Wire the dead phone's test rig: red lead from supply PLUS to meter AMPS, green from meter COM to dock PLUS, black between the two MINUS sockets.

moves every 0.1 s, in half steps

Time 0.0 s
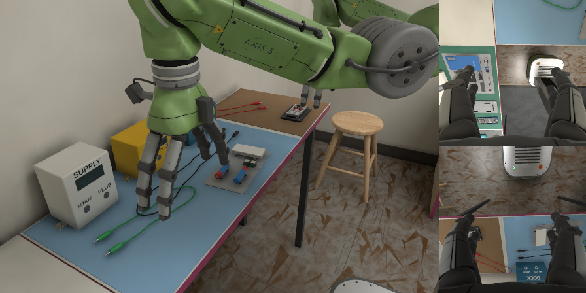C530 R570587485500600500447500415126t518426647i518574647m482574647r482426647e640544459 L488568357500600500553500585126t518574647i518426647m482426647r482574647e559529371

R503500501 L503498501
hold
hold
R502498499
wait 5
R503502501 L503500501t500499500i500501500m500501500r500499500
R499510512 L494510510t500494500i500506500m500506500r500494500
R495520525 L485522523501504502500t500488500i500512500m500512500r500488500
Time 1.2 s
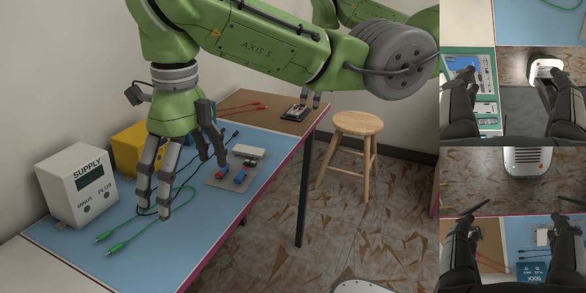C530 R570588486500600500447500415126t518426647i518574647m482574647r482426647e639544459 L487569358500600500553500585126t518572647i518428647m482428647r482572647e559530371

R494534541 L479532538501526502500t500488500i500512500m500512500r500488500
R499542556 L477540547500550500500t500491500i500511500m500511500r500489500
R519542569 L475546553500566500500t500494500i500511500m500511500r500489500
R539538574 L477550556501574502500t500495500i500511500m500511500r500489500
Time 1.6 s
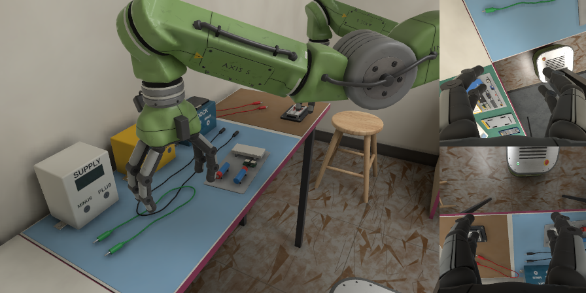C530 R571598500500600499447500415126t518426647i518574647m482574647r482426647e636547461 L480580369501600500582499557097t518558647i518444647m482444647r482556647e555534374

R558532571 L485550564501578502500t500495500i500511500m500511500r500489500
R570524568 L494546568501578502500t500494500i500511498m500511498r500489498e501510520
R573520566 L509538572501576502500t500493500i500511494m500511494r500489494e513508521
R571522565 L525534572501576502500t500492500i500512489m500512489r500488489e525510519
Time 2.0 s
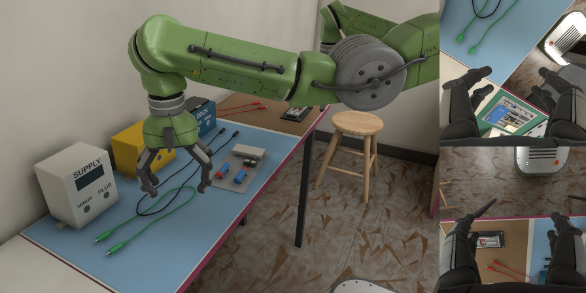C530 R583603514500600499447499415126t518426647i518574647m482574647r482426647e637548460 L479589382501600500600499509079t518552647i518457645m482457645r482543645e555537378

R563520558e498504501 L540526571501578502500t500491498i500513486m500513486r500487486e535508516
R554514549 L550518569501578502500t500491494i500511489m500511489r500489489
R539510534 L556514566500576500500t500491491i500510494m500510494r500490494
R525506523 L556512563500576500500t500491488i500509498m500509498r500491498
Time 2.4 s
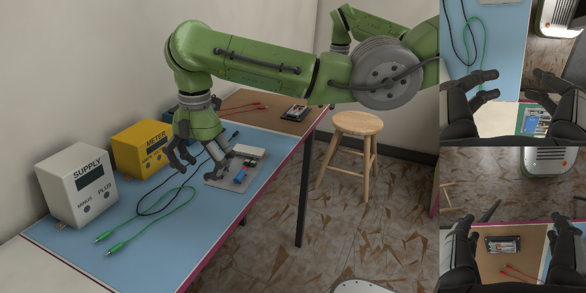C530 R594607525500600499447499415126t518426647i518574647m482574647r482426647e637549461 L488594398499600499588500452053t518540642i518471631m482471631r482529631e564538381

R513502509 L556512562502576499500t500488489i500506500m500506500r500494500
R505500502 L555512560502576499500t500490493i500505500m500505500r500495500
L552512559502576499500t500492497i500505500m500505500r500495500
L549512558502576499500t500493499
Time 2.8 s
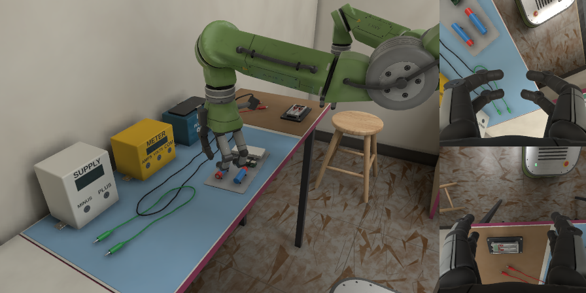C530 R595607526500600500447500415126t518426647i518574647m482574647r482426647e637549462 L501597413499600500540500408031t518527631i518479631m482479631r482521631e571539382

L548512556500576500500t500494500
L549512558500576500500t500495500
L547512557500576500500t500496500
L545512558502576499500t500499499i500503499m500503499r500497499
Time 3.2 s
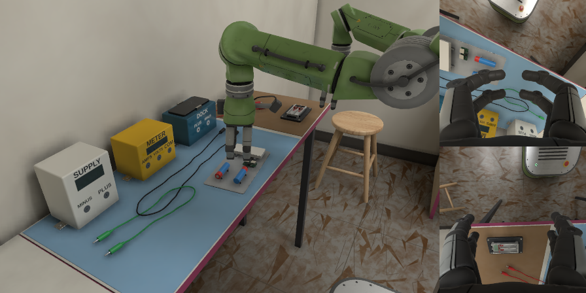C530 R595607526500600500447500415126t518426647i518574647m482574647r482426647e637549461 L510599425499600499490499401024t518521631i518481631m482481631r482519631e575539383

L542512557501576497500t500496497i500508496m500508496r500492496
L540512558500578500500t500499500i500499500m500499500r500501500
L539512559502576499500i500498501m500498501r500502501
L537512560502576499500
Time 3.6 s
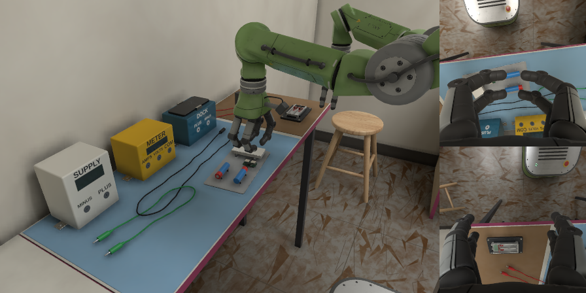C530 R595607526500600500447500415126t518426647i518574647m482574647r482426647e637549462 L518602438500600499436499423020t518519630i518483630m482483630r482517630e575539386

L535512561502576499500i500498501m500498501r500502501
L535512561500576500500
L536512563502576499500
L536510567502578499500
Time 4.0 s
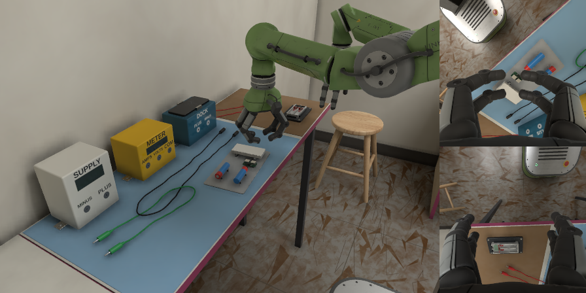C530 R595607526500600500447500415126t518426647i518574647m482574647r482426647e637549461 L527606455500600499402500479021t518519631i518481631m482481631r482519631e573539392

L534512568502578499500
L532512569502576499500
L533512571502576499500
L534510572503576501500
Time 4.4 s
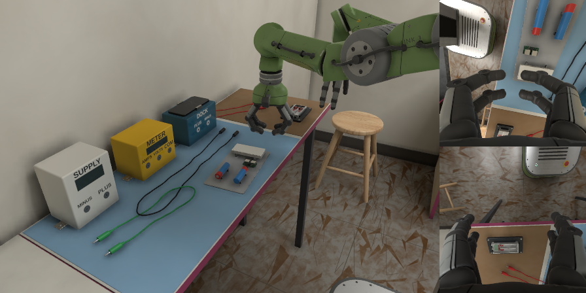C530 R595607526500600500447500415126t518426647i518574647m482574647r482426647e637549461 L533609471500600499407500537022t518519631i518481631m482481631r482519631e570537402

L535510574503576501500
L534510572502574499500
L531510567502566499500
L529508557502554499500
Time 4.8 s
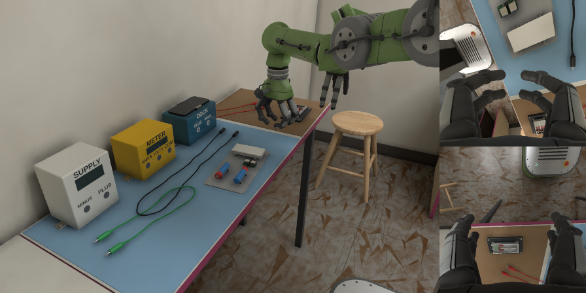C530 R595607526500600500447500415126t518426647i518574647m482574647r482426647e637549461 L540611487500600499438501579022t518519631i518481631m482481631r482519631e569534415

L523506542503532501500
L518504527
L511500513
L503498501500500500500
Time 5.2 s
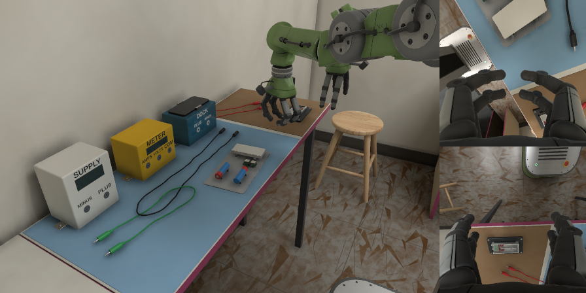C530 R595607526500600500447500415126t518426647i518574647m482574647r482426647e637549461 L544612492500600500446500584022t518519631i518481631m482481631r482519631e569533421

hold
hold
L501500497
hold
Le498480501
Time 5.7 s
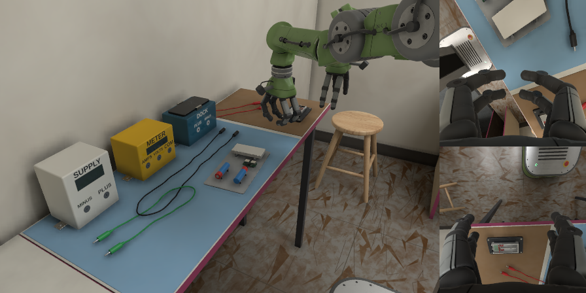C530 R595607526500600500447500415126t518426647i518574647m482574647r482426647e637549461 L543612492500600500446500584022t518519631i518481631m482481631r482519631e569533421

R502496495 L502498495
Re502502499 Le500488500
hold
hold
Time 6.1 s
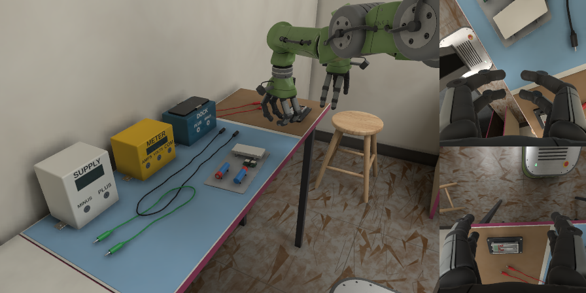C530 R595607526500600500447500415126t518426647i518574647m482574647r482426647e637549461 L544612492500600500446500584022t518519631i518481631m482481631r482519631e569531421

hold
B502499499
B509495495
B520490490
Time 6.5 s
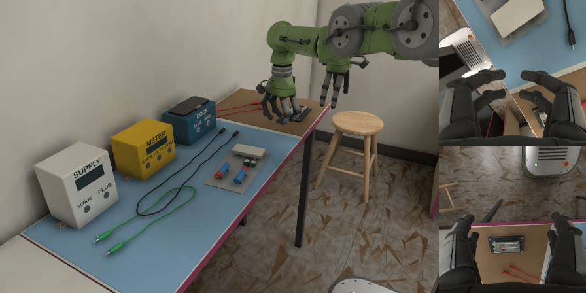C530 R596606528500600500446500416126t518426647i518574647m482574647r482426647e636549463 L543612494499600500447500585022t518519631i518481631m482481631r482519631e568531423

B530485486
B538481482
B544477478
B549475475
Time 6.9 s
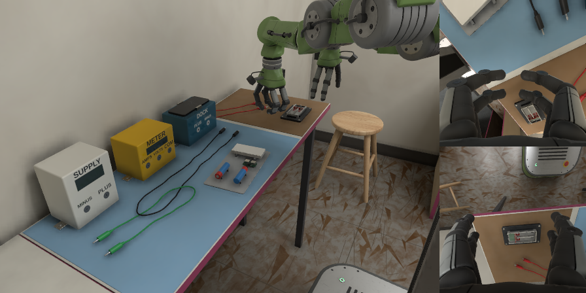C530 R592607547500600500441500419126t518426647i518574647m482574647r482426647e630549477 L538612517500600500452500588022t518519631i518481631m482481631r482519631e560531442

B552474474
B551474475
B549474476
B545477478
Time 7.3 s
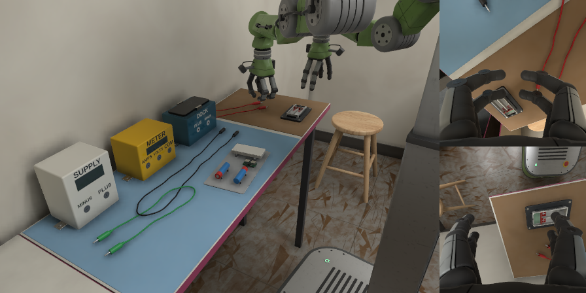C530 R591607572500600500435500424126t518426647i518574647m482574647r482426647e623549499 L534612545500600499459500591022t518519631i518481631m482481631r482519631e551531469

B539480480
R501498494 B531484484
B522489489
B513494494
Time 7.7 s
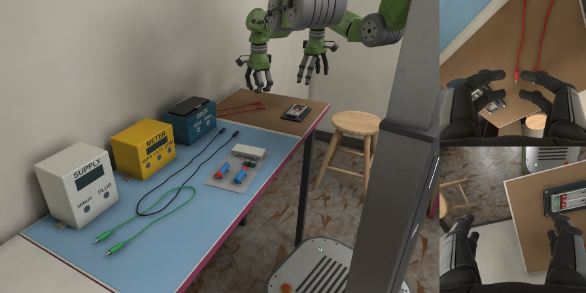C530 R591607586500600499432500427126t518426647i518574647m482574647r482426647e620549512 L533613562500600499463501593022t518519631i518481631m482481631r482519631e546531486

hold
hold
hold
hold
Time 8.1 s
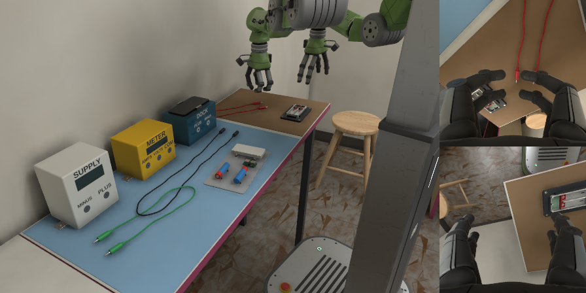C530 R591607584500600500432500427126t518426647i518574647m482574647r482426647e619549513 L534612561499600500463500593022t518519631i518481631m482481631r482519631e545531487

hold
hold
hold
hold
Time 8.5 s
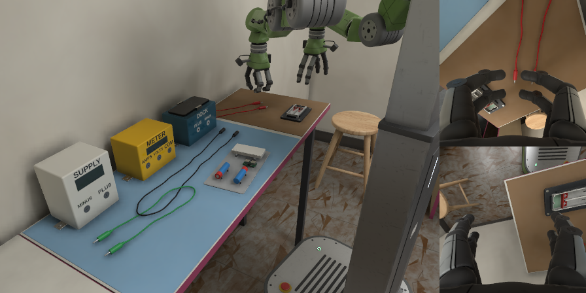C530 R591607586500600500432500427126t518426647i518574647m482574647r482426647e619549514 L533612562500600499463500593022t518519631i518481631m482481631r482519631e545531488

hold
hold
R508498507 L502500496502490499500
R518498517 L502506496502478499500
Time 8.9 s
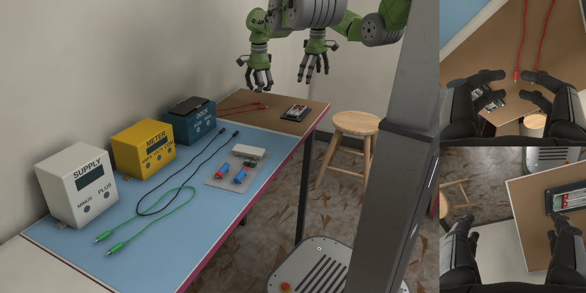C530 R591607586500600500432500427126t518426647i518574647m482574647r482426647e619549514 L534612561500600500460500592022t518519631i518481631m482481631r482519631e545531487

R530498520 L504510495500464500500
R539498515 L508512494500454500500
R536498505 L511514491500446500500
R525498496 L513514490500442500500
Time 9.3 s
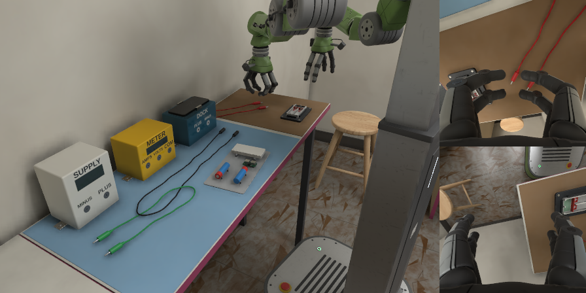C530 R599607590500600500432500427126t518426647i518574647m482574647r482426647e619549515 L535616560500600500429500570022t518519631i518481631m482481631r482519631e546534486

R514498495 L513514490500440500500
L514516492500440500500
L512514496502446499500
R499498498 L510512497502456499500
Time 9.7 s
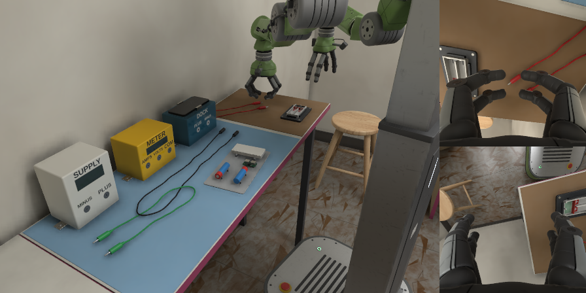C530 R600607589500600500432500427126t518426647i518574647m482574647r482426647e619549515 L538619560500600500406500534022t518519631i518481631m482481631r482519631e547537485

L508514497500472500500
L508516497500486500500
hold
hold
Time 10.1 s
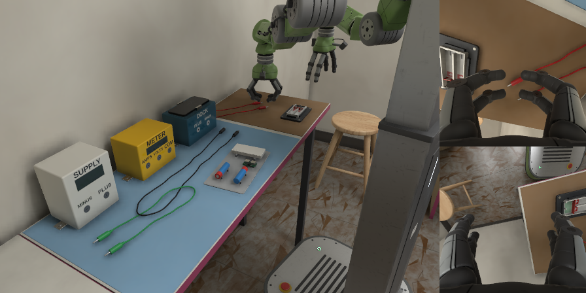C530 R600607589500600500432500427126t518426647i518574647m482574647r482426647e619549515 L539622560500600500403500525022t518519631i518481631m482481631r482519631e547538485

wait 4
L499498498
hold
hold
hold
L499498498500506500500
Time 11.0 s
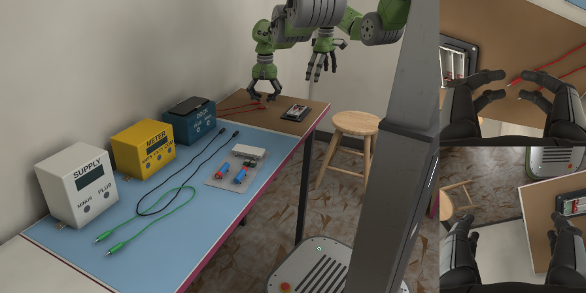C530 R600607589500600500432500427126t518426647i518574647m482574647r482426647e619549515 L539621560500600500403500525022t518519631i518481631m482481631r482519631e547538485

L496498498500512500500
L494498499500520500500
L493500500500526500500
L493500500500530500500
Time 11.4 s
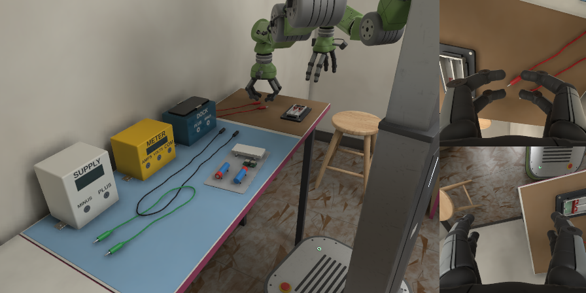C530 R600607589500600500432500427126t518426647i518574647m482574647r482426647e619549515 L538621560500600500407500536022t518519631i518481631m482481631r482519631e547537486

L493498500500532500500
L491498502501534502500e496490508
L491498502501536502500e496490508
L491498502500534500500e496492508
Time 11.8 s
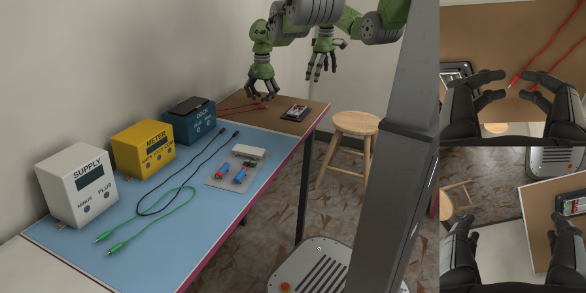C530 R600607589500600500432500427126t518426647i518574647m482574647r482426647e619549515 L536621561500600500421500561022t518519631i518481631m482481631r482519631e546536488

L493500500500534500500e496494508
L494498502502534499500
L492498503502534499500
L492498503500534500500
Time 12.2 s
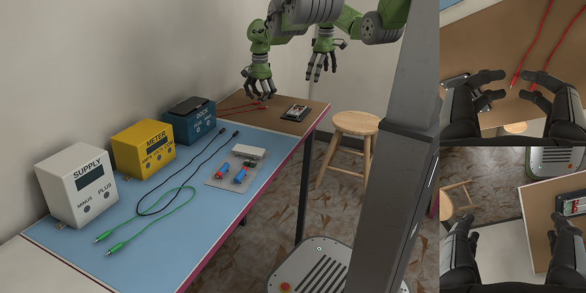C530 R600607589500600500432500427126t518426647i518574647m482574647r482426647e619548515 L535621562500600500439500579022t518519631i518481631m482481631r482519631e545534489

L492498503500534500500
L492498503501534502500
L492498503501534502500
L496498501500530500500
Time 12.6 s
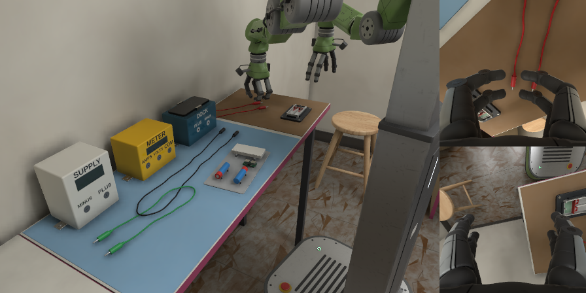C530 R600607589500600500432500427126t518426647i518574647m482574647r482426647e619548515 L533621563500600500462500593022t518519631i518481631m482481631r482519631e544533491

L497498502500524500500e498506504
L497498502500518500500
L497498500500512500500
L499498498500506500500
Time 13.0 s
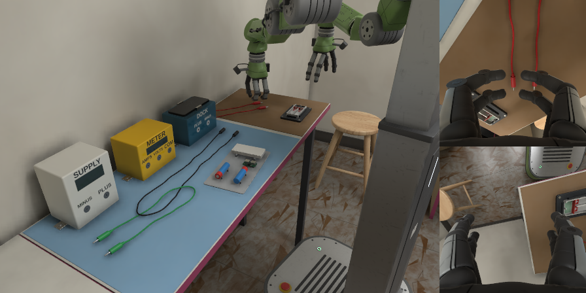C530 R600607589500600500432500427126t518426647i518574647m482574647r482426647e619549515 L532621564500600500476500597022t518519631i518481631m482481631r482519631e544534492

hold
hold
L502512496t500497500i500502500m500502500r500498500
L502528496t500496498i500505498m500505498r500495498
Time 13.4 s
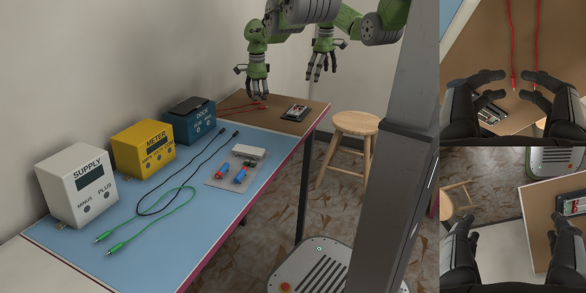C530 R600607589500600500432500427126t518426647i518574647m482574647r482426647e619549515 L532622564500600500477500597022t518519631i518481631m482481631r482519631e544534492

L500534497t500498500i500502500m500502500r500498500
L502532499t500497499i500505498m500505498r500495498
L500532497t500500501i500499501m500499501r500501501
L502528496
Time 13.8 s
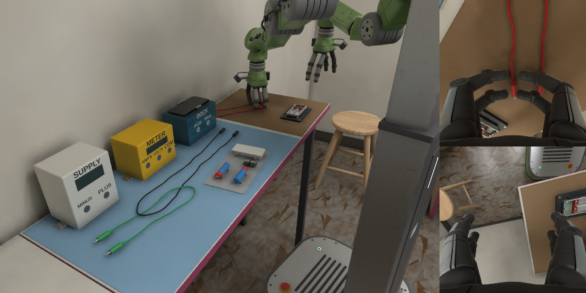C530 R600607589500600500432500427126t518426647i518574647m482574647r482426647e619549515 L533629564500600499477501597014t518515630i518485630m482485630r482515630e544535495

L500518497
L500512497t500501500
hold
hold
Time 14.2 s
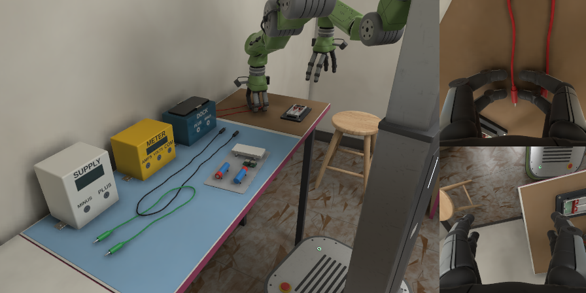C530 R600607589500600500432500427126t518426647i518574647m482574647r482426647e619549515 L533634564500600500477500597016t518516631i518484631m482484631r482516631e544536496

hold
hold
hold
hold
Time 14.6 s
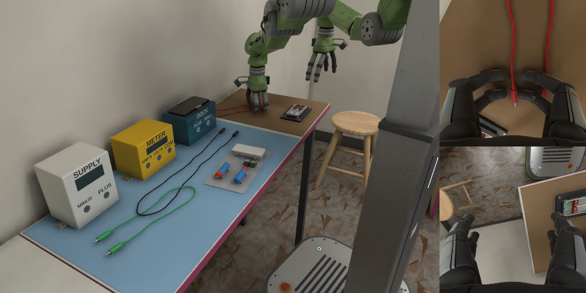C530 R600607589500600500432500427126t518426647i518574647m482574647r482426647e619549515 L533633564500600500477500597017t518517631i518484631m482484631r482516631e544536496

Re500498503 Le500514493
hold
L500500497500502500500
L499498498
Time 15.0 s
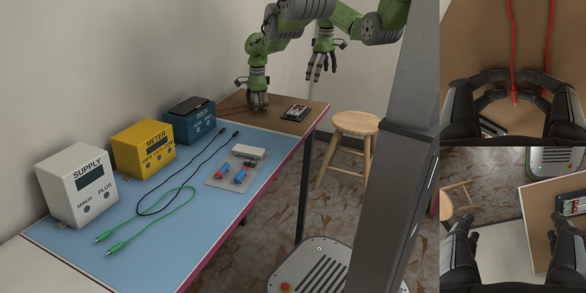C530 R600607589500600500432500427126t518426647i518574647m482574647r482426647e619549515 L533634564500600500477500597017t518517631i518484631m482484631r482516631e544538495

hold
hold
hold
hold
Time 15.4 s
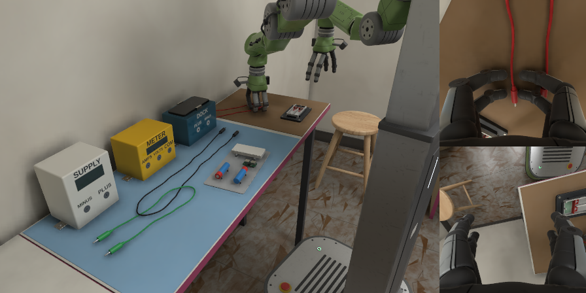C530 R600607589500600500432500427126t518426647i518574647m482574647r482426647e619549515 L532634564500600500478500597017t518517631i518484631m482484631r482516631e544538495

Re498498501 Le501518492
hold
hold
hold
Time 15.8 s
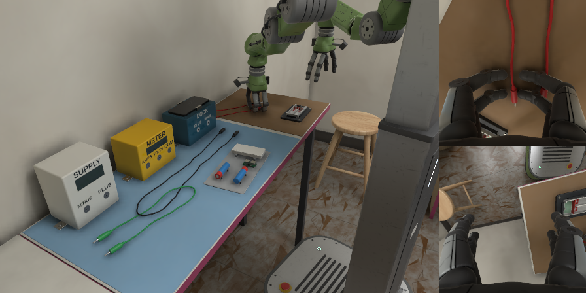C530 R600607589500600500432500427126t518426647i518574647m482574647r482426647e619549515 L533634564500600500478500597017t518517631i518484631m482484631r482516631e544540494

hold
hold
hold
hold
hold
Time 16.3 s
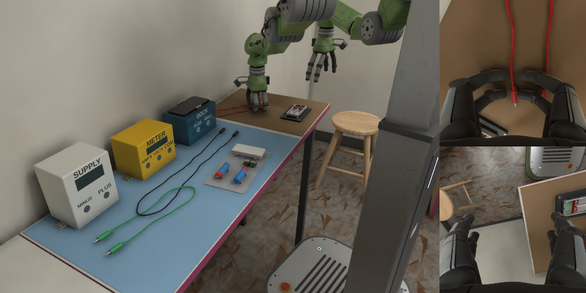C530 R600607589500600500432500427126t518426647i518574647m482574647r482426647e619549515 L533634564500600500478500597017t518517631i518484631m482484631r482516631e544540494

Lt500496500i500503500m500503500r500497500
Lt500494500i500505500m500505500r500495500
Li500505500m500505500r500495500
Lt500496500i500505500m500505500r500495500
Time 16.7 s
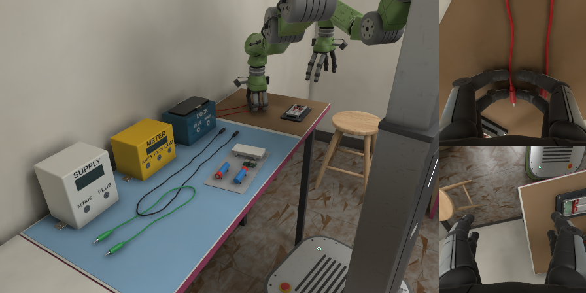C530 R600607589500600500432500427126t518426647i518574647m482574647r482426647e619549515 L533634564500600500478500597007t518511631i518488631m482488631r482512631e544540494

Lt500497500i500505500m500505500r500495500
Lt500497500i500505500m500500499r500500499
Lt500497500i500505500m500500499r500500499
Lt500496500i500505500
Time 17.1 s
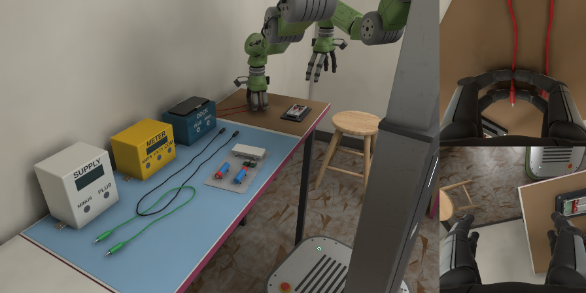C530 R600607589500600500432500427126t518426647i518574647m482574647r482426647e619549515 L533634564500600500478500597000t518508631i518493631m482488631r482512631e544540494

L500494497t500496500i500505500
L500474497500498500500t500496500i500506500
L500448497500492500500t500495499i500506499
L501422492500476500500t500498498i500503498
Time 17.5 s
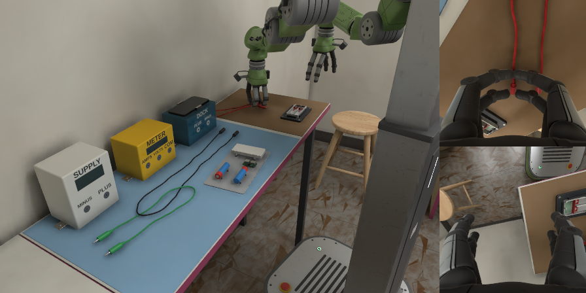C530 R600607590500600500432500427126t518426647i518574647m482574647r482426647e619549515 L533626564500600500473500596000t518506633i518494633m482488630r482512631e544540491

L498402484500458500500t500490492i500516488m500513493r500487493
L488388469500446500500t500483485i500526478m500524484r500476484
L478386451500440500500t500478481i500531470m500528478r500472478
L464400430499438498500t500478480m500523481r500476481
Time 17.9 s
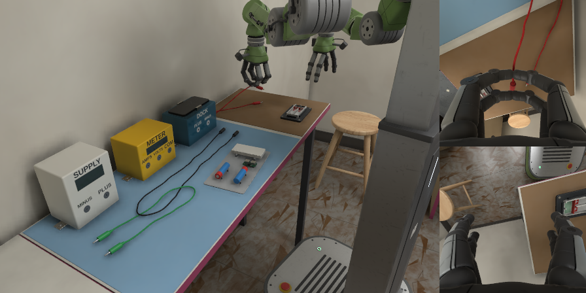C530 R600607589500600500432500427126t518426647i518574647m482574647r482426647e619549515 L529602556500600502437498577000t518506632i518494633m482495627r482506627e545539481

L450420412497438500500t500478480i500532469m500523482r500477482
L442446398497438500500
L436470390497436500500t500478480
L432490386496436498500
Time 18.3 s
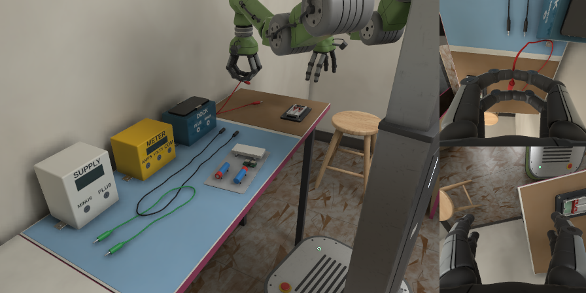C530 R600607589500600500432500427126t518426647i518574647m482574647r482426647e619549515 L517592534500600502408499540000t518506632i518494633m482495627r482506628e544540463

L432506386496436498500
L435526386497436500500e512514430
L437540389497436500500e518514438
L440554392497434500500
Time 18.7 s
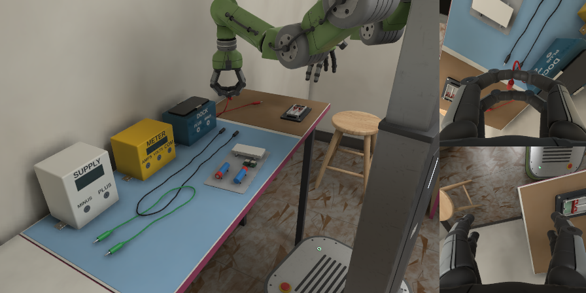C530 R600607589500600500432500427126t518426647i518574647m482574647r482426647e619549515 L503598510501600501400501493000t518506632i518494633m482495627r482506628e547543448

L442562395497434502500
L442564395497434502500
L440560395498434501500
L439550391498434501500
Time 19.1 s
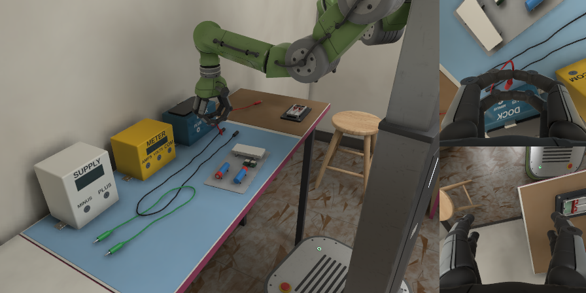C530 R600607589500600500432500427126t518426647i518574647m482574647r482426647e619549515 L491611487501600501416501446000t518506632i518494633m482495627r482506628e552548441

L436540388498434501500
L435528386498434501500
L437518385498442501500
L437516382498466501500
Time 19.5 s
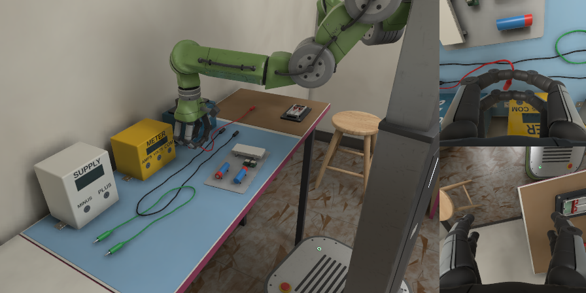C530 R600607589500600500432500427126t518426647i518574647m482574647r482426647e619549515 L477616463500600502446501416000t518506632i518494633m482495627r482506628e552551440

L439520385
L450528399497498500500
L462532418
L475530441
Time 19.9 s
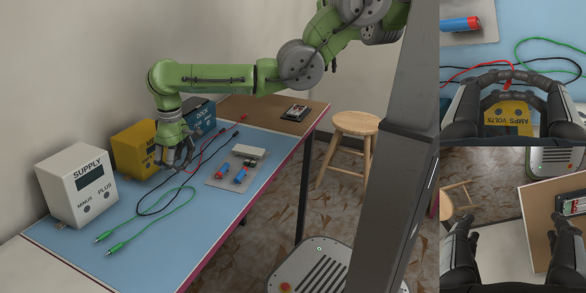C530 R600607589500600500432500427126t518426647i518574647m482574647r482426647e619549515 L468622443501600501448502414000t518506632i518494633m482495627r482506628e544552440

L485522461
L495512481
hold
hold
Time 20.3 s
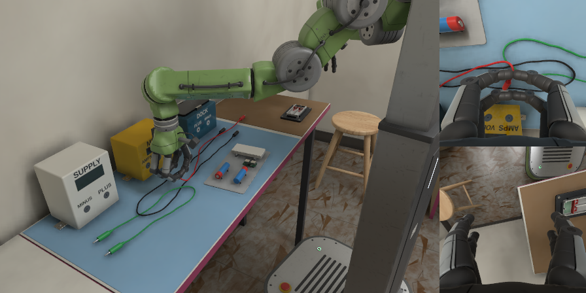C530 R600607589500600500432500427126t518426647i518574647m482574647r482426647e619549515 L466624439501600501448501414000t518506632i518494633m482495627r482506628e542552440

L502498499
hold
hold
hold
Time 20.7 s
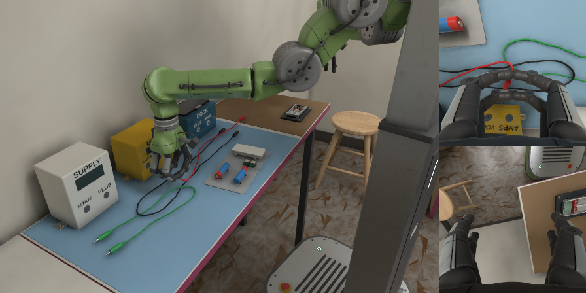C530 R600607589500600500432500427126t518426647i518574647m482574647r482426647e619549515 L466624439501600500448501414000t518506632i518494633m482495627r482506628e543552440

L502496509
L503492520
L504486535500498500500e504492505
L507484545500496500500e504492505
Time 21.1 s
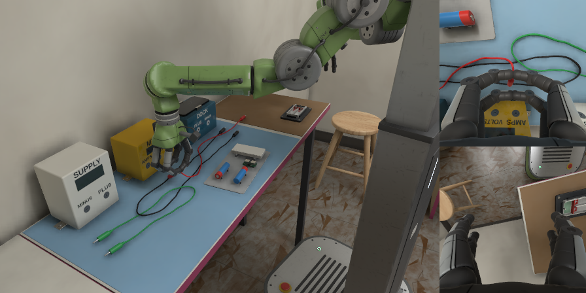C530 R600607589500600500432500427126t518426647i518574647m482574647r482426647e619548515 L466623444501600500449500414000t518506632i518494633m482495627r482506628e543552441

L509486554501496502500e504496505
L510492558501496502500
L512502559500496500500
L514512555500496500500
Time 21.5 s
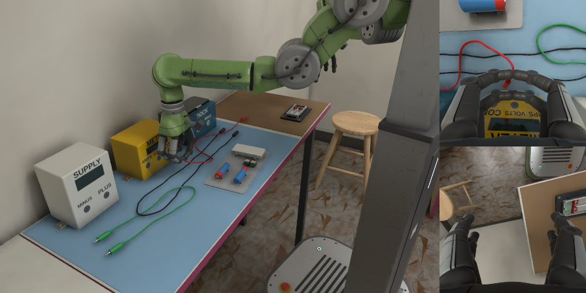C530 R600607589500600500432500427126t518426647i518574647m482574647r482426647e619548515 L468622458500600500452500412000t518506632i518494633m482495627r482506628e544552442

L518526534
L519534511502498499500
L516528501
L510518497
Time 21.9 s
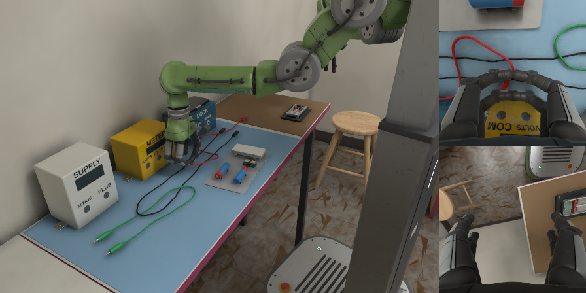C530 R600607589500600500432500427126t518426647i518574647m482574647r482426647e619548515 L472628461501600500453500412000t518506632i518494633m482495627r482506628e545553442

L506510498501500502500
hold
hold
L501502504500508500500t500478481i500532470
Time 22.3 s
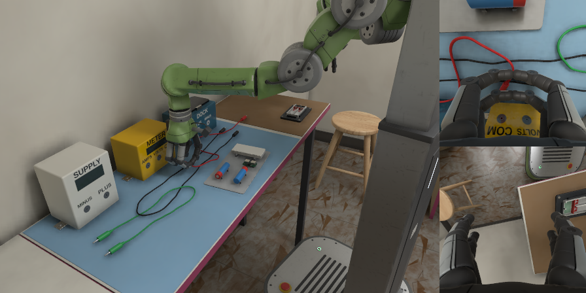C530 R600607589500600500432500427126t518426647i518574647m482574647r482426647e619548515 L472629461500600500453500412000t518506632i518494633m482495627r482506628e546554442

L499504511500516500500t500485486i500524479m500515488r500484488
L499504511500520500500t500500494i500504492m500500498r500500498
L498502507500522500500t500512499i500489498m500488503r500512503
L500500503500518500500t500514500i500486498m500486503r500513503
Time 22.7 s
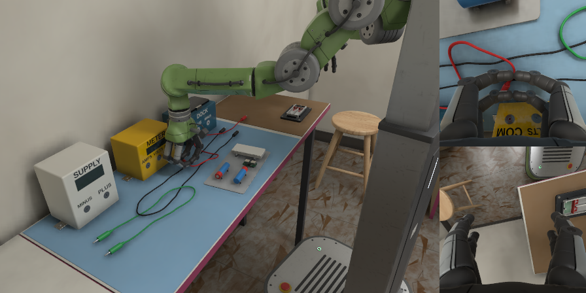C530 R600607589500600500432500427126t518426647i518574647m482574647r482426647e619548515 L471630463500600500440500420004t518512630i518491629m482490628r482510628e544554442

L503498500500514500500t500513501i500485501
L506498501500510500500t500505500i500492501r500506501
L504498499501506502500i500498501
Lt500499500
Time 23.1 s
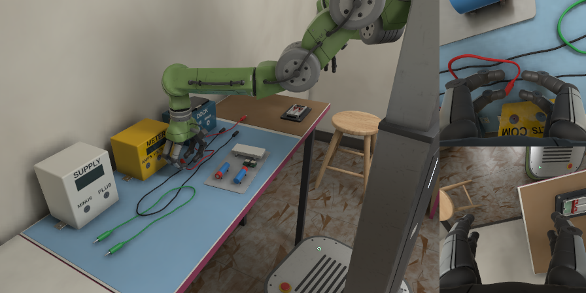C530 R600607589500600500432500427126t518426647i518574647m482574647r482426647e619548515 L472630463500600500434500424023t518520630i518480631m482481630r482519630e545554442

Lt500499500
L500498500500500500500
hold
hold
hold
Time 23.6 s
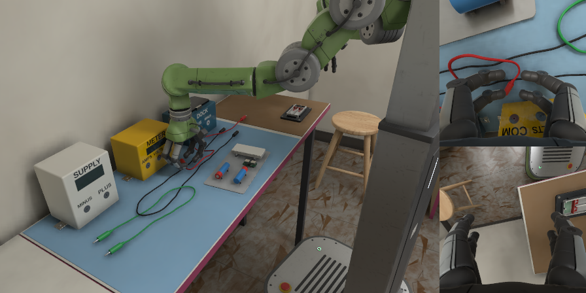C530 R600607589500600500432500427126t518426647i518574647m482574647r482426647e619548515 L472630464500600500434500425022t518519630i518481631m482481630r482519630e545554442

hold
L503498498
hold
L502500499
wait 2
L497500502500522500500
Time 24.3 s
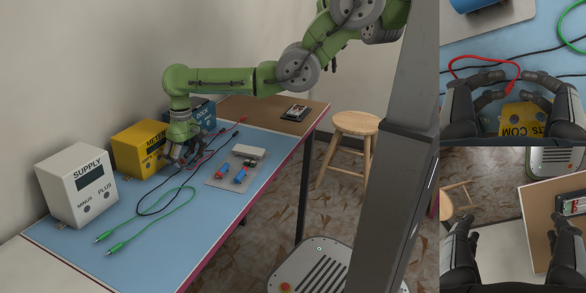C530 R600607589500600500432500427126t518426647i518574647m482574647r482426647e619548515 L472630464500600500434500424022t518519630i518481631m482481630r482519630e545554442

L494504505500544500500
L497510502500542500500
L499514498500530500500
L499512498500516500500
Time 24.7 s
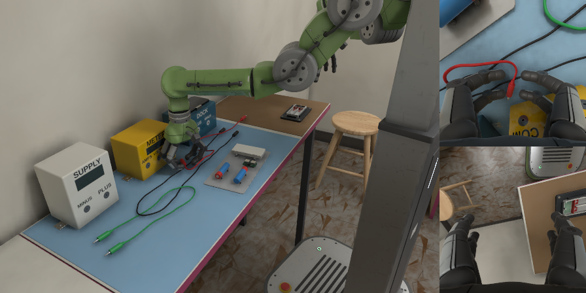C530 R600607589500600500432500427126t518426647i518574647m482574647r482426647e619548515 L471632464500600500416500446022t518519630i518481631m482481630r482519630e543554443

L500510497
L506508495
L511506494
hold
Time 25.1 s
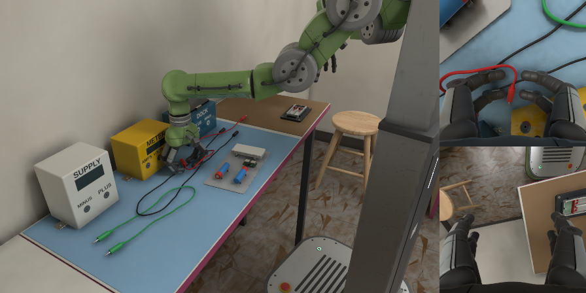C530 R600607589500600500432500427126t518426647i518574647m482574647r482426647e619548515 L471634464500600500415500448022t518519630i518481631m482481630r482519630e544554443

hold
Lm500500501
hold
hold
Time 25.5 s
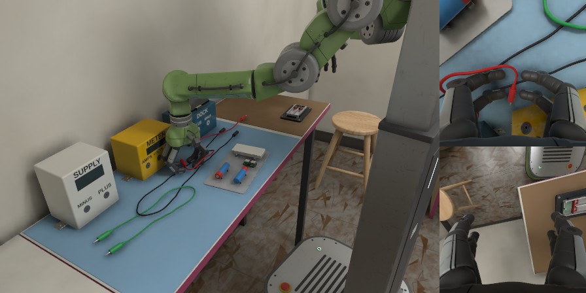C530 R600607589500600500432500427126t518426647i518574647m482574647r482426647e619548515 L472634464500600500415500447022t518519630i518481631m482481630r482519630e544554443

L500502497
L500504497m500499501
hold
hold
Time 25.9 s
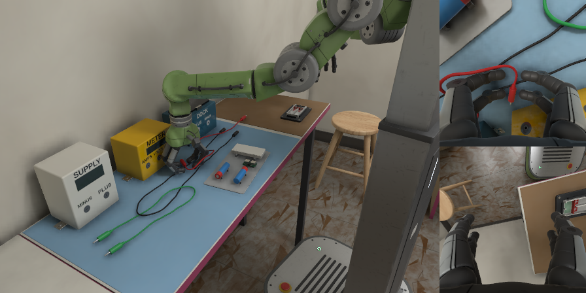C530 R600607589500600500432500427126t518426647i518574647m482574647r482426647e619548515 L472634464500600500415500448022t518519630i518481631m482481630r482519630e544554443

Lt500496500i500504500m500503501r500496500
Lt500495500i500505499m500505500r500495500
Li500505499
Lt500497500i500505500m500499500r500495500
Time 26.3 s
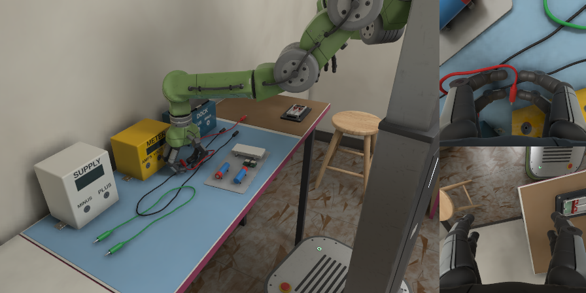C530 R600607589500600500432500427126t518426647i518574647m482574647r482426647e619548515 L472634464500600500415500448014t518515630i518485630m482483630r482515630e544554443

Lt500497500i500505500m500498500r500495500
Li500505500r500495500
L502502499500500500500t500497500i500505500m500499501r500495500
Lt500497500i500505500m500499501r500495500
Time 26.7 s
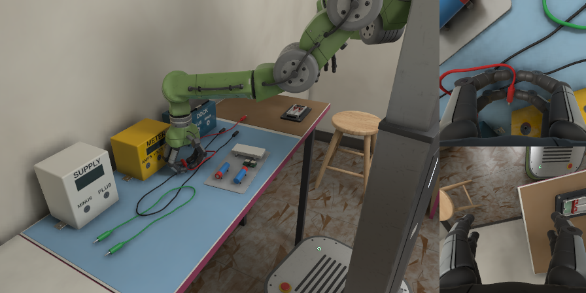C530 R600607589500600500432500427126t518426647i518574647m482574647r482426647e619548515 L471634463500600500415500448006t518512631i518490630m482482629r482510631e544554443

Lt500496500i500505500r500501500
Lt500496500i500505500r500501500
Lt500496500i500505500r500502500
Lt500496499i500506499
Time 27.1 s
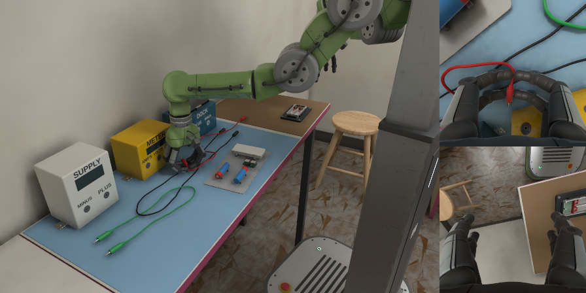C530 R600607589500600500432500427126t518426647i518574647m482574647r482426647e619548515 L472634464500600500415500448000t518509631i518494632m482482629r482510631e544554443

Lt500498499i500506499
Lt500494495i500510493m500508497r500491495
Lt500486490i500520484m500519490r500480487
Lt500480483i500528473m500528480r500472477
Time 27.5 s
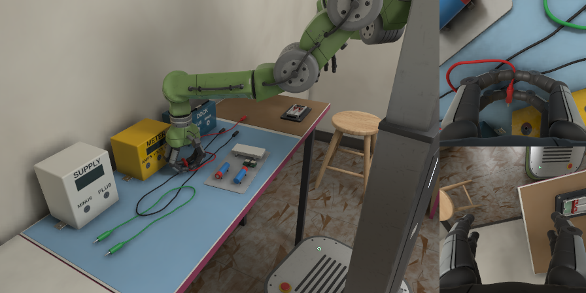C530 R600607589500600500432500427126t518426647i518574647m482574647r482426647e619548515 L472634464500600500415500448000t518507630i518496630m482484629r482506629e544554443

L500496497t500481485i500527475
L502482496m500527482
L502466493500496500500i500527477m500526483
L500454480500482500500
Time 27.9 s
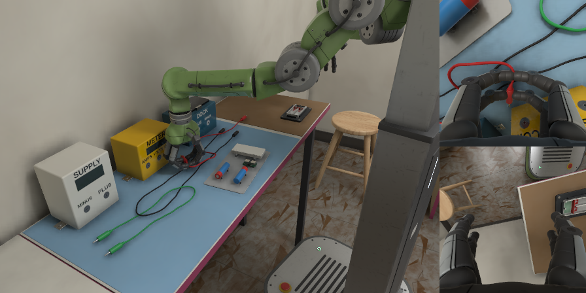C530 R600607589500600500432500427126t518426647i518574647m482574647r482426647e619548515 L472631463500600500415500447000t518506629i518497629m482485628r482506628e545553442

L492452463500468500500
L483466442500456500500r500474480
L474484430500450500500
L470498432500456500500
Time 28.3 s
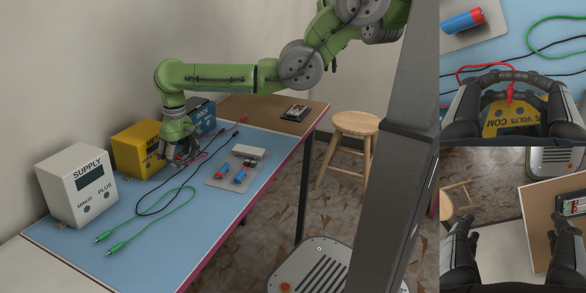C530 R600607589500600500432500427126t518426647i518574647m482574647r482426647e619548515 L468623452500600501436500424000t518506629i518497629m482485628r482506628e544552441

L473506445499468498500r500474479
L481508462499484498500t500482486
L489504476
L496500488
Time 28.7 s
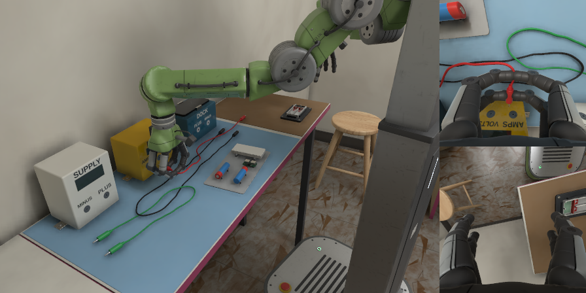C530 R600607589500600500432500427126t518426647i518574647m482574647r482426647e619548515 L464625442501600501448501415000t518506629i518497629m482485628r482506628e540552440

L500500497498500501500
hold
hold
L489502506500496500500
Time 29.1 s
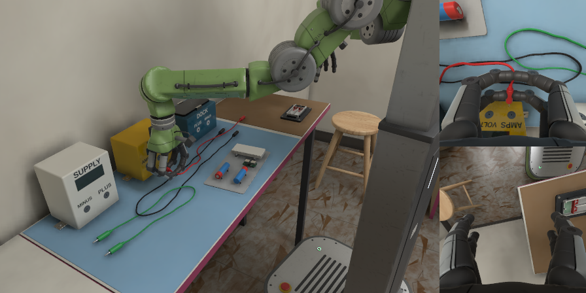C530 R600607589500600500432500427126t518426647i518574647m482574647r482426647e619548515 L464625442500600500448500415000t518506629i518497629m482485628r482506628e540553440

L477504513500492500500
L474504512500492500500
L479504509501494502500
L485502507
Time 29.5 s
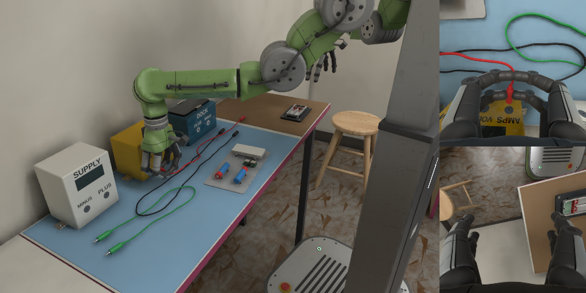C530 R600607589500600500432500427126t518426647i518574647m482574647r482426647e619548515 L458626445500600500453500412000t518506629i518497629m482485628r482506628e535552441

L490498507
L489496509
L487498510
hold
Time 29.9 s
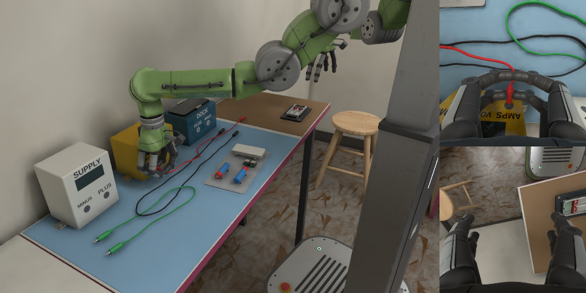C530 R600607589500600500432500427126t518426647i518574647m482574647r482426647e619548515 L456626446500600500453500412000t518506629i518497629m482485628r482506628e532552441

L495498504
hold
hold
L488498507
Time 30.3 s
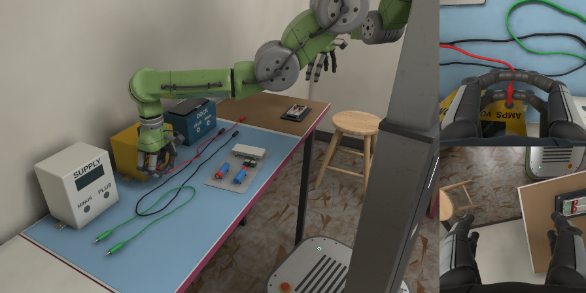C530 R600607589500600500432500427126t518426647i518574647m482574647r482426647e619548515 L456626446500600500453500412000t518506629i518497629m482485628r482506628e531552441

L480498513500500500500
L478498514
L474496515
L474496515
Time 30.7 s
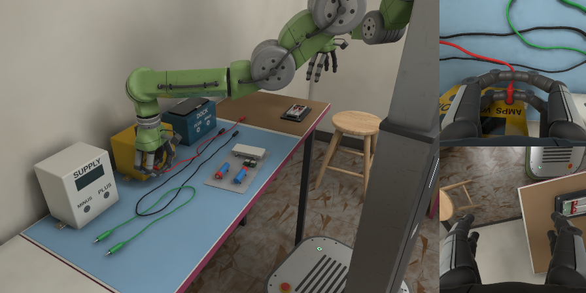C530 R600606589500600500432500427126t518426647i518574647m482574647r482426647e619548515 L454626448500600501453501412000t518506629i518497629m482485628r482506628e528552442

hold
hold
L485498509
L491498505
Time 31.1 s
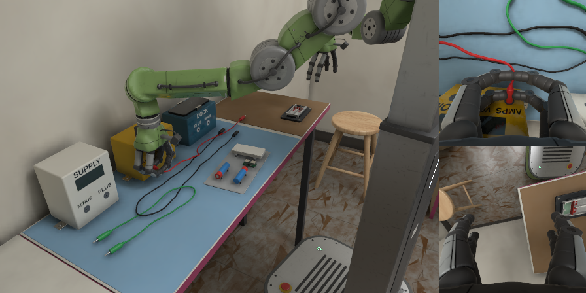C530 R601606589500600500432500427126t518426647i518574647m482574647r482426647e619548515 L453626448500600501453501412000t518506629i518497629m482485628r482506628e528552442

R495502504500500500500 L497498502
L497498502
L497498502
hold
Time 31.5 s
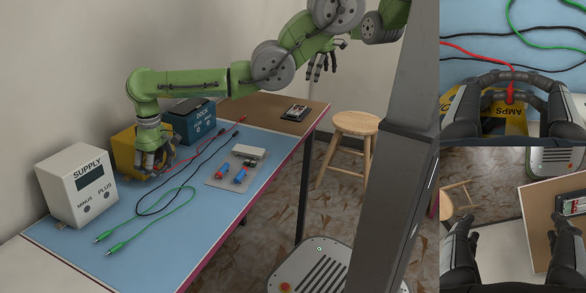C530 R600607589500600500432500427126t518426647i518574647m482574647r482426647e619548515 L453626448500600501453501412000t518506629i518497629m482485628r482506628e529552442

hold
L497498502t500484488i500524480m500524485r500477482
L498498501t500495495i500510492m500514494r500490493
Lt500508501i500492499m500501500r500507500
Lt500513503i500484502m500496503r500513502
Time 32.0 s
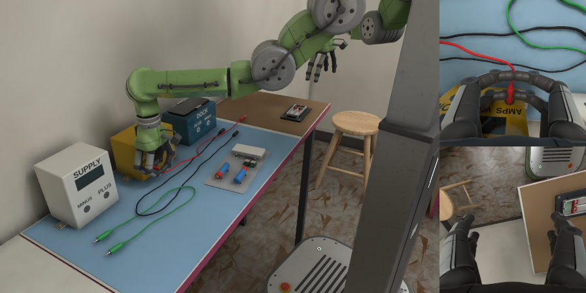C530 R600607589500600500432500427126t518426647i518574647m482574647r482426647e619548515 L454626448500600501453501412000t518507629i518497629m482485628r482507629e530552442

L500498500t500514503i500482502m500495503r500514502
L502494496t500510501m500494503
L510478493t500503499i500495500m500497501r500504501
L519460495500502500500t500499499i500500501m500499500r500500501
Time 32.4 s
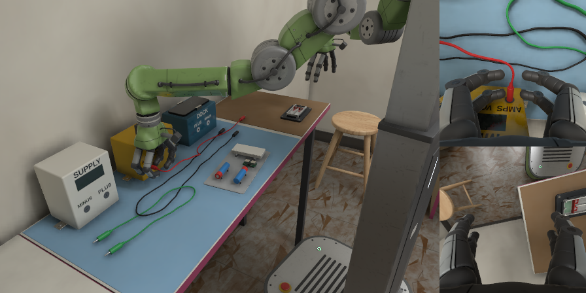C530 R600607589500600500432500427126t518426647i518574647m482574647r482426647e619548515 L454624447500600500453500412025t518521631i518479631m482480631r482521631e531552442

L541450517500510500500i500502500m500501499r500498500
L561452544500522500500
L576468570500536500500
L584486589499548498500
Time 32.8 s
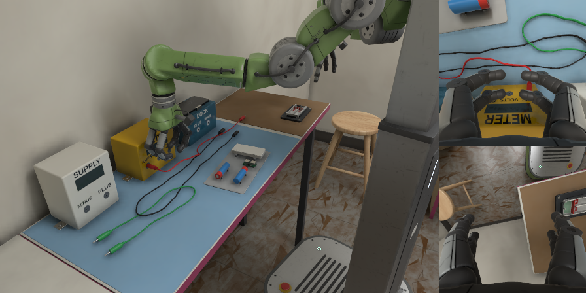C530 R600607589500600500432500427126t518426647i518574647m482574647r482426647e619548515 L463615454499600500443500418022t518519631i518481631m482481631r482519631e542551442

L586496598499552498500
L584498599502552499500
L584500599502552499500
L586500598502554499500
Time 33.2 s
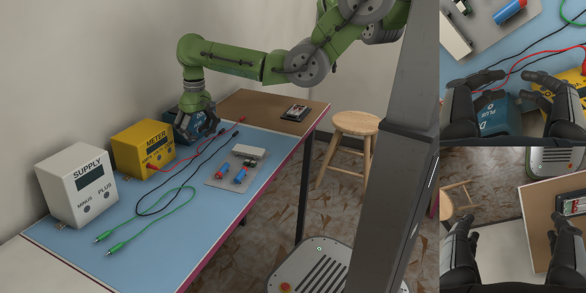C530 R600607589500600500432500427126t518426647i518574647m482574647r482426647e619548515 L481614475499600499417499445022t518519631i518481631m482481630r482519631e551551441

L586500598503554498500
L585498601503552498500
L584498602502552499500
L581498602502552499500
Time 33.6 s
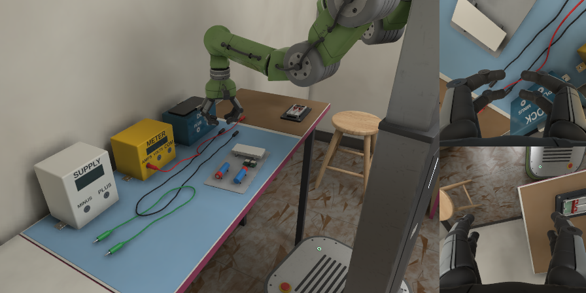C530 R600607589500600500432500427126t518426647i518574647m482574647r482426647e619548515 L501614500499600499401499486022t518519631i518481631m482481630r482519631e551551442

L581500602502552499500
L579500603503552498500
L570502608503550498500
L550506608502548499500
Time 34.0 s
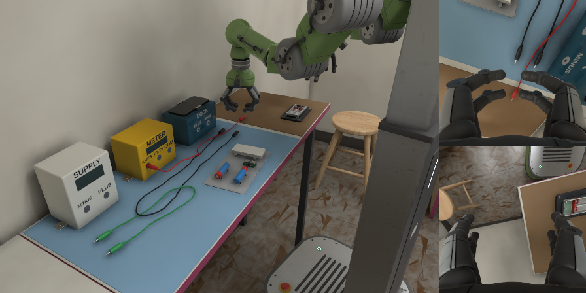C530 R600607589500600500432500427126t518426647i518574647m482574647r482426647e619548515 L515614520499600500402499520022t518519631i518481631m482481630r482519631e547551453

L506520586502544499500
L467534558502536499500
L468538530502522499500
L485534509503512500500
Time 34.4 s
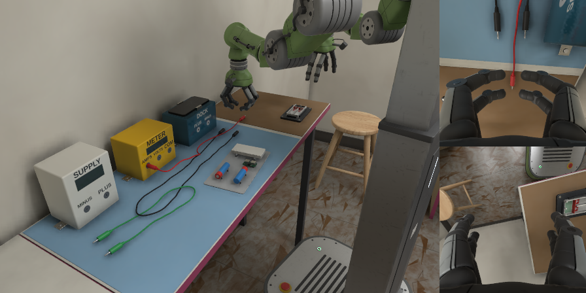C530 R600607590500600500432500427126t518426647i518574647m482574647r482426647e619548515 L514620538500600499413501549022t518519631i518481631m482481630r482519631e542549466

L494520499503504500500
L500506497
hold
hold
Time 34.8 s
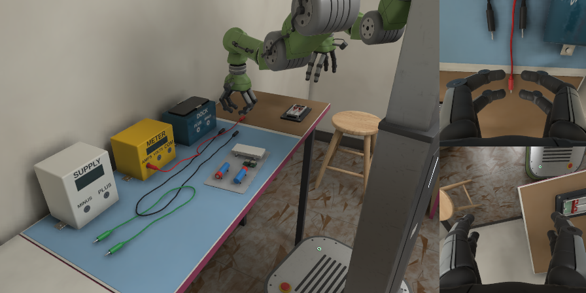C530 R600607589500600500432500427126t518426647i518574647m482574647r482426647e619548515 L513623537500600500413500550022t518519631i518481631m482481630r482519631e542550466

L502512499
L504524499
L507530500500502500500
L506530498
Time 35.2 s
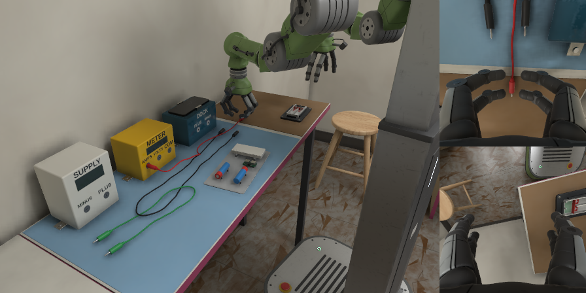C530 R600607589500600500432500427126t518426647i518574647m482574647r482426647e619548515 L514628538500600500414500551022t518519631i518481631m482481630r482519631e542551467

L503528498
L503524498
L502516499
L499510498
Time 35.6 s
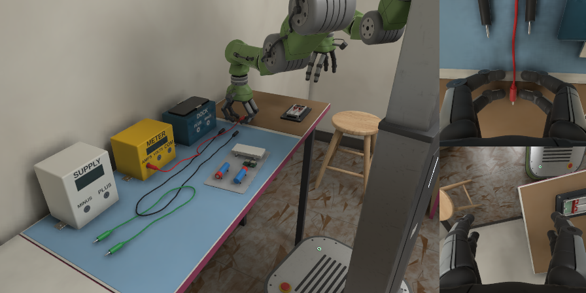C530 R600607589500600500432500427126t518426647i518574647m482574647r482426647e619548515 L515633538500600500414500551022t518519631i518481631m482481630r482519631e542552468

L500506497
hold
hold
hold
Lt500496500i500505500m500505500r500495500
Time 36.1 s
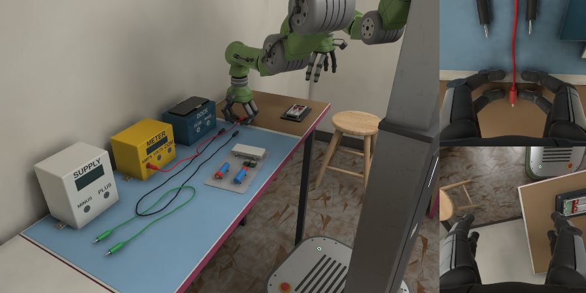C530 R600607589500600500432500427126t518426647i518574647m482574647r482426647e619548515 L515634538500600500414500551022t518519631i518481631m482481630r482519631e542552468

hold
Lt500496500i500505500m500505500r500495500
Lt500497500i500505500m500505500r500495500
Lt500497500i500505500m500505500r500495500
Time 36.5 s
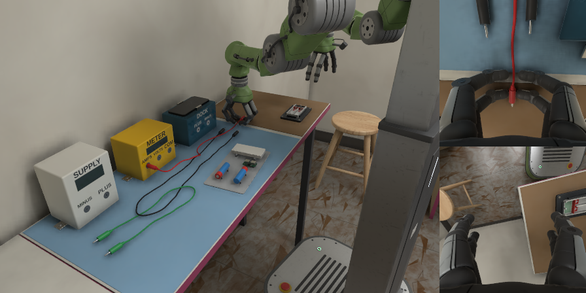C530 R600607589500600500432500427126t518426647i518574647m482574647r482426647e619548515 L515634538500600500414500551011t518514631i518487631m482487631r482513631e542552468

Lt500497500i500505500m500505500r500495500
Lt500496500i500505500m500499500r500500499
Lt500496500i500505500m500499499
Lt500496500i500505500
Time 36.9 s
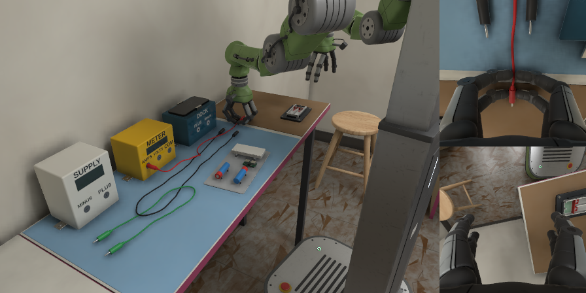C530 R600607589500600500432500427126t518426647i518574647m482574647r482426647e619548515 L515634538500600500414500551001t518510631i518493631m482487631r482513631e542552468

Lt500496500
Lt500496500i500505500
Lt500495499i500506499
Lt500495499i500506499
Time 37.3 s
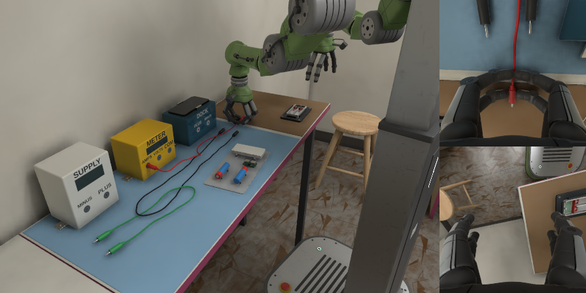C530 R600607589500600500432500427126t518426647i518574647m482574647r482426647e619548515 L515634538500600500414500551000t518508632i518494632m482486630r482513630e542552468

Lt500495496i500508494m500507497r500494497
Lt500487490i500519485m500518489r500482489
Lt500481483i500528474m500527480r500473480
L499500498t500479482i500530471m500527478r500472478
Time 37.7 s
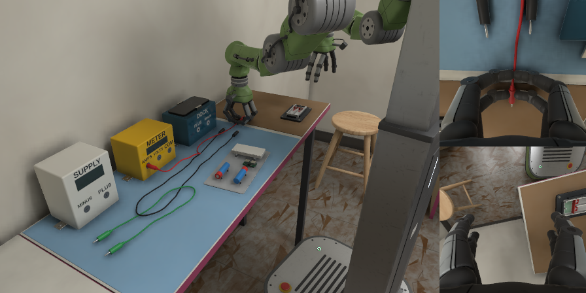C530 R600607589500600500432500427126t518426647i518574647m482574647r482426647e619548515 L515634538500600500414500551000t518507631i518495631m482489629r482510629e542552468

Lt500480483i500530473r500473479
Lm500528479e500508497
Re500504500 Le501518494
L500496497
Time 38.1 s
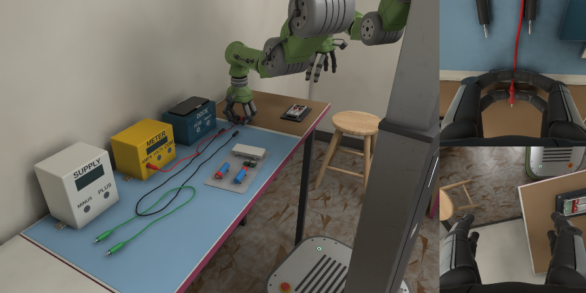C530 R600607589500600500432500427126t518426647i518574647m482574647r482426647e619549515 L515634538500600500414500551000t518507631i518495631m482489629r482510629e542554468

L500476497
L500454497502498499500
L502428496502488499500
L498406491500478500500
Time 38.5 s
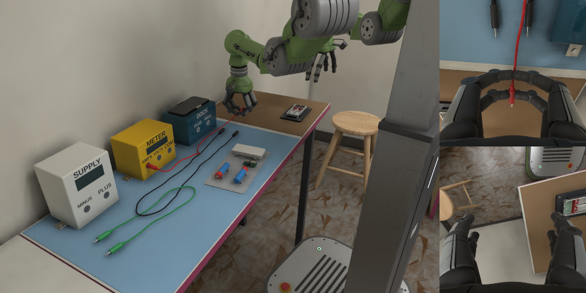C530 R600607589500600500432500427126t518426647i518574647m482574647r482426647e619549515 L515622537500600501411500545000t518507631i518495631m482489629r482510629e543553465

L493390478498472501500
L484390459497470500500
L469410430499468498500
L454436407499468498500
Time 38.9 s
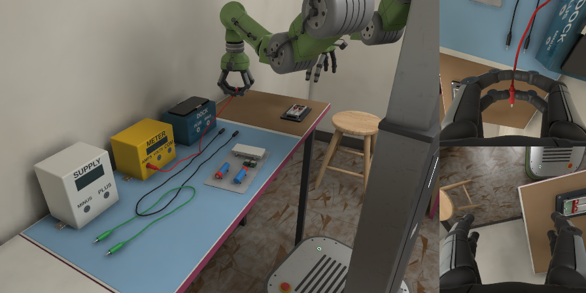C530 R600607590500600500432500427126t518426647i518574647m482574647r482426647e619549515 L510601526500600501403500524000t518507631i518495631m482489629r482510629e544549458

L444468391497468500500
L441492387497468500500
L438508386497466500500
L437520389498466501500
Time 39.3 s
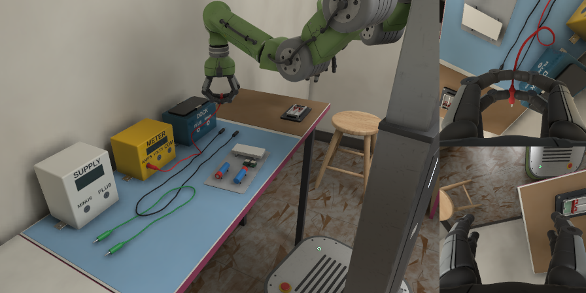C530 R600607589500600500432500427126t518426647i518574647m482574647r482426647e619549515 L499599505501600501400501503000t518507631i518495631m482489629r482510629e548549446

L437528389498468501500
L437532389498468501500
L439534391497466500500
L439532388497466500500
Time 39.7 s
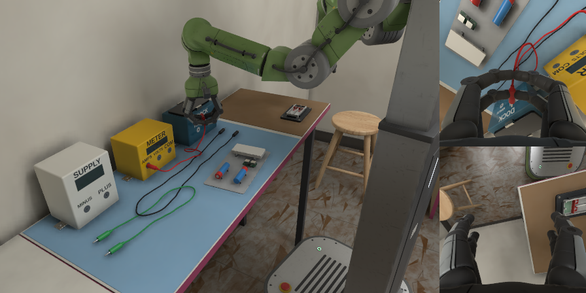C530 R600607589500600500432500427126t518426647i518574647m482574647r482426647e619549515 L484606478501600501403501475000t518507631i518495631m482489629r482510629e551552441

L436524388497468502500
L438520386497468502500
L438512386498466501500
L438506384498466501500
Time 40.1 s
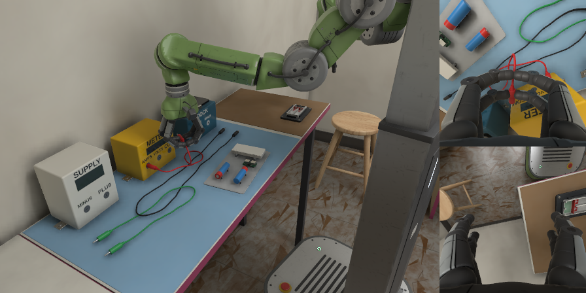C530 R600607589500600500432500427126t518426647i518574647m482574647r482426647e619549515 L471610453501600501412501452000t518507631i518495631m482489629r482510629e548553441

L438500384498466501500
L438496384498466501500
L438496384496468501500
L438498386496468501500
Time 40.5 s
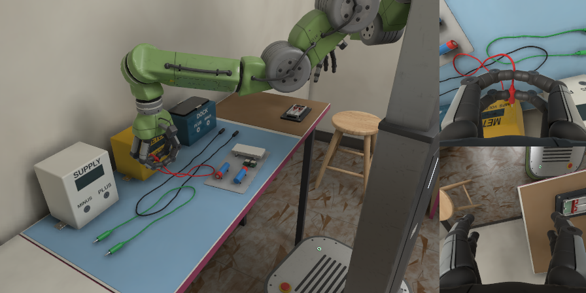C530 R600607589500600500432500427126t518426647i518574647m482574647r482426647e619549515 L458609429501600501427501432000t518507631i518495631m482489629r482510629e536552438

L435510389498466501500
L436526398498466501500
L448550429498470501500
L463564465498476501500
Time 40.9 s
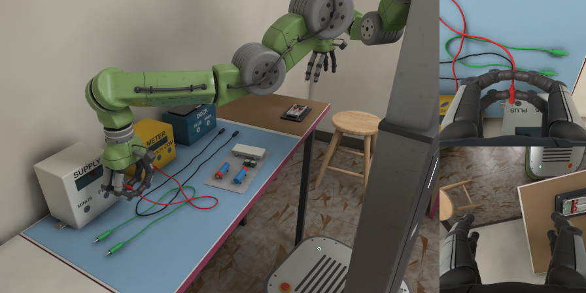C530 R600607589500600500432500427126t518426647i518574647m482574647r482426647e619549515 L446618410501600501445502417000t518507631i518495631m482489629r482510629e521550431

L477558490497486502500
L488540501
L498520504
hold
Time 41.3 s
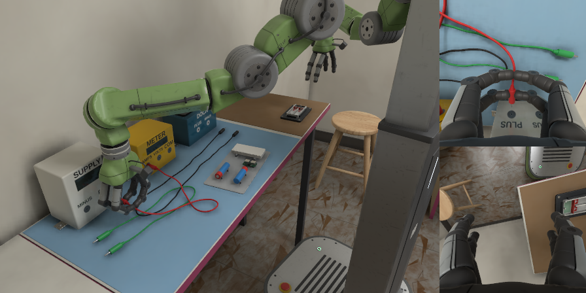C530 R600607589500600500432500427126t518426647i518574647m482574647r482426647e619549515 L443625410500600500448500415000t518507631i518495631m482489629r482510629e517551430

hold
hold
L492502506
L481502512
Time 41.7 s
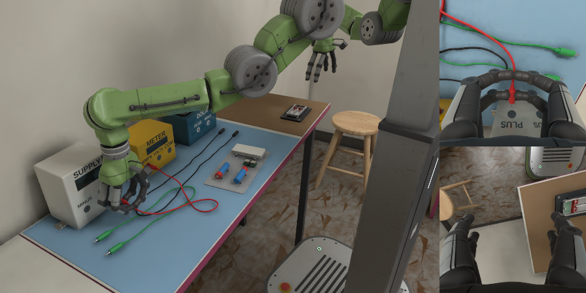C530 R600607589500600500432500427126t518426647i518574647m482574647r482426647e619549515 L442626411500600500448500415000t518507631i518495631m482489629r482510629e516551430

L481500512
L485500509
L488500507
L490498507
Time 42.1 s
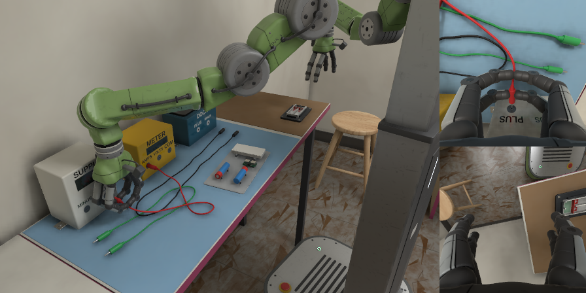C530 R600607589500600500432500427126t518426647i518574647m482574647r482426647e619549515 L438626413500600500448500415000t518507631i518495631m482489629r482510629e512550431

L489498509
L487498510
L492498506
hold
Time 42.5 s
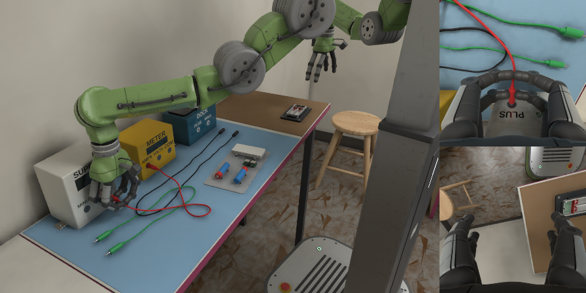C530 R600607589500600500432500427126t518426647i518574647m482574647r482426647e619549515 L436626414500600500448500415000t518507631i518495631m482489629r482510629e510549431

hold
hold
L492498506
L483498511
L478498514
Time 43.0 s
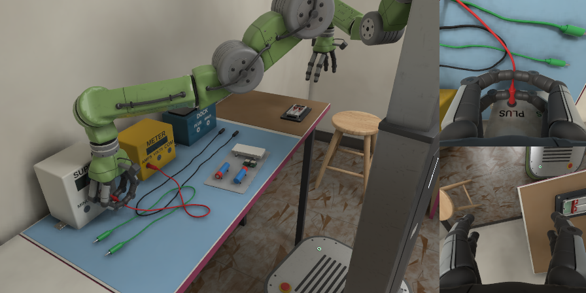C530 R600607589500600500432500427126t518426647i518574647m482574647r482426647e619549515 L435626415500600500448500415000t518507631i518495631m482489629r482510629e509549431

L478498514
L480498513
hold
hold
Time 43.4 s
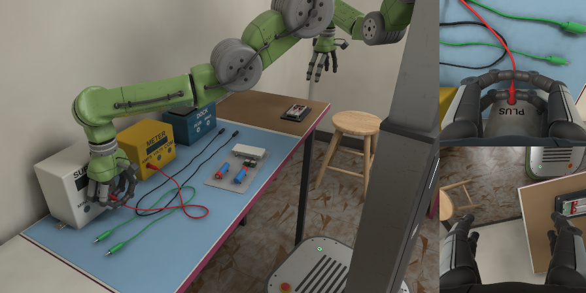C530 R601606589500600500432500427126t518426647i518574647m482574647r482426647e619549515 L434626415500600500448500414000t518507631i518495631m482489629r482510629e507548431

L484498509
L491498504
L497498502
L497498502
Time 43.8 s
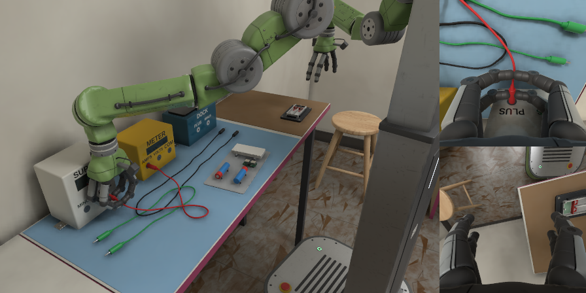C530 R600607589500600500432500427126t518426647i518574647m482574647r482426647e619549515 L435626415499600500448500415000t518507631i518495631m482489629r482510629e509549431

hold
hold
hold
L497498502t500482485i500527476m500525482r500476482
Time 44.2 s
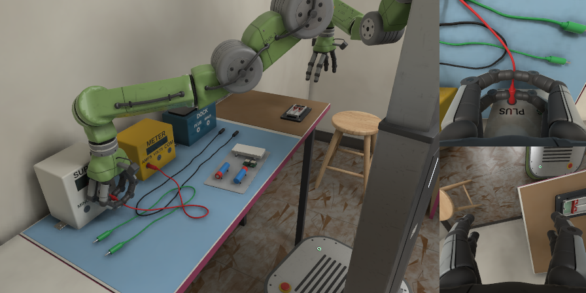C530 R600607589500600500432500427126t518426647i518574647m482574647r482426647e619549515 L435626415500600500448500415000t518507631i518495631m482489629r482510629e509549431

L498498501t500493493i500513489m500513492r500487492
Lt500507498i500493497m500498499r500503499
Lt500512500i500486499m500492501r500509501
Lt500512501i500483501m500491502r500510502
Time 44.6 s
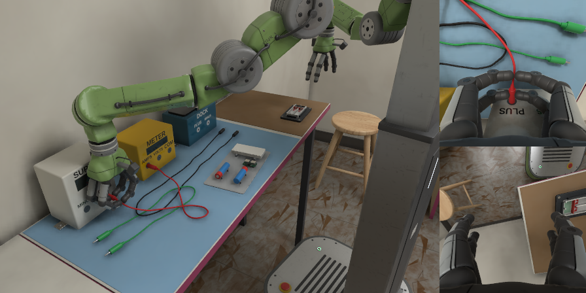C530 R600607589500600500432500427126t518426647i518574647m482574647r482426647e619549515 L435626415500600500448500415000t518510629i518494629m482488629r482511629e509549431

L503496500i500488502m500491502r500509502
L509482495t500502500i500496501m500497501r500504501
L515464491500498500500r500501500
L520454480500488500500r500499500
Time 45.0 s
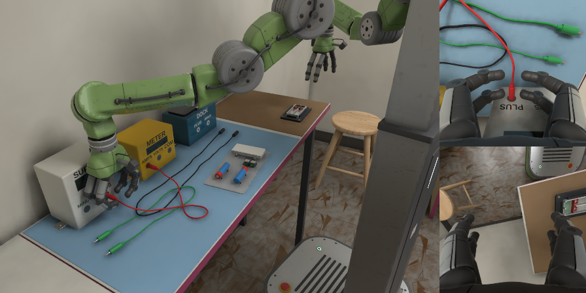C530 R600607589500600500432500427126t518426647i518574647m482574647r482426647e619549515 L435623415500600500448500415023t518520631i518480631m482480631r482520630e511549431

L525454470502476499500m500501500
L524466469502454499500
L521480469500436500500
L518490468499428498500
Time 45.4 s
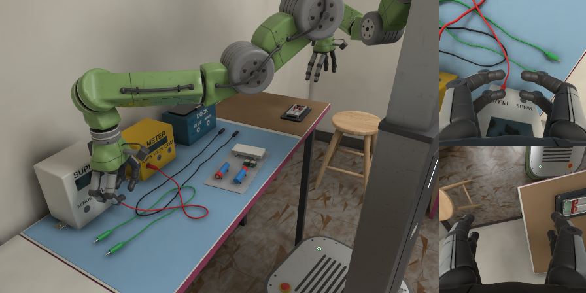C530 R600607589500600500432500427126t518426647i518574647m482574647r482426647e619549515 L440615409500600501472500404022t518519630i518481631m482481631r482519630e515549429

L516496468499426498500
L510502467500426500500
L503508468500426500500
L493516475500426500500
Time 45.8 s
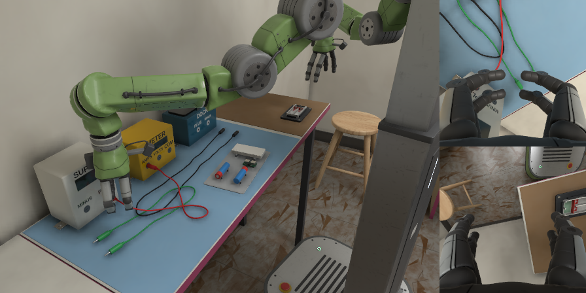C530 R600607589500600500432500427126t518426647i518574647m482574647r482426647e619549515 L442616401500600500534500406022t518519630i518481631m482481631r482519630e515550427

L484524482500428500500
L478526491500436500500
L476524498500448500500
L478520501500468500500
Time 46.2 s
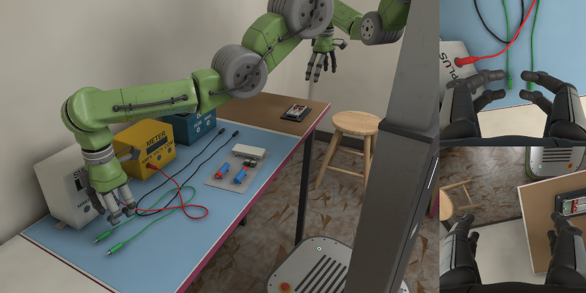C530 R600607589500600500432500427126t518426647i518574647m482574647r482426647e619549515 L437621399501600501574500433022t518519630i518481631m482481631r482519630e509549424

L484516502498484501500
hold
hold
L503498500
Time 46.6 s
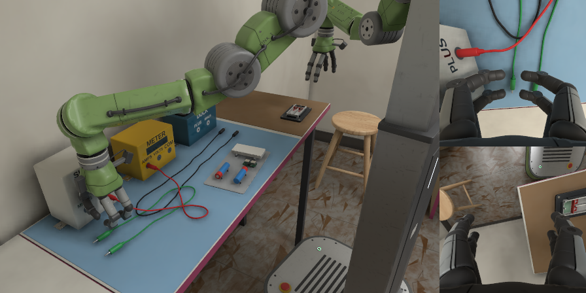C530 R600607589500600500432500427126t518426647i518574647m482574647r482426647e619549515 L435624399500600500579500438022t518519630i518481631m482481631r482519630e507548424

hold
L502500499
L500510497500502500500
L499522496500506500500
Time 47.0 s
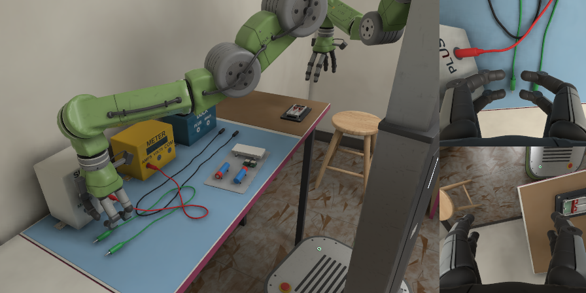C530 R600607589500600500432500427126t518426647i518574647m482574647r482426647e619549515 L435625399500600500578500438022t518519630i518481631m482481631r482519630e506548424

L499530496501506502500
L500530497501504502500
L500526497
L502522499500502500500
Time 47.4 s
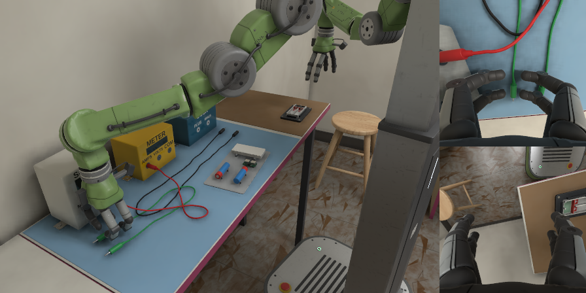C530 R600607589500600500432500427126t518426647i518574647m482574647r482426647e619549515 L434632398500600500576500435022t518519630i518481631m482481631r482519630e504547423

L503516500
L503510500
hold
hold
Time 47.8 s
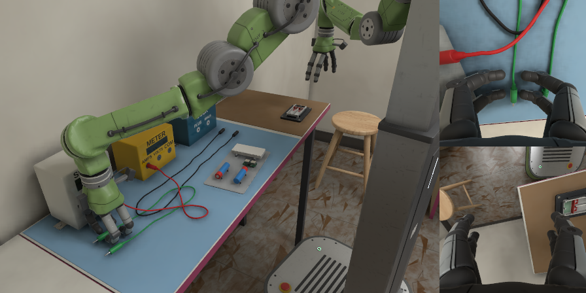C530 R600607589500600500432500427126t518426647i518574647m482574647r482426647e619549515 L434634398500600501576500435022t518519630i518481630m482481630r482519630e503547422

hold
Lt500498500i500503500m500502500r500498500
Lt500496500i500505500m500505500r500496500
Lt500496500
Lt500496500i500505500m500504500r500496500
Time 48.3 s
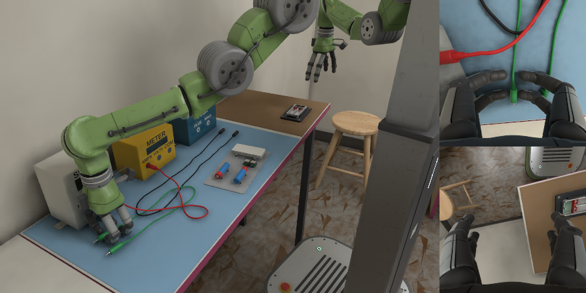C530 R600607589500600500432500427126t518426647i518574647m482574647r482426647e619549515 L434634398500600500576500435015t518516630i518485630m482484630r482516630e503547422

Li500505500m500504500r500496500
Lt500497501m500504501r500496501
Lt500497501i500504501m500504501r500496501
Lt500497500i500504500m500499500r500501500
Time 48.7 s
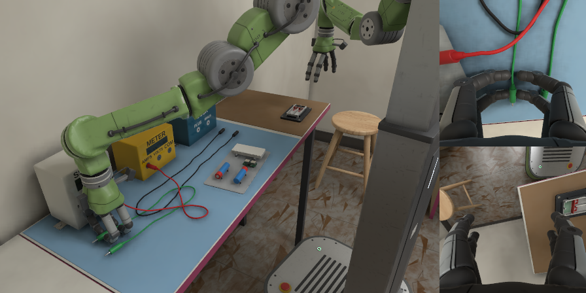C530 R600607589500600500432500427126t518426647i518574647m482574647r482426647e619549515 L434634398500600500576500435007t518513631i518489630m482488631r482513631e503547422

L503502500t500496500i500505500m500499500r500501500
Lt500496500i500505500
Lt500496500i500505500
Lt500496500i500505500
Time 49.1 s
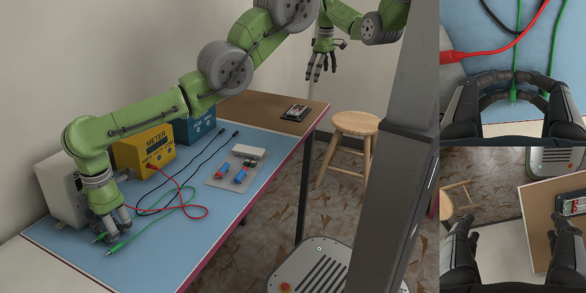C530 R600607589500600500432500427126t518426647i518574647m482574647r482426647e619549515 L434634398500600500576500435000t518509631i518493631m482487630r482514630e503547422

Lt500496500i500505500
Lt500498500i500503500
Lt500493495i500512492m500512494r500488494
Lt500485488i500523482m500523485r500477485
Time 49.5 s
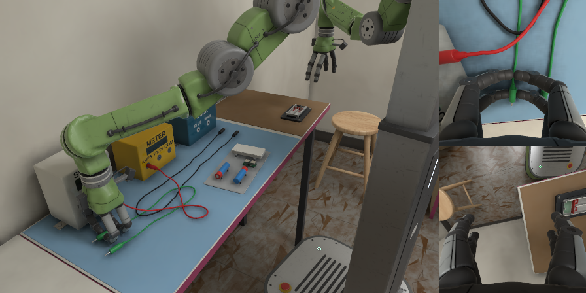C530 R600607589500600500432500427126t518426647i518574647m482574647r482426647e619549515 L434634398500600501576500435000t518508632i518494632m482487631r482514631e503546422

L503500498t501480483i500530473m500529477r500471477
L507486490i500529474m500527478r500473479
L510468480m500527479
L509444473
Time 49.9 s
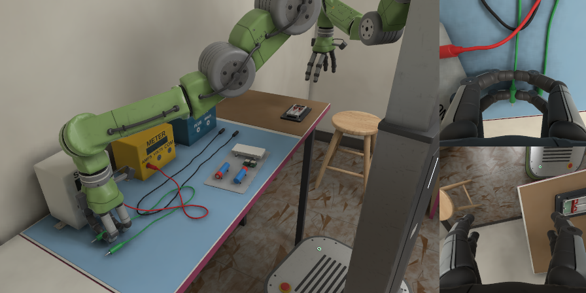C530 R600607589500600500432500427126t518426647i518574647m482574647r482426647e619549515 L435631396500600501576500435000t519507630i518495630m482490629r482511629e504547422

L512426470500502500500
L519414475500516500500
L527410489500530500500
L541424524500538500500
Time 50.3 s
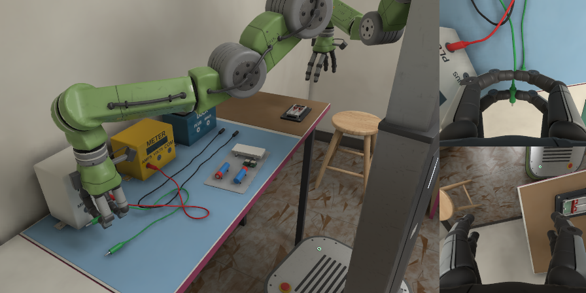C530 R600607589500600500432500427126t518426647i518574647m482574647r482426647e619549515 L439614391499600500568501427000t519507630i518495630m482490629r482511629e510548422

L552448561499542498500
L559470583499544498500
L558482592502544499500
L556488593502544499500
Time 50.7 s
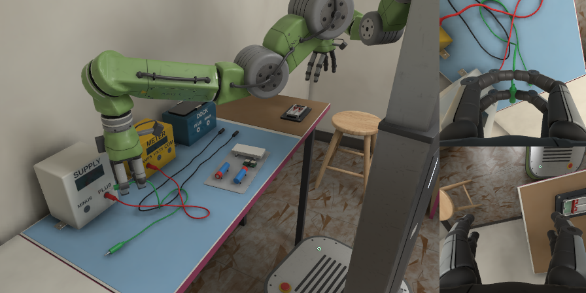C530 R600607589500600500432500427126t518426647i518574647m482574647r482426647e619549515 L448606404499600500545500411000t519507630i518495630m482490629r482511629e523552431

L556492593500544497500i500528475
L558498592500544497500t499481485
L555504591502544499500
L555512591502544499500
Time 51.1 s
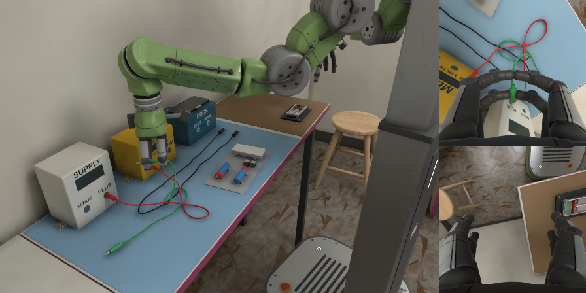C530 R600607589500600500432500427126t518426647i518574647m482574647r482426647e619549515 L461605427499600499510500400000t518507631i518495631m482490629r482511629e537554438

L555516591502544499500t500480484i500529474
L554518590502544499500
L552522591502544499500
L547530587502544499500
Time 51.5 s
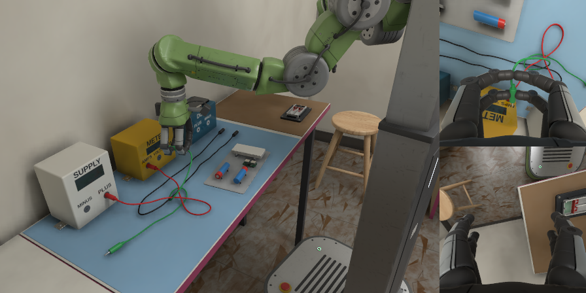C530 R600607589500600500432500427126t518426647i518574647m482574647r482426647e619549515 L472609448500600499476499403000t518507631i518495631m482490629r482511629e549556441

L538542582503542500500
L519554561503536500500
L502558539502530499500
L493548520502516499500
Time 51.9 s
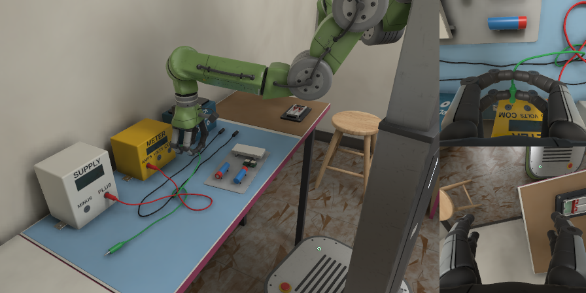C530 R600607589500600500432500427126t518426647i518574647m482574647r482426647e619549515 L477620462500600499450500413000t518507631i518495631m482490629r482511629e551558441

L490534507503506500500
L494516502
L500504500
hold
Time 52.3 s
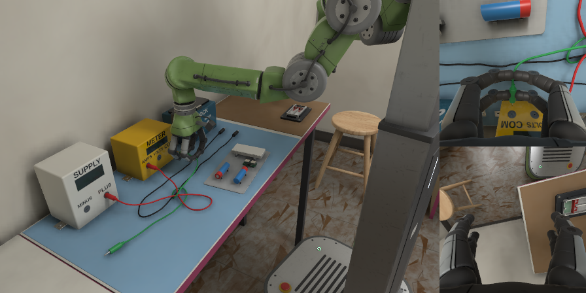C530 R600607589500600500432500427126t518426647i518574647m482574647r482426647e619549515 L475625463501600500448501415000t518507631i518495631m482490629r482511629e549559441

hold
L491500505500498500500
L481502512
L480502513500498500500
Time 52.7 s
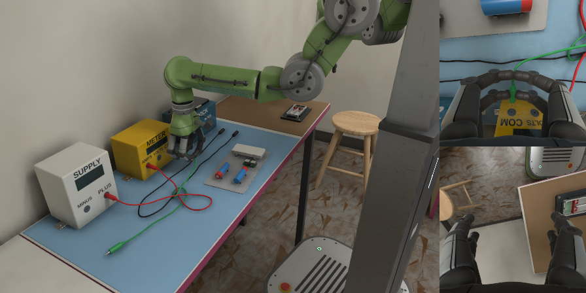C530 R600607589500600500432500427126t518426647i518574647m482574647r482426647e619549515 L474625464500600500449501414000t518507631i518495631m482490629r482511629e547559442

L483502511
L486502508
L490500507
L489498509
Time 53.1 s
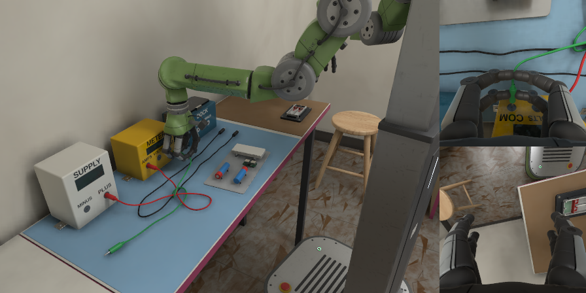C530 R600607589500600500432500427126t518426647i518574647m482574647r482426647e619549515 L470626467501600500449501414000t518507631i518495631m482490629r482511629e543559443

L486498508
L491498505r500473479
hold
hold
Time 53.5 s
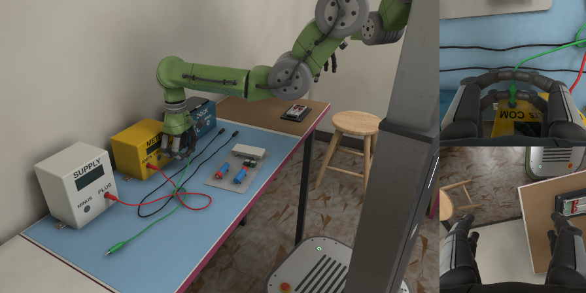C530 R600607589500600500432500427126t518426647i518574647m482574647r482426647e619549515 L469626468501600500449501414000t518507631i518495631m482490629r482511629e541559444

hold
L488498507
L479498511
L477498513
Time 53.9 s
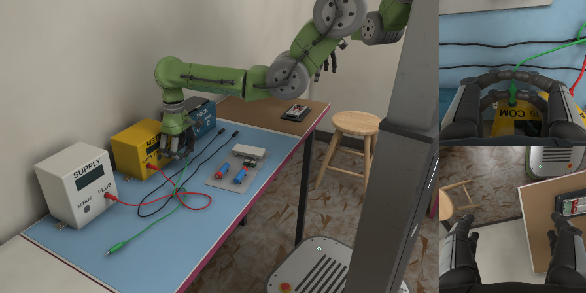C530 R600607589500600500432500427126t518426647i518574647m482574647r482426647e619549515 L467626468501600500449501414000t518507631i518495631m482490629r482511629e540559444

L474496515
L477498513
hold
L482496509500500503500
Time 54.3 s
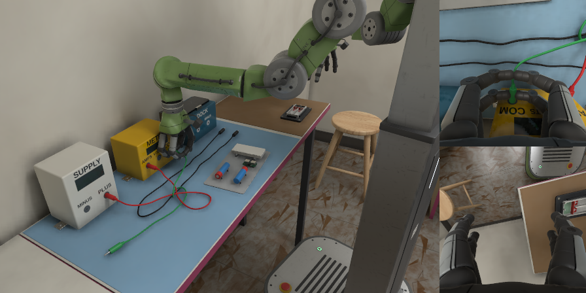C530 R601606589500600500432500427126t518426647i518574647m482574647r482426647e619549515 L466626469501600500450501414000t518507631i518495631m482490629r482511629e538559445

L483496508
L491496505
L496496501500500500500
L497496500
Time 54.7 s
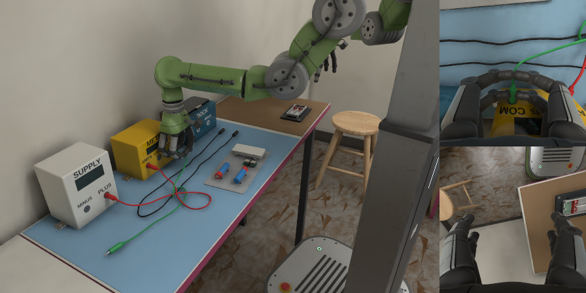C530 R600607589500600500432500427126t518426647i518574647m482574647r482426647e619549515 L466626469500600500450500414000t518507631i518495631m482490629r482511629e539559445

hold
hold
hold
L497496500t500482485i500526477m500524482r500475482
Lt500493493i500512489m500513492r500487492
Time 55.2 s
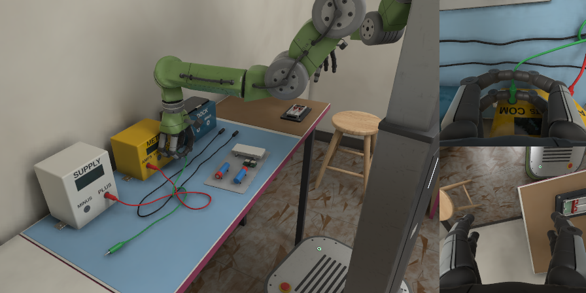C530 R600607589500600500432500427126t518426647i518574647m482574647r482426647e619549515 L466626469500600500449500414000t518507631i518495631m482490629r482511629e539559445

L500498500t500507499i500494498m500497500r500502500
Lt501512500i500486500m500491502r500508502
L499498498t501512501i500485501m500490502r500509502
L503494498m500491502r500509502
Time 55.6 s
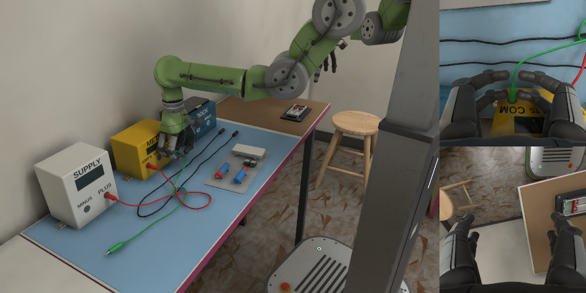C530 R600607589500600500432500427126t518426647i518574647m482574647r482426647e619549515 L466626469500600500450500414016t519517631i518485630m482484630r482516630e539559444

L508478494t500502500i500496500m500496500r500503500
L512462486500498500500m500499500
L507452460500490500500m500501500
L499452433500478500500m500501500r500499500
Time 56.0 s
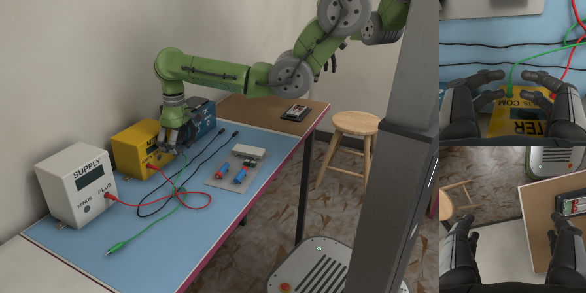C530 R600607589500600500432500427126t518426647i518574647m482574647r482426647e619549515 L468620467500600500451500413023t519520631i518480631m482480631r482520630e542558443

L483468409500462500500
L471486394499450498500
L466496387499444498500
L465498386499444498500
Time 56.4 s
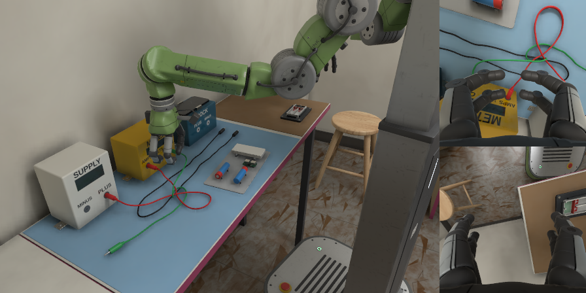C530 R600607589500600500432500427126t518426647i518574647m482574647r482426647e619549515 L464614446500600501480501402023t519519631i518480630m482481631r482519630e540557440

L463500387499444498500
L462502385497444500500
L462506385497444500500
L463508387498444501500
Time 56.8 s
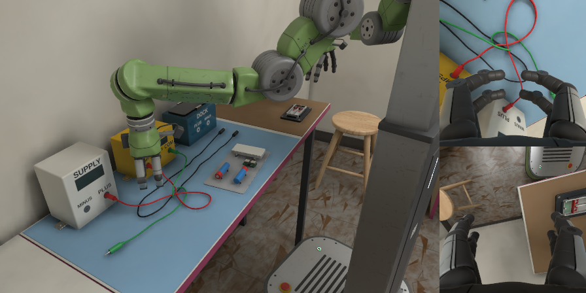C530 R600607589500600500432500427126t518426647i518574647m482574647r482426647e619549515 L456615421501600501522501402023t519519631i518480630m482481631r482519630e530556435

L461508386498444501500
L460512389498444501500
L465518406498452501500
L473524425497460500500
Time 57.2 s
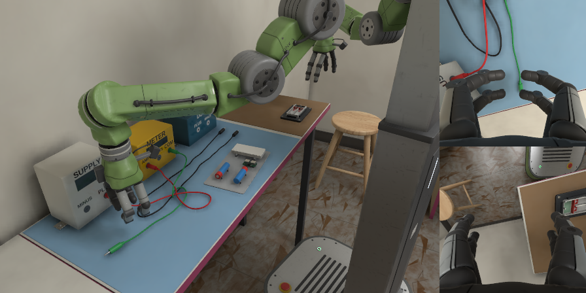C530 R600607589500600500432500427126t518426647i518574647m482574647r482426647e619549515 L447618395500600501562501422023t519519631i518480630m482481631r482519630e518553425

L485528454497474500500
L494528482498488501500
L500518497
hold
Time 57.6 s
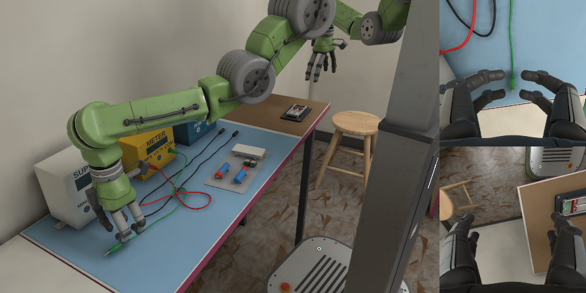C530 R600607589500600500432500427126t518426647i518574647m482574647r482426647e619549515 L445624389501600501572500430023t519519631i518480630m482481631r482519630e514551421

hold
hold
L500510500498498501500
L498522501
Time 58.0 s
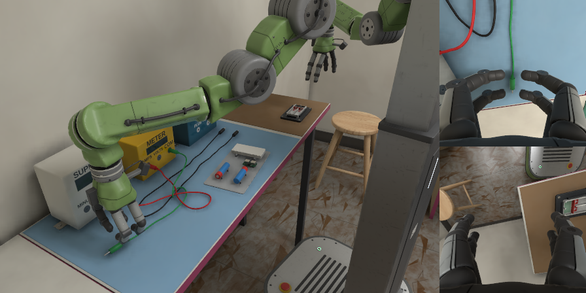C530 R600607589500600500432500427126t518426647i518574647m482574647r482426647e619549515 L445625389500600500572500431023t519519631i518480630m482481631r482519630e514551422

L498528501498496501500
L498530501
L500526500e493492498
L502522499501498502500
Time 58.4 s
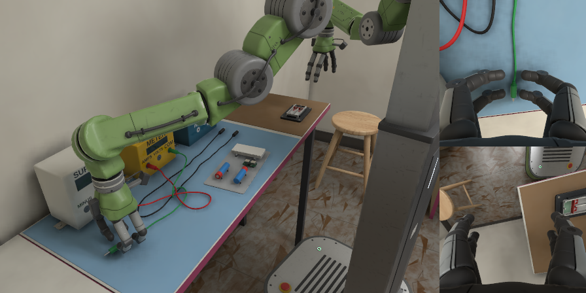C530 R600607589500600500432500427126t518426647i518574647m482574647r482426647e619548515 L444632389500600499573499432023t519519631i518480630m482481631r482519630e512551421

L502514499
L503510500
L503504500
hold
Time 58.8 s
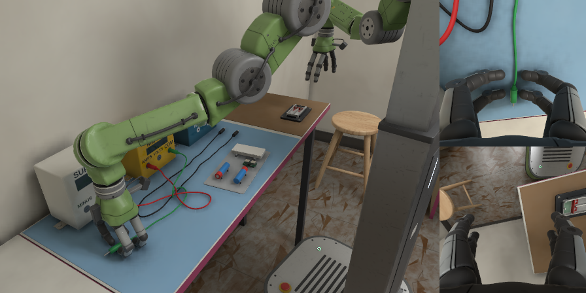C530 R600607589500600500432500427126t518426647i518574647m482574647r482426647e619548515 L444634389500600500574500433023t519519630i518480630m482481631r482519630e511550421

hold
Lt500495500i500505500m500505500r500495500
hold
Lm500505500r500495500
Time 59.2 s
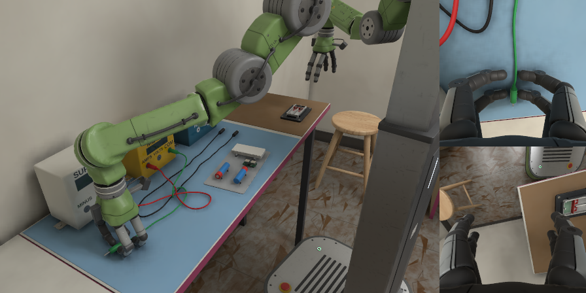C530 R600607589500600500432500427126t518426647i518574647m482574647r482426647e619548515 L444634389500600500574500433015t519515630i518484630m482484630r482515630e511551421

Lt500497500i500505500m500505500r500495500
Li500505500m500505500r500495500
Lt500497500i500505500m500505500r500495500
Lt500497500i500505500m500499500r500501500
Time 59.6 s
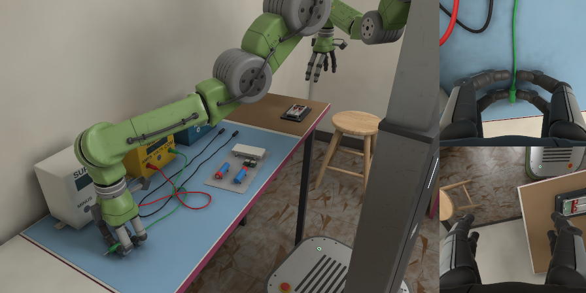C530 R600607589500600500432500427126t518426647i518574647m482574647r482426647e619548515 L444634389500600500574500433008t519513630i518489630m482488631r482512631e511551421

Lt500496500i500505500m500499500r500501500
Lt500496500i500505500
Lt500496500i500505500
Lt500496500i500505500
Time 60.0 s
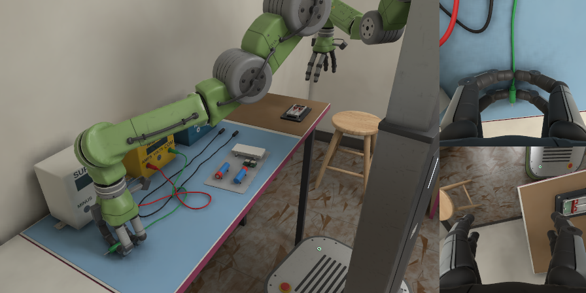C530 R600607589500600500432500427126t518426647i518574647m482574647r482426647e619548515 L444634389500600500574500433000t519509631i518493631m482487631r482513631e511551421

Lt500496500i500505500
Lt500500499i500503500
Lt500493494i500512491m500512493r500488493
Lt500485488i500523481m500523484r500477484
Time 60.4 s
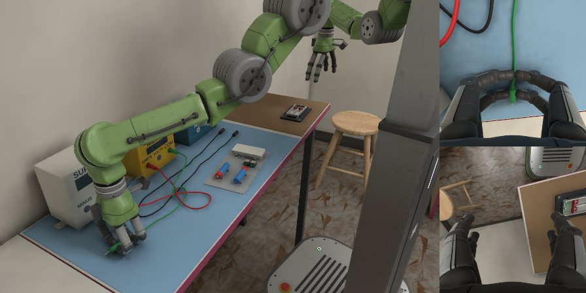C530 R600607589500600500432500427126t518426647i518574647m482574647r482426647e619548515 L444634389500600500574500433000t519508630i518495631m482489630r482511630e511550421

Lt500479483i500529473m500529477r500471477
L502488499t500480485i500528475r500473479
L502468499m500527479
L503446500500506500500
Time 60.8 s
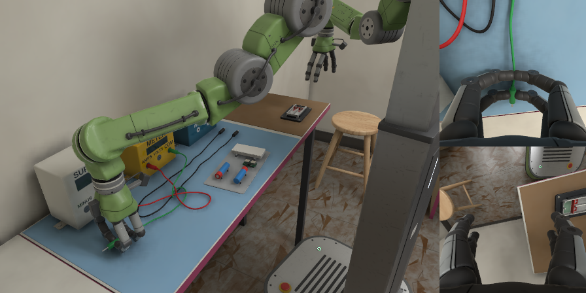C530 R600607589500600500432500427126t518426647i518574647m482574647r482426647e619548515 L444630389500600500573500432000t519506629i518496630m482490629r482510629e512551421

L505426504500516500500i500527476
L509414518500524500500
L513412543500528500500
L517428568500530500500
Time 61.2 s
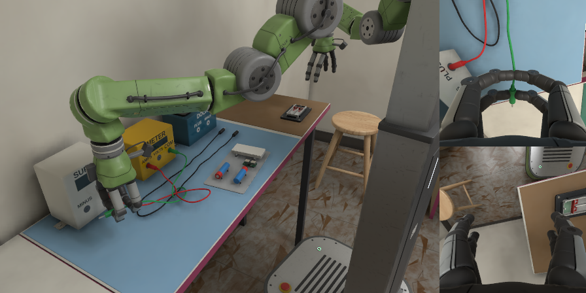C530 R600607589500600500432500427126t518426647i518574647m482574647r482426647e619548515 L446612395499600499560500420000t519506629i518496630m482490629r482510629e517551425

L520454591500532497500
L525474605500532497500
L532486607502532499500
L540494605502532499500
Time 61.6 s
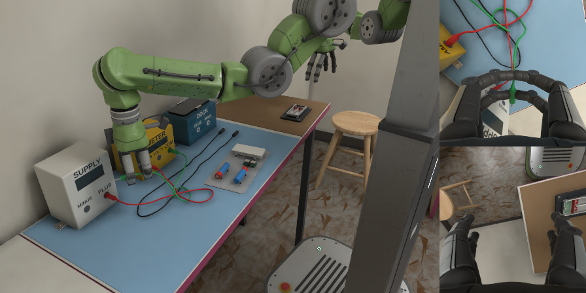C530 R600607589500600500432500427126t518426647i518574647m482574647r482426647e619548515 L451607417499600499539500408000t519506629i518496630m482490629r482510629e525553433

L548498602502532499500
L557504597502532499500
L564508592502532499500
L564508590502532499500
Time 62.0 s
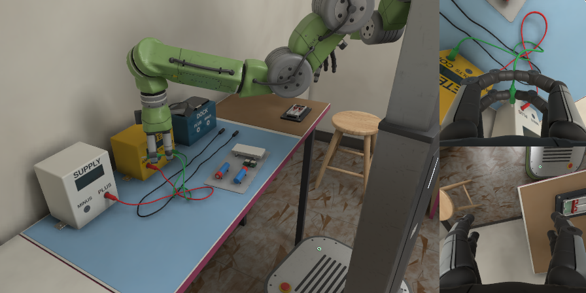C530 R600607589500600500432500427126t518426647i518574647m482574647r482426647e619548515 L463608439499600499516499401000t519506629i518496630m482490629r482510629e538556440

L565510588502532499500
L565510588502532499500
L565510588502532499500
L564510590502532499500
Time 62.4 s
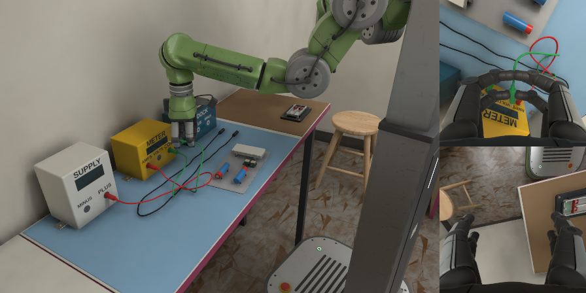C530 R600607589500600500432500427126t518426647i518574647m482574647r482426647e619548515 L476610459500600499492499400000t519506629i518496630m482490629r482510629e550557441

L564510590502532499500
L564510590503532500500
L564512590503530500500
L562514591502530499500
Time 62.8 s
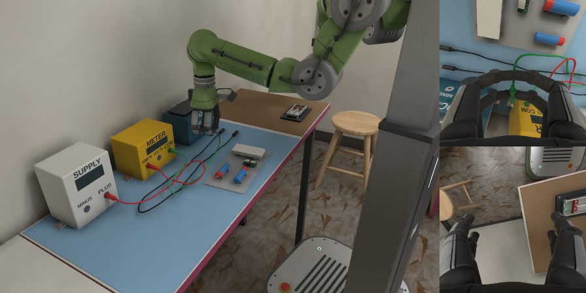C530 R600607589500600500432500427126t518426647i518574647m482574647r482426647e619548515 L490613479499600499469499405000t519506629i518496630m482490629r482510629e555558439

L559520590502532499500
L544532580502530499500
L521548560502526499500
L502550539503518498500
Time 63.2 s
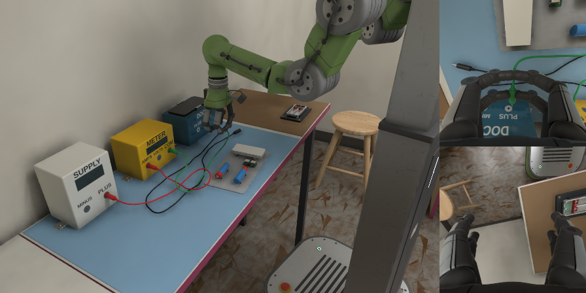C530 R600607589500600500432500427126t518426647i518574647m482574647r482426647e619548515 L497621494499600498449498414000t519506629i518496630m482490629r482510629e552559440

L493540520
L492524506
L496510501501500502500
L500502497
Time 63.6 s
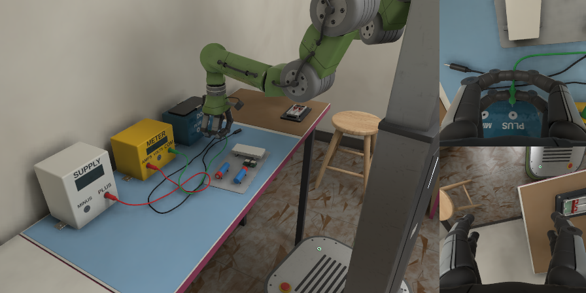C530 R600607589500600500432500427126t518426647i518574647m482574647r482426647e619548515 L495626496500600499448499415000t519506629i518496630m482490629r482510629e550560442

hold
hold
L491500505
L480502510
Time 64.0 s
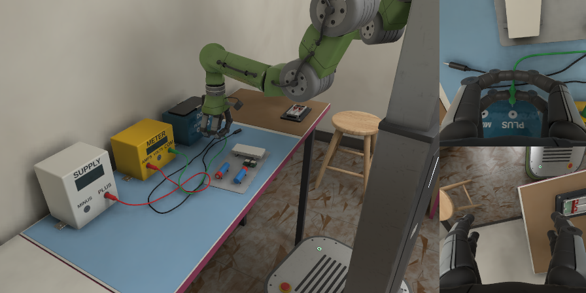C530 R600607589500600500432500427126t518426647i518574647m482574647r482426647e619548515 L494626497500600499448499415000t519506629i518496630m482490629r482510629e550560443

L477502510
L482502509
L486500508
L489498506
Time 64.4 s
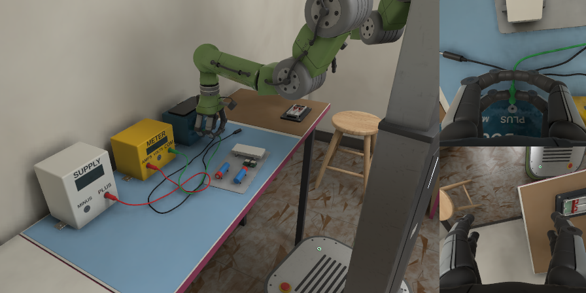C530 R600607589500600500432500427126t518426647i518574647m482574647r482426647e619548515 L490626499500600499448499415000t519506629i518496630m482490629r482510629e546560446

L488498507
L486498508
L491498505
hold
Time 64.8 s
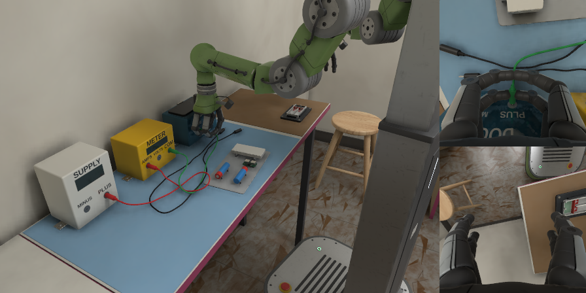C530 R600607589500600500432500427126t518426647i518574647m482574647r482426647e619548515 L488626500500600499448499414000t519506629i518496630m482490629r482510629e544560448

hold
L491498505
L483498511
L478498514
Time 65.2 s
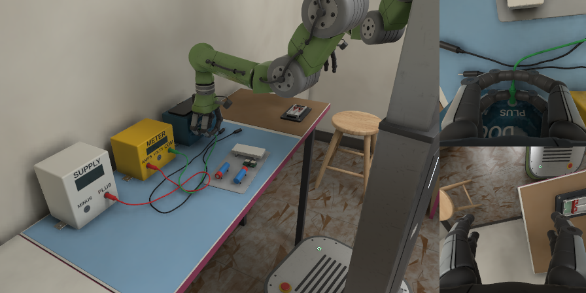C530 R600607589500600500432500427126t518426647i518574647m482574647r482426647e619548515 L487626501500600499448499414000t519506629i518496630m482490629r482511629e543560449

L477498513
L479496511501502502500m500527480r500473480
hold
L481496512
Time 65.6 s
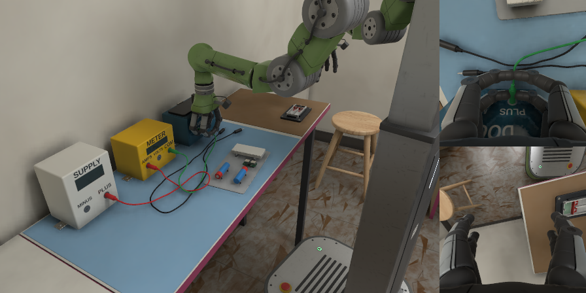C530 R601606589500600500432500427126t518426647i518574647m482574647r482426647e619548515 L486626501500600500448500415000t519506629i518496630m482490628r482510628e542560450

L483496511
L489496506
L497496502
L498498501
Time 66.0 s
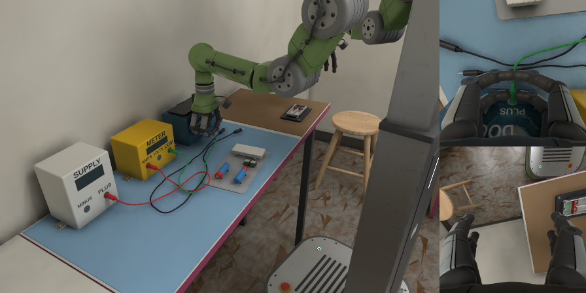C530 R600607589500600500432500427126t518426647i518574647m482574647r482426647e619548515 L486626501499600500448499415000t519506629i518496630m482490629r482511629e543560449

hold
hold
hold
L498498501t499484487i500524479m500524482r500475482
L500498500t499495495i500510491m500512492r500487492
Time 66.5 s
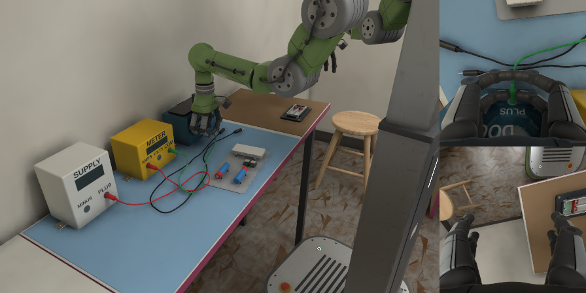C530 R600607589500600500432500427126t518426647i518574647m482574647r482426647e619548515 L486626501499600500448499415000t519506629i518496630m482490629r482511629e543560449

Lt500508501i500492499m500497500r500502500
Lt500512501i500485501m500491502r500508502
Lt500512501i500484501m500490502r500510502
L503496498i500489502m500491502r500509502
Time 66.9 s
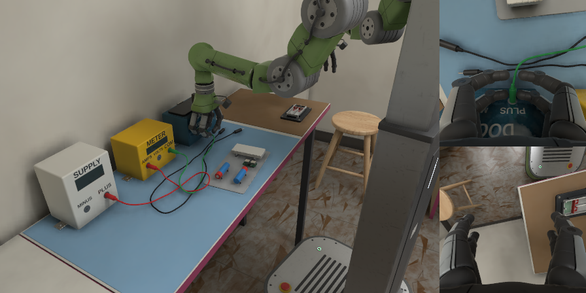C530 R600607589500600500432500427126t518426647i518574647m482574647r482426647e619548515 L486626501499600500448499415011t519515630i518487630m482485630r482515630e543560449

L508482494t500502500i500496501m500497501r500504501
L514466492r500501500
L526458495500508500500i500501500m500501500r500499500
L535458496500522500500t500499500
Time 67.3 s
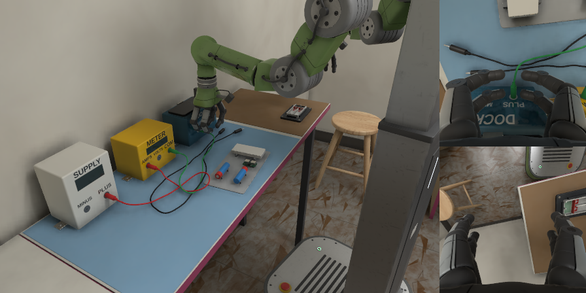C530 R600607589500600500432500427126t518426647i518574647m482574647r482426647e619548515 L489620501499600500446499416023t518520631i518480631m482480631r482520631e546559447

L537468499499542498500
L536480500499560498500r500499500
L532490503500570500500
L532494506500572500500
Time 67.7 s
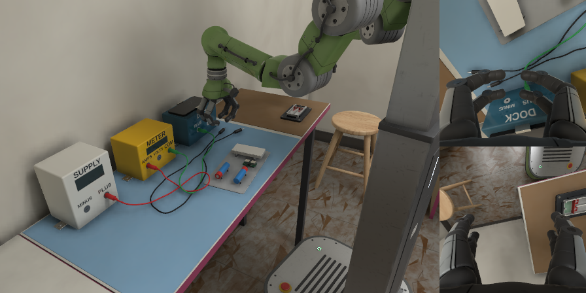C530 R600607589500600500432500427126t518426647i518574647m482574647r482426647e619548515 L497615501499600500416499445022t518519631i518481631m482480631r482519631e549558444

L532498508499570498500
L530498510499570498500
L531500511499572498500
L529500515502570499500
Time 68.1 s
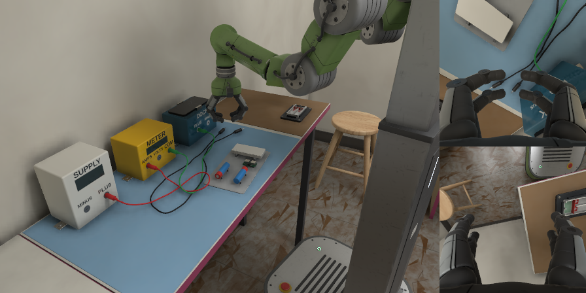C530 R600607589500600500432500427126t518426647i518574647m482574647r482426647e619548515 L504615504499600499400499496022t518519631i518481631m482480631r482519631e550557443

L526504520502570499500
L522506526500570500500
L513514533500570500500
L504520535500570500500
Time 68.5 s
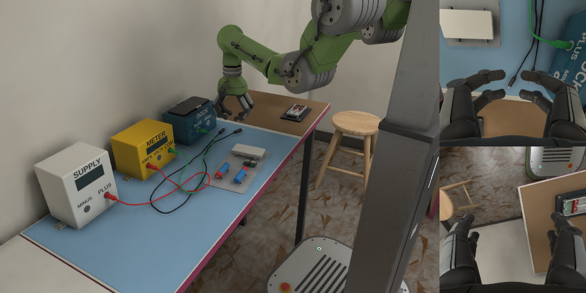C530 R600607589500600500432500427126t518426647i518574647m482574647r482426647e619548515 L508617510499600499412500548022t518519631i518481631m482480631r482519631e549556445

L498524527502562499500
L496526518502550499500
L498526507500530500500
L500522500501514502500
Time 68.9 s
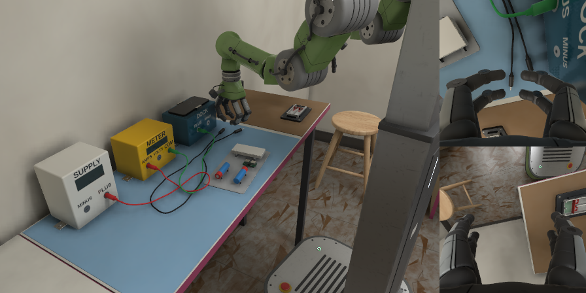C530 R600607589500600500432500427126t518426647i518574647m482574647r482426647e619548515 L507622514500600499436501577022t518519631i518481631m482480631r482519631e547557449

L502512499
L500502500
hold
hold
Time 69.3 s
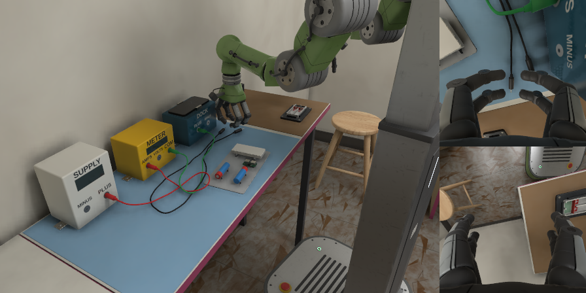C530 R600607589500600500432500427126t518426647i518574647m482574647r482426647e619548515 L507624515499600500437500578022t518519631i518481631m482480631r482519631e547557449

L502510493502500499500
L505522491
L504530492
L502530496
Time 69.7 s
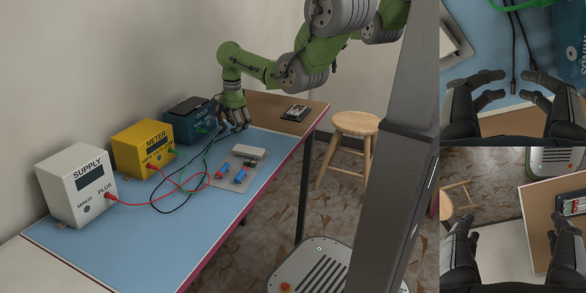C530 R600607589500600500432500427126t518426647i518574647m482574647r482426647e619548515 L508628514500600500437500578022t518519631i518481631m482480631r482519631e548558448

L504524495
L505518494
L507510490500502500500
L512502486500504500500
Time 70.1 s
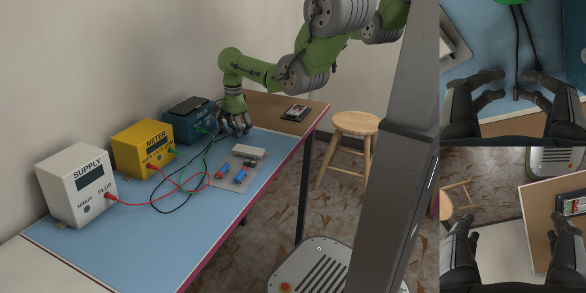C530 R600607589500600500432500427126t518426647i518574647m482574647r482426647e619548515 L509633513500600500438500578022t518519631i518481631m482480631r482519631e548559447

L514502482500504500500
L512504483500504500500
L507504490500504500500
L500506497500504500500
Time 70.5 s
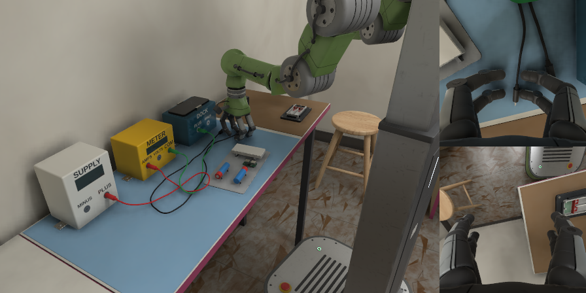C530 R600607589500600500432500427126t518426647i518574647m482574647r482426647e619548515 L511634510500600500441500580022t518519631i518481631m482480631r482519631e550559444

L497506502
L498504504
L498502501
hold
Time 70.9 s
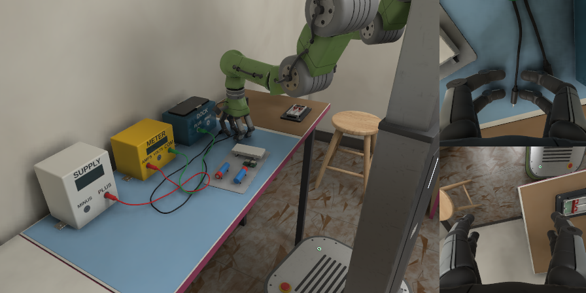C530 R600607589500600500432500427126t518426647i518574647m482574647r482426647e619548515 L510634511500600500441500581021t518519630i518481631m482481631r482519631e549559445

hold
hold
hold
Lm500501500
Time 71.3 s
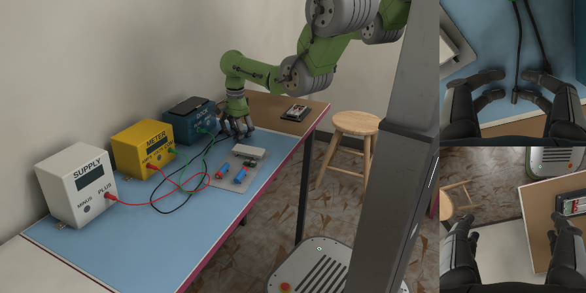C530 R600607589500600500432500427126t518426647i518574647m482574647r482426647e619548515 L510634511500600500441500581021t518519630i518481631m482481631r482519631e549559445

hold
Lr500501500
Lt500496500i500504500m500504500r500496500
Lt500495500i500505500m500505500r500495500
Lm500505500
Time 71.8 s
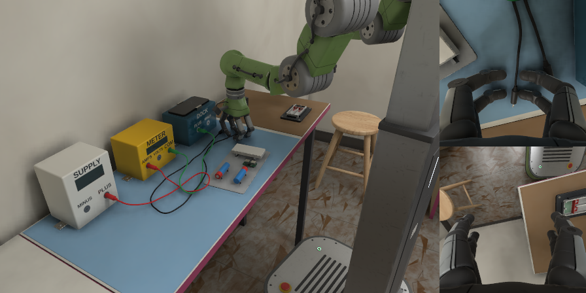C530 R600607589500600500432500427126t518426647i518574647m482574647r482426647e619548515 L510634511500600500441500581016t518516630i518484630m482484630r482516630e549559445

Lt500497500i500505500m500505500r500495500
Lt500497500i500505500m500505500r500495500
Li500505500m500505500r500495500
Lt500497500i500505500m500499500r500501500
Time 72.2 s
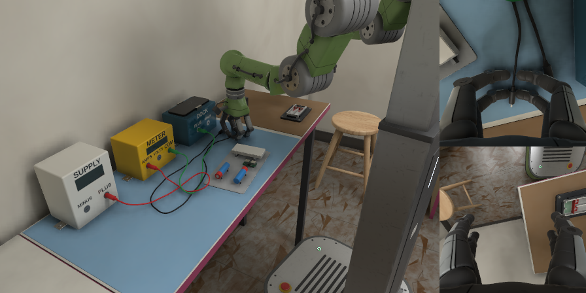C530 R600607589500600500432500427126t518426647i518574647m482574647r482426647e619548515 L510634511500600500441500581007t518512630i518489630m482488631r482512631e549559445

Lt500496500i500505500m500499500r500501500
Lt500496500i500505500
L502500499500502500500t500496500i500505500
Lt500496500i500505500
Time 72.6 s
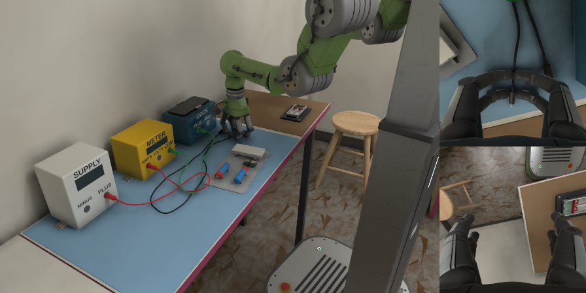C530 R600607589500600500432500427126t518426647i518574647m482574647r482426647e619548515 L510634511500600500441500581000t518509631i518493631m482487631r482513631e549559445

Lt500496500i500505500
Lt500498498i500504497m500504498r500496498
Lt500490493i500516489m500516491r500484491
Lt500483486i500526478m500526482r500474482
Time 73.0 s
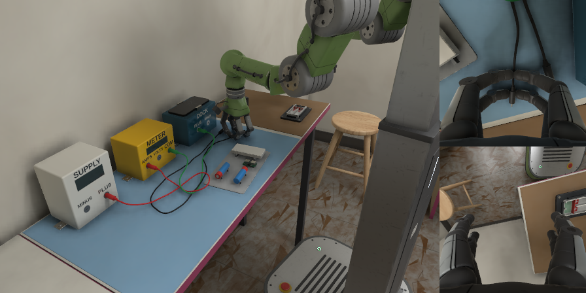C530 R600607589500600500432500427126t518426647i518574647m482574647r482426647e619548515 L510634510500600500442500581000t518508631i518494631m482489630r482512630e549559445

Lt500480483i500530473m500528477r500472477
L500494497m500527478r500473478
L500472497502498499500t500480484r500473479
L500444497502492499500i500529474m500527479
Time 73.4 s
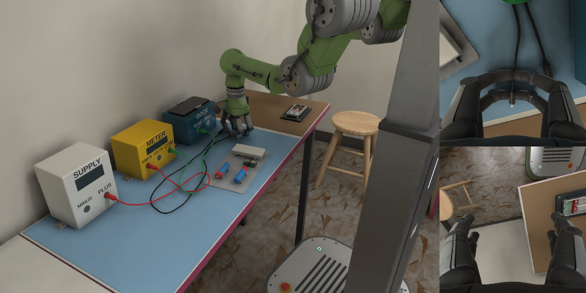C530 R600607589500600500432500427126t518426647i518574647m482574647r482426647e619548515 L510632510500600500441500581000t518507630i518494631m482490629r482511629e550559445

L499418496500480500500
Re500502500 L493398490498468501500e500474497
L479386483499460498500
L457396467499456498500
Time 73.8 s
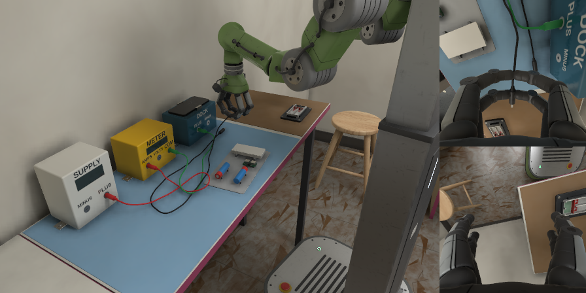C530 R600607589500600500432500427126t518426647i518574647m482574647r482426647e619548515 L509614509500600500428500569000t518507630i518494631m482490629r482511629e550554443

L429428446499456498500
L411460427497456500500
L414484407497456500500
L421496394498456501500
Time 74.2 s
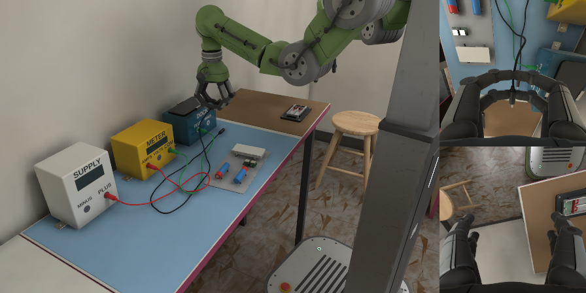C530 R600607589500600500432500427126t518426647i518574647m482574647r482426647e619548515 L492600493501600501408501539000t518507630i518494631m482490629r482511629e549551443

L429504385498454501500
L437510382498454501500
L440512382498456501500
L439512381496456501500
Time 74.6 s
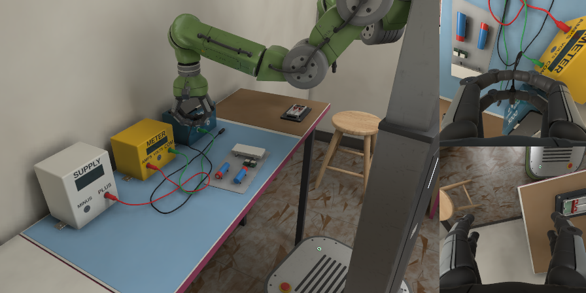C530 R600607589500600500432500427126t518426647i518574647m482574647r482426647e619548515 L478602468501600502400501506000t518507630i518494631m482490629r482511629e549552442

L439512381496454501500
L437512382498454501500
L437512382498454501500
L439512381498454501500
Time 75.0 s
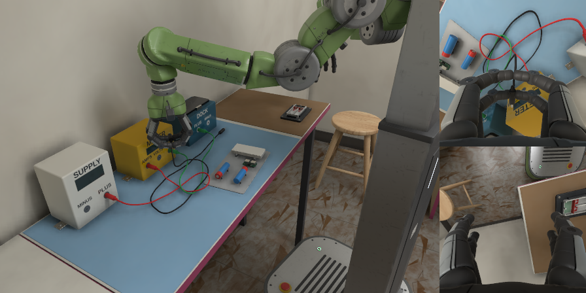C530 R600607589500600500432500427126t518426647i518574647m482574647r482426647e619548515 L466604446501600501403501476000t518507630i518494631m482490629r482511629e541552440

L439512381496454501500
L437512382496454501500
L437512385498454501500
L437516385498454501500
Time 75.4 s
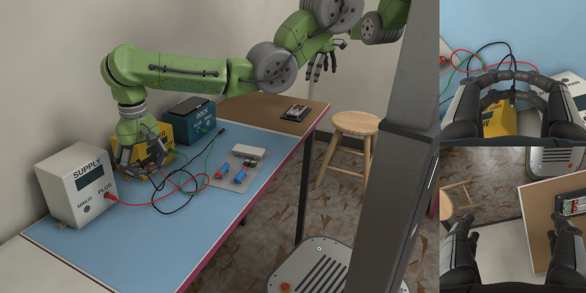C530 R600607589500600500432500427126t518426647i518574647m482574647r482426647e619548515 L451607418501600501419502441000t518507630i518494631m482490629r482511629e526551434

L435528389497454502500
L438542406497456502500
L451558439498462501500
L465564471498470501500
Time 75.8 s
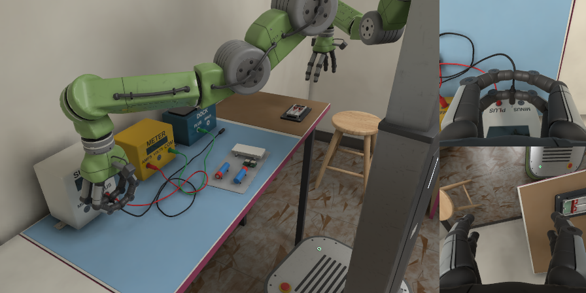C530 R600607589500600500432500427126t518426647i518574647m482574647r482426647e619548515 L439617398501600501442502419000t518507630i518494631m482490629r482511629e510547424

L480552493
L491534502498494504500
hold
hold
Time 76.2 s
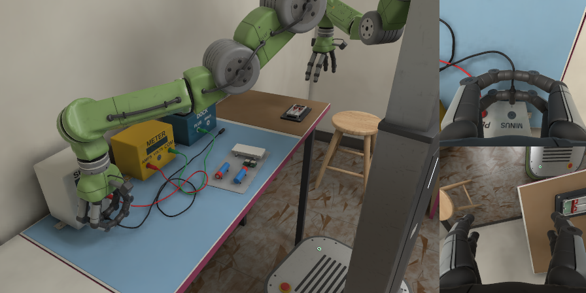C530 R600607589500600500432500427126t518426647i518574647m482574647r482426647e619548515 L436625397501600500448501414000t518507630i518494631m482490629r482511629e506546423

L503498500
hold
hold
hold
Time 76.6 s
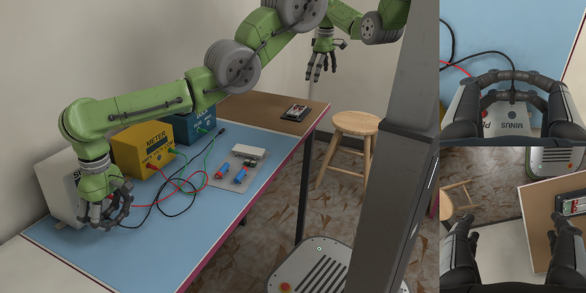C530 R600607589500600500432500427126t518426647i518574647m482574647r482426647e619548515 L436625397500600500449500414000t518507630i518494631m482490629r482511629e507546423

L491500505
L483500511
L481500512
L487502510
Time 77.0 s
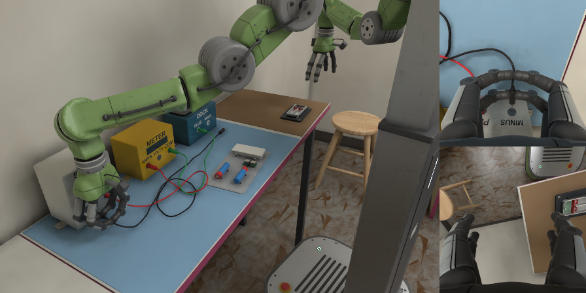C530 R600607589500600500432500427126t518426647i518574647m482574647r482426647e619548515 L432626399500600500449500414000t518507630i518494631m482490629r482511629e503544423

L488500507
L490498507
L489496509
L487496510
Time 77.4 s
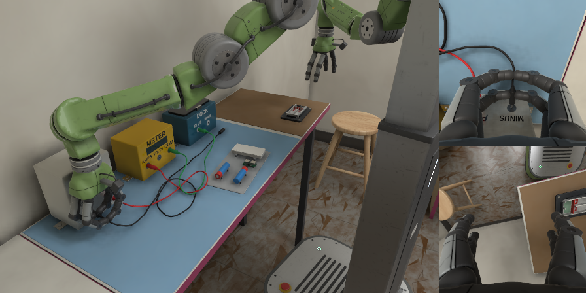C530 R600607589500600500432500427126t518426647i518574647m482574647r482426647e619548515 L430626401500600500449500414000t518507630i518494631m482490629r482510629e500543423

L490498507
hold
L498498501
hold
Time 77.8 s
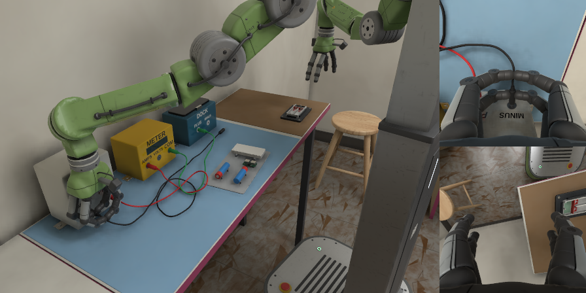C530 R600607589500600500432500427126t518426647i518574647m482574647r482426647e619548515 L429626401500600500448500414000t518507630i518494631m482490629r482510629e499542423

hold
L492498506
L483498511
L478496514
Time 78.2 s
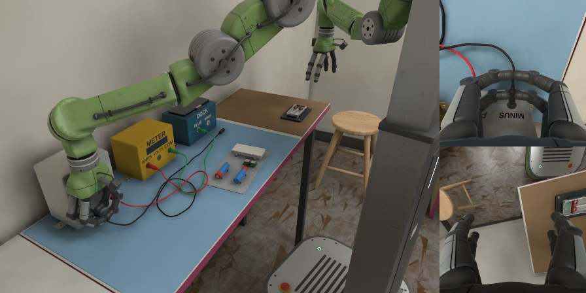C530 R600607589500600500432500427126t518426647i518574647m482574647r482426647e619548515 L428626402500600500449500414000t518507630i518494631m482490629r482510629e498541423

L473496518
L472496516
hold
hold
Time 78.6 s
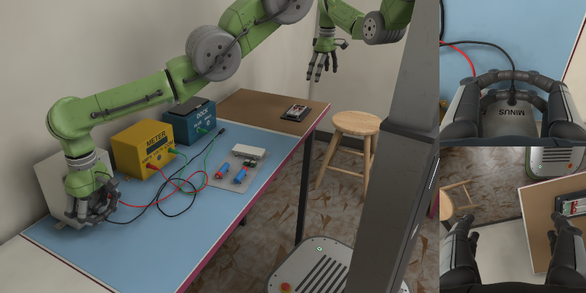C530 R601606589500600500432500427126t518426647i518574647m482574647r482426647e619548515 L427626403500600501449501414000t518507630i518494631m482490629r482510629e496539423

L483498511
L488498507
L494498502
L497498502
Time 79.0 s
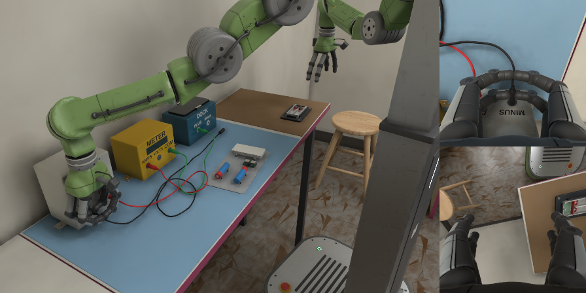C530 R600606589500600500432500427126t518426647i518574647m482574647r482426647e619548515 L427626402500600501449500414000t518507630i518494631m482490629r482510629e497540423

hold
hold
hold
L497498502t500482485i500528476m500526481r500474481
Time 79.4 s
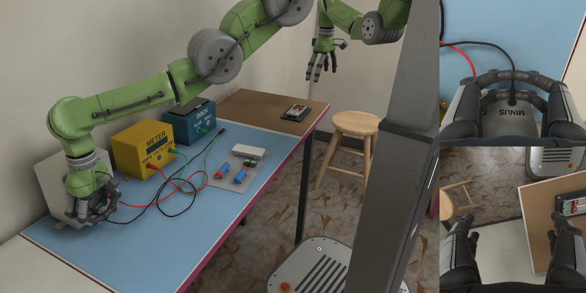C530 R600607589500600500432500427126t518426647i518574647m482574647r482426647e619548515 L427626402500600500449500414000t518507630i518494631m482490629r482510629e497541424

L498498501t500491492i500516487m500516490r500484490
Lt500504498i500497497m500500499r500500499
Lt500511500i500487500m500492502r500508502
Lt500512501i500485501m500491502r500510502
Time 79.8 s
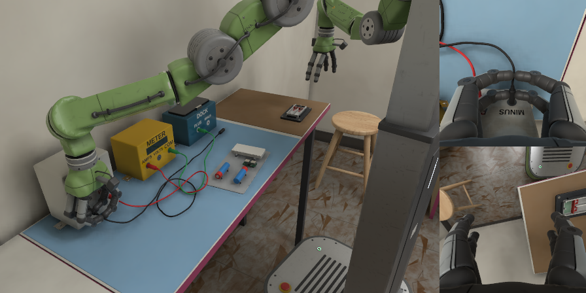C530 R600607589500600500432500427126t518426647i518574647m482574647r482426647e619548515 L427626402500600500448500414003t518511629i518492629m482487629r482512629e498541424

L503494500i500486502m500491502r500510502
L510476497t500503501i500495501m500496501r500505501
L522458499i500499500m500499500r500501500
L540448522t500499500m500501500r500499500
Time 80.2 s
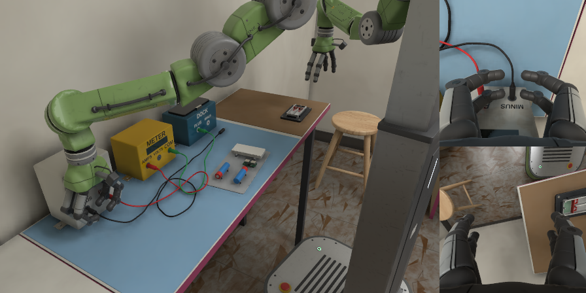C530 R600607589500600500432500427126t518426647i518574647m482574647r482426647e619548515 L428622402500600500448500414023t518520631i518480631m482480631r482520631e501543424

L557452552
L571468582r500499500
L575486601
L577496610500498497500
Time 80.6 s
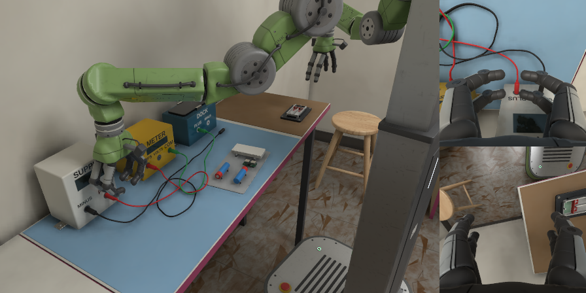C530 R600607589500600500432500427126t518426647i518574647m482574647r482426647e619548515 L440615416499600500448499414022t518519631i518480631m482481631r482519631e518551433

L575498611
L577500610
L577500610502498499500
L577500610
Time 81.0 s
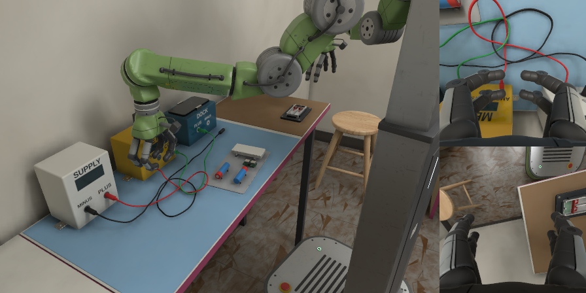C530 R600607589500600500432500427126t518426647i518574647m482574647r482426647e619548515 L455614440500600499449499414022t518519631i518480631m482481631r482519631e535556441

L577500610502498499500
L577502610
L575504611
L574506610503498498500
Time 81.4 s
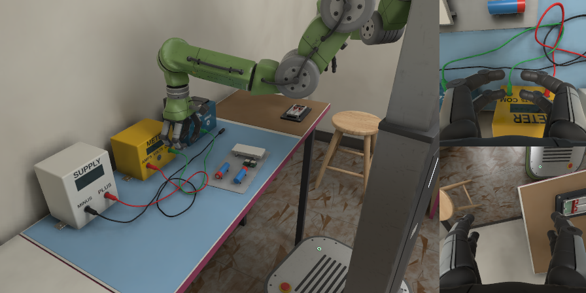C530 R600607589500600500432500427126t518426647i518574647m482574647r482426647e619548515 L473614468500600499450499413022t518519631i518480631m482481631r482519631e546558443

L576508608
L576508608502498499500
L576508608
L577506610
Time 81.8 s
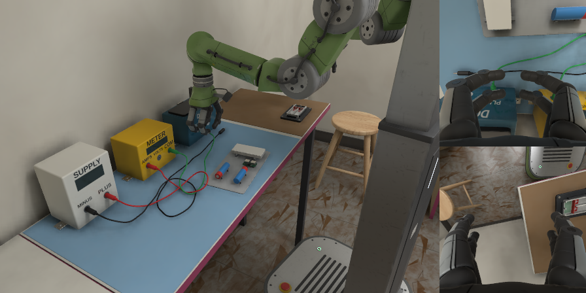C530 R600607589500600500432500427126t518426647i518574647m482574647r482426647e619548515 L488616492500600499452499412022t518519631i518480631m482481631r482519631e548559444

L574508607
L566514596503498498500
L553522575
L533528546
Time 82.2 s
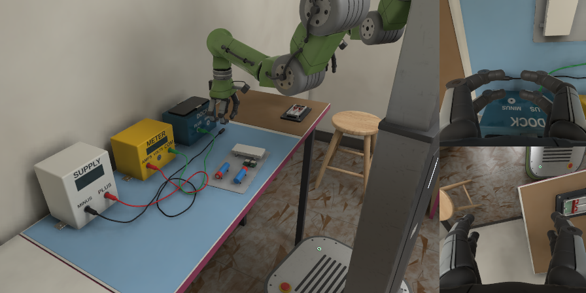C530 R600607589500600500432500427126t518426647i518574647m482574647r482426647e619548515 L502619512500600499453499412022t518519631i518480631m482481631r482519631e546559450

L517530519503500500500
L505520504
L502506499
hold
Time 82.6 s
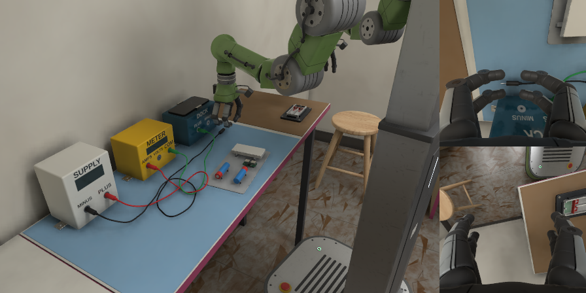C530 R600607589500600500432500427126t518426647i518574647m482574647r482426647e619548515 L504624515500600500453500412022t518519631i518480631m482481631r482519631e546560451

L502500499
L500500500
L494506502
L486512505
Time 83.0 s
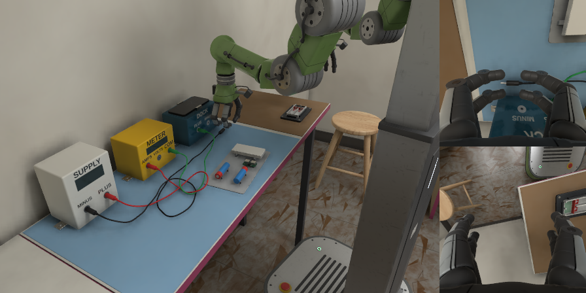C530 R600607589500600500432500427126t518426647i518574647m482574647r482426647e619548515 L503624516500600500453500412022t518519631i518480631m482481631r482519631e545560451

L482520509
L480524510
L483526511
L489526506
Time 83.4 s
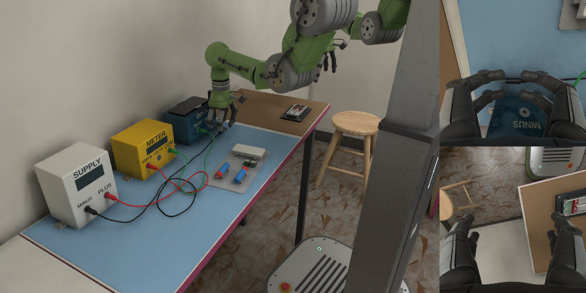C530 R600607589500600500432500427126t518426647i518574647m482574647r482426647e619548515 L499630518500600500453500412022t518519631i518480631m482481631r482519631e542560455

L494522502
L502520499
L508510494500504500500
L515504486500508500500
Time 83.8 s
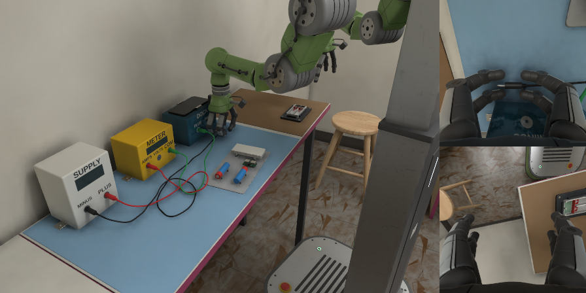C530 R600607589500600500432500427126t518426647i518574647m482574647r482426647e619548515 L499634518500600500451500413022t518519631i518480631m482481631r482519631e542560455

L523500480500514500500
L529498475500520500500
L529498472500522500500
L528498474500522500500
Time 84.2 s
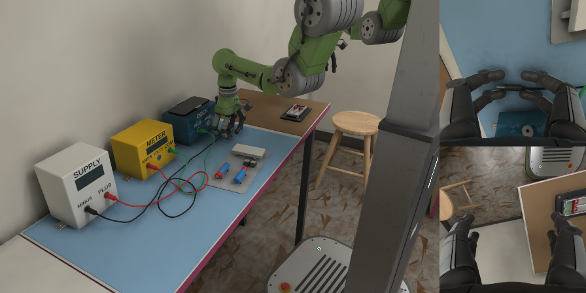C530 R600607589500600500432500427126t518426647i518574647m482574647r482426647e619548515 L504634514500600500440500420022t518519631i518480631m482481631r482519631e546561450

L523500480500516500500
L516498488500508500500
L506488495502504499500
L499478498502506499500
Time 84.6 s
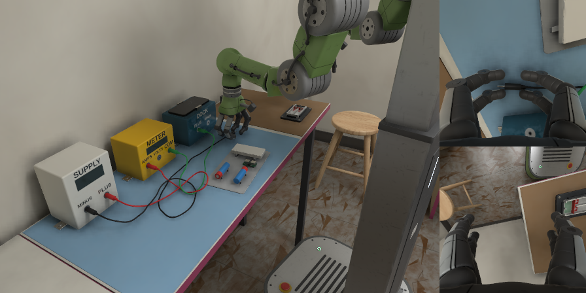C530 R600607589500600500432500427126t518426647i518574647m482574647r482426647e619548515 L508632511501600500433501425022t518519631i518480631m482481631r482519631e549561446

L495476496500522500500
L497482492500538500500
L497488490500554500500
L494490489500564500500
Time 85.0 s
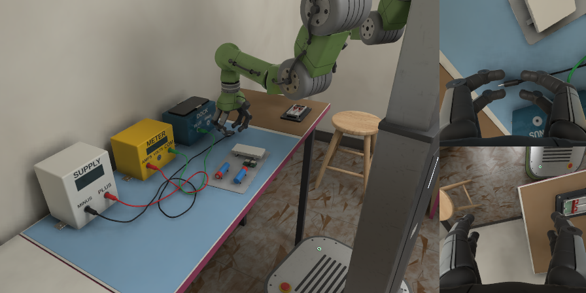C530 R600607589500600500432500427126t518426647i518574647m482574647r482426647e619548515 L507629510501600500413501451022t518519631i518480631m482481631r482519631e549561445

L494490492500568500500
L492490493500570500500
L491490495500570500500
L492490496501572502500
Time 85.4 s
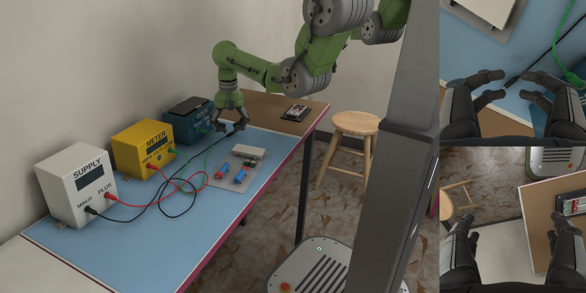C530 R600607589500600500432500427126t518426647i518574647m482574647r482426647e619548515 L505626509501600500400501502022t518519631i518480631m482481631r482519631e549560445

L494492495501572502500
L495492496500568500500
L495494496500560500500
L496494498500552500500
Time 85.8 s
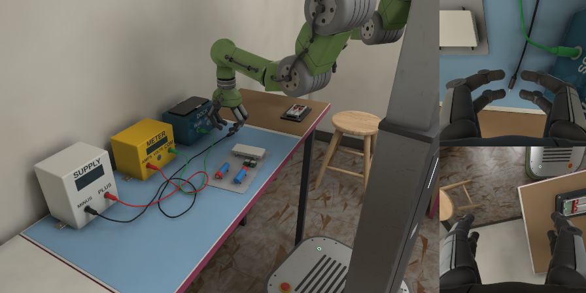C530 R600607589500600500432500427126t518426647i518574647m482574647r482426647e619548515 L504625508500600500410500544022t518519631i518480631m482481631r482519631e549559446

L498498497500540500500
L499498498500528500500
L499498498501514502500
hold
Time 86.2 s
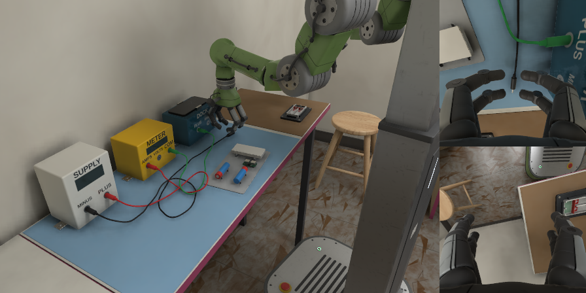C530 R600607589500600500432500427126t518426647i518574647m482574647r482426647e619548515 L503625508500600500422500563022t518519631i518480631m482481631r482519631e548559446

L503500498500500500500
hold
L500500500
L497510500500504500500
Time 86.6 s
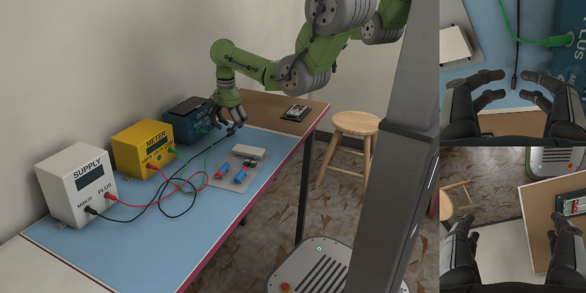C530 R600607589500600500432500427126t518426647i518574647m482574647r482426647e619548515 L503625508500600500423500563022t518519631i518480631m482481631r482519631e548559446

L496520498500506500500
L496526498500506500500
L497528500500506500500
L497524500501506502500
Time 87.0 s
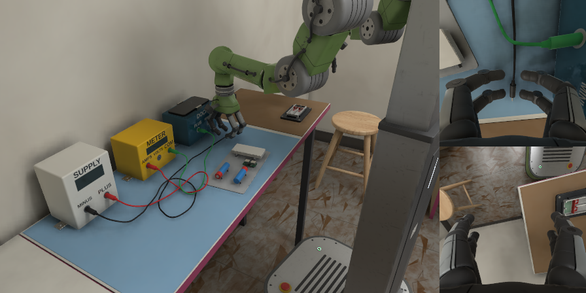C530 R600607589500600500432500427126t518426647i518574647m482574647r482426647e619548515 L502631508501600500426501567022t518519631i518480631m482481631r482519631e547559447

L500520500
L500516497
L500510497
hold
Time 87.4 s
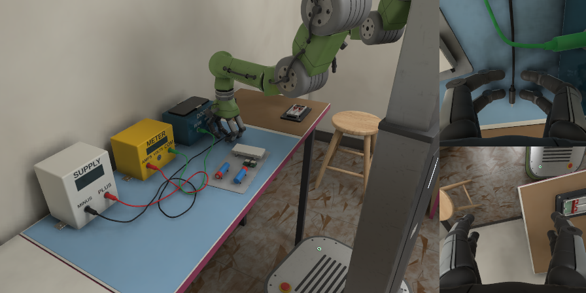C530 R600607589500600500432500427126t518426647i518574647m482574647r482426647e619548515 L502634508500600500427500568022t518519631i518481631m482481631r482519631e547560447

hold
Lt500498500i500503500m500503500r500497500
Lt500496500i500505500m500505500r500495500
Lt500496500
Lt500496500i500505500m500505500r500495500
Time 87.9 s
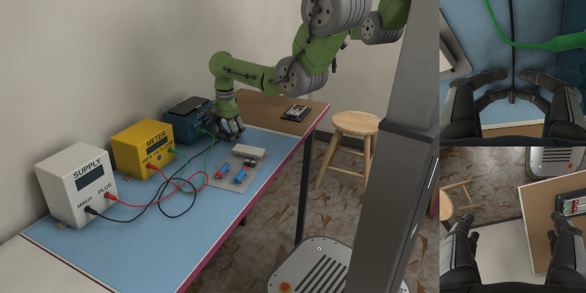C530 R600607589500600500432500427126t518426647i518574647m482574647r482426647e619548515 L502634508500600500427500568014t518515631i518485631m482485631r482515631e547560447

Lt500497500i500505500m500505500r500495500
Lt500497500i500505500m500505500r500495500
Lt500497500i500505500m500501500r500498500
Lt500496500i500505500r500501500
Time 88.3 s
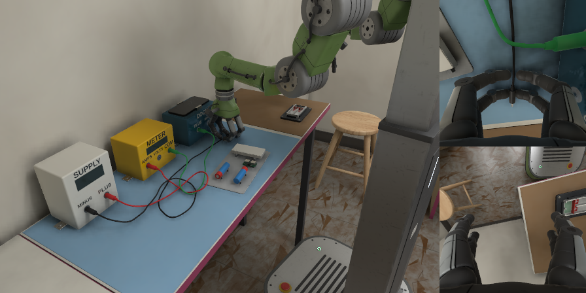C530 R600607589500600500432500427126t518426647i518574647m482574647r482426647e619548515 L502634508500600500427500568005t518512631i518490631m482488631r482512631e547560447

L502502499t500496500i500505500m500499500
Lt500496500i500505500
Lt500496500i500505500
Lt500496500i500505500
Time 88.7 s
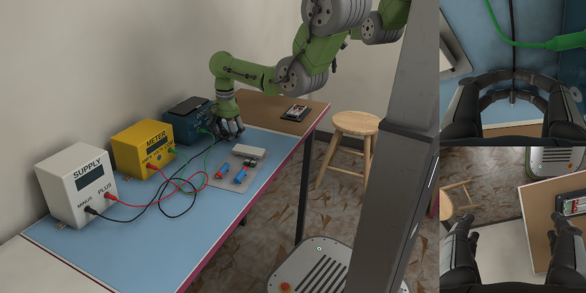C530 R600607589500600500432500427126t518426647i518574647m482574647r482426647e619548515 L502634508500600500427500568000t518508631i518494631m482487631r482513631e547560447

Lt500496500i500506500
Lt500496497i500507496m500507497r500493497
Lt500488491i500519486m500519488r500481489
Lt500481484i500528475m500528479r500473479
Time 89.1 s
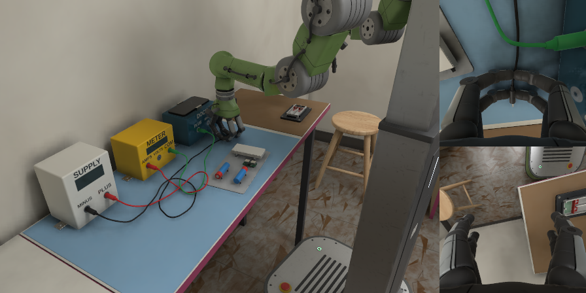C530 R600607589500600500432500427126t518426647i518574647m482574647r482426647e619548515 L502634508500600500427500568000t518507631i518495631m482489630r482511630e547560447

L500500500t500480483i500529473m500528477r500472477
L500490497i500528474m500528478r500473478
L500480497502496499500i500528475
L503478498500478500500t500481485
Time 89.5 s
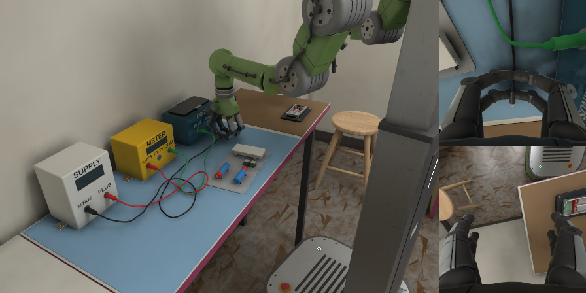C530 R600607589500600500432500427126t518426647i518574647m482574647r482426647e619548515 L502632508500600500424500565000t518506630i518496630m482490629r482511629e548560447

L506482495500458500500r500472479
L508484494500442500500
L508484494500434500500
L509484495500430500500
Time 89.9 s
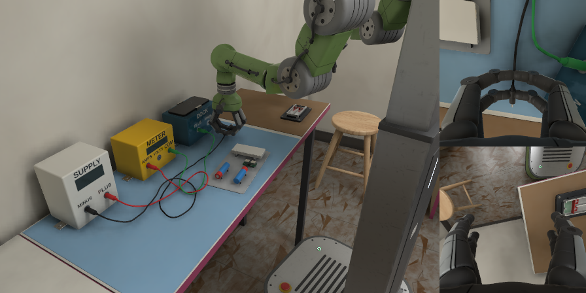C530 R600607589500600500432500427126t518426647i518574647m482574647r482426647e619548515 L504628507500600500403500526000t518506630i518495630m482490629r482510629e549560445

L509486495499430498500
L508486497499430498500
L504484499500430500500
L503488500500432500500
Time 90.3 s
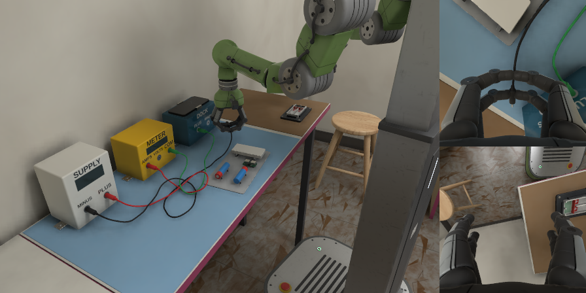C530 R600607589500600500432500427126t518426647i518574647m482574647r482426647e619548515 L505625507500600500404500473000t518507630i518495630m482490629r482510629e550560444

L500490500500432500500
L498494501500430500500
L497498502500432500500
L495500504500440500500
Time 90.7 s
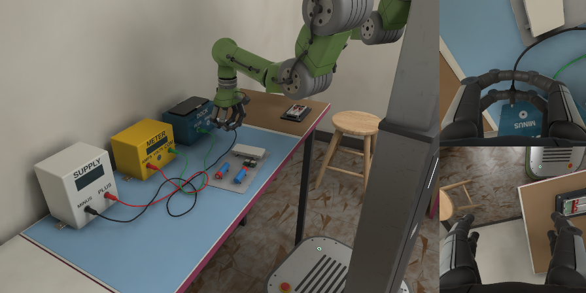C530 R600607589500600500432500427126t518426647i518574647m482574647r482426647e619548515 L504625508500600500425500434000t518507630i518495630m482490629r482510629e549560445

L494502505500450500500
L494502502500464500500
L496502501500478500500
L499500498500490500500
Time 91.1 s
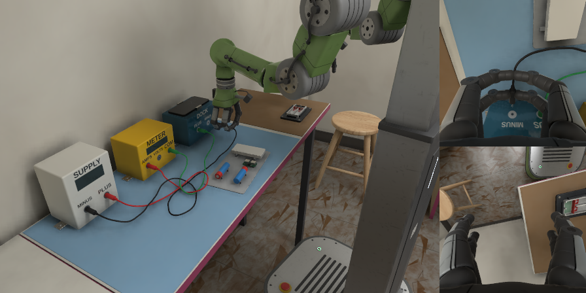C530 R600607589500600500432500427126t518426647i518574647m482574647r482426647e619548515 L503625509500600500447500415000t518507630i518495630m482490629r482510629e548561446

hold
hold
hold
L491502505
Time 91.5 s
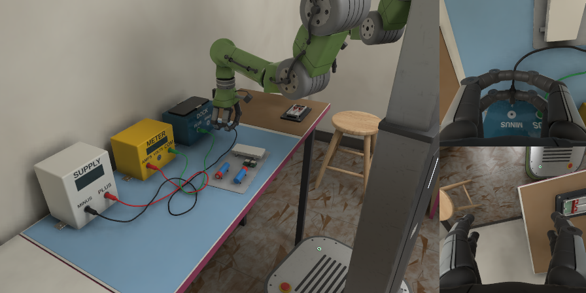C530 R600607589500600500432500427126t518426647i518574647m482574647r482426647e619548515 L503625509500600500448500415000t518507630i518495630m482490629r482510629e548561446

L481502512500498500500
L481502512
L485502509
L488502507
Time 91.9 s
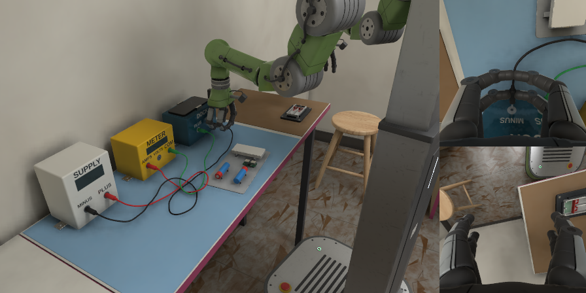C530 R600607589500600500432500427126t518426647i518574647m482574647r482426647e619548515 L499626511501600500449500414000t518507630i518495630m482490629r482510629e545560450

L489498506
L488498507
L486498508
L489498506
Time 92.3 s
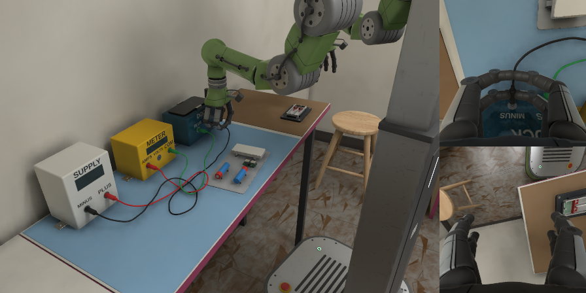C530 R600607589500600500432500427126t518426647i518574647m482574647r482426647e619548515 L496626513501600500449500414000t518506630i518495630m482490629r482510629e543560452

hold
hold
hold
L489500506
L482500509
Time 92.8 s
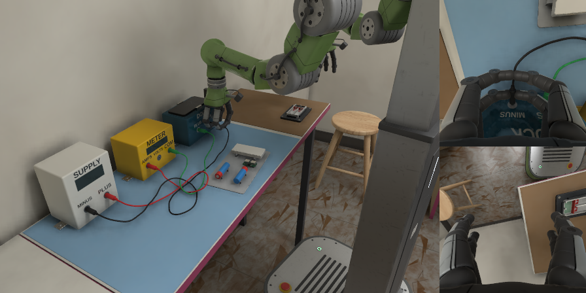C530 R600607589500600500432500427126t518426647i518574647m482574647r482426647e619548515 L496626513501600500449500414000t518507630i518495630m482490629r482510629e543560453

L477498513
L474498515
L479498511m500527479
L479498511
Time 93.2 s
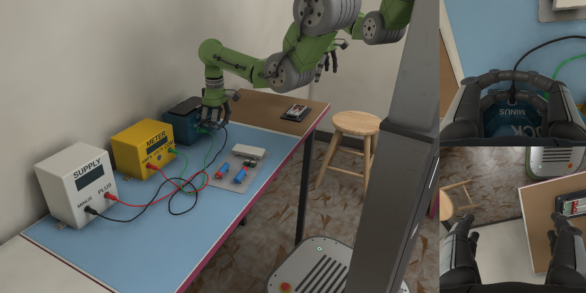C530 R601607589500600500432500427126t518426647i518574647m482574647r482426647e619548515 L494626514501600500449500414000t518507630i518495630m482490629r482510629e541559454

hold
L483498511
L489498506
L494498502
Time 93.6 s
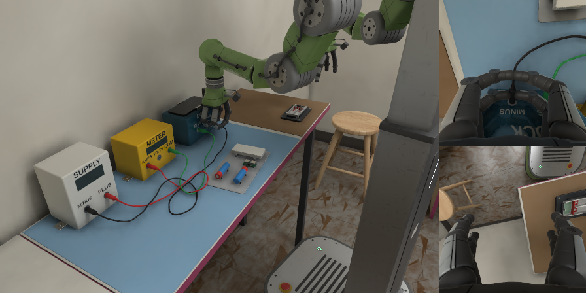C530 R601607589500600500432500427126t518426647i518574647m482574647r482426647e619548515 L494626514500600500449500414000t518507630i518495630m482490629r482510629e542560454

L496498501
hold
hold
hold
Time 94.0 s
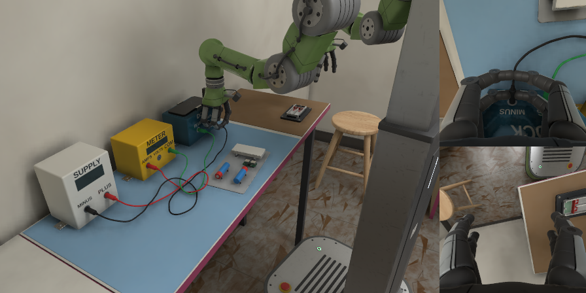C530 R600607589500600500432500427126t518426647i518574647m482574647r482426647e619548515 L494626514500600500449500414000t518506630i518495630m482490629r482510629e542560454

L497500502t500484487i500525479m500524483r500476483
L498500501t500500497i500506492m500508494r500493494
Lt500518502i500481501m500486502r500514502
Lt500526503i500472501m500477503r500522503
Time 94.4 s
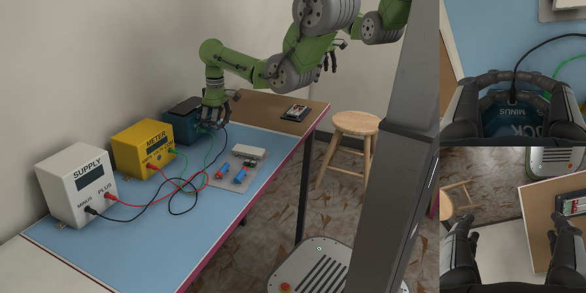C530 R600607589500600500432500427126t518426647i518574647m482574647r482426647e619548515 L494626514500600500449500414009t518515631i518490629m482486629r482515629e542560453

L500498500t501527504i500469503m500474504r500525504
L505496496t500514502i500482502m500484502r500515502
L508484494t500503500i500494500m500495500r500506500
L513470490
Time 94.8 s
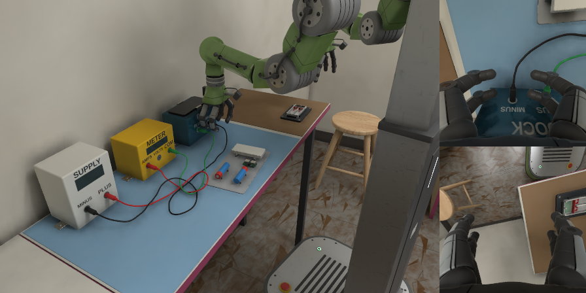C530 R600607589500600500432500427126t518426647i518574647m482574647r482426647e619548515 L495624514500600500449500414051t518534633i518467632m482466632r482534632e542560453

L520456490t500498499
L530446490t500499499r500499500
L545442490
L558442490
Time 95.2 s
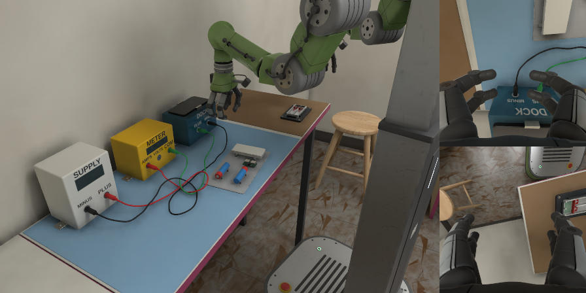C530 R600607589500600500432500427126t518426647i518574647m482574647r482426647e619548515 L503612512500600500449500414050t518533632i518467632m482467632r482533632e546559449

L565446493
L568452493
L562458495
L552464495
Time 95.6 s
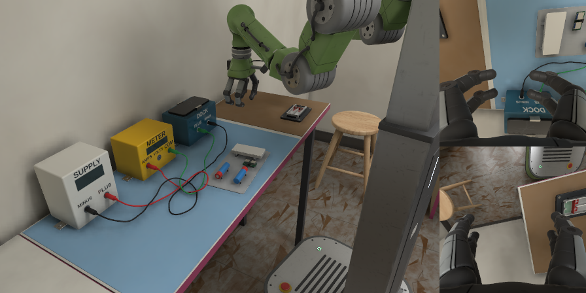C530 R600607589500600500432500427126t518426647i518574647m482574647r482426647e619548515 L517602511500600500449500414050t518533632i518467632m482467632r482533632e550557444

L538474496
L526484498
L513492497
hold
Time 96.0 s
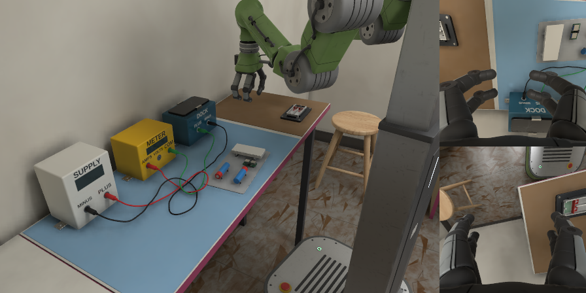C530 R600607589500600500432500427126t518426647i518574647m482574647r482426647e619548515 L521599511500600500449500414050t518533632i518467632m482467632r482533632e551556443

hold
hold
hold
hold
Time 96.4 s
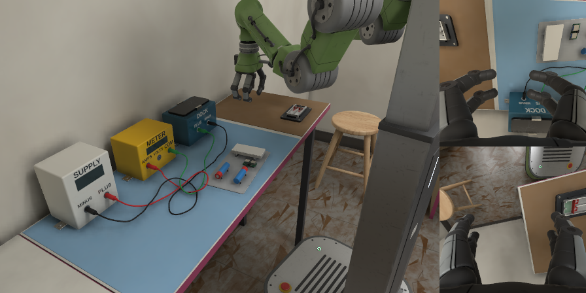C530 R600607589500600500432500427126t518426647i518574647m482574647r482426647e619548515 L521599511500600500449500414050t518533632i518467632m482467632r482533632e551556443

L502500499
hold
hold
hold
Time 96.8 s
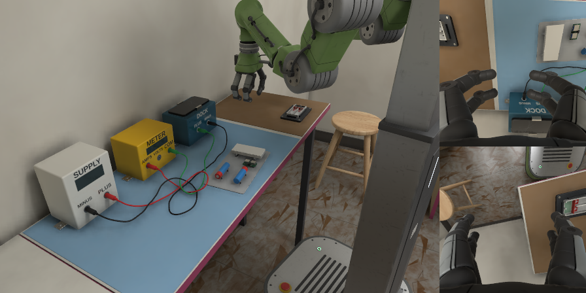C530 R600607589500600500432500427126t518426647i518574647m482574647r482426647e619548515 L521599511500600500449500414050t518533632i518467632m482467632r482533632e551556443

done
